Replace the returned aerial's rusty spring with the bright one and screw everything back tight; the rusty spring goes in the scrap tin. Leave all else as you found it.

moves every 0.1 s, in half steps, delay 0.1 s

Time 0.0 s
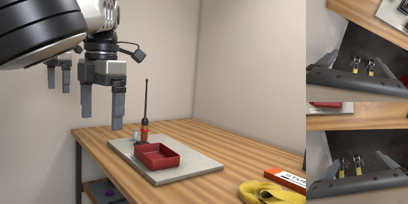C510 R475531379500600500568500427110e473488307 L421527463500600500568500427110e352483446

hold
R500494500 L500494500
R500482500e500482500 L500480500e500482500
R500464500e500464500 L500464500e500464500
R500452500e500454500 L500452500e502454499
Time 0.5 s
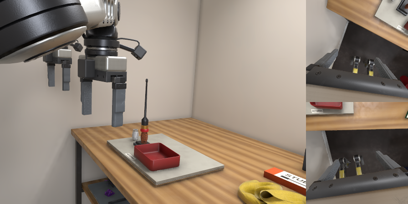C510 R475528379500600500568500427110e473487308 L421524463500600500568500427110e352482446

R500448500e498454501 L500450500e501454498
R500454500e498458501 L500454500e502458499
R500460500e500462500 L500460500e500462500
R500472500e502464499 L500472500e499464502
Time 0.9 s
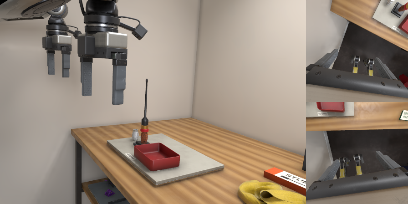C510 R475519379500600500568500427110e473477308 L421515463500600500568500427110e352472445

R500488500e503476497 L500488500e497476503
hold
hold
R500498500
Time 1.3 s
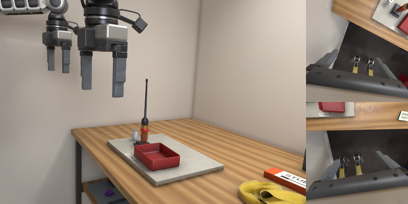C510 R475516379500600500568500427110e473472307 L421511463500600500568500427110e352467446

hold
hold
B507500500
B519500499
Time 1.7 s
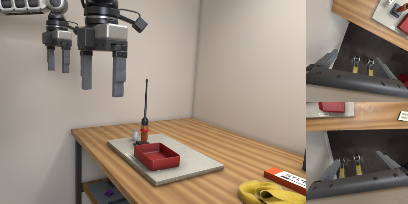C510 R475515379500600500568500427110e473472307 L421511463500600500568500427110e352467446

B532500498
B543500498
B553500498
B559500497
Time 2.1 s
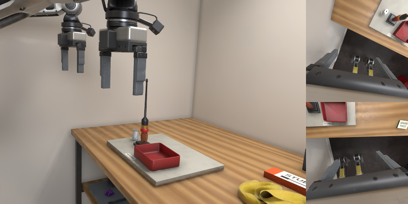C510 R486515388500600500568500427110e482472315 L433511473500600500568500426110e361467454

B563500497
B563500497
B560500497
B554500497
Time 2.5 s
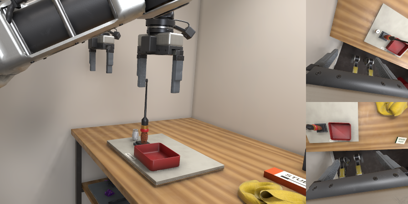C510 R507515406500600500567500426110e502472332 L454511491500600500567500426110e382467473

B546499498
B536499499
B524500499
B511501499
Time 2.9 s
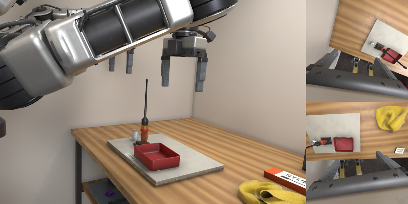C510 R521515418500600500567500426110e517472345 L469511503500600500567500425110e398467486

hold
hold
hold
hold
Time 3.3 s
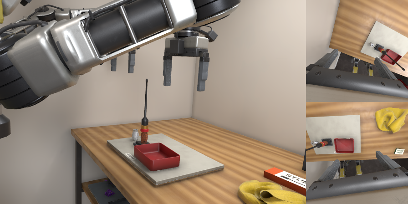C510 R522515418500600500567500425110e519472347 L470511504500600500567500425110e400467488

hold
hold
R504500499500522500496 L506500477503504495494
R510502497500548500488 L515500452508510491481
R513502494500570500500 L524498426512516486500
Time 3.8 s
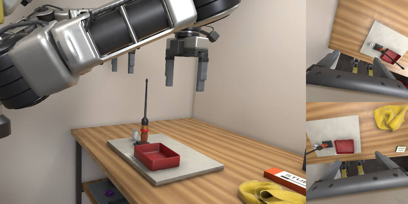C510 R523515418500600500558500418098e519472347 L471511500502600502565500424091e399467488

R516504491500584500493 L528498406515518481487e483476491
R518504490500588500500 L532498397516520476500e488474487
R517502493500590500493 L533500394513522475487e495476485
R517504493500592500500 L534506398513522475500
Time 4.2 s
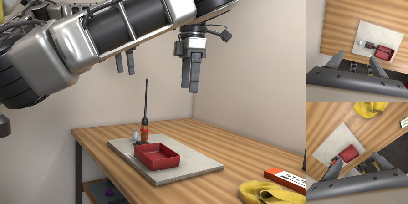C510 R526516417500600500508500400091e518471346 L476511483515598511555501417078e396462486

R517504493500592500492e494488493 L534518404515520473492
R519502492500590500500e492486494 L531548428514514471500
R517502493500590500493e494488495 L529580456514510469497
R517504495500590500500e494490495 L525600484512506471500
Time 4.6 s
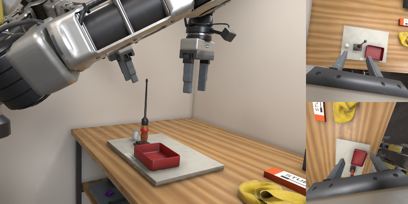C510 R530517415500600500437500423069e517469345 L484518462540590519542501409054e398459483

R519504492500592500493 L519606501510502472497
R519504492500592500500 L515608508511500474500
R517504493500590500492 L515602508511500474500
R517504493500590500500 L514584506508500479500
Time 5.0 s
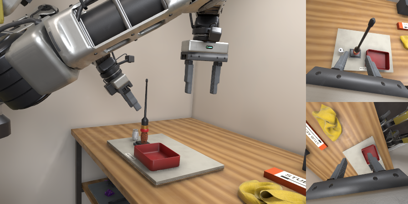C510 R534518413500600500402500480054e516467344 L488541462557578526541501409051e404465486

R517502493500588500496e493488498 L510558505506500484500e526546511
R515502494500576500500e492486500 L505530503e514524504
R511502495499558498500
R506502498500532500500
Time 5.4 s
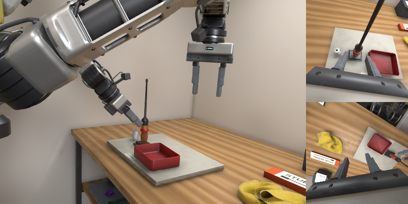C510 R537518412500600500408500539050e515465343 L490552463564571528541500409051e409475488

R502500499500512500500
hold
hold
L515498508
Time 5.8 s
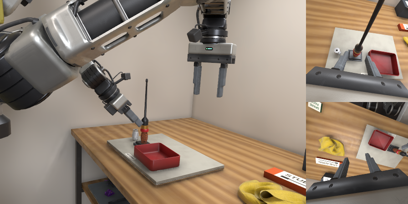C510 R538518412500600500413500548050e515465343 L490552463564571528541500409051e409475488

L531498514
L538500516
L534498515
L519498509
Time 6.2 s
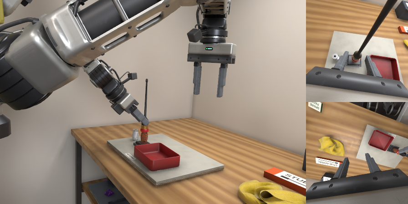C510 R538518412500600500412500548050e515465343 L497552466564571529541500409051e411476488

L507500502
hold
L500500500502500499460
L500500500500500500460
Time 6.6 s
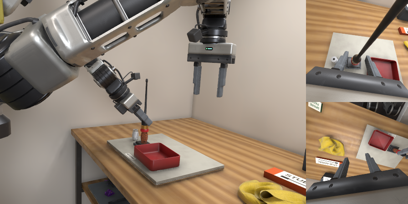C510 R538518412500600500412500548050e515465343 L498551466564571528541500409051e412476487

L500500500500500500460
hold
hold
hold
L499500502500490500500
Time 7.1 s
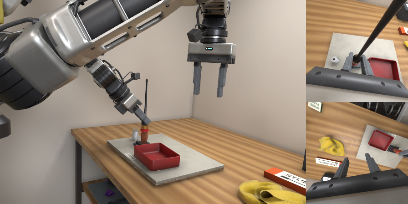C510 R538518412500600500412500548050e515465343 L498551466564571529541500409024e412476487

L499500502500478500500e521496485
L499500502500468500500
L499500502500464500500
L499500502500462500500
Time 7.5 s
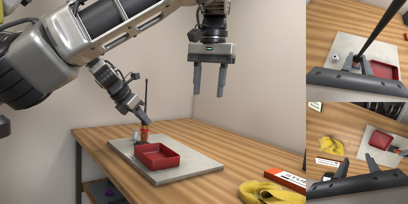C510 R538518412500600500412500548050e515465343 L498551466560571537553500415024e416476485

L499500502500462500500e537500470
L499500502500462500500
L499500502500462500500
L499500502500462500500
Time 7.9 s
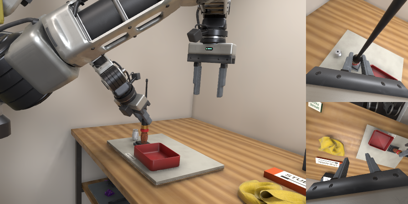C510 R538518412500600500412500548050e515465343 L498551467545571554577500436024e424477479

L499500502499464498500
L499500502499464498500
L498500501500464500500e529508471
L498500501502464499500
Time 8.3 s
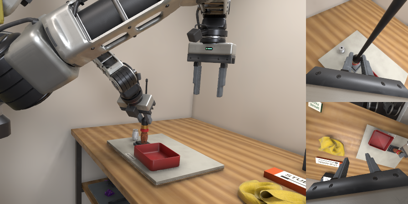C510 R538518412500600500412500548050e515465343 L497551467528571564591500460024e431479474

R500500500 L498500501502464499500
L499500502499464498500
L498500501499464498500
L498500501500464500500
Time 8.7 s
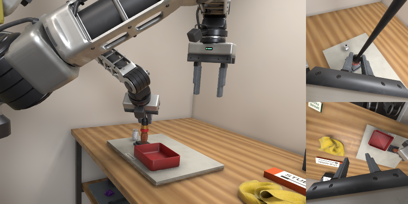C510 R538518412500600500412500548050e515465343 L497551468510571569599500486024e436482468

L498500501500464500500
L498500501500468500500
L498500501502474499516e514508477
L500500500502486499500
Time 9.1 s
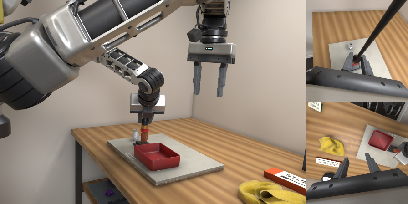C510 R538518412500600500412500548050e515465343 L496551467492571570599501512028e441487462

hold
hold
hold
hold
L502478499499524498500
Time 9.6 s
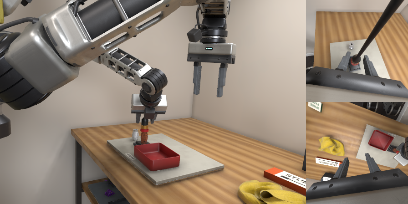C510 R538518412500600500412500548050e515465343 L496551467489571570599500515040e442487460

L504454501498550499500
L504430501498576501500
L506422498495592504495e410424571
L503438495473590514500e403452579
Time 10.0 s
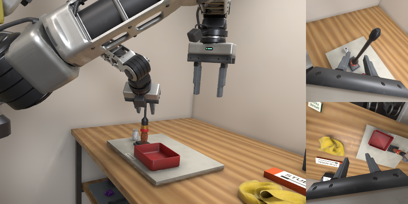C510 R538518412500600500412500548050e515465343 L497540467519572567596500472040e434478468

L500462494453580531489
L500478494446570543500
L500484494451566552495
L498486494464572555500
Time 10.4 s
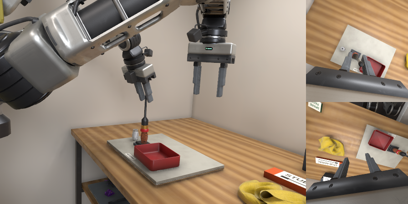C510 R537518412500600500412500548050e515464343 L497532466529591530570501428029e417474483

L496488495476584551500
L494492495488596535500
L497498497495604518500e523512485
L498500501500608506500
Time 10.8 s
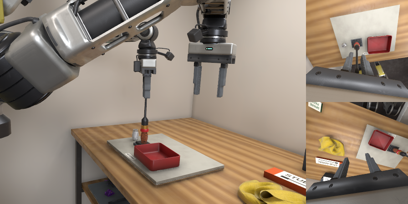C510 R538518412500600500412500548050e515464343 L496530465501600500506500400024e425481481

L501500502502610501500
L501500502502610499500
L500500500499610498500e501504502
L500500500500610500500
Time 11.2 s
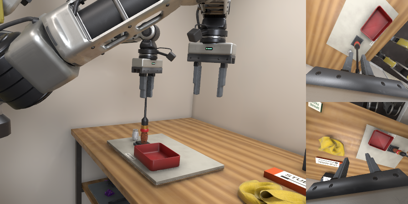C510 R538518412500600500412500548050e515464343 L496530465500600500431500428024e426483480

L500500500500610500500
L500502500500610500500
L500500500500610500500e500502500
L500500500500610500500
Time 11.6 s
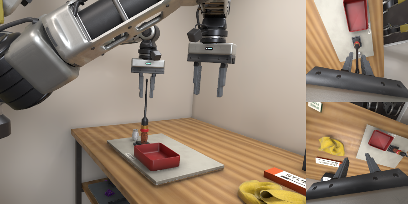C510 R538518412500600500412500548050e515465343 L496530465500600500400500491024e427485480

L502500499499610498500
L500500500500610500500
L500500500500610500500e500502500
L500500500500610500500
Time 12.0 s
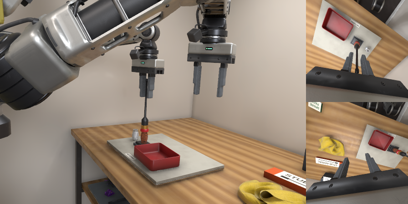C510 R538518412500600500412500548050e515465343 L496530465500600500433500574024e427487481

L500500500500608500500
L500500500500594500500
L500500500500572500500
L500500500500542500500e498496501
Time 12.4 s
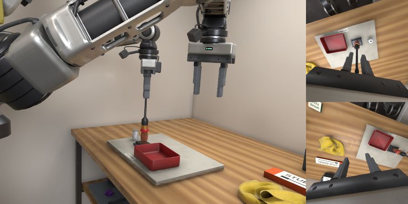C510 R538518412500600500412500548050e515465343 L496530465500600500500500600024e427488481

hold
hold
L500500500500500500500
hold
L500500500500500500476
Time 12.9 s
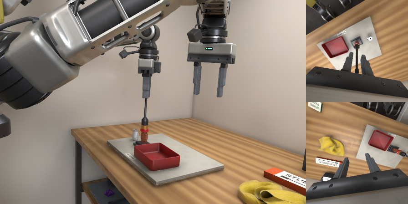C510 R538518412500600500412500548050e515464343 L496530465500600500512500599024e427488481

hold
hold
hold
L500500500500496500500
L500500500500464500500
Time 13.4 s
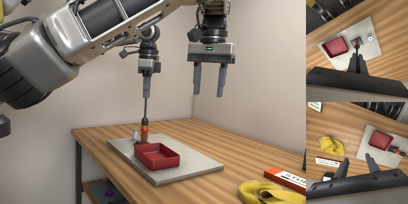C510 R538518412500600500412500548050e515464343 L496530465500600500512500599006e427488481

L500500500500424500500
L500500500500402500500
L500500500500396500500e496490499
L500500500500394500500
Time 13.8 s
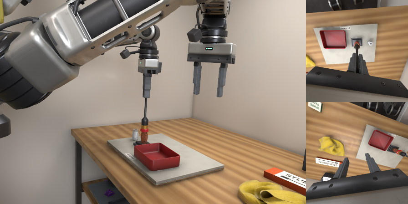C510 R538518412500600500412500548050e515464343 L496530465500600500466500594006e427488481

L500500500500394500500
L500500500500396500500
L500500500500396500500e498490499
L500500500500394500500
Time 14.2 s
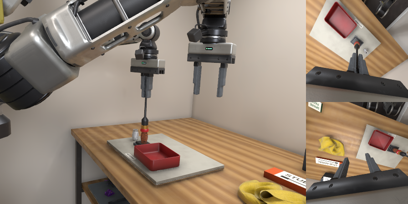C510 R538518412500600500412500548050e515465343 L496530465500600500410500543006e427486481

L500500500500394500500
L500500500500396500500e499490498
L500500500500396500500
L500500500500394500500
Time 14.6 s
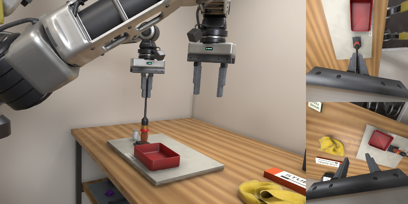C510 R538518412500600500412500548050e515465343 L496530465500600500406500466006e426484480

L500500500500394500500e499490498
L502500499500394500500
L502500499500396500500
L500500500500396500500e499488496
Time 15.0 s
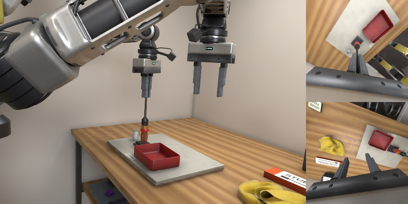C510 R538518412500600500412500548050e515464343 L496530465500600500449500414006e426482480

L500500500500394500500
L500502500500394500500
L500502500500396500500e499488496
L500502500500396500500
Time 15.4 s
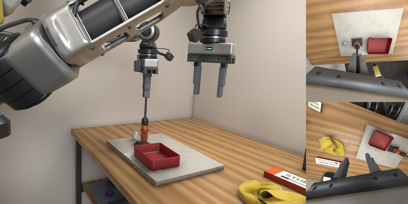C510 R538518412500600500412500548050e515465343 L496529465500600500534500406006e426481479

L500502500500394500500
L501502502500394500500e499490496
L501502502500394500500
L501502502500394500500e498484494
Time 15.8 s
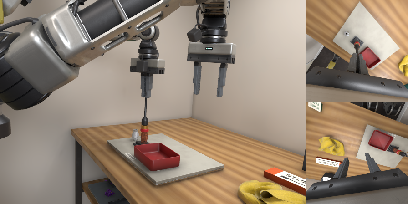C510 R538518412500600500412500548050e515465343 L496529465500600500586500449006e425478478

L501502502500396500500
L500502500500396500500
L500502500500394500500e498486492
L500502500500394500500
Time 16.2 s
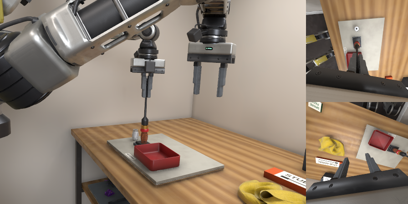C510 R537518412500600500412500548050e515464343 L496529465500600500597500524006e425475477

L500502500500396500500
L500500500500418500500
L500500500500446500500e500488494
L500500500500472500500
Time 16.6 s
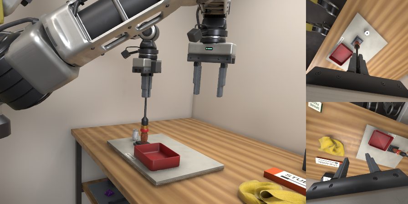C510 R538518412500600500412500548050e515465343 L496529465500600500549500587006e425473476

L500500500500490500500
hold
hold
L501500502500500500516
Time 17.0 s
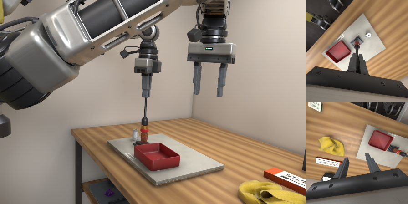C510 R538518412500600500412500548050e515464343 L496529465500600500537500593006e425471475

hold
L500500500
hold
L500500500500516500500
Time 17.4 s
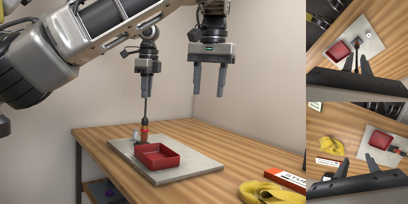C510 R538518412500600500412500548050e515464343 L496529465500600500537500593022e425472475

L500500500500556500500
L500500500500590500500
L500500500500604500500e500512506
L500500500500606500500
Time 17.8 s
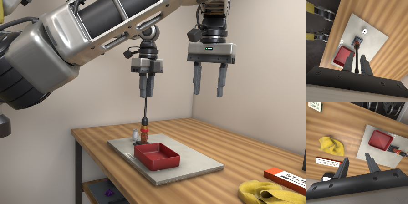C510 R538518412500600500412500548050e515464343 L496529465500600500575500566022e425474476

L500500500500604500500
L500500500498604501500e502512506
L500500500500604500500
L500500500500604500500
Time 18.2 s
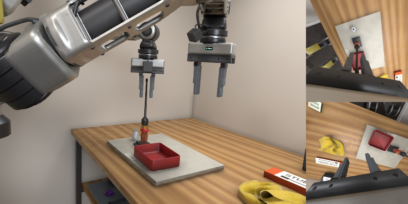C510 R538518412500600500412500548050e515465343 L496529465500600500600500494022e425476478

L500500500500606500500e501512504
L501500502500606500500
L500500500500604500500
L500500500500604500500e501508504
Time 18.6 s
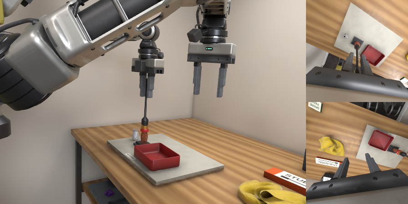C510 R538518412500600500412500548050e515465343 L496529465500600500566500425022e425479479

L500500500500604500500
L500500500500604500500
L500502500500604500500e502508501
L500500500500606500500
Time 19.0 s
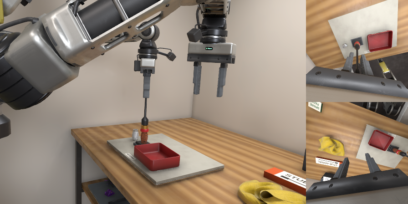C510 R538518412500600500412500548050e515464343 L496529465500600500494500400022e426482480

L500498500500606500500
L500500500500604500500e502508501
L500502500500604500500
L499500498500606500500
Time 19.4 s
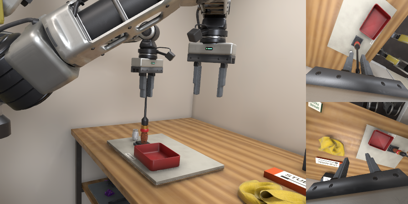C510 R538518412500600500412500548050e515465343 L496529466500600500426500433022e426483480

L500500500500606500500e502506501
L500500500500604500500
L500500500500604500500
L502502499500604500500e500504500
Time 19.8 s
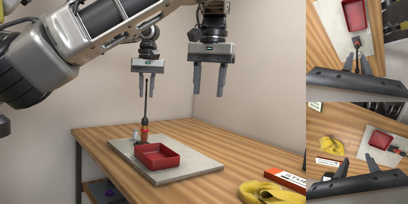C510 R538518412500600500412500548050e515464343 L496529465500600500400500505022e426485480

L502500499500604500500
L500498500500606500500
L500500500499606498500
L500502500499604498500e499504502
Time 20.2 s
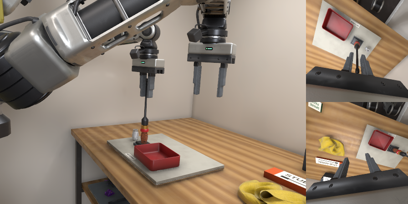C510 R538518412500600500412500548050e515464343 L496529465500600500433500574022e427487480

L500500500500604500500
L500498500500594500500
L500500500500568500500
L498502501500542500500
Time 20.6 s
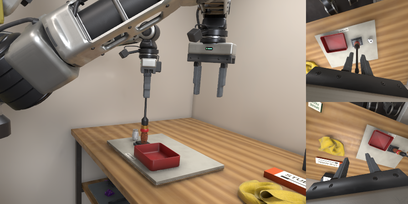C510 R538518412500600500412500548050e515465343 L496529465500600500498500600022e427488481

L500500500
L500500500500504500500
hold
L500500500500500500478
hold
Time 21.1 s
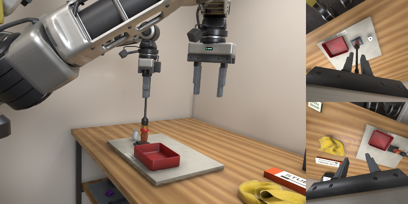C510 R538518412500600500412500548050e515465343 L496529465500600500511500599022e427489481

hold
hold
L500500500500484500500e498490499
L500500500500444500500
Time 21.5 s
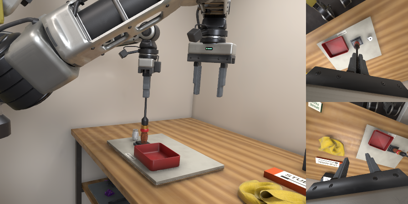C510 R538518412500600500412500548050e515465343 L496529465500600500511500599006e427489481

L500500500500410500500
L500500500500396500500
L500500500500394500500e498492501
L500500500500396500500
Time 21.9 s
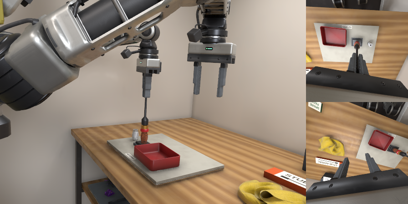C510 R538518412500600500412500548050e515465343 L496529465500600500465500594006e427487481

L500500500500396500500
L500500500500396500500e499492498
L500500500500394500500
L500500500500394500500
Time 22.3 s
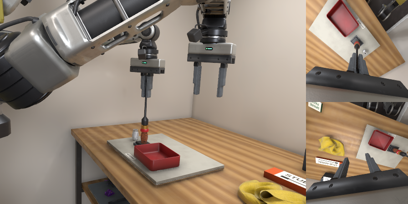C510 R538518412500600500412500548050e515464343 L496529465500600500409500542006e427486481

L500500500500396500500e499492498
L500500500500396500500
L500500500500394500500
L500500500500394500500e499490498
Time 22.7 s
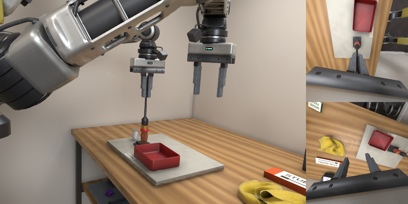C510 R538518412500600500412500548050e515465343 L496529465500600500410500457006e426484480

L500500500500396500500
L500500500500396500500e499488496
L501500502500396500500
L502500499500394500500
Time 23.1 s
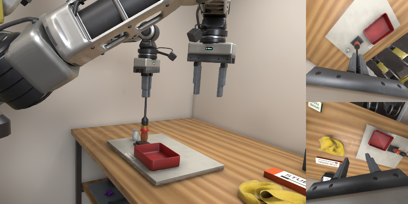C510 R538518412500600500412500548050e515465343 L496529465500600500467500406006e426482480

L500500500500394500500e499486496
L500500500500396500500
L500500500500396500500
L500502500500394500500
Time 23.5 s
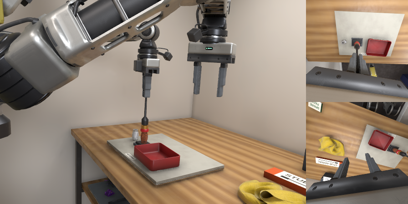C510 R538518412500600500412500548050e515465343 L496529465500600500543500410006e426480479

L500502500500394500500e498484494
L500502500500396500500
L500502500500396500500
L501502502500396500500
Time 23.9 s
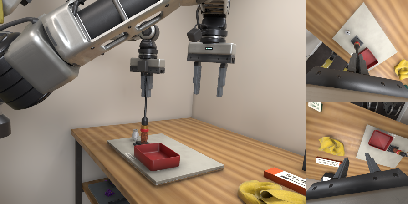C510 R537518412500600500412500548050e515465343 L496529465500600500594500466006e425477478

L501502502500396500500e498486494
L500502500500394500500
L500502500500394500500
L500502500500396500500e500486492
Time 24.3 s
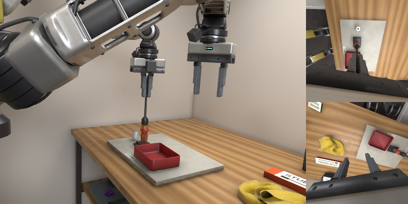C510 R537518412500600500412500548050e515464343 L496529465500600500590500543006e425475477

L500502500500406500500
L500500500500430500500
L501500502500458500500
L501500502500482500500
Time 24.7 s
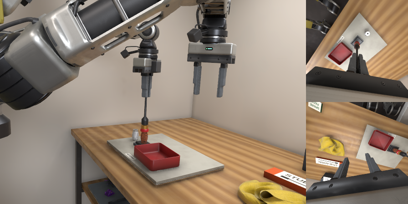C510 R538518412500600500412500548050e515465343 L496529465500600500545500589006e425472476

hold
L500500500
hold
L500500500500500500516
hold
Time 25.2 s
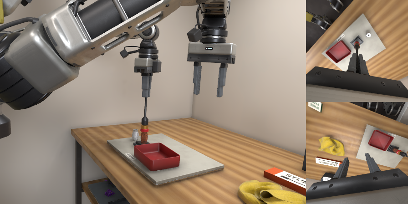C510 R538518412500600500412500548050e515465343 L496529465500600500537500593006e425472476

hold
hold
L500500500500516500500
L500500500500556500500e501504502
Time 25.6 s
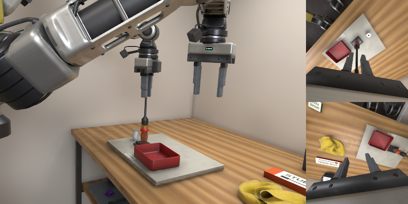C510 R538518412500600500412500548050e515465343 L496529465500600500537500593022e425472476

L500500500500590500500
L500500500500604500500
L500500500500606500500e502512506
L500500500500604500500
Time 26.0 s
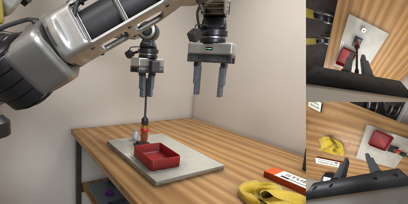C510 R538518412500600500412500548050e515465343 L496529465500600500581500558022e425475477

L500500500500604500500
L500500500500604500500e502512506
L501500502500604500500
L500500500500606500500
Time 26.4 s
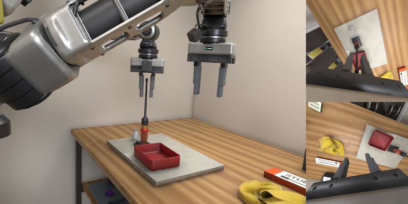C510 R538518412500600500412500548050e515465343 L496529465500600500599500484022e425477478

L500500500500606500500e501510504
L500500500500604500500
L500500500500604500500
L500502500500604500500e502508501
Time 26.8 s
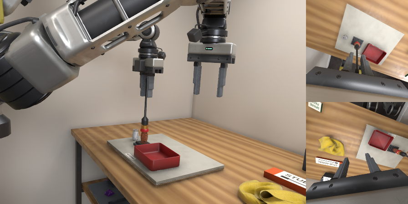C510 R538518412500600500412500548050e515464343 L496529465500600500558500419022e426480479

L500502500500604500500
L499500498500606500500
L500500500500606500500e502506501
L500500500500604500500
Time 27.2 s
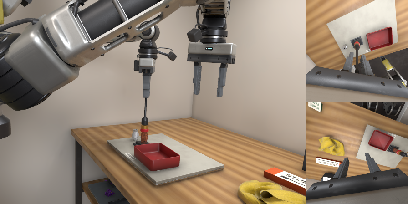C510 R538518412500600500412500548050e515465343 L496529465500600500484500401022e426482480

L502498499500604500500
L500500500500604500500
L500500500500606500500e501506502
L500500500500606500500
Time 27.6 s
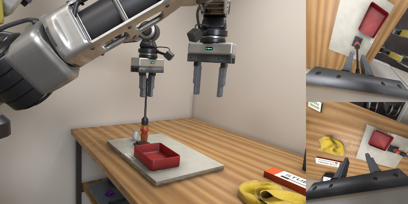C510 R538518412500600500412500548050e515465343 L496529465500600500419500441022e426484480

L500500500500604500500
L500502500500604500500e500502500
L500500500500604500500
L500498500500604500500
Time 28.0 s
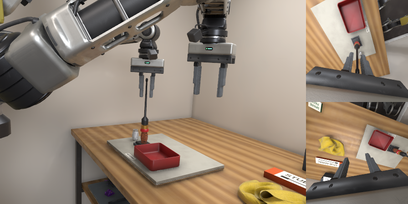C510 R538518412500600500412500548050e515465343 L496529465500600500401500515022e427485480

L500502500500606500500
L500500500499606498500e499502502
L500500500500604500500
L500500500500604500500
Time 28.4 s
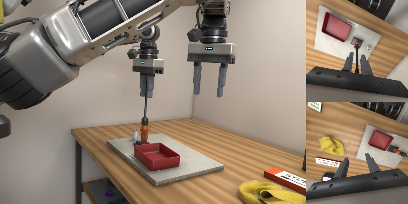C510 R538518412500600500412500548050e515465343 L496529465500600500441500581022e427487481

L500502500500594500500
L500500500500568500500
L500498500500542500500
hold
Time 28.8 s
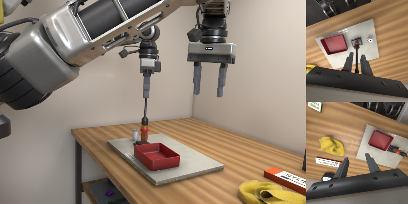C510 R538518412500600500412500548050e515465343 L496529465500600500498500600022e427488481

L500500500500504500500
L500500500500500500478
hold
hold
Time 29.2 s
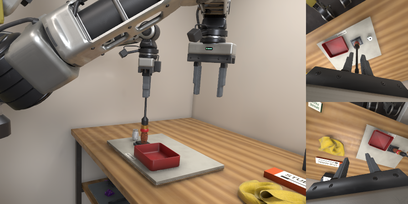C510 R538518412500600500412500548050e515465343 L496529465500600500511500599021e427489481

hold
L500500500500498500500
L500500500500464500500e496494501
L500500500500422500500
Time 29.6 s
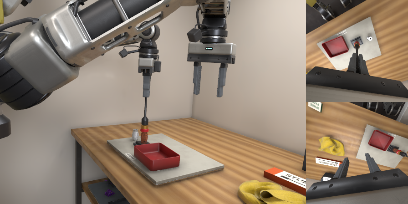C510 R538518412500600500412500548050e515465343 L496529465500600500508500600006e427488481

L500500500500402500500e498490499
L500500500500396500500
L500502500500396500500
L500502500500396500500
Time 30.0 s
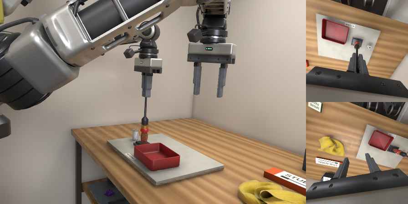C510 R538518412500600500412500548050e515465343 L496529465500600500439500580006e427487481

L500502500500396500500e498490499
L500502500500394500500
L500502500500394500500
L500502500500396500500
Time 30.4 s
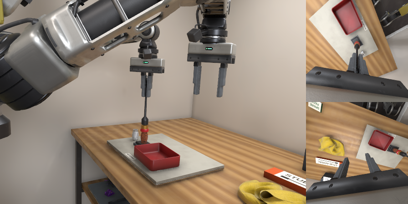C510 R537518412500600500412500548050e515465343 L496529465500600500403500523006e427485480

L500502500500396500500e499488498
L500502500500394500500
L500502500500394500500
L501502502500396500500
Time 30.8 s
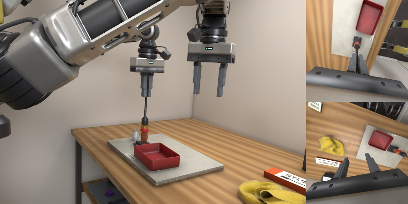C510 R537518412500600500412500548050e515465343 L496529465500600500420500440006e426484480

L501502502501396502500e501490496
L500502500501396502500
L500502500500396500500
L500502500500394500500e497488497
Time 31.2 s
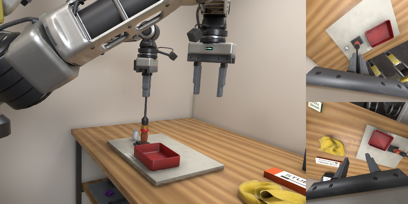C510 R538518412500600500412500548050e515464343 L496529465500600500485500401006e426482480

L502502499500394500500
L502502499500396500500
L501502502500396500500e499488496
L501502502500394500500
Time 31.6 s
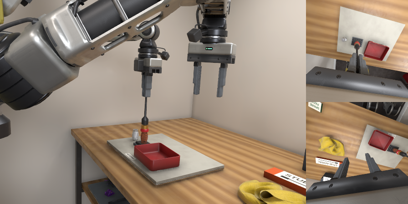C510 R537518412500600500412500548050e515465343 L496529465500600500559500419006e426480479

L500502500500394500500
L500502500500396500500
L500502500500396500500e498486494
L501502502500396500500
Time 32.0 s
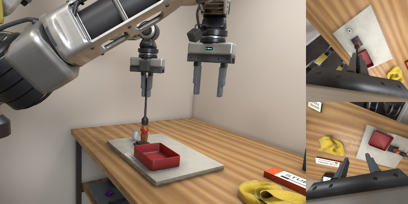C510 R537518412500600500412500548050e515465343 L496529465500600500599500485006e425478478

L501502502500394500500
L501502502500394500500e498486494
L500502500500396500500
L500502500500398500500
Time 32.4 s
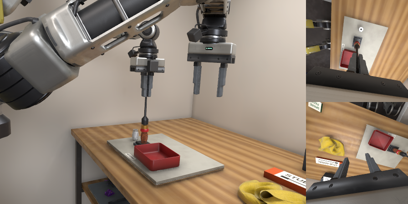C510 R537518412500600500412500548050e515464343 L496529465500600500581500559006e425475477

L500502500500418500500e500488492
L500502500500446500500
L500500500500472500500
L500500500500490500500
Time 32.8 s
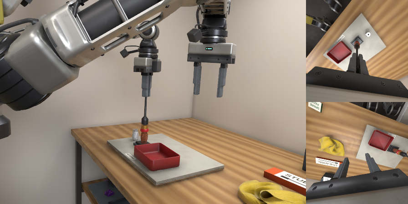C510 R538518412500600500412500548050e515465343 L496529465500600500540500592006e425472476

hold
hold
L500500500500500500516
hold
hold
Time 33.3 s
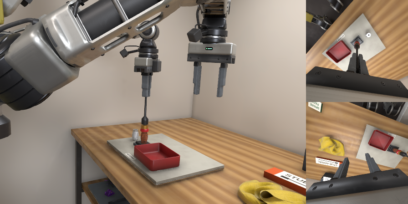C510 R538518412500600500412500548050e515465343 L496529465500600500538500593006e425472476

hold
L500500500500516500500
L500500500500556500500
L500500500500590500500e502510506
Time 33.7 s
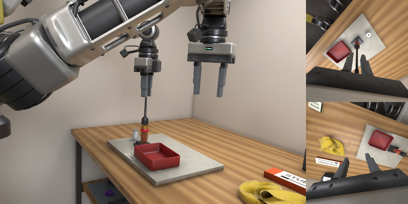C510 R538518412500600500412500548050e515465343 L496529465500600500542500591022e425472476

L501502502500602500500
L500500500500604500500
L500500500500606500500e502512506
L500500500500606500500
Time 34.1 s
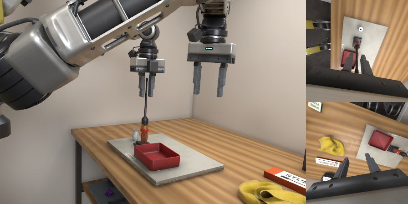C510 R538518412500600500412500548050e515465343 L496529465500600500591500541022e425475477

L500500500500604500500
L500500500500604500500e501510504
L500502500500604500500
L500500500500604500500
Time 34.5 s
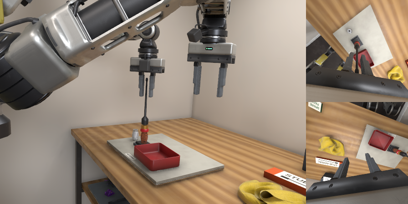C510 R538518412500600500412500548050e515465343 L496529465500600500597500474022e425478478

L500500500500604500500e501510504
L500500500500604500500
L500500500500606500500
L500500500500606500500e502508501
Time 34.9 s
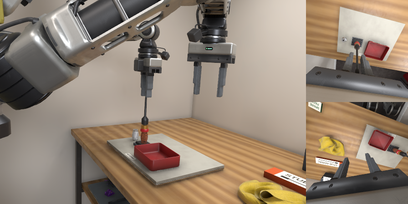C510 R538518412500600500412500548050e515464343 L496529465500600500550500414022e426480479

L500500500500604500500
L500500500500604500500
L500502500500604500500e502506501
L500500500500604500500
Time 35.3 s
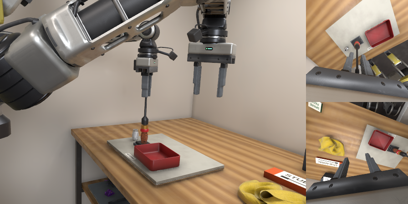C510 R538518412500600500412500548050e515465343 L496529465500600500465500406022e426483480

L500498500500604500500
L500500500500604500500
L500502500500606500500e500502500
L500502500500606500500
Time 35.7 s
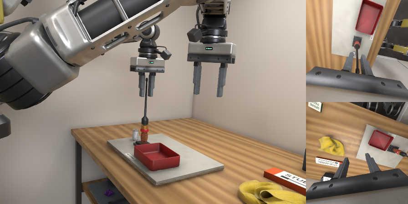C510 R538518412500600500412500548050e515465343 L496529465500600500409500458022e427485480

L500500500500604500500
L500500500500604500500
L500500500500604500500e501506502
L502500499499606498500
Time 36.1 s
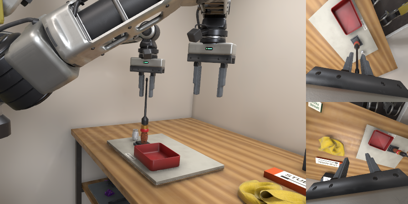C510 R538518412500600500412500548050e515465343 L496529465500600500406500534022e427486480

L500500500499606498500
L500500500500604500500e500502500
L500500500500604500500
L500498500500594500500
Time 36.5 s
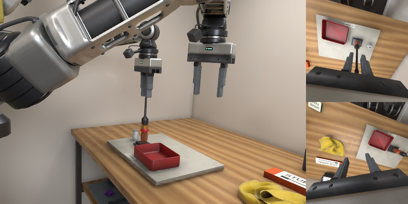C510 R538518412500600500412500548050e515464343 L496529465500600500449500586022e427487481

L500500500500568500500
L500500500500540500500
L500502500500518500500
hold
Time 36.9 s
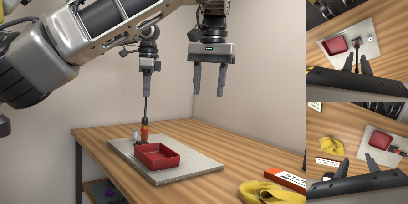C510 R538518412500600500412500548050e515464343 L496529465500600500509500600022e427488481

L500500500
L500500500500500500478
hold
hold
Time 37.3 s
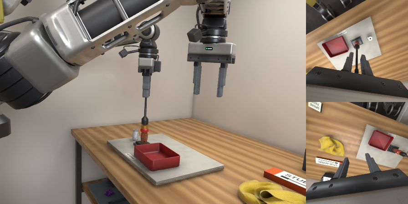C510 R538518412500600500412500548050e515464343 L496529465500600500511500599011e427489481

hold
L500500500500484500500
L500500500500444500500e498490499
L500500500500410500500
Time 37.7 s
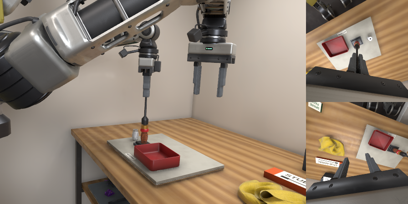C510 R538518412500600500412500548050e515464343 L496529465500600500507500600006e427489481

L500500500500396500500
L500500500500394500500
L500500500500396500500e498490499
L500500500500396500500
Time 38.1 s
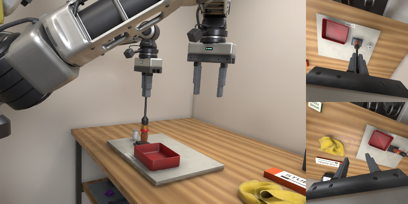C510 R538518412500600500412500548050e515465343 L496529465500600500439500579006e427487481

L500500500500396500500
L500500500500394500500
L500500500500394500500e499490498
L500500500500396500500
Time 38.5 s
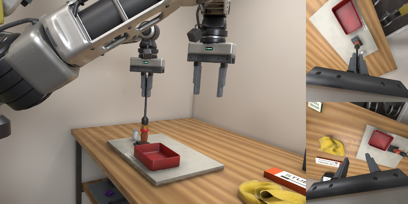C510 R538518412500600500412500548050e515465343 L496529465500600500401500514006e427486481

L500500500500396500500
L500500500500396500500e499490498
L500500500500394500500
L500500500500394500500
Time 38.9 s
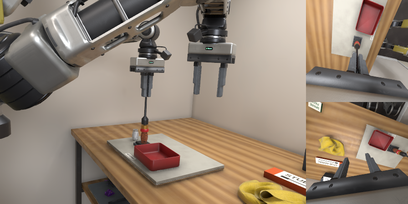C510 R538518412500600500412500548050e515465343 L496529465500600500420500440006e426484480

L500500500500396500500e499492498
L500500500500396500500
L502500499500396500500e498484494
L502500499500394500500
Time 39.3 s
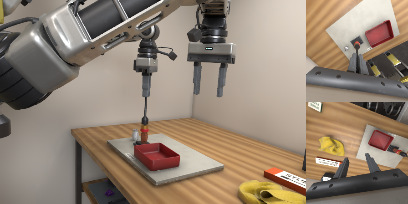C510 R538518412500600500412500548050e515464343 L496529465500600500476500403006e426482480

L501500502500394500500
L500500500500396500500
L500500500500396500500e497488497
L500500500500396500500
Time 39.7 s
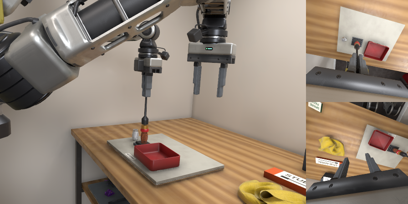C510 R538518412500600500412500548050e515465343 L496529465500600500560500420006e426480479

L500500500500394500500
L500500500500394500500e498486494
L500500500500396500500
L500500500500396500500
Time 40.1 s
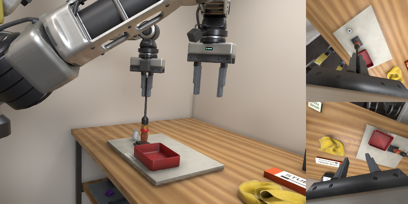C510 R538518412500600500412500548050e515465343 L496529465500600500597500476006e425477478

L500500500500396500500e498486494
L500500500500396500500
L500502500500394500500
L500500500500404500500e498486492
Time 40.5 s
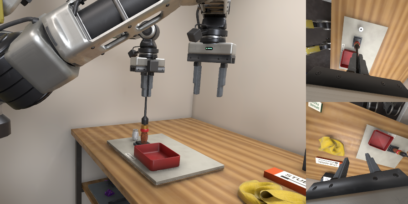C510 R538518412500600500412500548050e515464343 L496529465500600500581500559006e425475477

L500500500500432500500
L500498500500460500500
L500492500500482500500
L500488500
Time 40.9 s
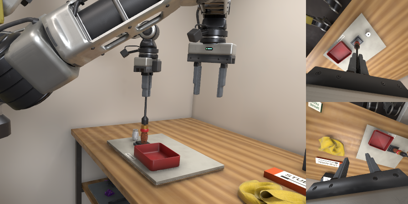C510 R538518412500600500412500548050e515465343 L496529465500600500540500592006e425473476

hold
hold
hold
L500480500
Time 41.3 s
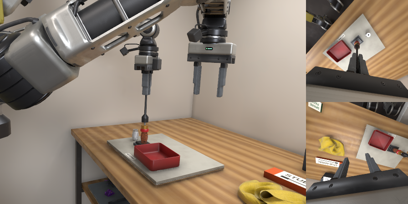C510 R538518412500600500412500548050e515465343 L496527465500600500538500593006e425472475

L499462504
L494452523500506500500
R497502503500502500500 L485454548500516500500
R486506517500522500500e505508511 L477466578500524500500
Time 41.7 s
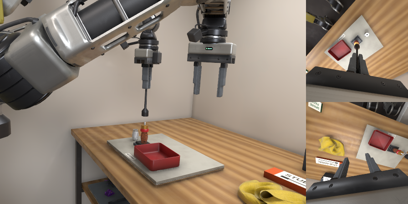C510 R538518412500600500412500548050e515465343 L496521467500600500540500592006e424470475

R475512535500546500500e504506526 L474482595500528500500
R460520554500572500500 L472492602500530500500
R449526567500592500497 L470492603500532500500e481508520
R445528573500602500500 L470492603500532500500
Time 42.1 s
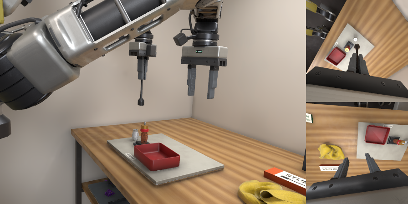C510 R532521419500600500432500573050e515465348 L490515486500600500557500582006e419471480

R445528573500604500500e485496569 L472490602502532499500
R443528573501604502500e483502570 L470492603502532501500
R443528575501604502500 L473492598502530501500
R445528573500604500500 L479494577500526500500
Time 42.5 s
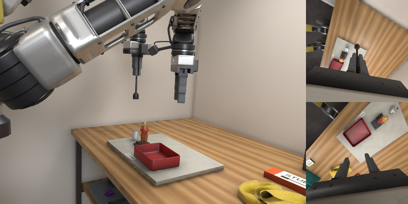C510 R520527434500600500502500600047e511463364 L484513509500600500575500566006e418474482

R445528573500604500500e471508571 L485494555500518500500
R445526573502604499500e467512572 L492496528502510499500
R445528573500604500500 L498500509
R445528573500602500500
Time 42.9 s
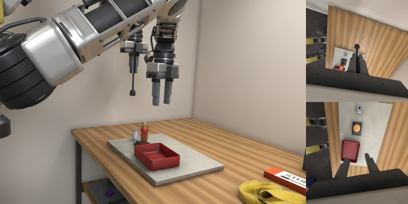C510 R509532449500600500564500577047e503464380 L480512521500600499583500556006e426479478

R449532567500594500500
R464542548502568499500e450510555
R479550527502538499500e449498540
R493540511502516499500e470498524
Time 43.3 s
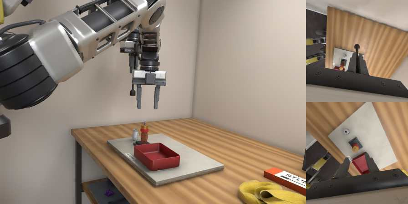C510 R497541464500600499599500512047e492467395 L480512521500600500583500555006e426479478

R501524502e490502509
R501512498
R501504498500500500500
hold
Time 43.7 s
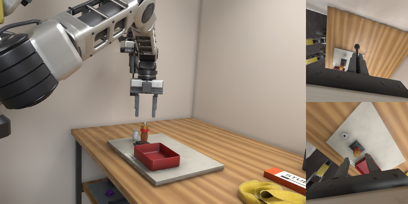C510 R496547465500600500600500505047e488467398 L480512521500600500583500555006e426479478

hold
hold
R500510500
R499522498500500500495
R499532498
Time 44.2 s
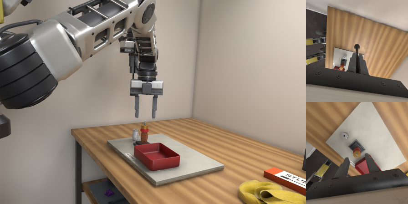C510 R496548465500600500600500505046e488467398 L480512521500600500583500555006e426479478

R499536498
R499532498
R500524500
R500514500e495504506
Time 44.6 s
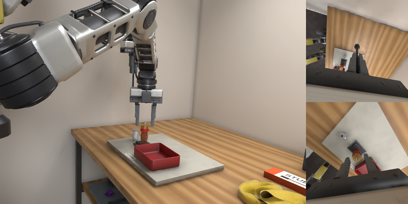C510 R496555465500600500600500505042e489470399 L480512521500600500583500555006e426479478

R500504500500500500497
hold
hold
hold
hold
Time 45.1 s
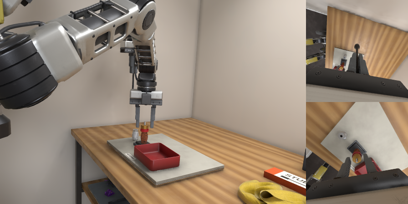C510 R496556465500600500600500505039e488471400 L480512521500600500583500555006e426479478

R500500500500500500461
hold
hold
hold
R500500500500476500500e515510495
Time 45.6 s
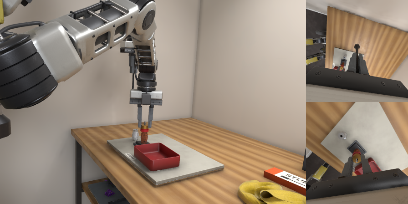C510 R496556465500600500600500505024e488471400 L480512521500600500583500555006e426479478

R500500500500432500500e538524487
R500500500500402500500
R500500500501392502500e540532486
R500500500500392500500
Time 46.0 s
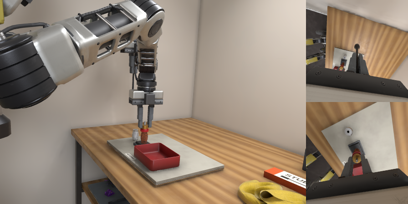C510 R496556465500600500589500546023e494474398 L480512521500600500583500555006e426479478

R500500500501392502500
R498500501500392500500
R498500499500392500500
R498500499500392500500
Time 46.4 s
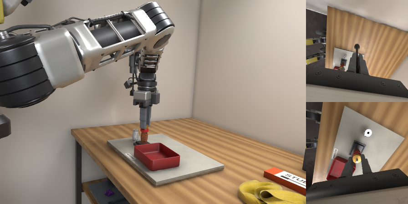C510 R496556465501600500528500596023e499479396 L480512521500600500583500555006e426479478

R500500500501392502500
R500500500499392502500
R499500498500392500500
R499500498500392500500
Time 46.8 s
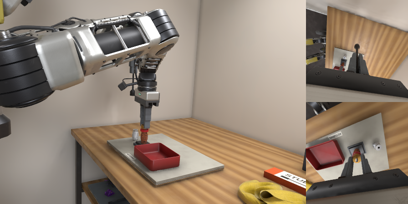C510 R496556465500600500450500587023e502483395 L480512521500600500583500555006e426479478

R499500498500392500500
R499502498498392501500
R499502498500392500500
R499502498500392500500
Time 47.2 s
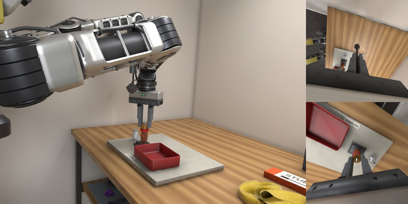C510 R496556465500600500403500524023e504486395 L480512521500600500583500555006e426479478

R501502498500390500500
R502502499498390501500e502510499
R502502499498392501500
R501502498499392498500
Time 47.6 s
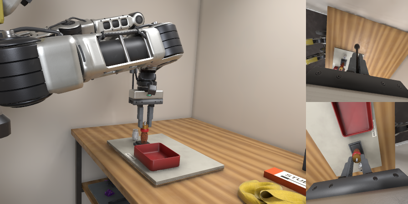C510 R496556465500600501411500454023e505489394 L480512521500600500583500555006e426479478

R501502498500392500500
R502502499500392500500
R502502499500392500500
R502502499500392500500
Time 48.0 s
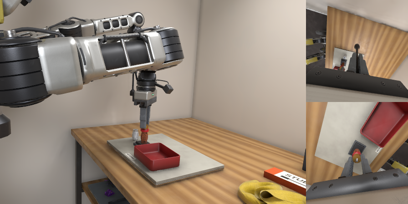C510 R496556465500600500481500402023e506491394 L480512521500600500583500555006e426479478

R502502499500392500500e500502500
R502502499500392500500
R500502500499392498500
R500502500499390498500
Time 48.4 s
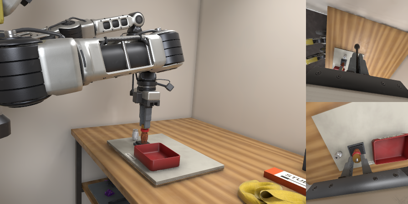C510 R496556465500600500558500418023e506493394 L480512521500600500583500555006e426479478

R500502500500390500500
R502502499500408500500
R500500500500436500500
R500500500500464500500
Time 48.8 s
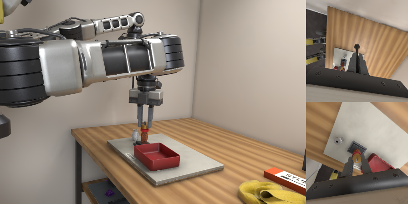C510 R496556465500600500598500481023e507495394 L480512521500600500583500555006e426479478

R500500500500484500500
hold
hold
R500500500500502500513
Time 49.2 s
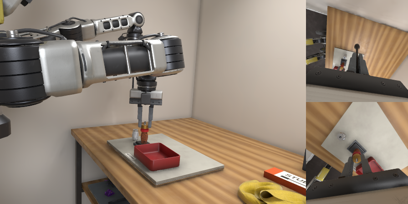C510 R496556465500600500600500498023e507495394 L480512521500600500583500555006e426479478

hold
hold
hold
R500500500500506500500
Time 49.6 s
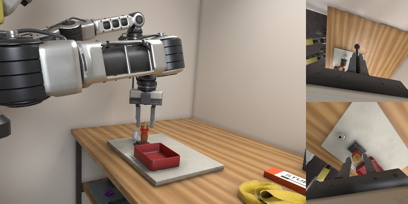C510 R496556465500600500600500498036e507495393 L480512521500600500583500555006e426479478

R500500500500542500500
R500500500500582500500
R498500501500602500500
R501500502500604500500e495486504
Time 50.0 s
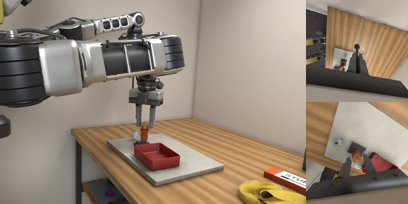C510 R496556465500600500591500458036e507495394 L480512521500600500583500555006e426479478

R501500502500604500500
R500498500500604500500
R499500498501604502500
R500500500501604502500
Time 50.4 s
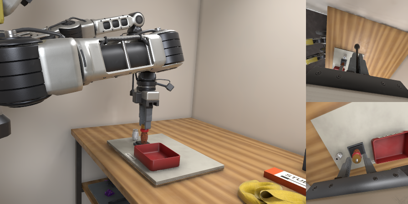C510 R496556465500600500535500406036e506492394 L480512521500600500583500555006e426479478

R500500500500606500500
R500500500500606500500
R500500500500604500500
R500500500500604500500e495488504
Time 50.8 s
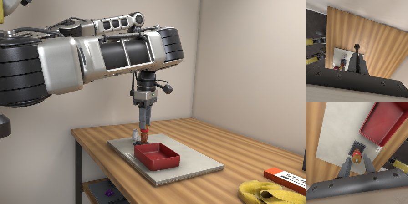C510 R496556465500600500459500409036e506491394 L480512521500600500583500555006e426479478

R500500500500604500500
R500498500500604500500
R500500500500604500500
R500500500500604500500e493486504
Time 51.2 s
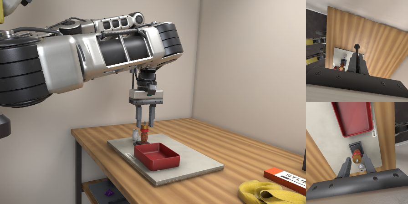C510 R496556465500600500407500464036e505489394 L480512521500600500583500555006e426479478

R500500500500604500500
R500500500501606502500
R500500500501606502500
R500500500500604500500
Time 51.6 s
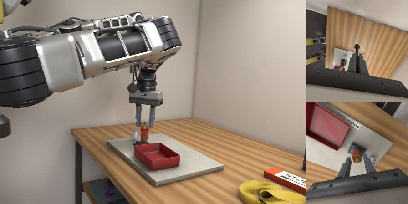C510 R496556465500600500409500541036e504486395 L480512521500600500583500555006e426479478

R498500501500604500500
R500500500498604501500e487482506
R500500500498604501500
R500498500500604500500
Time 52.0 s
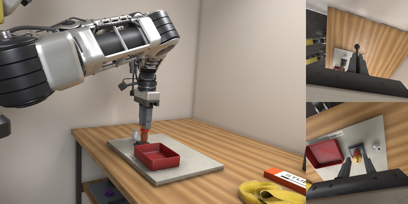C510 R496556465500600500455500589036e502483395 L480512521500600500583500555006e426479478

R500500500500604500500
R500500500500604500500
R500500500500604500500
R500500500500604500500
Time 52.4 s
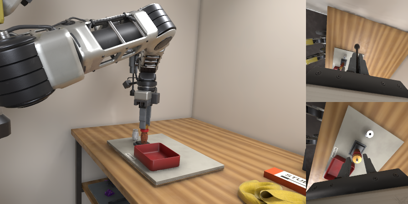C510 R496556465500600500539500592036e500480396 L480512521500600500583500555006e426479478

R500500500500606500500
R500500500500600500500
R500500500498576501500
R498500501498550501500
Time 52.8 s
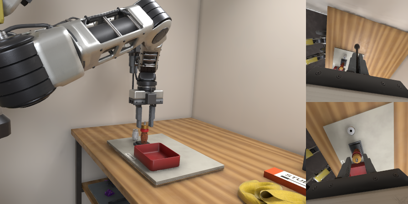C510 R496556465500600500591500541036e497477397 L480512521500600500583500555006e426479478

R500500500500524500500
hold
hold
R500500500500500500464
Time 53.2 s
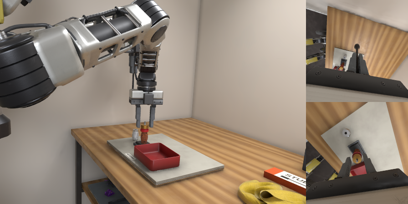C510 R496556465500600500597500526036e496476397 L480512521500600500583500555006e426479478

hold
hold
hold
R500500500500492500500
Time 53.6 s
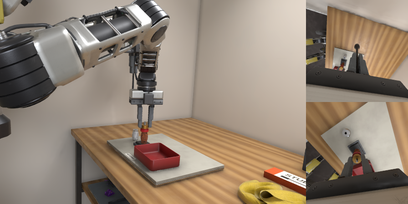C510 R496556465500600500597500526025e496476397 L480512521500600500583500555006e426479478

R500500500500456500500
R500500500500418500500
R500500500500398500500
R500500500500394500500
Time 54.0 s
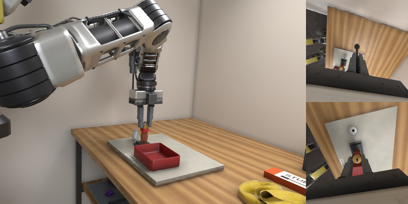C510 R496556465500600500584500554025e497477397 L480512521500600500583500555006e426479478

R500500500500394500500e509510495
R499500498500396500500
R499500498500396500500
R499500498500394500500
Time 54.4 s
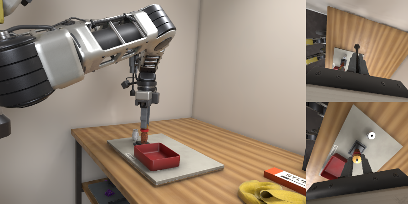C510 R496556465500600500511500599025e500480396 L480512521500600500583500555006e426479478

R500500500500394500500
R500500500500394500500
R500500500500394500500
R499500498500396500500
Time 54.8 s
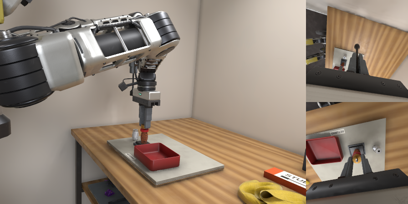C510 R496556465500600500445500584025e502484395 L480512521500600500583500555006e426479478

R499500498500396500500
R499500498498394501500
R500500500498394501500e502508499
R500500500500394500500
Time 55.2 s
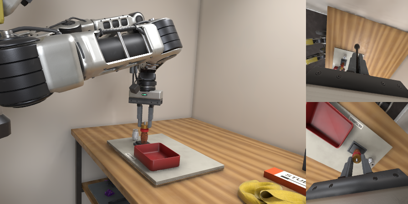C510 R496556465500600500401500510025e504487395 L480512521500600500583500555006e426479478

R500500500500394500500
R500500500500394500500
R500500500500396500500
R499500498500396500500
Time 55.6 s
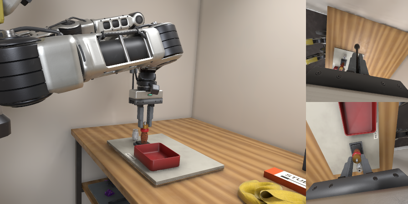C510 R496556465500600500422500437025e505489394 L480512521500600500583500555006e425478479

R499500498500394500500
R500500500498394501500
R500500500498394501500
R499500498500394500500
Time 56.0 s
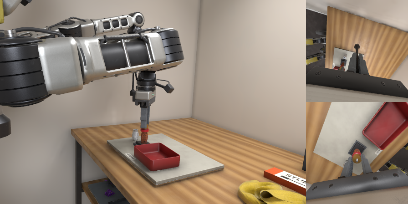C510 R496556465500600500490500401025e506491394 L480512521500600500583500555006e425478479

R499500498500394500500e502504499
R500500500498396501500
R500502500498396501500
R499500498500394500500
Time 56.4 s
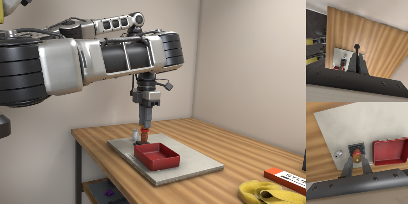C510 R496556465500600500563500422025e506493394 L480512521500600500583500555006e426479478

R499500498500394500500
R500500500500398500500
R500500500500422500500
R500500500500450500500
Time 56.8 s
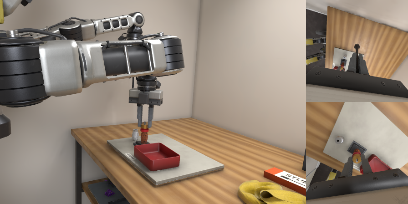C510 R496556465500600500599500487025e507495394 L480512521500600500583500555006e426479478

R500500500500476500500
hold
hold
R500500500500500500511
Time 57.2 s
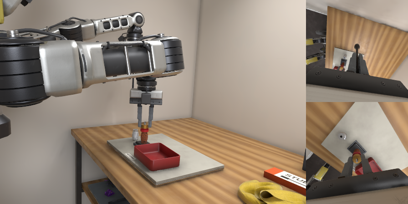C510 R496556465500600500600500502025e507496394 L480512521500600500583500555006e426479478

hold
hold
hold
R500498500500508500500
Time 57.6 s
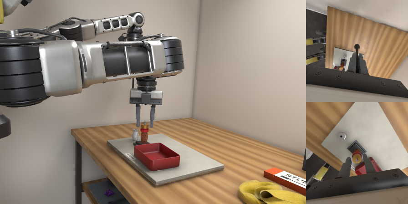C510 R496556465500600500600500502036e507496394 L480512521500600500583500555006e426479478

R500498500500544500500
R500500500500582500500e497488503
R500502500500600500500
R500500500500604500500
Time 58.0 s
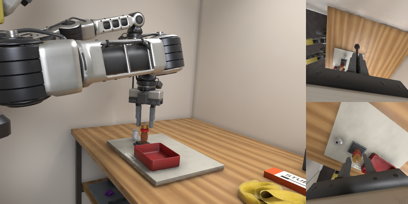C510 R496556465500600500593500462036e507494394 L480512521500600500583500555006e426479478

R500500500500606500500
R500498500500606500500
R500500500501606502500
R500500500501604502500
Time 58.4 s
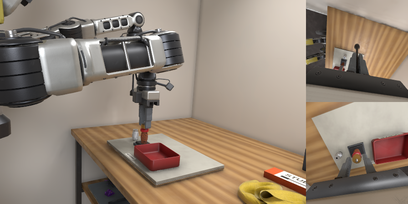C510 R496556465500600500539500408036e506493394 L480512521500600500583500555006e426479478

R499500498500604500500e496484501
R500500500500606500500
R500500500500606500500
R500500500500604500500
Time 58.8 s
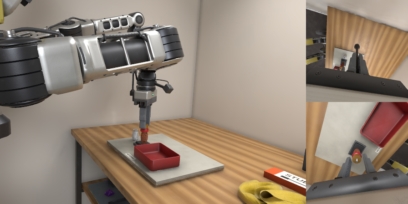C510 R496556465500600500471500404036e506490394 L480512521500600500583500555006e426479478

R500498500500604500500
R500500500500606500500
R500500500500606500500
R500500500500604500500
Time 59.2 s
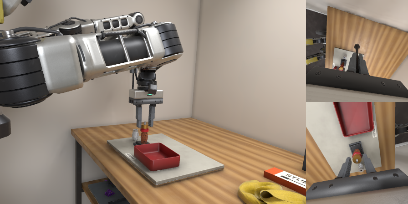C510 R496556465500600500412500453036e505489394 L480512521500600500583500555006e426479478

R500500500500604500500
R500500500500606500500e492484502
R500500500500606500500
R500500500500604500500
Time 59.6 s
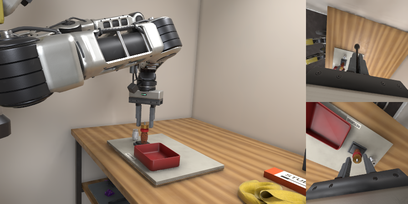C510 R496556465500600500404500529036e504486395 L480512521500600500583500555006e426479478

R500500500500604500500
R500500500500606500500
R500500500500606500500
R500500500500604500500e489482503
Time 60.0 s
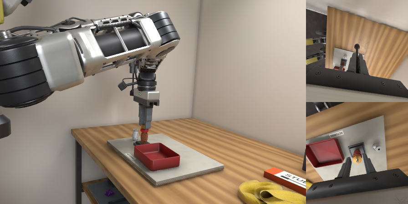C510 R496556465500600500453500588036e502484395 L480512521500600500583500555006e426479478

R500500500501604502500
R500498500500604500500
R500500500500606500500
R500500500500606500500
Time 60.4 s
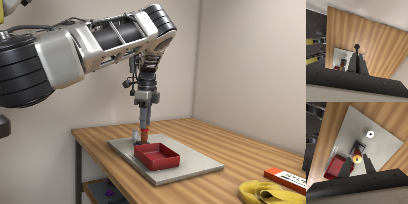C510 R496556465500600500538500593036e500480396 L480512521500600500583500555006e426479478

R500500500500604500500
R500500500500600500500
R500500500500576500500
R500500500500548500500
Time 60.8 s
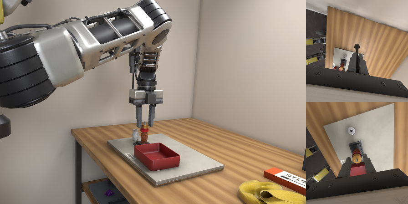C510 R496556465500600500591499542036e497477397 L480512521500600500583500555006e426479478

R500500500500524500500
hold
hold
R498500501501500502464
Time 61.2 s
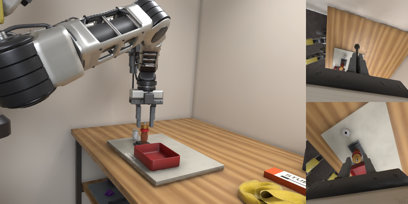C510 R496556465501600500596499527036e496476397 L480512521500600500583500555006e426479478

hold
R500500500500500500500
hold
R500500500500492500500
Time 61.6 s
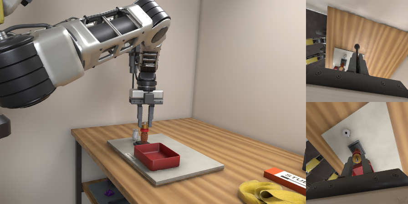C510 R496556465500600500596500527025e497476397 L480512521500600500583500555006e426479478

R500500500500456500500
R500500500500418500500e508508498
R500500500500398500500
R500500500500394500500
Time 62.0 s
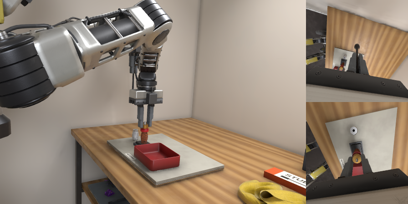C510 R496556465500600500583500556025e498477397 L480512521500600500583500555006e426479478

R499500498500396500500
R499500498500396500500
R499500498500394500500
R500500500500394500500
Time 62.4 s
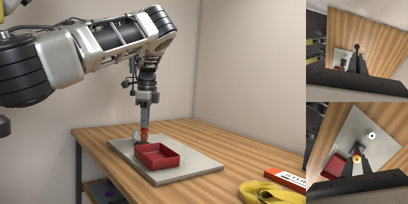C510 R496556465500600500510500600025e500480396 L480512521500600500583500555006e426479478

R500500500500396500500
R499500498500396500500
R499500498500394500500
R499500498500394500500
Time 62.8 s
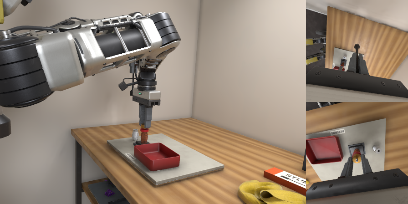C510 R496556465500600501436500577025e503484395 L480512521500600500583500555006e426479478

R500502500498396501500
R500502500498396501500e502510499
R499500498500394500500
R499500498500394500500
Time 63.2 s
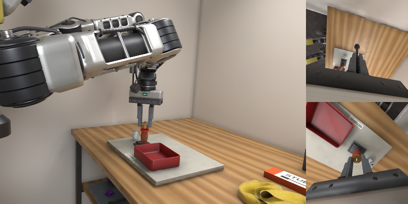C510 R496556465500600500400500510025e504487395 L480512521500600500583500555006e426479478

R499502498500394500500
R500502500500394500500
R499502498500394500500
R499502498500396500500
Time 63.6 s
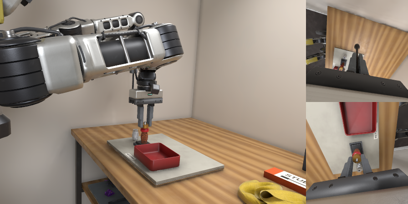C510 R496556465500600500417500444025e505489394 L480512521500600500583500555006e426479478

R500502500498396501500
R500502500498394501500e499506502
R499502498500394500500
R501502498500396500500
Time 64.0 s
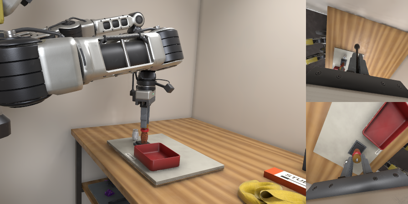C510 R496556465500600500491500400025e506491394 L480512521500600500583500555006e426479478

R502502499498396501500
R502502499498394501500
R500502500500394500500
R499502498500394500500
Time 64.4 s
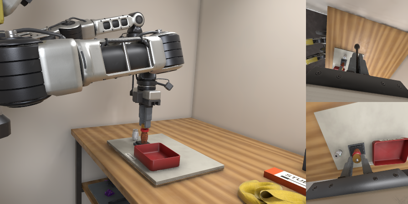C510 R496556465500600500556500417025e506493394 L480512521500600500583500555006e426479478

R500502500500396500500
R502502499500400500500
R502500499500422500500
R500500500500450500500
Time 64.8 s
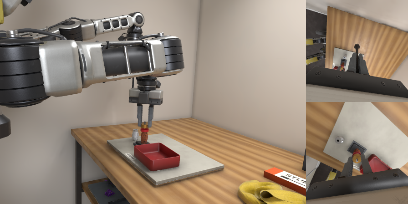C510 R496556465500600500599500487025e507495394 L480512521500600500583500555006e426479478

R500500500500476500500
hold
hold
R500500500500500500511
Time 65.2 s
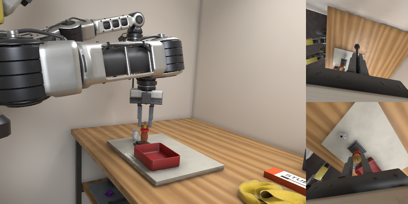C510 R496556465500600500600500503025e507496394 L480512521500600500583500555006e426479478

hold
R500500500500508500500
R500498500500544500500e498490501
R500498500500582500500
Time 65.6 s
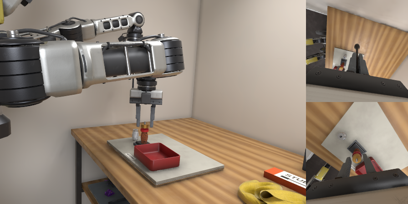C510 R496556465500600500600500497036e507496394 L480512521500600500583500555006e426479478

R500500500500602500500
R500500500500604500500
R500500500500604500500
R498500501500606500500
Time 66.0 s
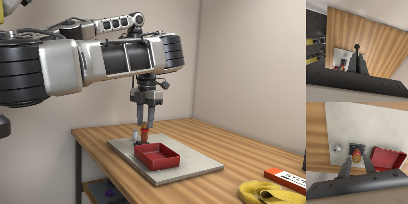C510 R496556465500600500572500430036e507494394 L480512521500600500583500555006e426479478

R498500501500606500500e496488501
R500500500500604500500
R502500499501604502500
R500500500501606502500
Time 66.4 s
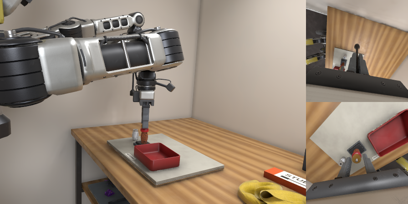C510 R496556465501600500511500401036e506492394 L480512521500600500583500555006e426479478

R500500500500606500500
R500500500500604500500
R500500500500604500500e494484502
R500500500500606500500
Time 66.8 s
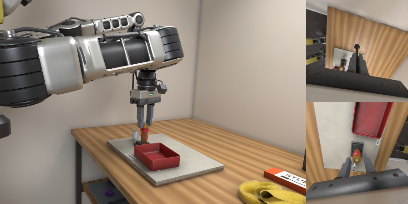C510 R496556465500600500437500422036e506490394 L480512521500600500583500555006e426479478

R500498500500606500500
R500500500500604500500
R500500500500604500500
R500500500500606500500
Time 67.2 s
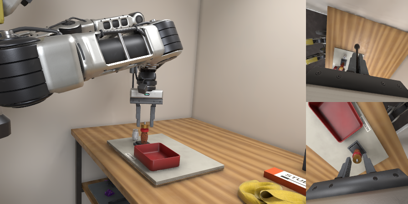C510 R496556465500600500400500499036e504487394 L480512521500600500583500555006e426479478

R500500500500606500500
R500500500500604500500
R500500500500604500500e490482503
R500500500500606500500
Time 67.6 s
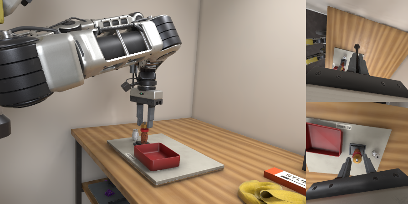C510 R496556465500600500428500570036e503485395 L480512521500600500583500555006e426479478

R500500500500606500500
R500500500500604500500
R500500500501604502500
R500500500501604502500
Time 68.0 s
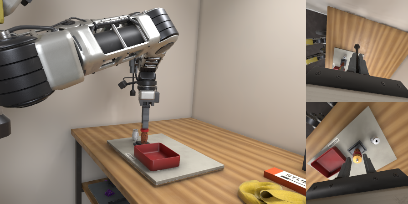C510 R496556465500600500499500600036e501482395 L480512521500600500583500555006e426479478

R500500500500606500500
R500500500498606501500
R500500500498604501500e481480506
R500500500500600500500
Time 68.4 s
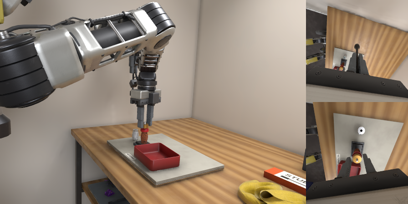C510 R496556465500600500563500578036e499479396 L480512521500600500583500555006e426479478

R500498500500576500500
R499500498500548500500
R500500500500524500500
R498500501500508500500
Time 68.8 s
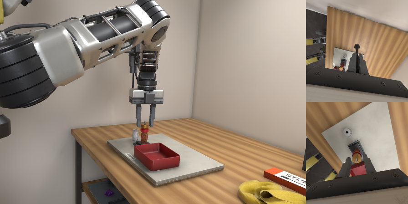C510 R496556465500600500595500531036e496476397 L480512521500600500583500555006e426479478

hold
R500500500500500500464
hold
hold
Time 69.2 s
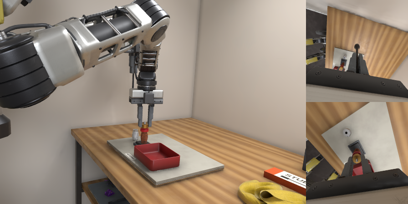C510 R496556465500600500596500527023e496476397 L480512521500600500583500555006e426479478

hold
R500500500500492500500
R500500500500456500500
R500500500500416500500
R500500500500398500500
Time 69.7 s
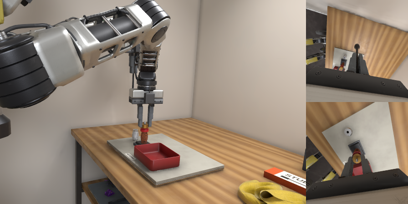C510 R496556465500600500594500534023e497476397 L480512521500600500583500555006e426479478

R500500500500396500500
R500500500500396500500
R500500500500394500500
R500500500500394500500
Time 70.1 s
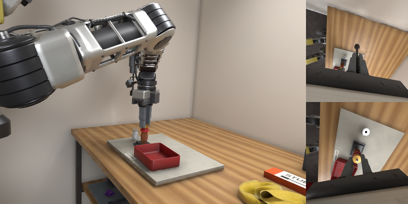C510 R496556465500600500538500593023e500480396 L480512521500600500583500555006e426479478

R499500498501396502500
R499500498501396502500
R499500498500394500500
R498500499500394500500
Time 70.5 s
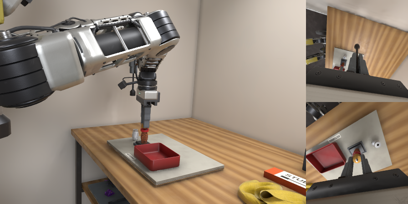C510 R496555465500600500461500592023e502483395 L480512521500600500583500555006e426479478

R499500498500396500500
R499500498500396500500e504508501
R500502500498394501500
R500502500498394501500
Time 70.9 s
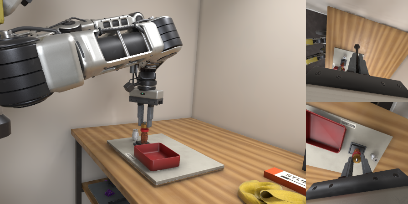C510 R496555465500600501412500547023e504486394 L480512521500600500583500555006e426479478

R499502498500394500500
R499500498500394500500
R499502498500396500500
R499502498498396501500
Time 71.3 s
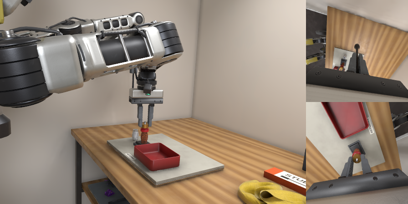C510 R496555465500600501405500470023e505489394 L480512521500600500583500555006e426479478

R499502498498394501500
R499502498498394501500
R501502498500396500500e502502499
R501502498500396500500
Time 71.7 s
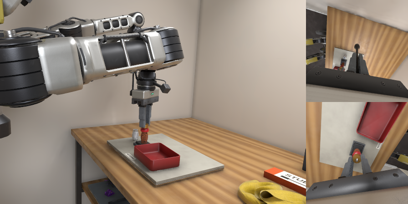C510 R496555465500600500463500407023e506491394 L480512521500600500583500555006e426479478

R502502499498394501500
R500502500498394501500
R500502500498396501500
R499502498500396500500
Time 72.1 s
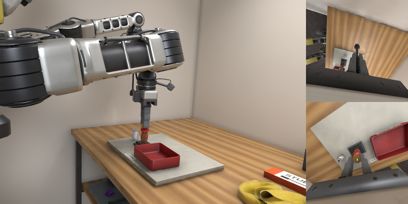C510 R496555465500600500539500408023e506493394 L480512521500600500583500555006e426479478

R499502498500394500500
R502502499500394500500
R502502499500400500500
R500500500500424500500
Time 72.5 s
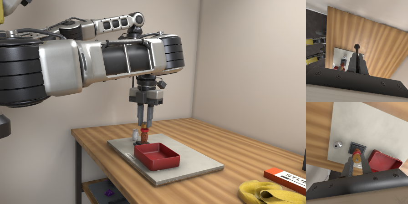C510 R496555465500600500593500463023e507495394 L480512521500600500583500555006e426479478

R500500500499450498500
R500500500499474498500
R500500500500492500500
hold
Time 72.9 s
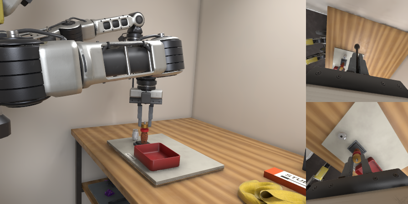C510 R496555465500600500600500503023e507495394 L480512521500600500583500555006e426479478

hold
R500500500500500500513
hold
hold
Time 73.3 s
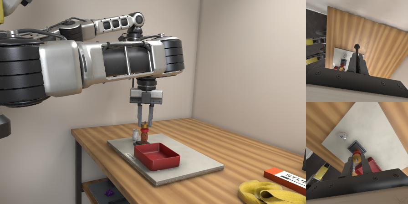C510 R496555465500600500600500503024e507496394 L480512521500600500583500555006e426479478

hold
R500500500500522500500
R500500500500560500500
R500498500500586500500e497486503
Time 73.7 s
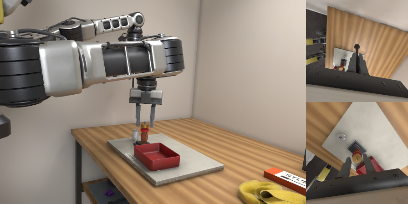C510 R496555465500600500600500491036e507496394 L480512521500600500583500555006e426479478

R500498500498594501500
R500500500498594501500
R500502500500594500500
R500500500500594500500
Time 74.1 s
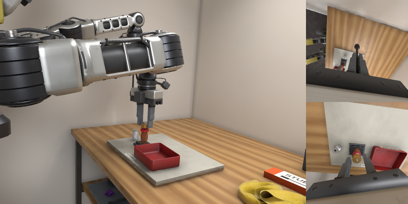C510 R496555465500600500571500429036e506493394 L480512521500600500583500555006e426479478

R500498500500596500500
R500500500500582500500
R500500500500558500500
R500500500500534500500
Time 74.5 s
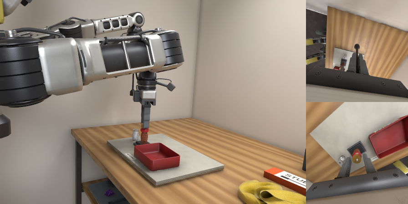C510 R496555465500600500520500402036e506492394 L480512521500600500583500555006e426479478

R500500500500514500500
R499500498500504500500
hold
R500500500500500500464
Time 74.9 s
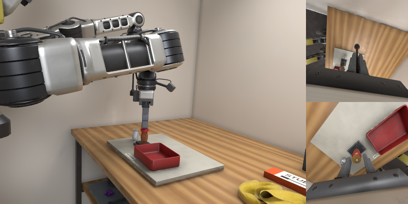C510 R496555465500600500504500400036e506492394 L480512521500600500583500555006e426479478

hold
hold
hold
R500500500500478500500
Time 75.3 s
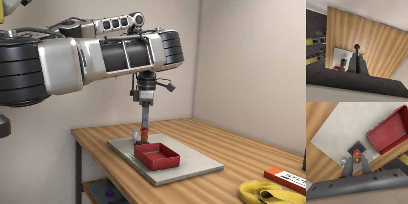C510 R496555465500600500504500400023e506492394 L480512521500600500583500555006e426479478

R500500500500440500500
R500500500500414500500
R500500500500406500500
R500500500500406500500
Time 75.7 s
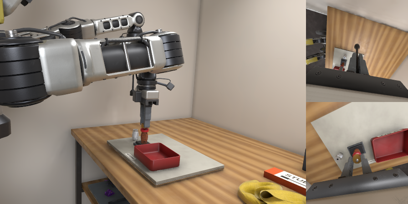C510 R496555465500600500548500412023e506493394 L480512521500600500583500555006e426479478

R500500500500406500500e500500500
R499500498500404500500
R499500498500404500500
R500500500500418500500
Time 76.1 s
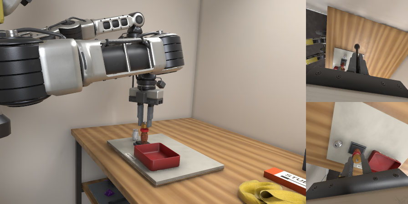C510 R496555465500600500590500457023e507494394 L480512521500600500583500555006e426478479

R500500500500442500500
R500498500500466500500
R500492500500486500500
R500490500
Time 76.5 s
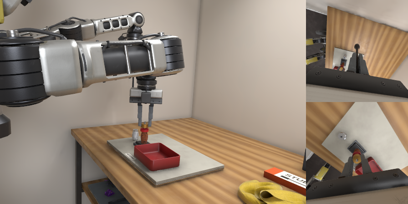C510 R496555465500600500600500503023e507495394 L480512521500600500583500555006e426479479

hold
hold
R500498500
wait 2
R499480498
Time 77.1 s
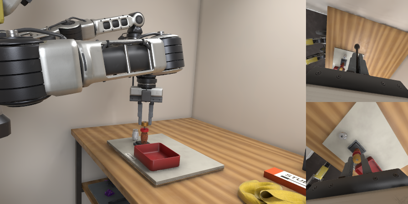C510 R496554465500600500600500503023e507494394 L480512521500600500583500555006e426478479

R499462498
R496452495500510500500
R492456494498522501500
R489472491498532501500
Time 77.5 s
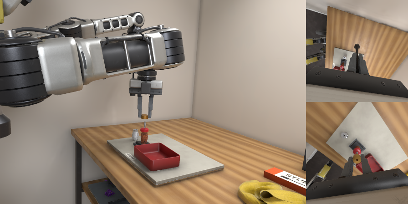C510 R496546464500600500600500498023e507491393 L480512521500600500583500555006e426478479

R484488490500536500500
R484498488500538500500
R484500488500538500500
R484504488500538500500
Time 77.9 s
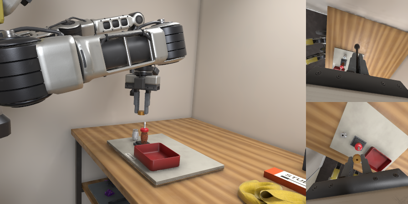C510 R492543462500600500596500471023e507488392 L480512521500600500583500555006e426479479

R483510486500538500500e503490491
R480522483500538500500
R476536482501536502500
R475564480501524502500
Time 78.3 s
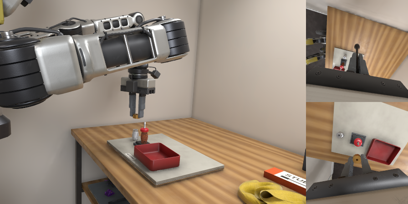C510 R488547459500600500584500445023e508487390 L480512521500600500583500555006e426479478

R475588480500512500500
R478598484
R484592488
R492570494
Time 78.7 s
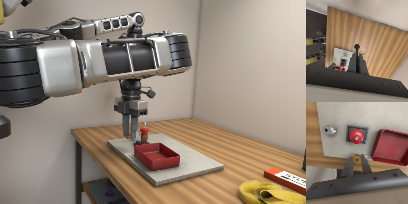C510 R484563455500600500578500438023e510494389 L480512521500600500583500555006e426479478

R498546499500500500523
R500522500
hold
hold
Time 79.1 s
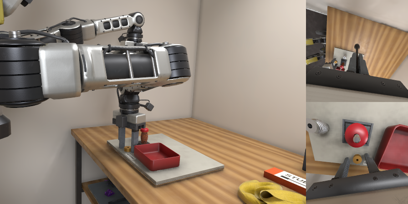C510 R483574455500600500578500438046e510500390 L480512521500600500583500555006e426479478

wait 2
R500480500
R500458500
R500430500
R500412500
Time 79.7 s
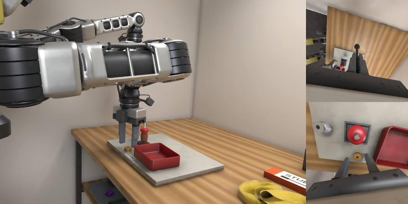C510 R483570455500600500578500438046e510498390 L480512521500600500583500555006e426479478

R508404506
R519408515e491456498
R541428532e486470508
R555452544e479484521
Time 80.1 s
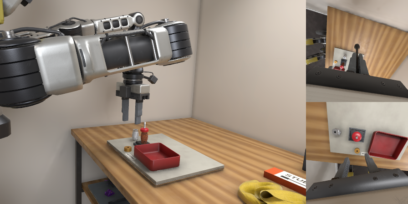C510 R486548457500600500578500438046e510488388 L480512521500600500583500555006e426479478

R554484540e482504524
R540506530e487514520
R522520516
R508522506
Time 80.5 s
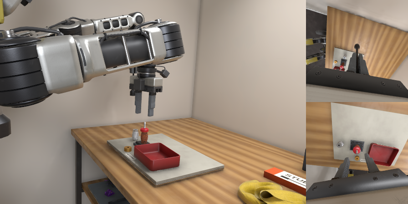C510 R495545464500600500578500438046e506488393 L480512521500600500583500555006e426479479

R500516500
hold
R500500500
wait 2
R498510501
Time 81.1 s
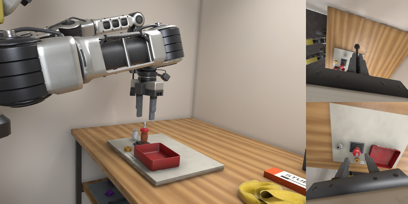C510 R496548465500600500578500438046e506490393 L480512521500600500583500555006e426479479

R498524501
R498538501
R500544500
R500540500
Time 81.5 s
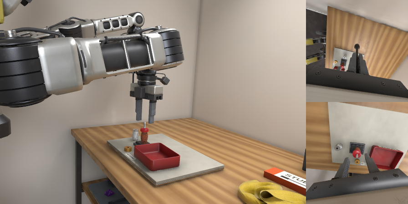C510 R496553465500600500578500438046e506492394 L480512521500600500583500555006e426479479

R500530500
R500514500
R500504500
hold
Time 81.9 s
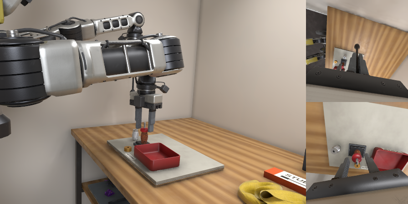C510 R496559465500600500578500438046e506495394 L480512521500600500583500555006e426479479

R500500500500500500460
R500500500500500500460
R500500500500500500460
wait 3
R500500500500500500490
R500500500500500500490
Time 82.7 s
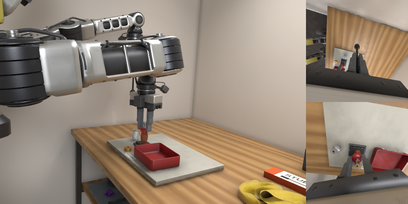C510 R496559465500600500578500438029e506495394 L480512521500600500583500555006e426479479

R500500500500500500490
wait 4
R500482500
R500464500
R500448500
R504442501
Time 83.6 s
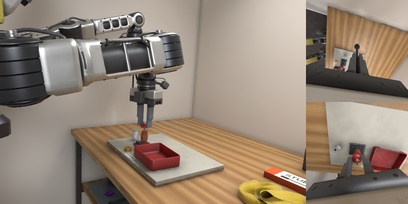C510 R496554465500600500578500438029e506493394 L480512521500600500583500555006e426479479

R528450502
R552466505
R565508508
R565550508
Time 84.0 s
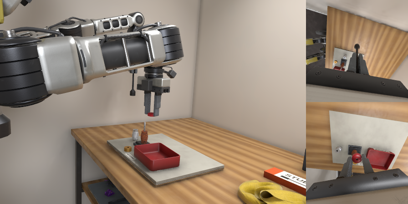C510 R504545466500600500578500438029e506489394 L480512521500600500583500555006e426479479

R554580505
R541588504
R526590503
R515586502
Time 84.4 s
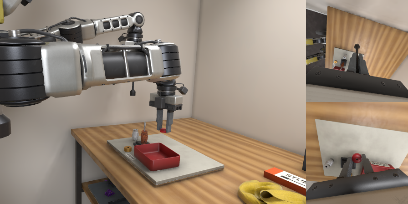C510 R514562467500600500578500438029e505499396 L480512521500600500583500555006e426479479

R506564500
R502538501500500500517
R500516500
hold
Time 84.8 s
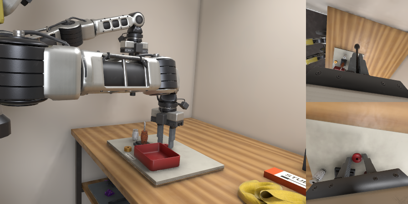C510 R516574467500600500578500438046e504507397 L480512521500600500583500555006e426479479

hold
R500500500
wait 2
R500480500
R500456500
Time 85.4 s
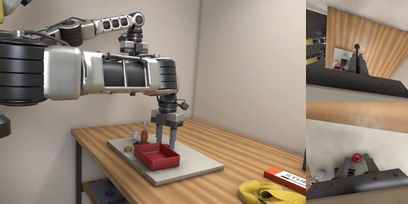C510 R516574467500600500578500438046e504507397 L480512521500600500583500555006e426479479

R500426500
R498408499
R487400498
R470408497500500500500e500442492
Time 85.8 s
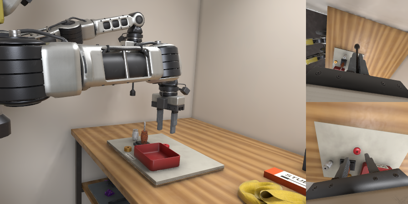C510 R515557467500600500578500438046e505499396 L480512521500600500583500555006e426479478

R442430494
R420456491500500500503
R424486491
R444506494
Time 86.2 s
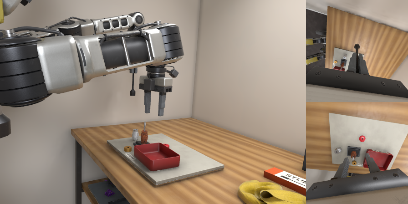C510 R504544466500600500578500438049e506489393 L480512521500600500583500555006e425478479

R470520497
R489522499
R500516500
hold
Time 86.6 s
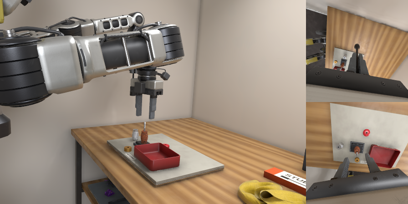C510 R496548465500600500578500438049e506489393 L480512521500600500583500555006e425478479

R500500500
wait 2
R500514500
R498530501
R500546500
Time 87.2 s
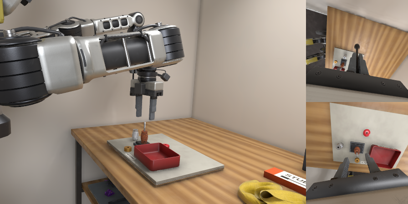C510 R496549465500600500578500438049e506490393 L480512521500600500583500555006e425478479

R500552500
R500556500
R500552500
R500544500
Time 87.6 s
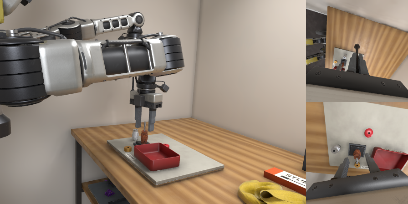C510 R496558465500600500578500438049e507496394 L480512521500600500583500555006e425478479

R500534500
R500520500
hold
R500500500
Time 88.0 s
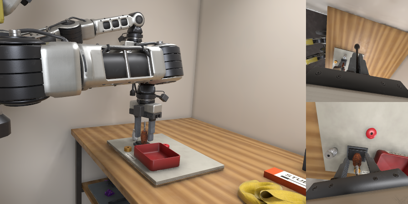C510 R496567465500600500578500438049e507500395 L480512521500600500583500555006e425478479

R500500500500500500460
R500500500500500500460
R500500500500500500462
hold
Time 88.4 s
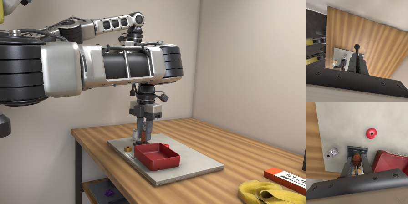C510 R496567465500600500578500438026e507500395 L480512521500600500583500555006e425478479

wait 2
R500480500
R500460500
R500442500
R500436500
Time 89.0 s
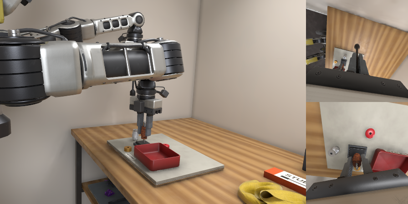C510 R496563465500600500578500438026e507498394 L480512521500600500583500555006e425478479

R500432500
R501432498
R504434486
R512442469
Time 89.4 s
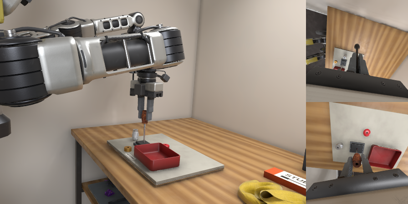C510 R496547465500600500578500438026e506491393 L480512521500600500583500555006e425478479

R523468439e535470442
R530496412
R532526405
R530546412
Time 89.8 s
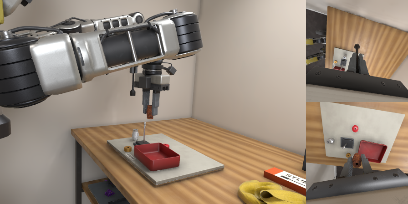C510 R501542450500600501578500438026e513485381 L480512521500600500583500555006e426479478

R526564426
R522570439
R512560465
R503540489
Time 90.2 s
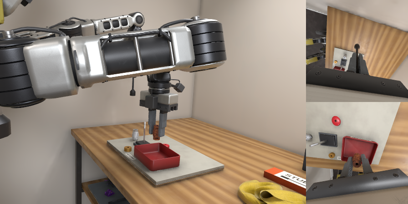C510 R506554436500600501578500438026e522490366 L480512521500600500583500555006e426479478

R500520500
hold
hold
hold
hold
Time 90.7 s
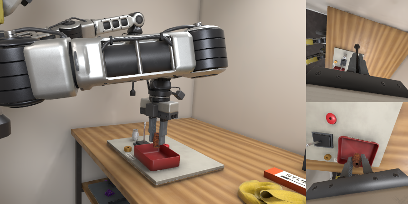C510 R507560434500600500578500438026e522493365 L480512521500600500583500555006e426479478

R498510501
R498524499
R496538499
R496544499
R498538499
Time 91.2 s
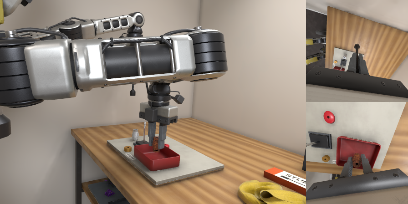C510 R506564434500600500578500438026e522495365 L480512521500600500583500555006e426479478

R499526498500500500520
R500512500
hold
R500500500
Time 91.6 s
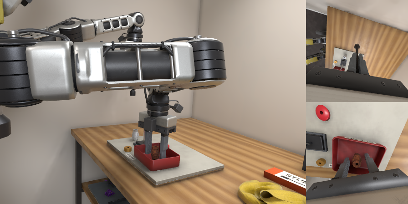C510 R506570434500600500578500438046e523498366 L480512521500600500583500555006e426479478

hold
hold
R500480500e498482501
R500456500
R500428500
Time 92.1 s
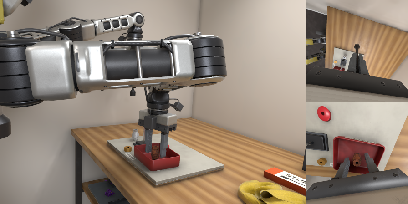C510 R506569434500600500578500438046e522497366 L480512521500600500583500555006e426479478

R499412502500498500500
R494416516500490500500
R488434531500482500500
R480464546498472501500
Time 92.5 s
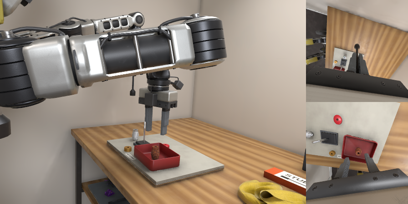C510 R505550436500600500581500442046e521489365 L480512521500600500583500555006e426479478

R477488557500466500503
R477500561500464500500
R477500561500464500500
R475502562500464500500
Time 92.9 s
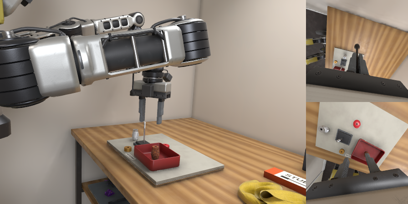C510 R501547447500600500592500461049e517488377 L480512521500600500583500555006e426479478

R474504566502466499500
R470506576502470499500
R465510586500474500500
R463516592500484500500
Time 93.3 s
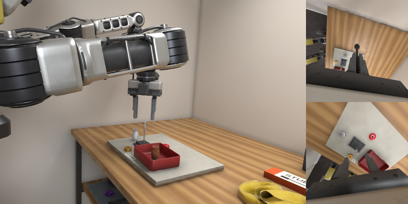C510 R494548464500600500599500488049e508491391 L480512521500600500583500555006e426479478

R466520589502494499500
R474530568
R483538543501500498500
R494534521
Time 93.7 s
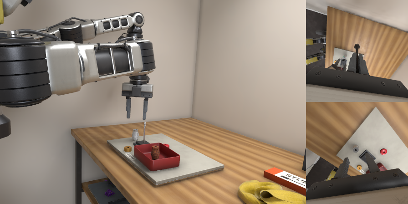C510 R487554480499600500600501493049e491497407 L480512521500600500583500555006e426479478

R500524506
R502512499
hold
hold
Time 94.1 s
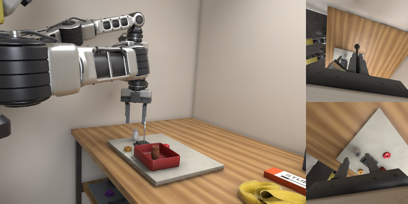C510 R487558482500600500600500493049e487500410 L480512521500600500583500555006e426479478

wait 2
R502516499
R502532499
R502544499
R502546499
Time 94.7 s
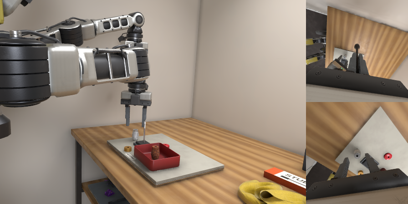C510 R487561482500600500600500493049e488502410 L480512521500600500583500555006e426479478

R500544500
R500534500
R500520500
hold
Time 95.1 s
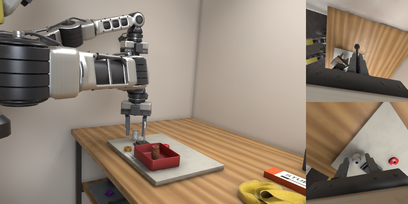C510 R487570482500600500600500493049e487507410 L480512521500600500583500555006e426479478

hold
R500498500500500500460
R500498500500500500460
R500500500500500500462
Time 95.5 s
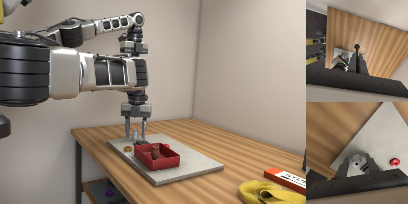C510 R487571482500600500600500493038e487507410 L480512521500600500583500555006e426479478

hold
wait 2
R500480500
R500456500
R500428500
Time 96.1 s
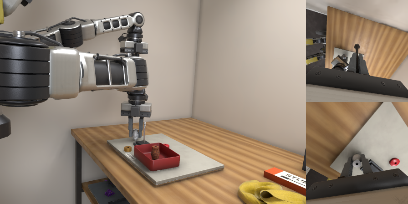C510 R487571482500600500600500493025e487506410 L480512521500600500583500555006e426479478

R501408498500502500500
R505402490500510500500
R509410483500518500500
R515434473501528502500
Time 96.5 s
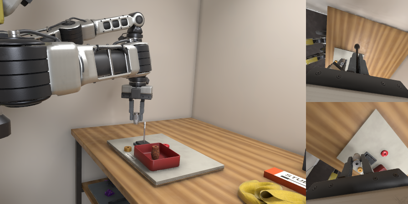C510 R488552481501600500599499490025e489497409 L480512521500600500583500555006e426479478

R517458468499534502500
R519476465498536501500
R519486465500536500500
R518492463500536500500
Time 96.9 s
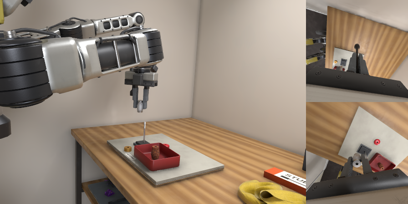C510 R491541475500600500595500470025e496490403 L480512521500600500583500555006e426479478

R519494465500534500500
R517500468500532500500
R515510473498528501500
R508518485498516501500
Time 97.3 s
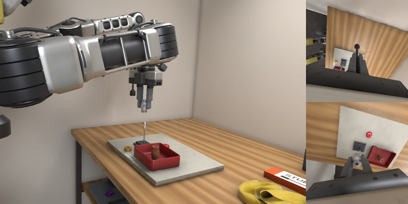C510 R495540467500600501583500444025e504488395 L480512521500600500583500555006e426479478

R503520495
R500512500
hold
hold
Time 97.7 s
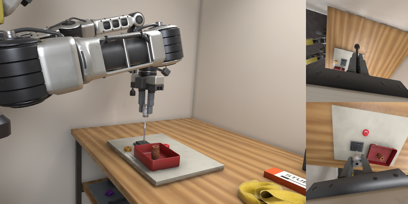C510 R496543465500600500579500438025e506489393 L480512521500600500583500555006e426479478

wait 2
R498506501
R498512501
R498516499
R498516501
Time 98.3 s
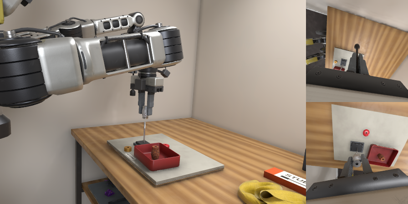C510 R496545465500600500579500438025e506490394 L480512521500600500583500555006e426479478

R500516500
R500516500
R500510500
hold
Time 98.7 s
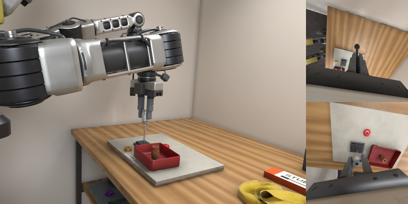C510 R496549465500600500579500438025e506492394 L480512521500600500583500555006e426479478

R500500500
hold
R500502500
R500508500
R500516500
R500522500
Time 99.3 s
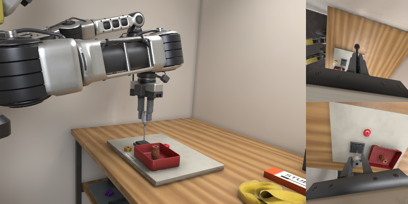C510 R496549465500600500579500438025e506492394 L480512521500600500583500555006e426479478

R500522500
R500512500
R502504501
R501500502
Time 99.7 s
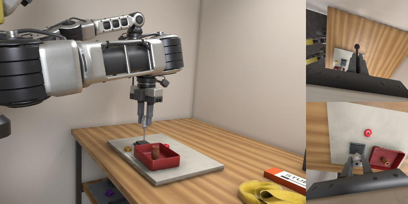C510 R496554465500600500579500438025e506494394 L480512521500600500583500555006e426479478

R498502501
R498502499
R497502497
R501502498
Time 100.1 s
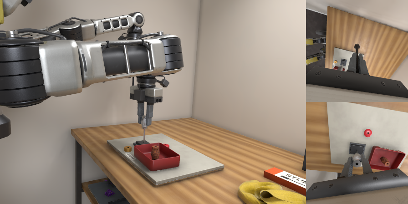C510 R496554465500600500579500438025e506495394 L480512521500600500583500555006e426479478

hold
R502500501
R501502502
hold
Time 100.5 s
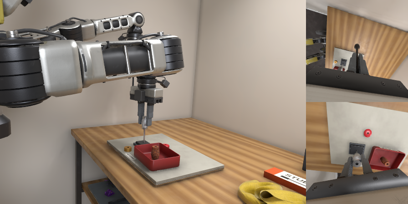C510 R496554465500600500579500438025e507495394 L480512521500600500583500555006e426479478

hold
hold
R498516501
R498534501
R500542500
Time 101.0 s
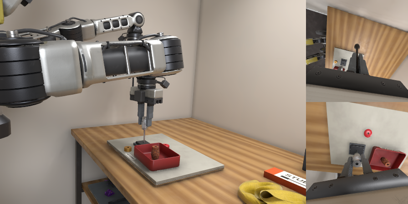C510 R496555465500600500579500438025e507496394 L480512521500600500583500555006e426479478

R500538500
R500524500
R502508501
R500500500
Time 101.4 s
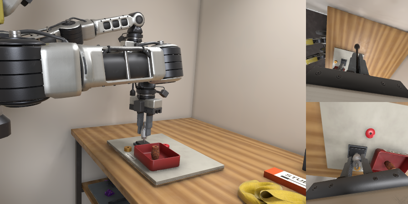C510 R496563465500600500579500438025e507500394 L480512521500600500583500555006e426479478

R498502501
R498502499
hold
R501500498
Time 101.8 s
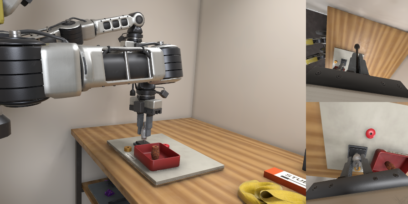C510 R496564465500600500579500438025e507500394 L480512521500600500583500555006e426479478

hold
R502502499
R501502502
hold
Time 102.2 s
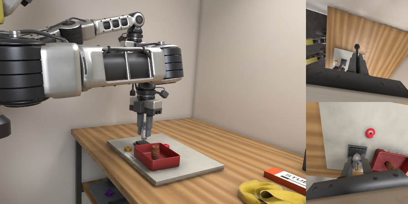C510 R496564465500600500579500438025e507500394 L480512521500600500583500555006e426479478

R500502500
R499506498
R500512500
R500514500
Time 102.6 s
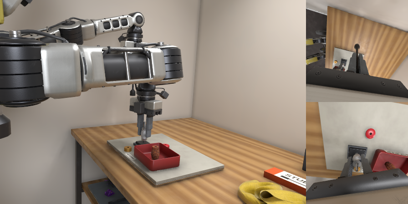C510 R496564465500600500579500438025e507500394 L480512521500600500583500555006e426479478

R500512500
R500508500
hold
hold
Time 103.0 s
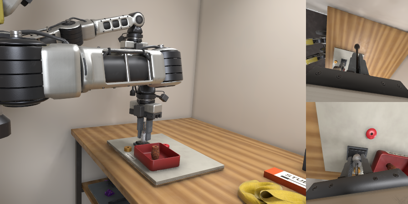C510 R496567465500600500579500438025e507502395 L480512521500600500583500555006e426479478

R500500500500500500521
hold
hold
hold
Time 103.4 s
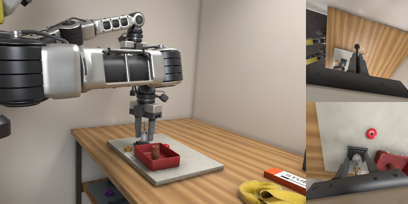C510 R496567465500600500579500438046e507502395 L480512521500600500583500555006e426479478

R500490500
R500470500
R500440500
R500414500
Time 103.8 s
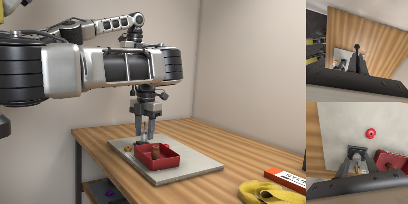C510 R496566465500600500579500438046e507500394 L480512521500600500583500555006e426479478

R521420502500500500503
R558450506
R580498509
R578544508
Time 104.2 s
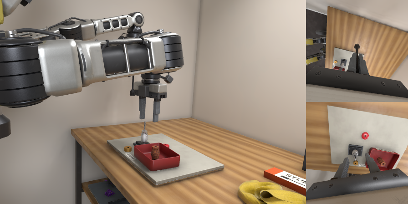C510 R502549466500600500579500438049e506493394 L480512521500600500583500555006e426479478

R558570506
R537572504
R518558503
R507538502
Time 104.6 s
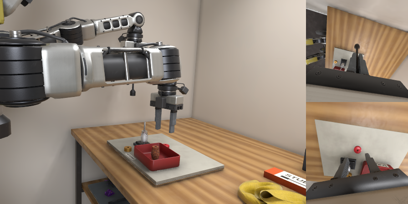C510 R514559467500600500579500438049e505501396 L480512521500600500583500555006e426479478

R502520499
R500506500
hold
hold
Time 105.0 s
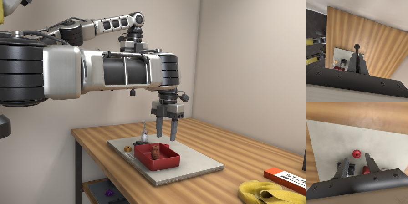C510 R516567467500600500579500438049e505504396 L480512521500600500583500555006e426479478

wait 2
R498514501
R498530501
R500538500
R500532500
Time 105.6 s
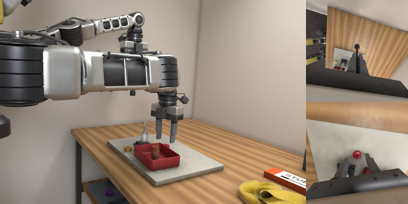C510 R515569467500600500579500438049e505506397 L480512521500600500583500555006e426479478

R500520500
hold
hold
R502498499500500500460
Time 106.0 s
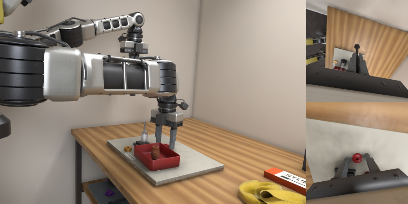C510 R515574467500600500579500438049e504508397 L480512521500600500583500555006e426479478

R502498499500500500460
R500500500500502500465
hold
hold
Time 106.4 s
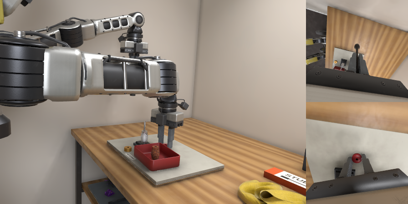C510 R516574467500600500579500438029e504508397 L480512521500600500583500555006e426479478

R500500500
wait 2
R500480500
R500456500
R500428500
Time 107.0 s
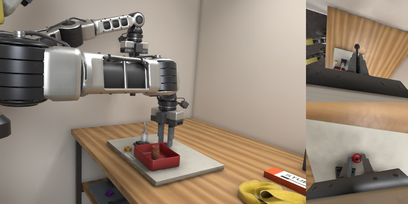C510 R516571467500600500578500438029e504507397 L480512521500600500583500555006e426479478

R498408499
R487400498
R472406496
R444428494
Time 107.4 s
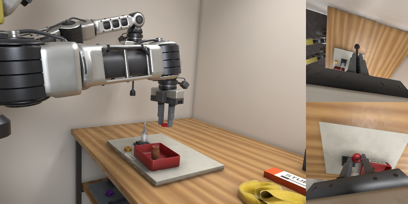C510 R514552467500600500578500438029e506498395 L480512521500600500583500555006e426479478

R424454491
R424482491
R439502493
R465514496
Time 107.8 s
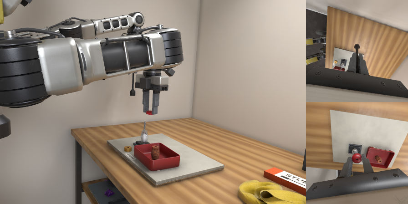C510 R501543465501600500578499438029e506491394 L480512521500600500583500555006e426479478

R489518499
R500514500
hold
hold
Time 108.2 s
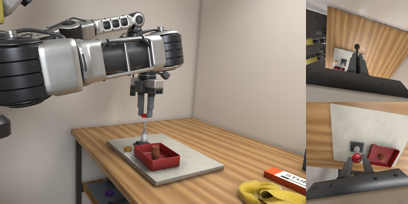C510 R496546465500600500578500438029e506492394 L480512521500600500583500555006e426479478

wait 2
R500506500
R500512500
R500514500
R501514502
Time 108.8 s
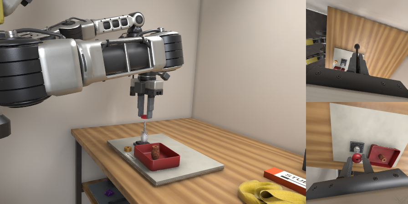C510 R496548465500600500578500438029e506493394 L480512521500600500583500555006e426479478

R501516502e499498498
R500518500
hold
R500504500
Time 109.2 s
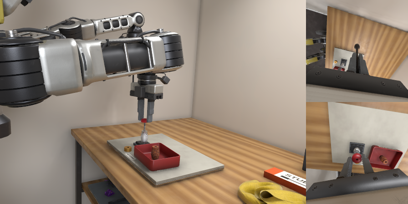C510 R496551465500600500578500438029e506493394 L480512521500600500583500555006e426479478

hold
hold
R498510501
R498518501
R500522500
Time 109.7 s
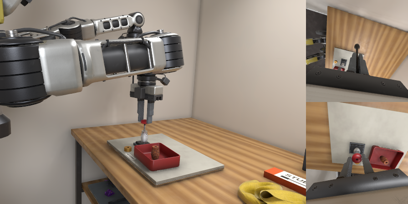C510 R496552465500600500578500438029e506494394 L480512521500600500583500555006e426479478

R500520500
R502514499
R502506501
R501502502
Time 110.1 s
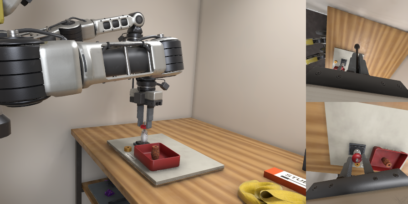C510 R496556465500600500578500438029e507496394 L480512521500600500583500555006e426479478

hold
R498502499
R499502496
hold
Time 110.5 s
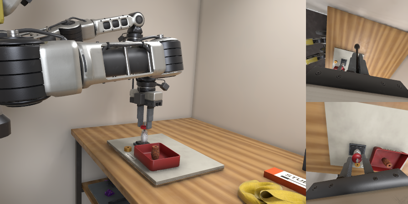C510 R496557465500600500578500438029e507496394 L480512521500600500583500555006e426479478

R502500499
R502500501
R501502502
hold
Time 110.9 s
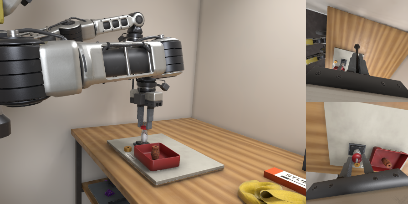C510 R496557465500600500578500438029e507496394 L480512521500600500583500555006e426479478

R500502500
R500508500
R500514500
R500512500
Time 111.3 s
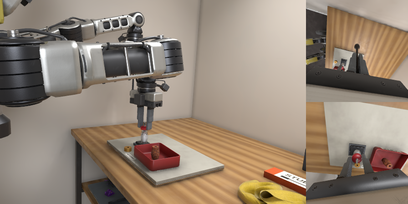C510 R496558465500600500578500438029e507497394 L480512521500600500583500555006e426479478

hold
hold
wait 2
R500500500500500500517
hold
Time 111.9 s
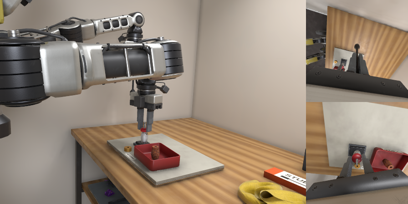C510 R496559465500600500578500438029e507497394 L480512521500600500583500555006e426479478

hold
hold
R500488500
R500468500
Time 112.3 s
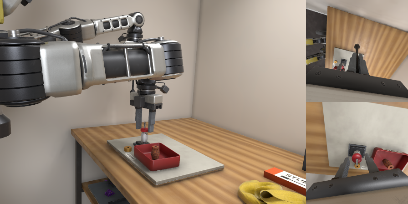C510 R496559465500600500578500438046e507497394 L480512521500600500583500555006e426479478

R486452489500500500503
R467446474
R453474462
R448528457
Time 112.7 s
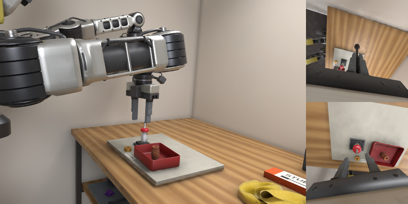C510 R492549461500600500578500438049e508492392 L480512521500600500583500555006e426479478

R456566463
R470574476
R484560488
R494540495
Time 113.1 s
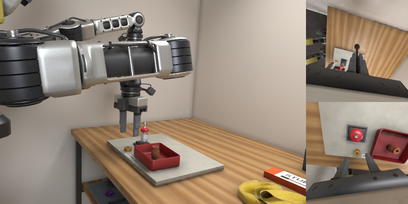C510 R484560455500600500578500438049e511496389 L480512521500600500583500555006e426479478

R500520500
hold
hold
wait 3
R498516499
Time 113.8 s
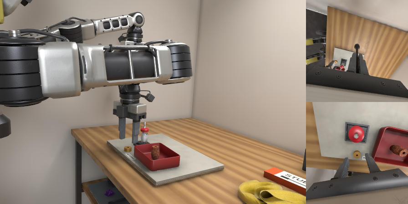C510 R483566454500600500578500438049e511499389 L480512521500600500583500555006e426479478

R498532499
R498538499
R500532500
R500520500
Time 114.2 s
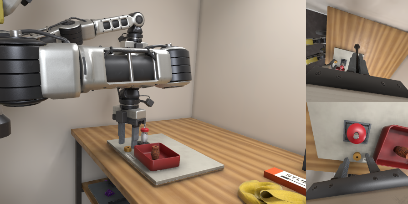C510 R483571454500600500578500438049e511502390 L480512521500600500583500555006e426479478

hold
hold
R502498499500500500460
R502500499500500500460
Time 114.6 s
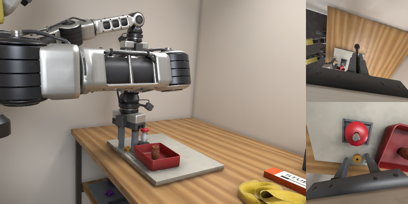C510 R483574454500600500578500438049e511503390 L480512521500600500583500555006e426479478

R500500500500500500465
hold
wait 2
R500482500
R500458500
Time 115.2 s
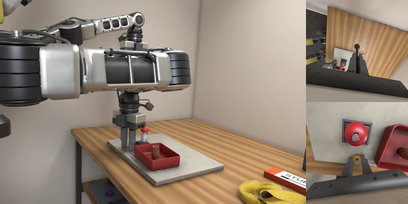C510 R483574454500600500578500438023e511503390 L480512521500600500583500555006e426479478

R500430500
R500412500500498500500
R506406505500490500500
R511412509500480500500
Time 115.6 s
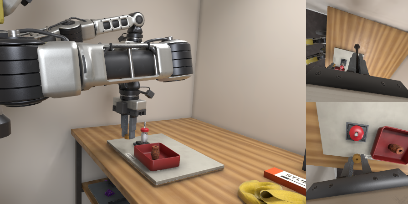C510 R483563454500600500578500438023e511496388 L480512521500600500583500555006e426479478

R519434513500474500500
R522458516500468500500
R522476518500466500500
R522484518500464500500
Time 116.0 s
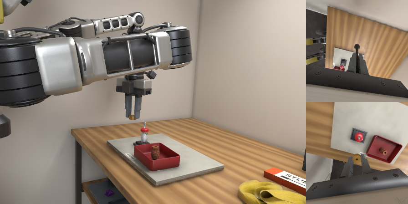C510 R486546456500600500587500451023e510490389 L480512521500600500583500555006e426479478

R522490518500464500500
R522494518500466500500
R522494518500466500500
R524496518502466499500
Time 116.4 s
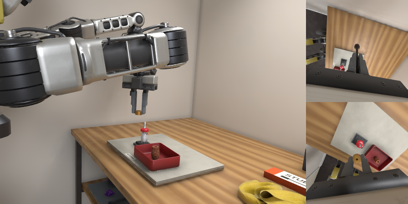C510 R491543460500600500597500476023e508490391 L480512521500600500583500555006e426479478

R522504516501468498500
R517512514499472498500
R511516507500484500500
R505518503
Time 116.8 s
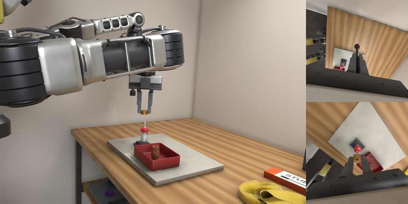C510 R496544464500600500600500502023e507492393 L480512521500600500583500555006e426479478

R500512500
hold
R500500500
hold
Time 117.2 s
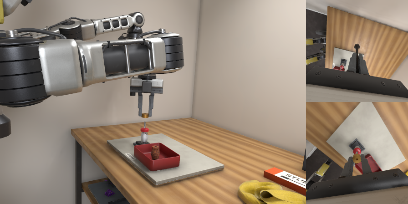C510 R496546465500600500600500504023e507493393 L480512521500600500583500555006e426479478

hold
R500506500
R501512502
R501514502
R500514500
R500516500
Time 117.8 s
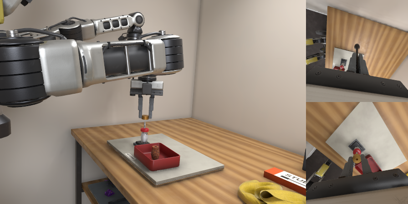C510 R496548465500600500600500504023e507494394 L480512521500600500583500555006e426479478

R500518500
hold
hold
hold
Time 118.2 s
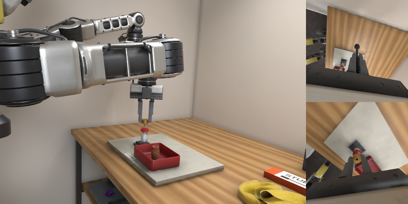C510 R496551465500600500600500504023e507496394 L480512521500600500583500555006e426479478

R500500500
hold
R500508500
R500516500
R500520500
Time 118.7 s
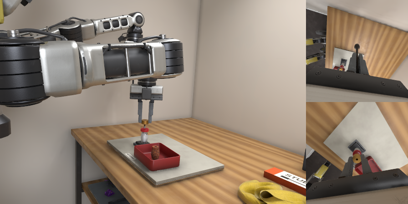C510 R496552465500600500600500504023e507496394 L480512521500600500583500555006e426479478

R500518500
R500510500
hold
R500502500
hold
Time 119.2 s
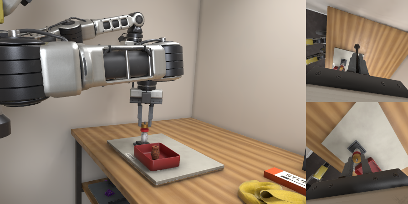C510 R496555465500600500600500504023e507498394 L480512521500600500583500555006e426479478

R500502500500502500500
R500502500500514500500
R500504500500534500500e499492498
R500504500500568500500
R500504500500596500500
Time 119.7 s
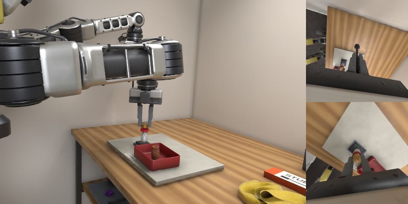C510 R496555465500600500599500486023e507497394 L480512521500600500583500555006e426479478

R500504500500610500500
R500504500500614500500
R502504499500614500500
R502504499500612500500
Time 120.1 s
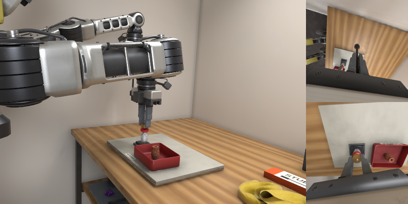C510 R496555465500600500567500425023e507496394 L480512521500600500583500555006e426479478

R502504499500612500500
R502504499500614500500
R501504498500614500500
R501504498500614500500
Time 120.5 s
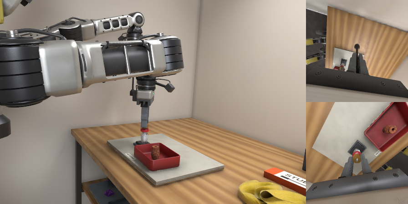C510 R496555465500600500479500402023e507495394 L480512521500600500583500555006e426479478

R501504498498614501500e496486501
R500504500498614501500
R500504500500614500500
R499502498500612500500
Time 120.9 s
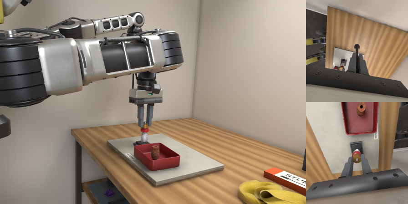C510 R496555465500600500413500450023e506493394 L480512521500600500583500555006e426479478

R499502498500612500500
R499502498498612501500
R499502498498612501500
R500502500500612500500
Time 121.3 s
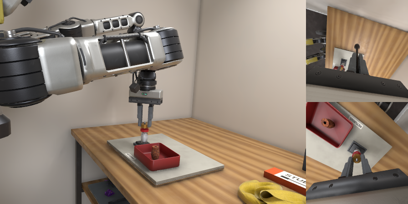C510 R496555465500600500405500531023e506491394 L480512521500600500583500555006e426479478

R499502498500612500500
R499502498501612502500
R500502500501612502500
R500502500500612500500
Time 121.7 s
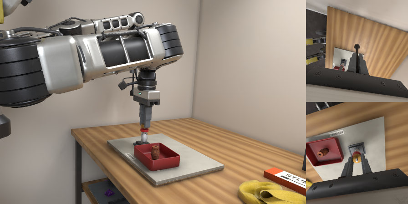C510 R496555465500600500450500586023e505489394 L480512521500600500583500555006e426479478

R498502501500612500500e491482505
R498502501500612500500
R498502501501612502500
R500502500501612502500 L500500500
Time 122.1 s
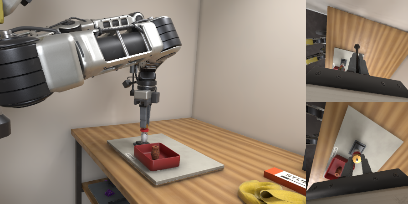C510 R496556465500600500540500592023e504486395 L480512521500600500583500555006e426479478

R500502500500612500500
R498502501500604500500
R501502502500566500500
R501502502500524500500
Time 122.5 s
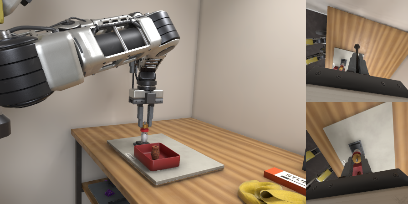C510 R496556465500600500590500543023e502483395 L480512521500600500583500555006e426479478

hold
hold
R500502500500500500513
hold
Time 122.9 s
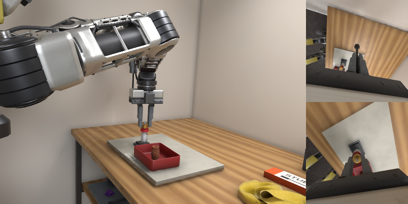C510 R496556465500600500594500533024e502483395 L480512521500600500583500555006e426479478

hold
hold
R501500502500492500500
R501500502500452500500
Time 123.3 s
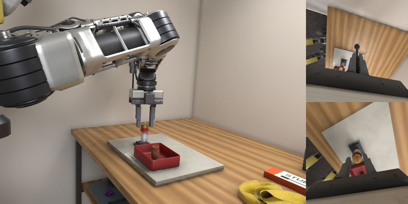C510 R496556465500600500594500533036e502483395 L480512521500600500583500555006e426479479

R498500501500410500500
R500498500502392499500
R500500500500390500500
R502500499500388500500
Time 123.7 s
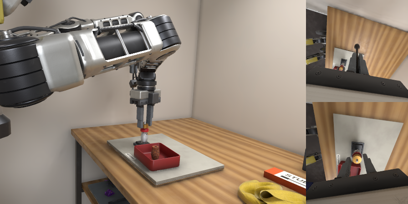C510 R496556465500600500563500577036e503485395 L480512521500600500583500555006e426479478

R500500500500388500500
R499500498500388500500
R500500500500388500500
R500500500500388500500
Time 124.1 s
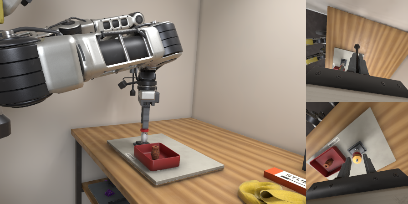C510 R496556465500600500475500597036e505488394 L480512521500600500583500555006e426479478

R500500500500388500500
R500500500502388499500
R500500500500390500500
R500502500500390500500e500502500
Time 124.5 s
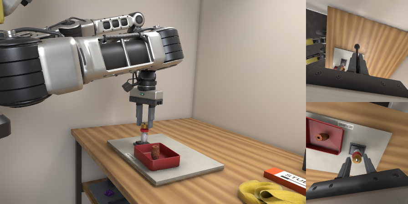C510 R496556465500600500411500546036e506491394 L480512521500600500583500555006e426479478

R500500500500388500500
R500498500500388500500
R500500500500388500500
R500502500500388500500
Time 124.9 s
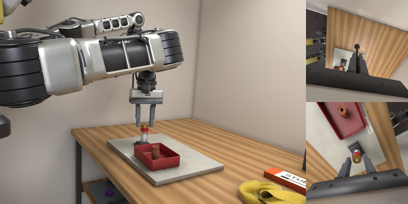C510 R496556465500600500406500466036e506492394 L480512521500600500583500555006e426479478

R500500500500388500500
R500500500500388500500
R500500500500388500500
R500500500500388500500
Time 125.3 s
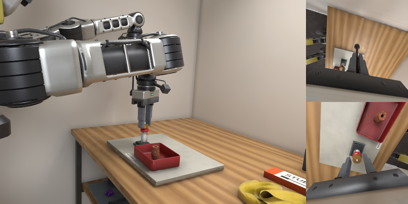C510 R496556465500600500463500407036e506494394 L480512521500600500583500555006e426479478

R500500500500388500500
R500500500500388500500
R500500500500388500500
R500500500500388500500
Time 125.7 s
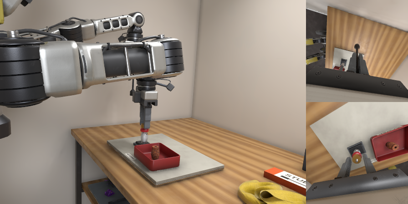C510 R496556465500600500544500410036e507496394 L480512521500600500583500555006e426479478

R500500500500388500500
R500500500500388500500
R500500500500394500500
R500500500500420500500
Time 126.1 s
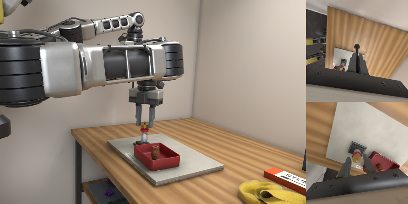C510 R496556465500600500593500462036e507498394 L480512521500600500583500555006e426479478

R500500500500450500500
R500500500500476500500
hold
hold
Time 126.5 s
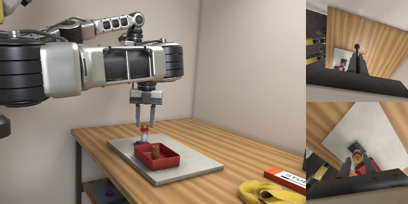C510 R496556465500600500600500505036e507498394 L480512521500600500583500555006e426479478

R500500500500500500464
hold
hold
hold
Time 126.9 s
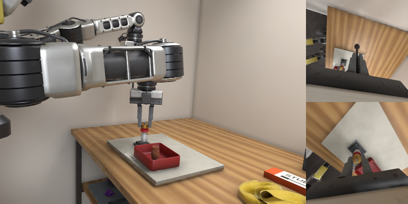C510 R496556465500600500600500505025e507498394 L480512521500600500583500555006e426479478

R500500500500504500500
R500502500500516500500
R500502500500534500500e499494502
R500502500500564500500
R500502500500590500500
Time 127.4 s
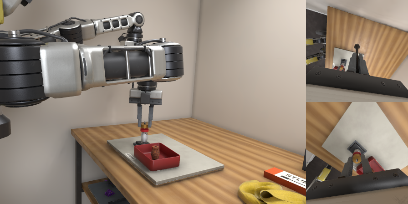C510 R496556465500600500600500492025e507498394 L480512521500600500583500555006e426479478

R500502500500602500500
R500502500500604500500
R500502500500604500500
R500502500500604500500
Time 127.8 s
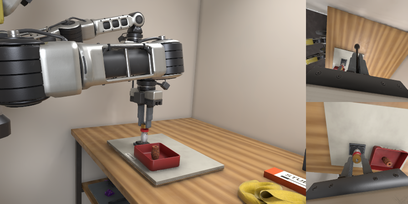C510 R496556465500600500570500428025e507497394 L480512521500600500583500555006e426479478

R500502500498606501500
R502502499498606501500e496488501
R500502500500604500500
R500502500500604500500
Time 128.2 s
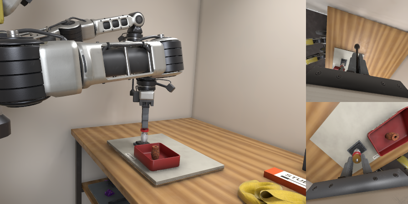C510 R496556465500600500499500400025e507495394 L480512521500600500583500555006e426479478

R499502498500604500500
R499502498500604500500
R500502500499606502500
R500502500499606502500
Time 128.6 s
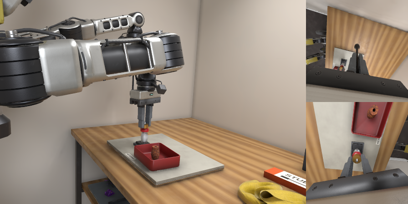C510 R496556465501600500429501429025e506494394 L480512521500600500583500555006e426479478

R499502498500604500500
R499502498500604500500
R500502500501604502500
R500502500498604501500
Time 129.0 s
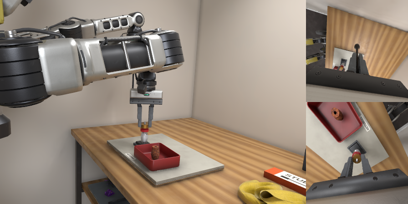C510 R496556465500600500400500500025e506492394 L480512521500600500583500555006e426479478

R500502500498606501500e493486504
R499502498500606500500
R499502498500604500500
R500502500501604502500
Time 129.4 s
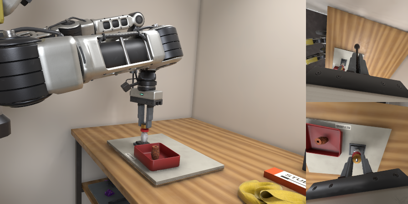C510 R496556465501600500429500571025e505490394 L480512521500600500583500555006e425478479

R500502500501606502500
R498502501500606500500
R498502501500604500500
R500502500500604500500
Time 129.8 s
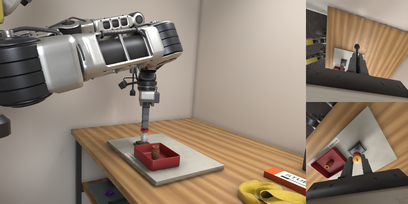C510 R496556465500600500500500600025e504488395 L480512521500600500583500555006e425478479

R500500500500604500500
R500500500500604500500
R500500500500604500500
R500500500500598500500
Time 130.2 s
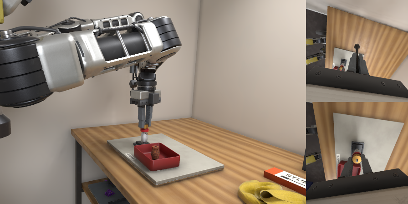C510 R496556465500600500570500571025e503486395 L480512521500600500583500555006e425478479

R500500500500562500500
R500500500500522500500
R500500500500504500500
hold
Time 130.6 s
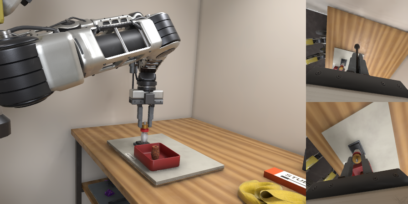C510 R496556465500600500595500532025e503484395 L480512521500600500583500555006e425478479

R500500500500500500511
hold
hold
hold
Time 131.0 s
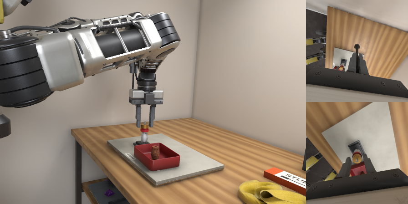C510 R496556465500600500595500532036e503484395 L480512521500600500583500555006e425478479

R500500500500492500500
R500500500500456500500
R500500500500418500500
R500500500500400500500
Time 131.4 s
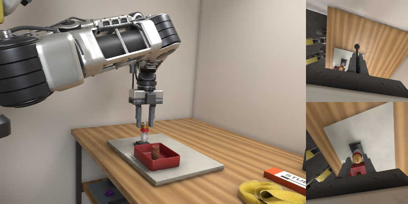C510 R496556465500600500585500552036e503485395 L480512521500600500583500555006e425478479

R500500500500396500500e503506497
R500500500502396499500
R500500500500396500500
R500502500500394500500
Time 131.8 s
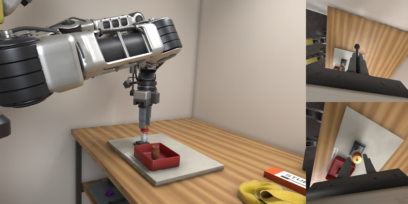C510 R496556465500600500534500594036e504487395 L480512521500600500583500555006e426479479

R500502500500394500500
R500500500500396500500
R500500500500396500500
R500500500502396499500
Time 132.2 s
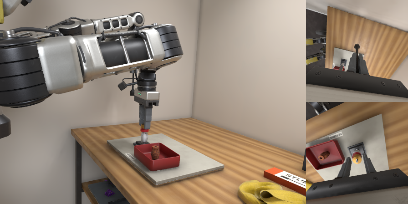C510 R496556465500600500449500586036e505490394 L480512521500600500583500555006e426479479

R500500500502396499500
R500500500500396500500
R500500500500396500500
R500500500500394500500
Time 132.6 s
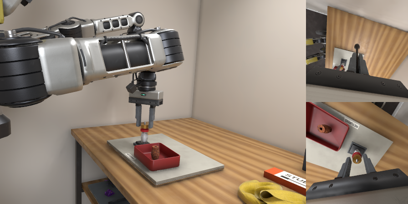C510 R496556465500600500403500526036e506492394 L480512521500600500583500555006e426479479

R500500500500394500500
R500500500500396500500
R500500500500396500500
R500500500500396500500e500502500
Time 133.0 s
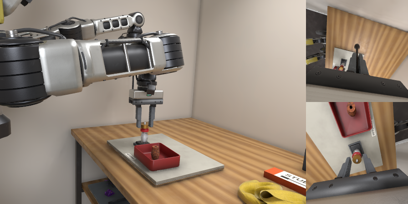C510 R496556465500600500409500458036e506494394 L480512521500600500583500555006e426479479

R500500500500396500500
R500500500500396500500
R500500500500394500500
R500500500500394500500
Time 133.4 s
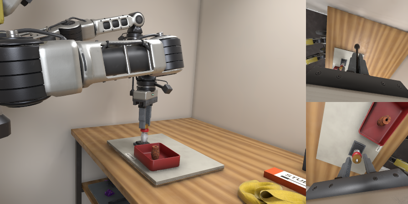C510 R496556465500600500474500404036e506495394 L480512521500600500583500555006e426479478

R500500500500396500500
R500500500500396500500
R500500500500396500500
R500500500500396500500
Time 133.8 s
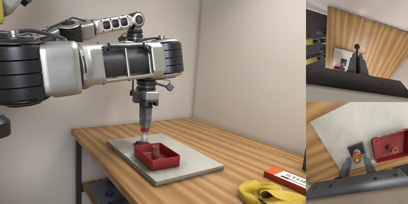C510 R496556465500600500541500409036e507497394 L480512521500600500583500555006e426479478

R500500500500396500500
R500500500500394500500
R500500500500400500500
R500500500500424500500
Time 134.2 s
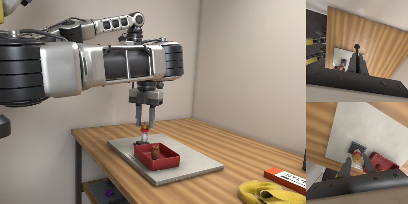C510 R496556465500600500596500473036e507498394 L480512521500600500583500555006e426479478

R500500500500450500500
R500500500500476500500
hold
R500500500500500500500
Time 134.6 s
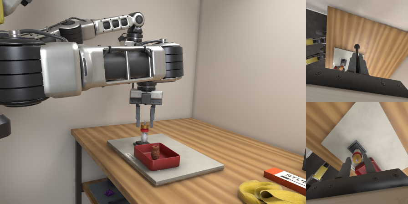C510 R496556465500600500600500504036e507498394 L480512521500600500583500555006e426479478

R500500500500500500464
hold
hold
hold
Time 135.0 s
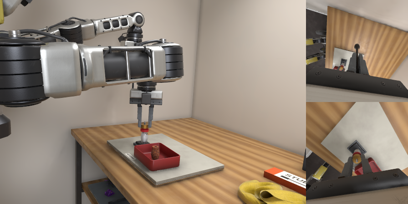C510 R496556465500600500600500505024e507498394 L480512521500600500583500555006e426479478

R500500500500504500500
R500502500500516500500
R500502500500534500500
R500502500500564500500e499490498
R500502500500590500500
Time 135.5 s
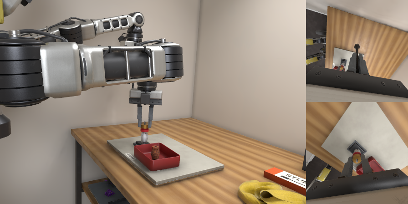C510 R496556465500600500600500492024e507498394 L480512521500600500583500555006e426479478

R500502500500602500500
R500502500500604500500
R500502500500604500500
R500502500500604500500
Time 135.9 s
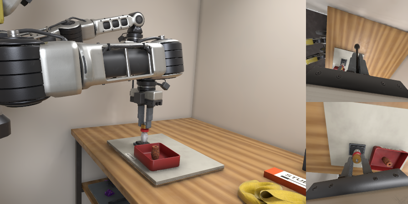C510 R496556465500600500570500428024e507497394 L480512521500600500583500555006e426479478

R500502500500604500500
R500502500500604500500
R500502500500606500500
R500502500500606500500
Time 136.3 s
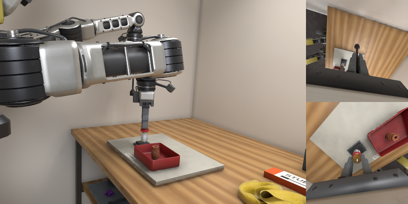C510 R496556465500600500500500400024e507496394 L480512521500600500583500555006e426479478

R500502500500604500500
R500502500500604500500e498488499
R500502500500604500500
R500502500500604500500
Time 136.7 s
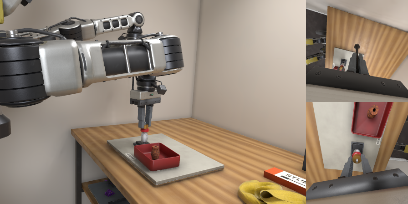C510 R496556465500600500429500429024e506494394 L480512521500600500583500555006e426479478

R499502498500604500500
R499502498500606500500
R500502500501606502500
R500502500499604502500
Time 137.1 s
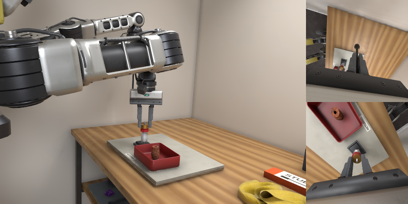C510 R496556465501600500400501500024e506492394 L480512521500600500583500555006e426479478

R499500498498604501500
R499500498500604500500
R500500500500604500500
R500500500500606500500e496486499
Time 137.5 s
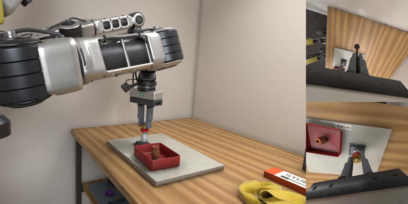C510 R496556465500600500429500570024e506491394 L480512521500600500583500555006e426479478

R500500500500606500500
R500500500500604500500
R500500500500604500500
R500500500500604500500
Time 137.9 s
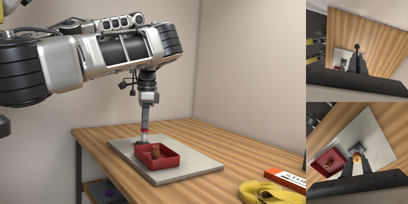C510 R496556465500600500489500599024e505489394 L480512521500600500583500555006e426479478

R500500500500604500500
R500500500500604500500
R500500500500604500500e490482503
R500500500500598500500
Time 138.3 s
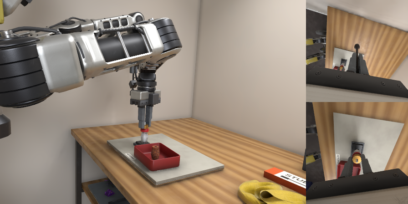C510 R496556465500600500569500572024e504486395 L480512521500600500583500555006e426479478

R500500500500562500500
R500500500500522500500
R500500500500504500500
hold
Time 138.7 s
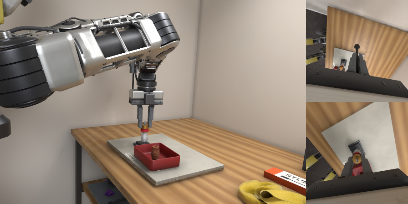C510 R496556465500600500594500533024e502484395 L480512521500600500583500555006e426479478

R500500500500500500512
hold
hold
hold
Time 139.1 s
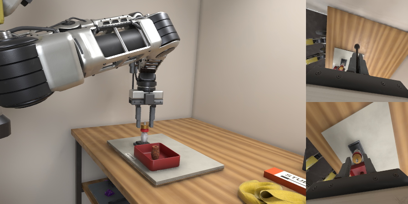C510 R496556465500600500595500532036e502484395 L480512521500600500583500555006e426479478

R500500500500492500500
R500500500500456500500
R500500500500418500500
R500500500500400500500
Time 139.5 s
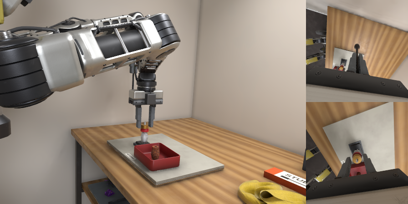C510 R496556465500600500585500553036e503485395 L480512521500600500583500555006e426479478

R500500500500396500500
R500500500500396500500
R500500500500396500500
R500500500500396500500
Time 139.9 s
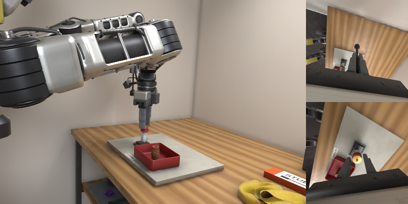C510 R496556465500600500524500597036e504487395 L480512521500600500583500555006e426479478

R500500500500396500500
R500502500500396500500
R500500500500394500500
R500500500500396500500
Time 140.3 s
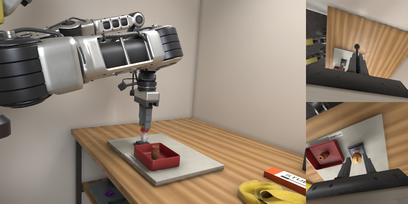C510 R496556465500600500458500591036e505490394 L480512521500600500583500555006e426479478

R500500500500396500500
R500500500500396500500
R500500500502396499500
R500500500500396500500
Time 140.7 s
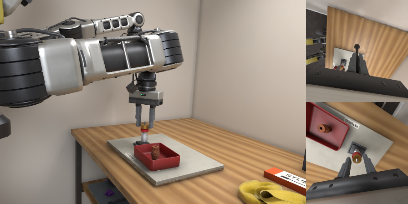C510 R496556465500600500403500525036e506492394 L480512521500600500583500555006e426479478

R500500500500394500500e500500500
R500500500500394500500
R500500500500396500500
R500502500500396500500
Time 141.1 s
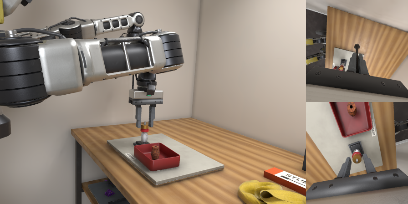C510 R496556465500600500414500449036e506493394 L480512521500600500583500555006e426479478

R500500500500396500500
R500500500500396500500
R500500500500396500500
R500500500500396500500
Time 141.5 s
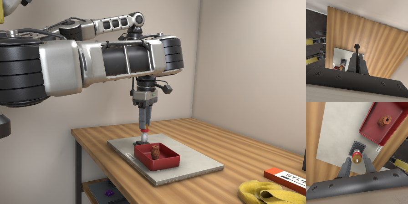C510 R496556465500600500474500403036e507495394 L480512521500600500583500555006e426479478

R500500500500396500500
R500500500500394500500
R500500500500394500500
R500500500500396500500
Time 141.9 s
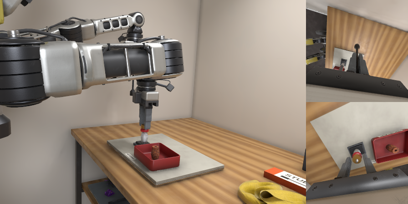C510 R496556465500600500541500409036e507497394 L480512521500600500583500555006e426479478

R500500500500396500500
R500500500500396500500
R500500500500400500500
R500500500500424500500
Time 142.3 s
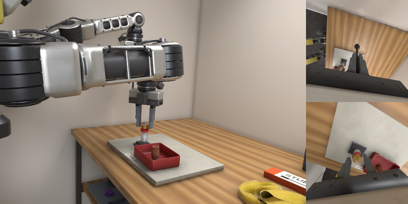C510 R496556465500600500593500464036e507498394 L480512521500600500583500555006e426479478

R500500500500452500500
R500500500500476500500
hold
hold
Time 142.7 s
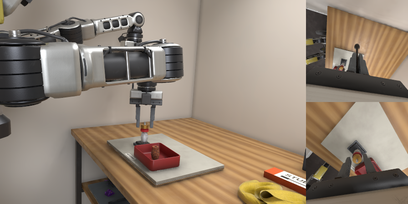C510 R496556465500600500600500504036e507499394 L480512521500600500583500555006e426479478

R500500500500500500464
hold
hold
hold
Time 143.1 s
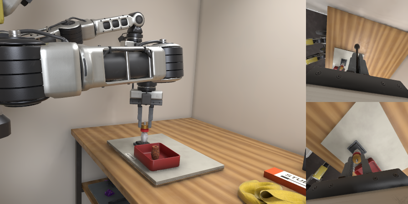C510 R496556465500600500600500505023e507499394 L480512521500600500583500555006e426479478

R500500500500504500500
R500500500500516500500
R500502500500534500500
R500502500500564500500
R500502500500590500500e499492502
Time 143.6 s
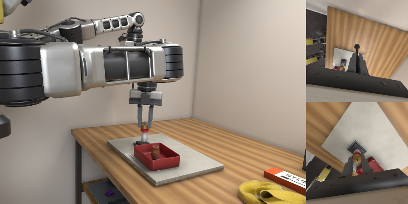C510 R496556465500600500600500492023e507499394 L480512521500600500583500555006e426479478

R500502500500602500500
R500502500500604500500
R500502500500604500500
R500502500500604500500
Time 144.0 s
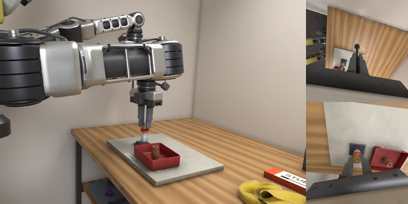C510 R496556465500600500570500429023e507497394 L480512521500600500583500555006e425478479

R500502500500604500500
R500502500500606500500
R500502500500606500500
R500502500500604500500e498486499
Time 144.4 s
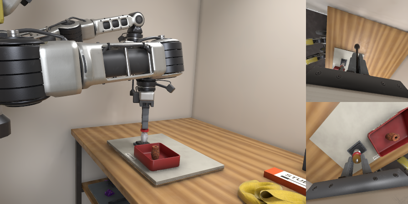C510 R496556465500600500499500400023e507496394 L480512521500600500583500555006e425478479

R500502500500604500500
R500502500500604500500
R500502500501604502500
R500500500501606502500
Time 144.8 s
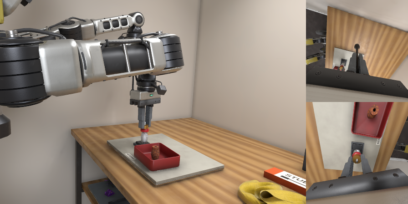C510 R496556465501600500429500429023e506494394 L480512521500600500583500555006e426479478

R500500500500606500500
R500502500500604500500
R499500498500604500500
R500500500501604502500
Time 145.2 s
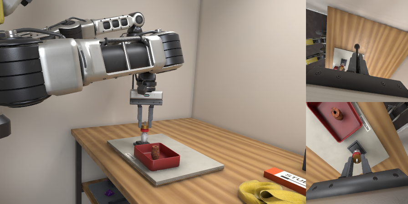C510 R496556465501600500400501490023e506493394 L480512521500600500583500555006e426479478

R500500500501604502500
R500500500498606501500
R498502501498606501500
R500500500500604500500
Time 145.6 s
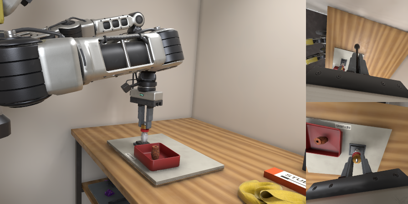C510 R496556465500600500429500570023e506491394 L480512521500600500583500555006e426479478

R499500498500604500500e496484499
R499500498500604500500
R500500500500604500500
R500500500500604500500
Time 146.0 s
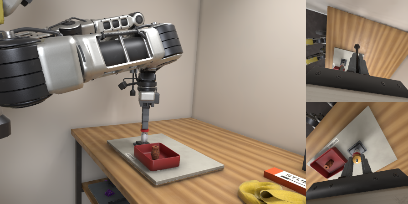C510 R496557465500600500489500599023e505489394 L480512521500600500583500555006e426479478

R500500500500606500500
R500500500500606500500
R500500500500604500500
R500500500500596500500
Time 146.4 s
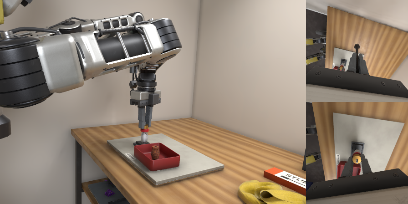C510 R496557465500600500570500572023e504487395 L480512521500600500583500555006e426479478

R500500500500562500500
hold
R500500500500504500500
hold
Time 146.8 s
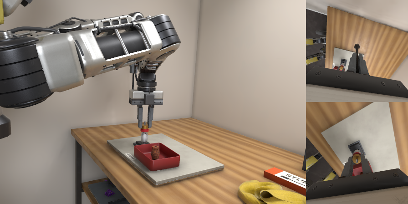C510 R496557465500600500595500533023e503485395 L480512521500600500583500555006e426479478

R500500500500500500513
hold
hold
hold
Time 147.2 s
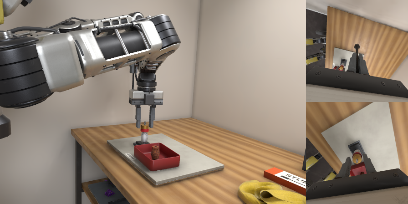C510 R496557465500600500595500532036e503485395 L480512521500600500583500555006e426479478

R500500500500492500500
R500500500500456500500
R500500500500416500500
R500500500500396500500
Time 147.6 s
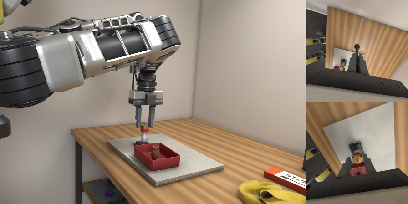C510 R496557465500600500585500553036e503486395 L480512521500600500583500555006e426479478

R500500500500392500500
R500500500500392500500
R500500500500394500500
R500500500500394500500
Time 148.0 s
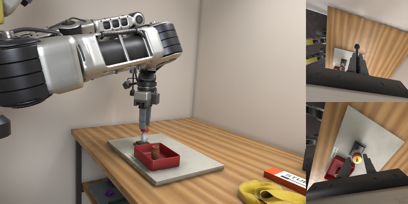C510 R496557465500600500521500598036e504489395 L480512521500600500583500555006e426479478

R500500500500392500500
R500500500502392499500e504504499
R500500500502394499500
R500500500500394500500
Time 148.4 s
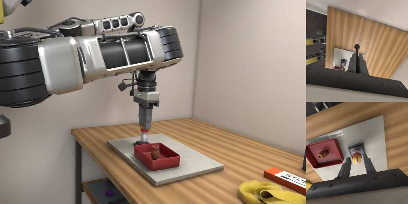C510 R496557465500600500445500583036e505491394 L480512521500600500583500555006e426479478

R500500500500392500500
R500500500500392500500
R500500500500398500500
R500500500500422500500
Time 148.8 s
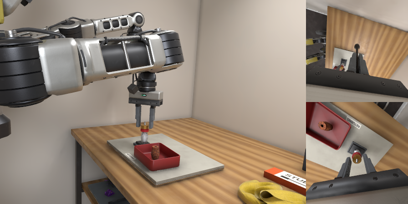C510 R496556465500600500404500528036e506493394 L480512521500600500583500555006e426479479

R500500500500450500500
R500500500500476500500
R500500500500492500500
hold
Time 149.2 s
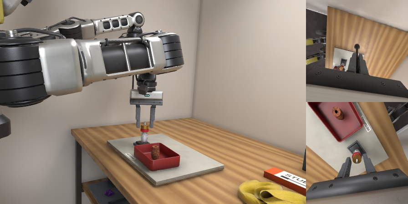C510 R496557465500600500401500487036e506494394 L480512521500600500583500555006e426479479

R500500500500500500464
hold
hold
hold
R500500500500504500500
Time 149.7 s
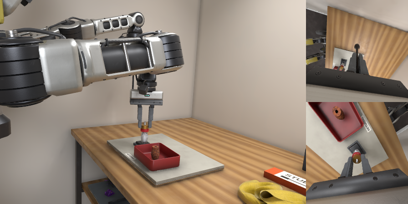C510 R496557465500600500401500486024e506494394 L480512521500600500583500555006e426479479

R500500500500516500500
R500500500500534500500
R500500500500558500500
R500500500500580500500
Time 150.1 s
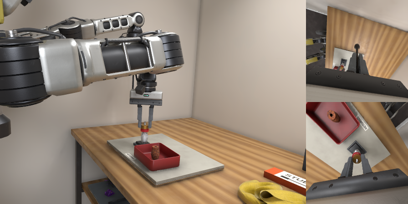C510 R496557465500600500400500505024e506493394 L480512521500600500583500555006e426479479

R500500500500590500500
R500500500500592500500e496486501
R500500500500592500500
R500500500500590500500
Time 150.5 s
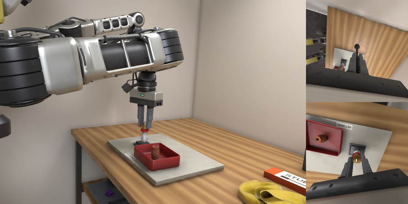C510 R496557465500600500424500565024e506492394 L480512521500600500583500555006e425478479

R500500500500572500500
R500500500500552500500
R500500500500542500500
R500500500500542500500
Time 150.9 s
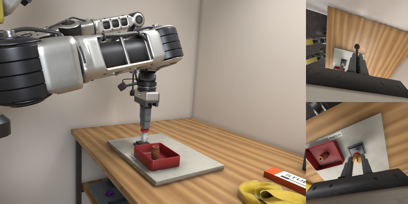C510 R496557465500600500459500591024e505490394 L480512521500600500583500555006e425478479

R500500500500542500500
R500500500500542500500
R502500499500542500500
R502500499500538500500
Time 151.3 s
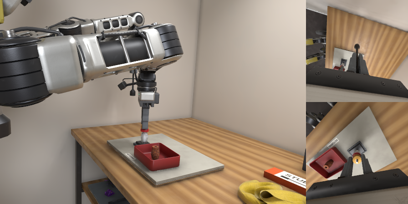C510 R496557465500600500492500600025e505489394 L480512521500600500583500555006e425478479

R500500500500524500500
hold
hold
R499500498500514500500
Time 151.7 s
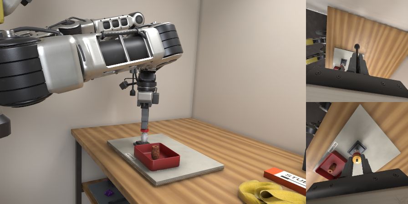C510 R496557465500600500507500600024e505489394 L480512521500600500583500555006e425478479

R499500498500528500500
R500500500498534501500
R500500500498536501500
R502500499500538500500
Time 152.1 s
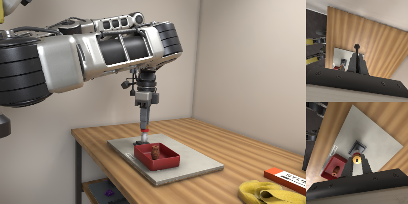C510 R496557465500600500522500598023e504488395 L480512521500600500583500555006e425478479

R502500499500536500500
R502500499500524500500
R500500500500512500500
hold
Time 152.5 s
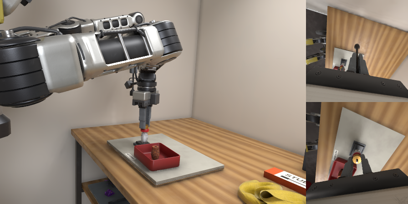C510 R496557465500600500543500590024e504488395 L480512521500600500583500555006e425478479

hold
R500500500500518500500
R500500500500532500500
R500500500500538500500
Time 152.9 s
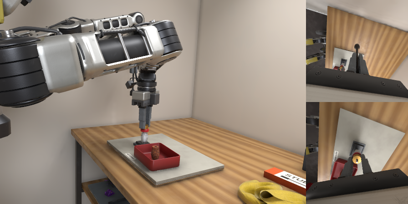C510 R496557465500600500550500587024e504488395 L480512521500600500583500555006e425478479

R500500500500540500500
R500500500500538500500
R500500500500534500500
R500500500500522500500
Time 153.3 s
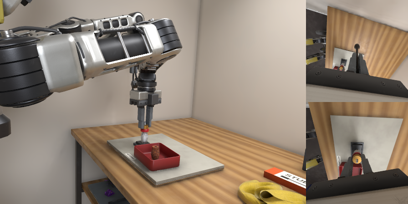C510 R496557465500600500571500570025e504487395 L480512521500600500583500555006e425478479

hold
hold
R500500500500502500519
hold
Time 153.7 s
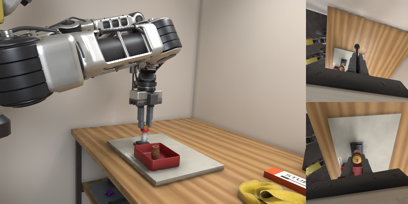C510 R496557465500600500575500566025e504487395 L480512521500600500583500555006e425478479

hold
hold
R500498500
R500482500
R501462498
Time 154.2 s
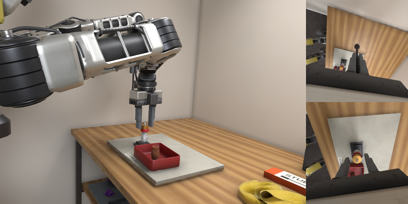C510 R496556465500600500576500565044e504487395 L480512521500600500583500555006e425478479

R509438487
R519426473500500500503 L501500498
R536436454 L507502481500494500500
R548454436500500500505e531464436 L513504459500486500500
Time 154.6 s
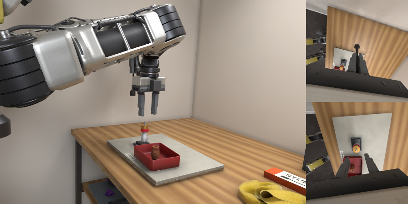C510 R499543461500600500576499565047e505480391 L480513521500600500583500556006e425478479

R554462428 L519506430500478500500
R555464427 L525508409500472500500e470476511
R555466427 L529510402500468500500e485478500
R555466425498500501504 L528512400498468501500e498484492
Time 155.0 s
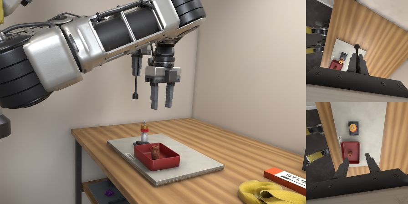C510 R509535448500600501576499565050e512474375 L484514507500600501574499567006e418474483

R555464427 L528512398498468499500e507486488
R555464427 L528510400500468500500e513486480
R555466427 L528510400500466500500e522488475
R555466427500500500505 L529512402498468501500e525490472
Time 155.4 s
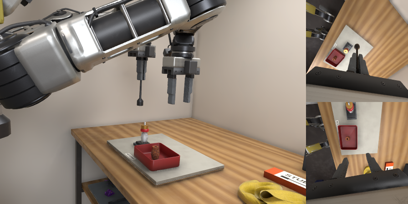C510 R523527430500600500576500565054e517471360 L491517483500600501553500585006e419471480

R555464427 L525516415498472501500
R552466430 L519520432500476500500
R542474446 L511522461500486500500
R528482462 L504520486
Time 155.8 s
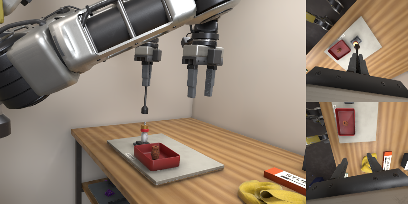C510 R535519414500600501576500565059e518471345 L496520466500600500536500593006e424469474

R515490481 L500514500
hold
hold
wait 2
L499506502
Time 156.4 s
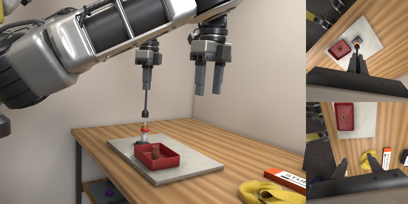C510 R537517411500600500576500565059e518471342 L496523465500600500535500594006e425470474

L499512502
L500514500
L500514500
L500512500
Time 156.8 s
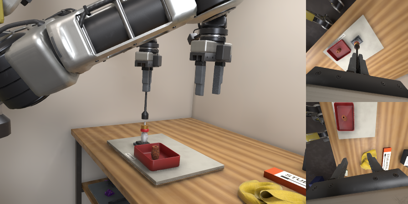C510 R537518411500600500576500565059e518471342 L496525465500600500535500594006e425471475

L500508500
L502504499
L502502501
L501502502
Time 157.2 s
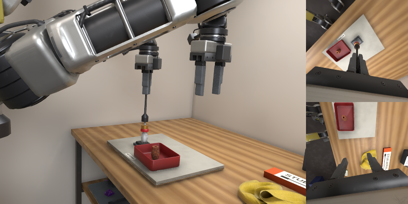C510 R537518411500600500576500565059e518471342 L496527465500600500535500594006e425472475

L496502501
L496502499
L499502496
L501502498500500500500
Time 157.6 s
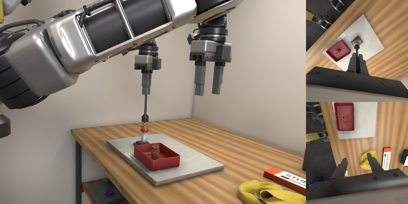C510 R537518411500600500576500565059e518471342 L496527466500600500535500594006e425472476

L503504497
L502502501
hold
hold
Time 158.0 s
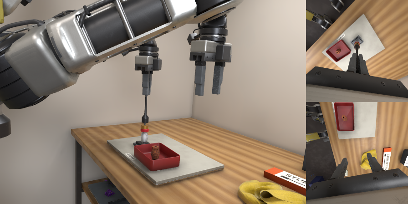C510 R537518411500600500576500565059e518471342 L496527465500600500535500594006e425472476

L498502501
hold
L500502500
hold
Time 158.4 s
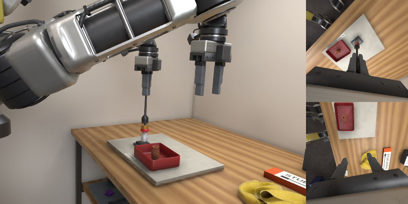C510 R537518411500600500576500565059e518471342 L496528465500600500535500594006e425472476

L500502500
hold
hold
L500504500
L500506500
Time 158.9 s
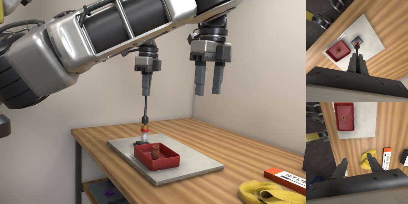C510 R537518411500600500576500565059e518471342 L496528465500600500535500594006e425473476

hold
L500502500
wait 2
L500502500500516500500
L500504500500536500500
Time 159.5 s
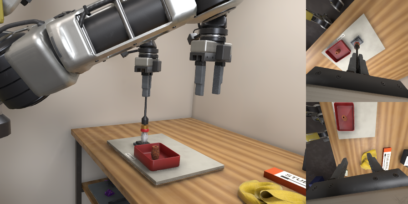C510 R537518411500600500576500565059e518471342 L496529465500600500536500593006e425473476

L500504500500564500500e501506502
L501504502500590500500
L501504502500604500500
L501504502500606500500e500514508
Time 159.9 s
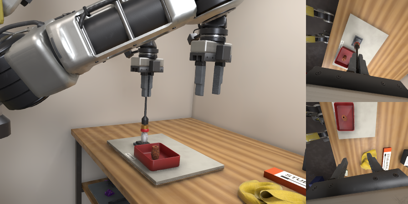C510 R537518411500600500576500565059e518471342 L496529465500600500579500562006e425474477

L501504502500606500500
L501504502500606500500
L501504502500606500500e501510504
L499502502500606500500
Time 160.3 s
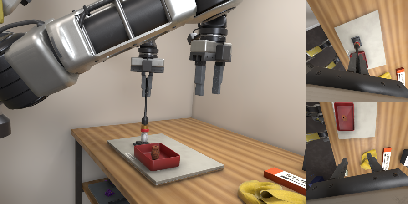C510 R537518411500600500576500565059e518471342 L496529465500600500599500488006e425478478

L500502500500606500500
L501502502500606500500
L500502500500606500500e503508503
L500502500500606500500
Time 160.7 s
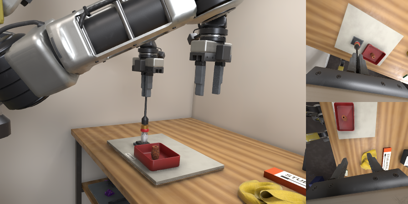C510 R537518411500600500576500565059e518471342 L496529465500600500561500421006e426480479

L500502500500606500500
L501502502500606500500e502510501
L501502502500604500500
L500502500500604500500
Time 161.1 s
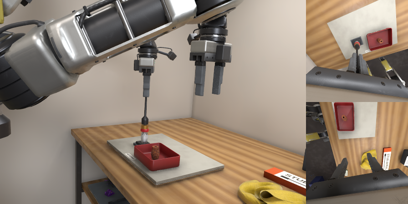C510 R537518411500600500576500565059e518471342 L496529465500600500487500401006e426482480

L500502500500606500500e502506501
L500502500500606500500
L500502500500606500500
L501502502500606500500
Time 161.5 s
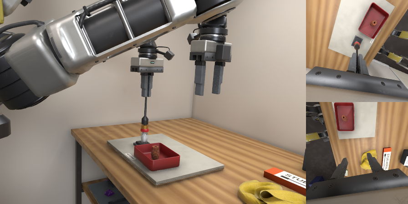C510 R537517411500600500576500565059e518471342 L496529465500600500421500439006e426484480

L501502502500604500500e502502499
L500502500502604499500
L500502500502606499500
L500502500500606500500
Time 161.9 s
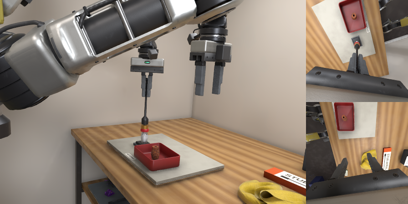C510 R537518411500600500576500565059e518471342 L496529465500600500400500503006e426485480

L500502500500606500500e501506502
L500502500500606500500
L500502500500606500500
L500502500500604500500e500502500
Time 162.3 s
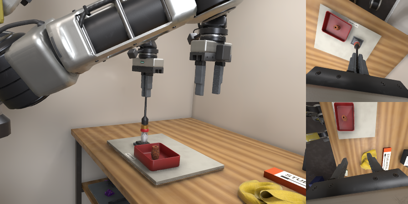C510 R537517411500600500576500565059e518471342 L496529465500600500439500580006e427487481

L500502500500604500500
L501502502500598500500
L501502502500562500500
L500502500500524500500
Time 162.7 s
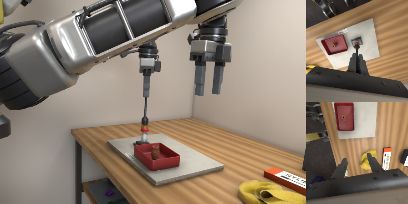C510 R537518411500600500576500565059e518471342 L496529465500600500501500600006e427488481

hold
hold
L501502502500498500516
hold
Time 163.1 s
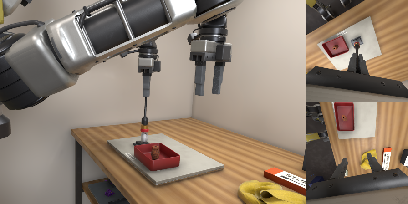C510 R537518411500600500576500565059e518471342 L496529465500600500512500599006e427488481

hold
hold
L499498498500492500500
L500498500500456500500
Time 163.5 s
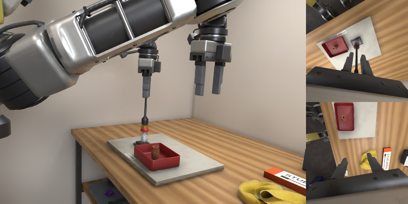C510 R537518411500600500576500565059e518471342 L496529466500600500511500599022e427489481

L500500500500418500500e499490498
L500500500500400500500
L500498500500396500500
L500500500500396500500
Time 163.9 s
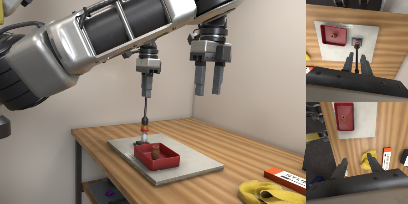C510 R537518411500600500576500565059e518472342 L496529465500600500453500588022e427487481

L500502500500396500500e500494500
L499502498500396500500
L500500500500394500500e498488499
L500500500500394500500
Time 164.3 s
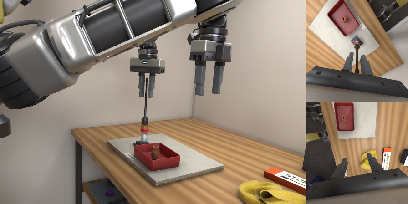C510 R537517411500600500576500565059e518471342 L496529465500600500408500539022e427487481

L500498500500396500500
L500500500500396500500
L500500500500396500500e499492498
L500500500500396500500
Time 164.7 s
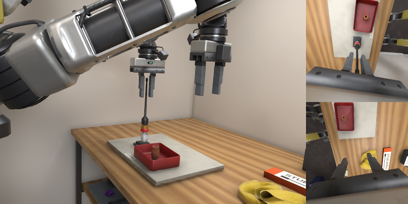C510 R537518411500600500576500565059e518471342 L496529465500600500407500462022e426485481

L500500500500396500500e499488496
L500500500500396500500
L500498500500394500500
L500500500500394500500e499490498
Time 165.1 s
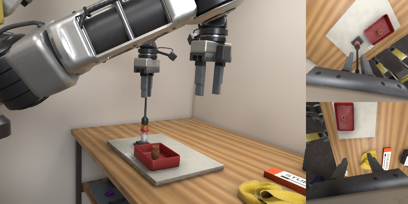C510 R537518411500600500576500565059e518472342 L496529465500600500470500405022e426483480

L500500500500396500500
L500500500500396500500
L500500500500396500500e496486495
L500500500500396500500
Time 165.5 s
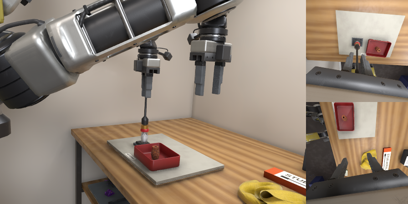C510 R537518411500600500576500565059e518471342 L496529465500600500546500411022e426481480

L500500500499396498500
L500500500499396498500
L500500500500394500500e498486494
L500500500500394500500
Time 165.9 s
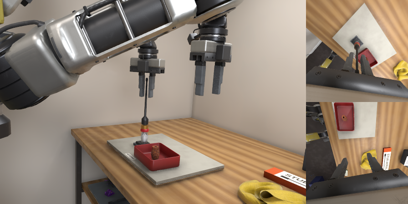C510 R537518411500600500576500565059e518471342 L496529465500600500595500469022e425479479

L500500500500396500500
L498500501498396501500e498486494
L500500500500396500500
R500500500 L502498499500396500500
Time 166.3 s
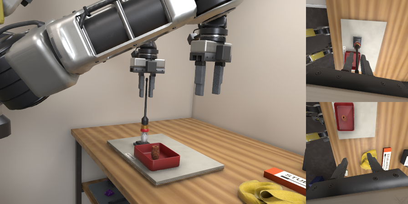C510 R537518411500600500576500565059e518471342 L496529465500600500589500545022e425476478

L500500500500400500500
L500502500500422500500e498486494
L500500500500450500500
L500498500500476500500
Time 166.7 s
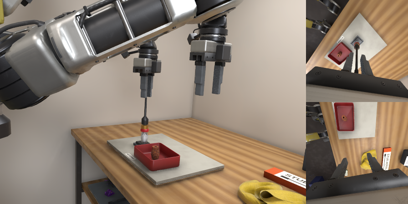C510 R537517411500600500576500565059e518471342 L496529465500600500544500590022e425474476

hold
hold
L500500500500502500478
hold
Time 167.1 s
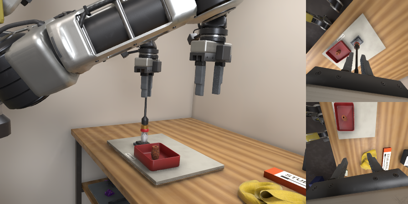C510 R537518411500600500576500565059e518471342 L496529465500600500538500592021e425473476

hold
hold
L500502500500502500500
L500502500500516500500
L500502500500534500500
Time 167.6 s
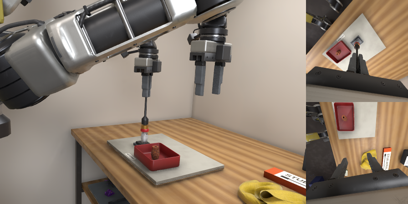C510 R537518411500600500576500565059e518471342 L496529465500600500540500591006e425473476

L500502500500564500500
L500502500500590500500
L501502502500602500500e502512506
L501502502500604500500
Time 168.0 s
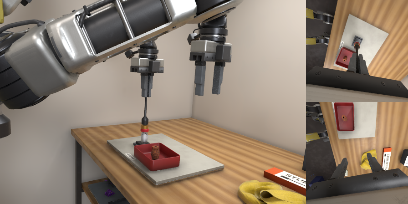C510 R537518411500600500576500565059e518471342 L496529465500600500581500558006e425475477

L501502502500604500500
L500502500500604500500e501510504
L500502500500604500500
L500502500500606500500
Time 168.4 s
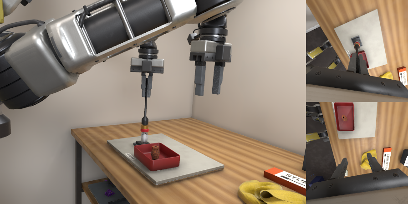C510 R537518411500600500576500565059e518471342 L496529465500600500600500494006e425478478

L501502502500606500500e501512504
L501502502500604500500
L500502500500604500500
L500502500500604500500e501510504
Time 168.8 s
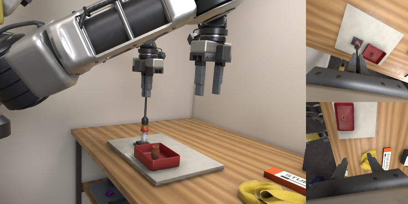C510 R537518411500600500576500565059e518472342 L496529465500600500567500425006e426480479

L500502500500604500500
L500502500500606500500e502506501
L500502500500606500500
L500502500500604500500
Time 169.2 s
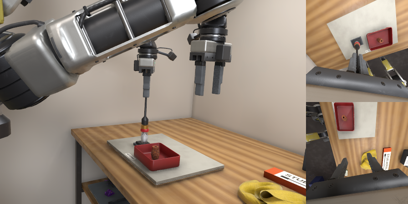C510 R537518411500600500576500565059e518471342 L496529465500600500495500400006e426482480

L501502502500604500500e502508501
L501502502500604500500
L500502500500604500500
L500502500502606499500e502506501
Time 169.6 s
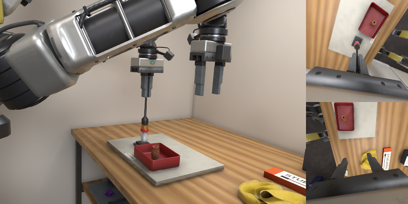C510 R537518411500600500576500565059e518471342 L496529465500600499420500440006e426484480

L500502500502606499500
L501502502500604500500
L501502502500604500500e502504499
L500502500500606500500
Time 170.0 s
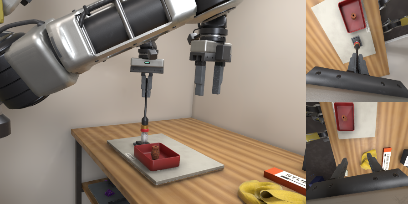C510 R537518411500600500576500565059e518471342 L496529465500600500401500514006e427486481

L500502500502606499500
L500502500500604500500
L500502500500604500500e500500500
L500502500500604500500
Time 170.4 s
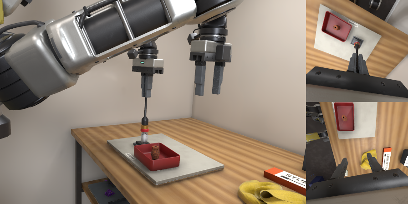C510 R537518411500600500576500565059e518471342 L496529465500600500440500580006e427488481

L500502500500604500500
L501502502500598500500
L500502500500562500500
L500502500500522500500
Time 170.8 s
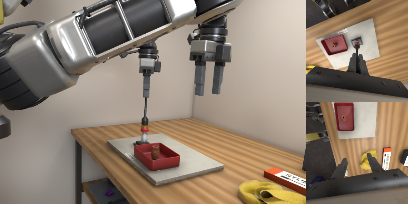C510 R537518411500600500576500565059e518472342 L496529465500600500508500600006e427489481

hold
hold
L501502502500500500516
hold
hold
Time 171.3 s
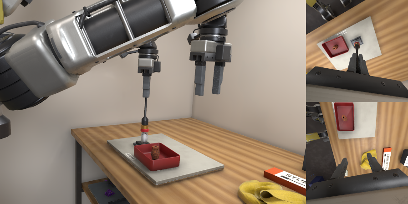C510 R537518411500600500576500565059e518472342 L496529465500600500512500599006e427489481

hold
L499498498500476500500
L500498500500436500500e499488498
L500498500500406500500
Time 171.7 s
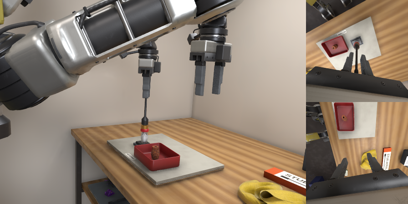C510 R537518411500600500576500565059e518472342 L496530466500600500510500600022e427489481

L500500500500396500500
L500500500500396500500
L500500500500396500500e500494500
L500500500500396500500
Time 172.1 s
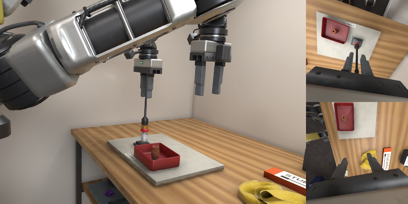C510 R537518411500600500576500565059e518472342 L496529466500600500437500577022e427488481

L500500500500396500500e499490498
L500500500500396500500
L500500500500396500500
L500500500500394500500e499490498
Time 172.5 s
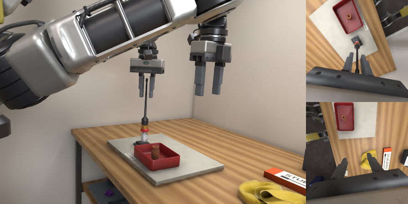C510 R537518411500600500576500565059e518471342 L496529466500600500401500511022e427486481

L500500500500394500500
L500498500500396500500
L500500500498396501500e499494498
L500500500500396500500
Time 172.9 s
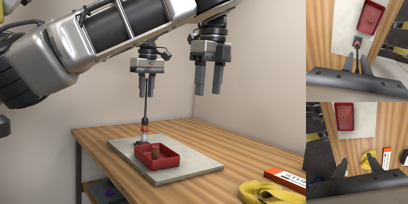C510 R537518411500600500576500565059e518471342 L496529465500600500422500438022e426485480

L500500500500396500500e499486496
L500500500500396500500
L500500500500396500500
L499500498500396500500
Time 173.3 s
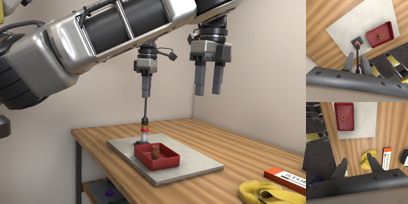C510 R537518411500600500576500565059e518471342 L496529466500600500488500401022e426482480

L500500500500394500500e499488496
L500500500500394500500
L500500500500396500500
L500500500500396500500e499488496
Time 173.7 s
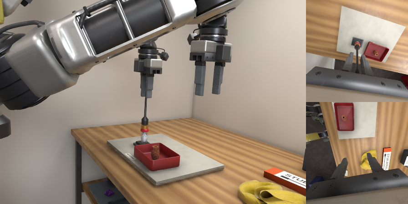C510 R537518411500600500576500565059e518471342 L496529466500600500554500416022e426480479

L500500500500396500500
L500500500500396500500
L500500500500396500500e498486494
L500500500500396500500
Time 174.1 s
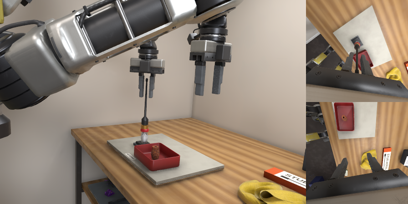C510 R537518411500600500576500565059e518471342 L496530465500600500599500488022e426479479

L500498500500396500500
L500500500500394500500
L500500500500394500500e498484492
L500500500500410500500
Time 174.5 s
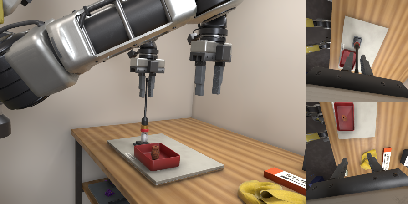C510 R537518411500600500576500565059e518471342 L496529465500600500579500561022e425476477

L500500500500438500500
L500500500500466500500
L500500500500486500500
hold
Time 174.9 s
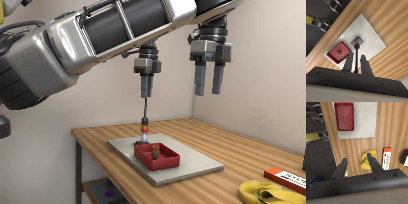C510 R537518411500600500576500565059e518471342 L496529465500600500540500591022e425474476

hold
L500500500500500500478
hold
hold
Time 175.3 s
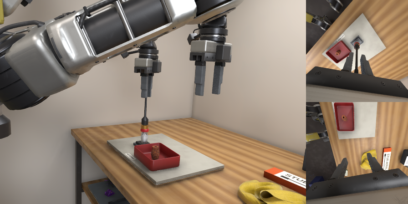C510 R537518411500600500576500565059e518471342 L496529465500600500539500592009e425474476

hold
L500500500500510500500
L500502500500524500500
L500502500500548500500
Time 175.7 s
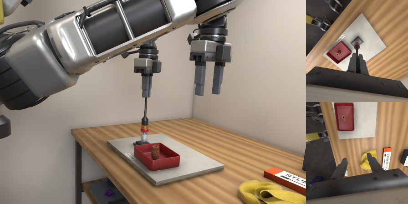C510 R537518411500600500576500565059e518471342 L496529465500600500544500590006e425474476

L500502500500578500500e499506504
L501502502500598500500
L501502502500604500500
L501502502500604500500e500512506
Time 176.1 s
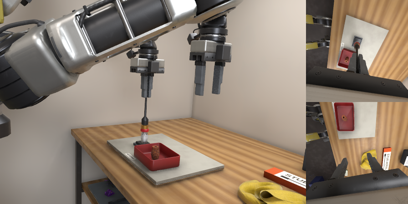C510 R537518411500600500576500565059e518471342 L496529465500600500587500550006e425476477

L500502500500604500500
L500502500500604500500
L500502500500606500500e501512504
L501502502500606500500
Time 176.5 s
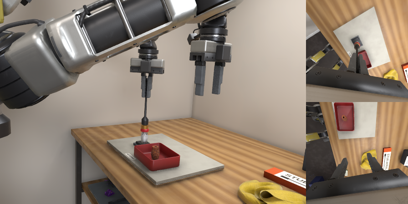C510 R537518411500600500576500565059e518471342 L496529465500600500597500475006e426479479

L501502502500604500500
L501502502500604500500e501510504
L500502500500604500500
L500502500500604500500
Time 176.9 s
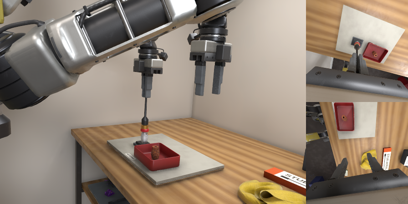C510 R537518411500600500576500565059e518471342 L496529465500600500551500414006e426481480

L500502500500606500500e502506501
L500502500500606500500
L500502500500604500500
L500502500500604500500
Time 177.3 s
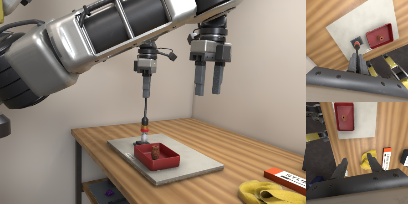C510 R537518411500600500576500565059e518471342 L496530465500600500484500401006e426483480

L501502502500604500500e502504499
L501502502500604500500
L500502500502604499500
L500502500502606499500
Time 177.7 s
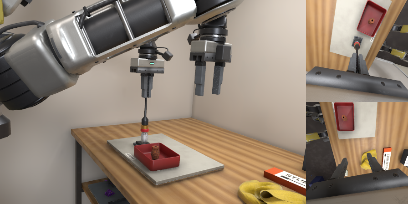C510 R537518411500600500576500565059e518472342 L496530465500600499420500440006e426485480

L501500502500606500500e502502499
L501500502500604500500
L500500500502604499500
L500500500502606499500
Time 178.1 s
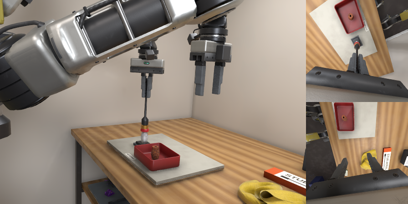C510 R537518411500600500576500565059e518471342 L496530465500600500403500524006e427486481

L500500500500604500500e500500500
L500500500500604500500
L500500500500606500500
L500500500500606500500
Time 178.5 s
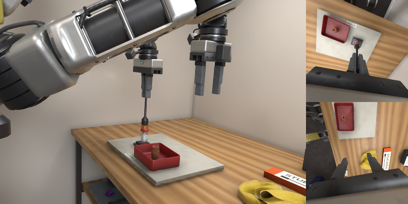C510 R537518411500600500576500565059e518471342 L496530465500600500448500585006e427487481

L500500500500604500500e502500499
L500500500500580500500
L501500502500540500500
hold
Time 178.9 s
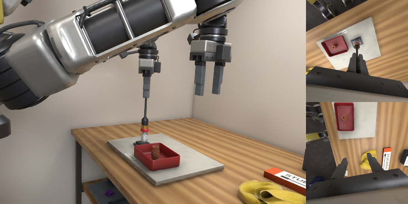C510 R537518411500600500576500565059e518471342 L496530465500600500510500599006e427488481

L500500500
hold
L500500500500500500516
hold
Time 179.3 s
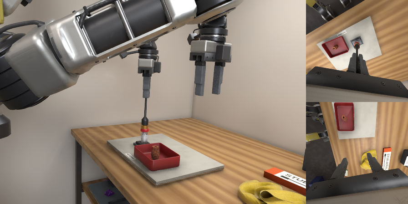C510 R537518411500600500576500565059e518471342 L496530465500600500512500599006e427488481

hold
hold
L500500500500476500500
L500500500500434500500
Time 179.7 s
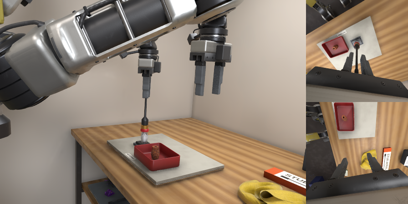C510 R537518411500600500576500565059e518471342 L496530465500600500510500599022e427488481

L500500500500406500500
L500500500500398500500e500494500
L500500500500396500500
L500500500500394500500
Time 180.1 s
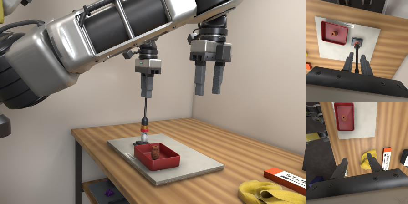C510 R537517411500600500576500565059e518471342 L496530465500600500445500584022e427488481

L500502500501394502500e499490496
L500500500501396502500
L500498500500396500500
L500500500500396500500
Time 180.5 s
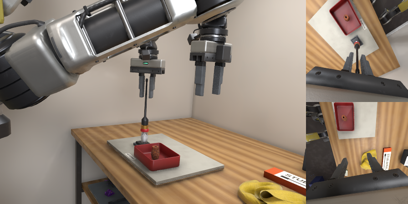C510 R537518411500600500576500565059e518471342 L496530465500600500405500530022e427486481

L500500500500396500500e498490499
L499500498500394500500
L500500500500394500500
L500502500500396500500e498492499
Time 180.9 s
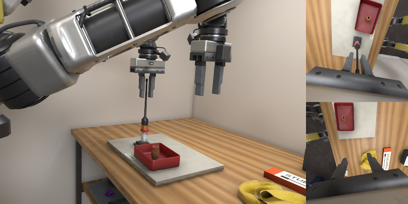C510 R537518411500600500576500565059e518471342 L496530465500600500416500445022e426485480

L500500500500396500500
L500498500500396500500
L500500500500394500500e499492498
L500500500500394500500
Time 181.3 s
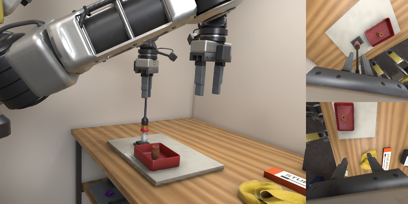C510 R537518411500600500576500565059e518471342 L496530465500600500470500405022e426484480

L500500500500396500500e497488497
L500500500500396500500
L500500500500396500500
L500500500500396500500e499488496
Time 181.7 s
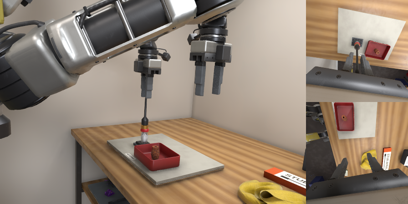C510 R537518411500600500576500565059e518471342 L496530465500600500554500416022e426481480

L500500500500394500500
L500500500500394500500
L500500500500396500500e497488497
L500500500500396500500
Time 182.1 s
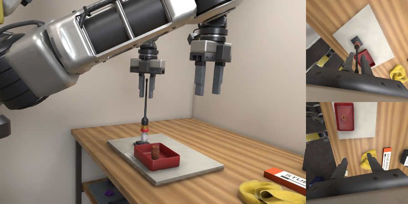C510 R537518411500600500576500565059e518471342 L496530465500600500598500479022e426480479

L500500500500396500500
L500500500500396500500e496486495
L500498500500394500500
L500500500500394500500
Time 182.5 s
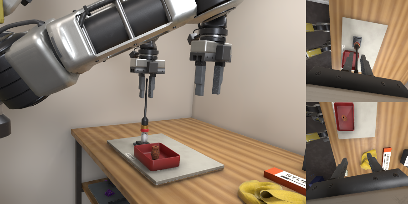C510 R537518411500600500576500565059e518471342 L496530465500600500589500545022e425477478

L500500500500410500500e498488494
L500500500500438500500
L500500500500464500500
hold
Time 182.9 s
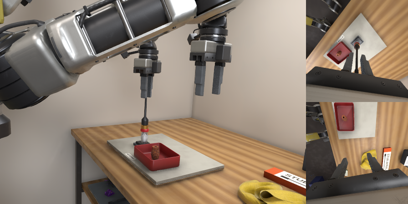C510 R537518411500600500576500565059e518471342 L496530465500600500541500591022e425474477

hold
hold
L500500500500500500478
hold
hold
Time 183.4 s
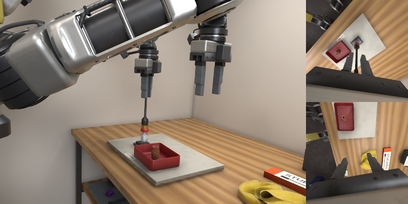C510 R537518411500600500576500565059e518471342 L496530466500600500538500593018e425474477

hold
L500500500500510500500
L500502500500524500500
L500502500500548500500
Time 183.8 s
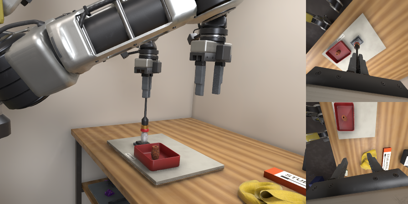C510 R537518411500600500576500565059e518471342 L496530465500600500540500591006e425474477

L500502500500578500500e499508504
L500502500500598500500
L500502500500604500500
L501502502500604500500e499510504
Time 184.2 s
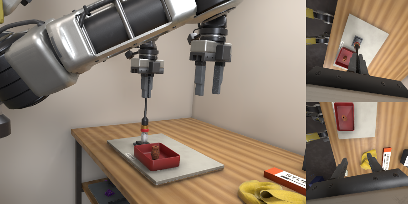C510 R537518411500600500576500565059e518471342 L496530465500600500581500559006e425476478

L501502502500604500500
L501502502500604500500
L501502502500606500500
L500502500500606500500e499510504
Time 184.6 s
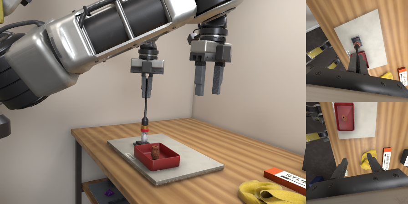C510 R537518411500600500576500565059e518471342 L496530465500600500599500485006e426479479

L500502500500604500500
L500502500500604500500
L501502502500604500500e501506502
L501502502500606500500
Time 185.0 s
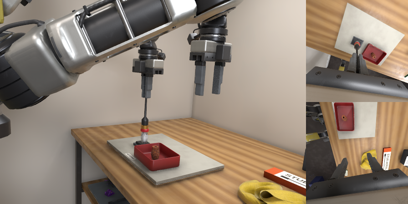C510 R537518411500600500576500565059e518471342 L496530465500600500559500420006e426482480

L500500500500606500500
L500500500500604500500
L500500500500604500500e500502500
L500500500500604500500
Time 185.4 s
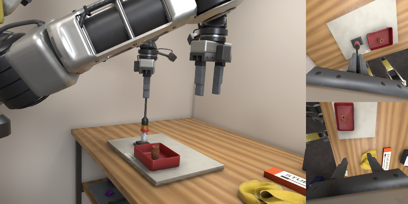C510 R537518411500600500576500565059e518471342 L496530465500600500495500400006e426484480

L500500500500606500500
L500500500500606500500
L500500500500604500500e501508502
L500500500500604500500
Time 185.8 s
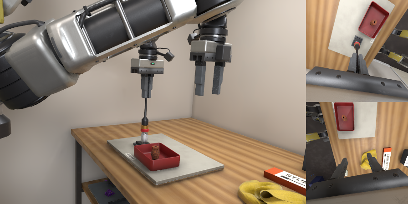C510 R537518411500600500576500565059e518471342 L496530465500600500420500440006e427485480

L500500500500606500500e500502500
L500500500500606500500
L500500500500604500500
L500500500500604500500
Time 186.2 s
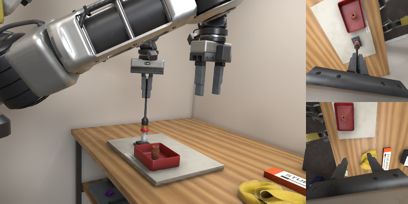C510 R537518411500600500576500565059e518471342 L496530465500600500400500505006e427486481

L500500500500604500500e500502500
L500500500500606500500
L500500500500606500500
L500500500500604500500e500502500
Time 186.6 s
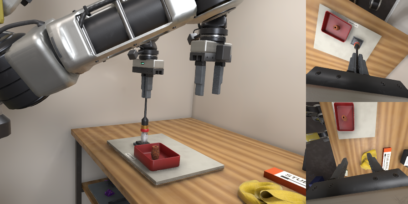C510 R537518411500600500576500565059e518471342 L496530465500600500440500580006e427488481

L500500500500604500500
L500500500500582500500
L501500502500540500500
hold
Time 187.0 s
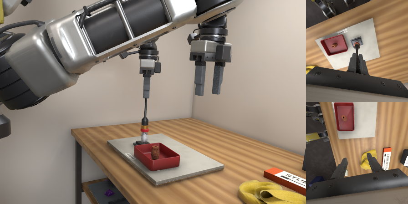C510 R537518411500600500576500565059e518471342 L496530465500600500507500600006e427489481

hold
L500500500
L500500500500500500524
hold
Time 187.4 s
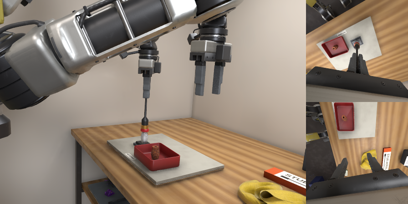C510 R537518411500600500576500565059e518471342 L496530465500600500511500599008e427489481

hold
hold
L500500500500488500500
L500500500500466500500
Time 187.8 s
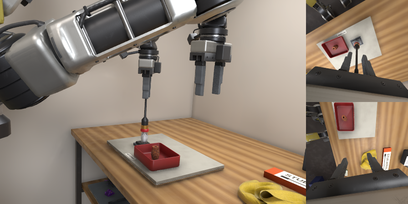C510 R537518411500600500576500565059e518471342 L496530465500600500511500599030e427489481

L500500500500440500500
L500500500502416499500e496488499
L500500500502400499500
L500500500500396500500
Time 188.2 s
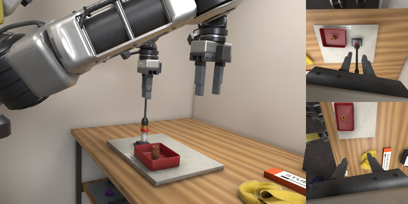C510 R537518411500600500576500565059e518471342 L496530466500600500461500592030e427488481

L500500500498396501500
L500500500500394500500e498494501
L500500500500394500500
L500500500500396500500
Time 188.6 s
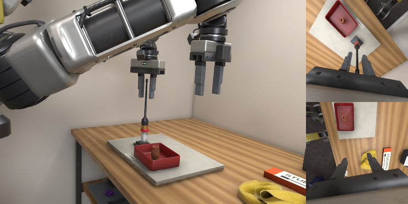C510 R537517411500600500576500565059e518471342 L496530465500600500411500546030e427487481

L500500500500396500500e498490499
L500500500500394500500
L500500500500394500500
L500500500500396500500e499494498
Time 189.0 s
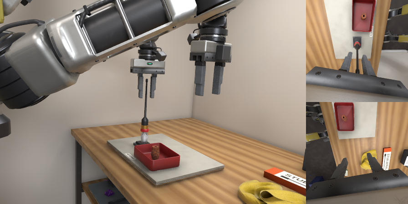C510 R537518411500600500576500565059e518471342 L496530465500600500405500470030e426486481

L500500500500396500500
L499498498500394500500e499486496
L500500500500394500500
L500500500500396500500
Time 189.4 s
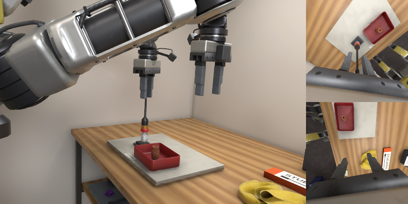C510 R537518411500600500576500565059e518471342 L496530465500600500463500407030e426484480

L500502500500398494503
L502504501503400482500e475486516
L503508503511408467503
L503512503525420451500
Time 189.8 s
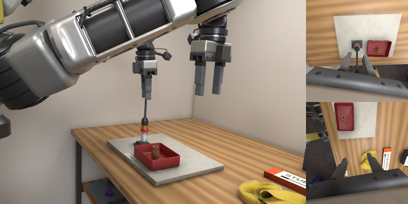C510 R537518411500600500576500565059e518471342 L497531466509600505536501407036e424482482

L503516503537428443505
L501514504546432444500
L501522504548430457503e545472449
L499534504540420473500e580496424
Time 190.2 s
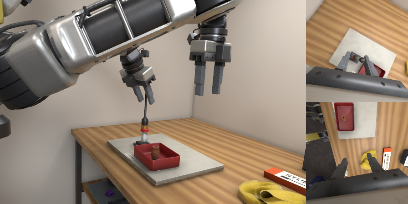C510 R537518411500600500576500565059e518471342 L497534467533583545579501439044e419476483

L497550505527410486500e592532418
L494564502513404494500e589562421
L493564498504420499500
L495552497500454500500
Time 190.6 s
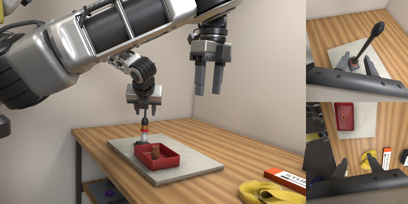C510 R537518411500600500576500565059e518471342 L496546467499571570600500501044e437481466

L496532499500480500500
L498514501
hold
hold
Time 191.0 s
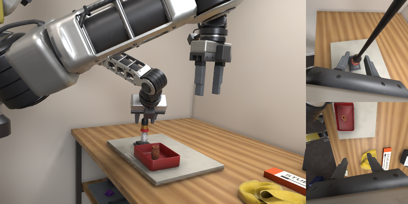C510 R537518411500600500576500565059e518471342 L496552467489571570599500516044e442489462

hold
L500500500500500500460
L500500500500500500460
L500500500500500500473
hold
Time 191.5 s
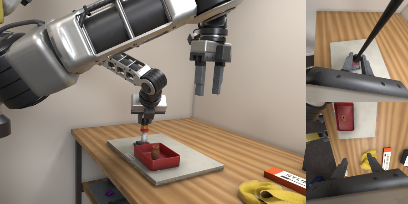C510 R537518411500600500576500565059e518471342 L496552467489571570599500516024e442489462

L500500500500508500500
L502500499500524500500
L502500501498536501500
L504500501498538501500
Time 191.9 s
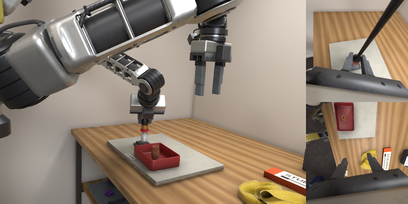C510 R537518411500600500576500565059e518471342 L496552467495571570600500508024e441488463

L504500499500538500500e478476523
L504500499500538500500
L502500499500538500500
L502500499500538500500
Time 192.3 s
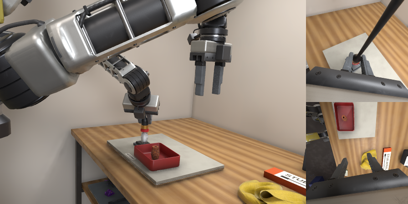C510 R537518411500600500576500565059e518471342 L497552467515571569598500479024e436483469

L502500499500538500500
L504500499500538500500
L504500499498538501500
L504500499500538500500e466486527
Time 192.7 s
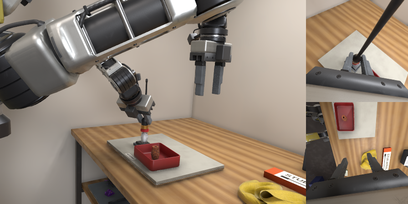C510 R537518411500600500576500565059e518471342 L497552467532571563589500455024e430481475

L503500497500538500500
L503500497500538500500
L501500498500538500500
L501500498499540498500e461494528
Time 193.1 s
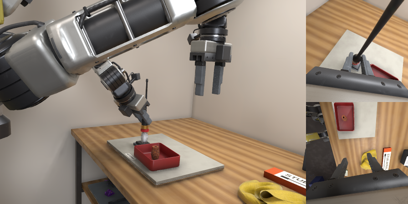C510 R537518411500600500576500565059e518471342 L498552467548571552573501432024e423479481

L503500497498540501500
L503500497498540501500
L501498498500532500500
hold
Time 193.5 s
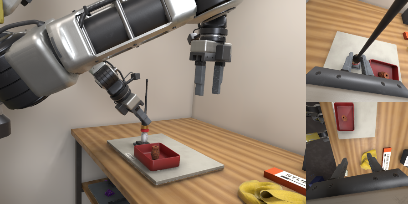C510 R537518411500600500576500565059e518471342 L498552466562571533548500412024e414478487

hold
L499500498
hold
L499500498500510500500
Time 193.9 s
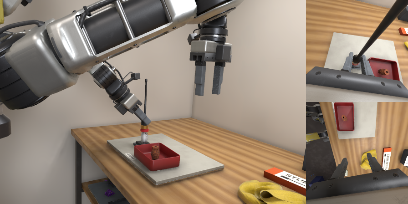C510 R537518411500600500576500565059e518471342 L498552466564571530542500409023e412478488

L501500498500526500500
L499500496500528500500
L499500498500516500500
hold
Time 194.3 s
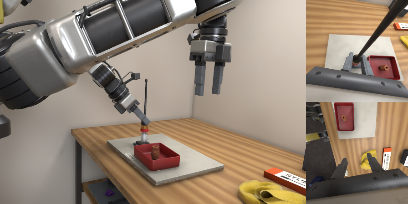C510 R537518411500600500576500565059e518471342 L498552466567571521530500405023e409479490

hold
L499500498500504500536
hold
hold
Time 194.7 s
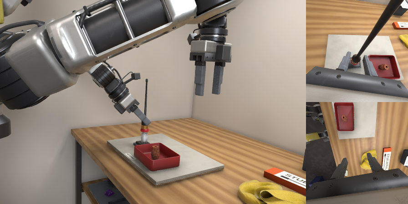C510 R537518411500600500576500565059e518471342 L498552465567571520528500404053e409479490

hold
L498496501
L491484498e491482497
L479470494e482470495
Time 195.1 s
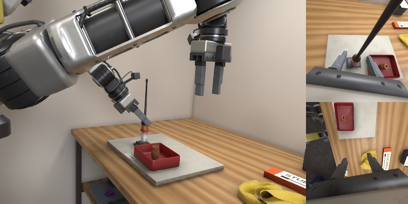C510 R537518411500600500576500565059e518471342 L498551465568571519527500404059e408478491

L466446489499496504500
L457430483497490511500
L462424478490480524500e483450478
L469428474486470536500e506458471
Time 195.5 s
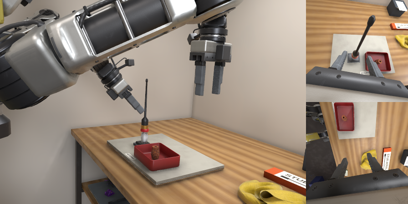C510 R537518411500600500576500565059e518471342 L490539463562575522533500405059e402469488

L472430471480462546500
L475428466475460549505
L480420466470464547500
L481414472468470541511
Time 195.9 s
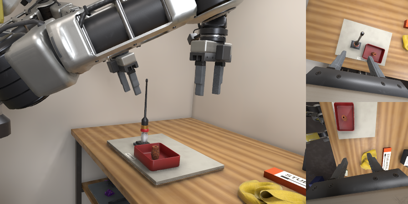C510 R537518411500600500576500565059e518471342 L485523456528594520557500418064e406460481

L486408481472480533500
L493408490479492527504e524486470
L498424494485498519500e521488471
L499446498489500512500e517494480
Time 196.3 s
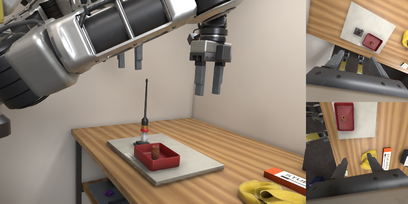C510 R537518411500600500576500565059e518471342 L482503453504600504566500425079e412457475

L498472501493500506500e510498491
hold
L500500500
hold
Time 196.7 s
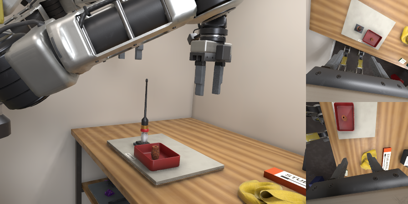C510 R537518411500600500576500565059e518471342 L482497452500600500566500425079e414457472

hold
hold
hold
hold
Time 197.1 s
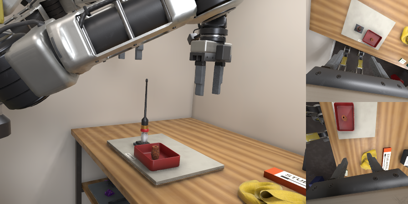C510 R537518411500600500576500565059e518471342 L482498452500600500566500425079e414456472

hold
hold
hold
hold
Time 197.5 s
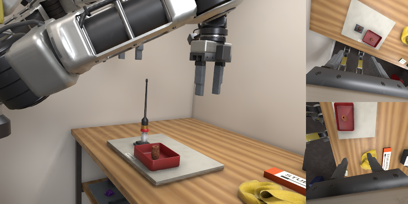C510 R537518411500600500576500565059e518471342 L482498452500600500566500425079e414456472

done
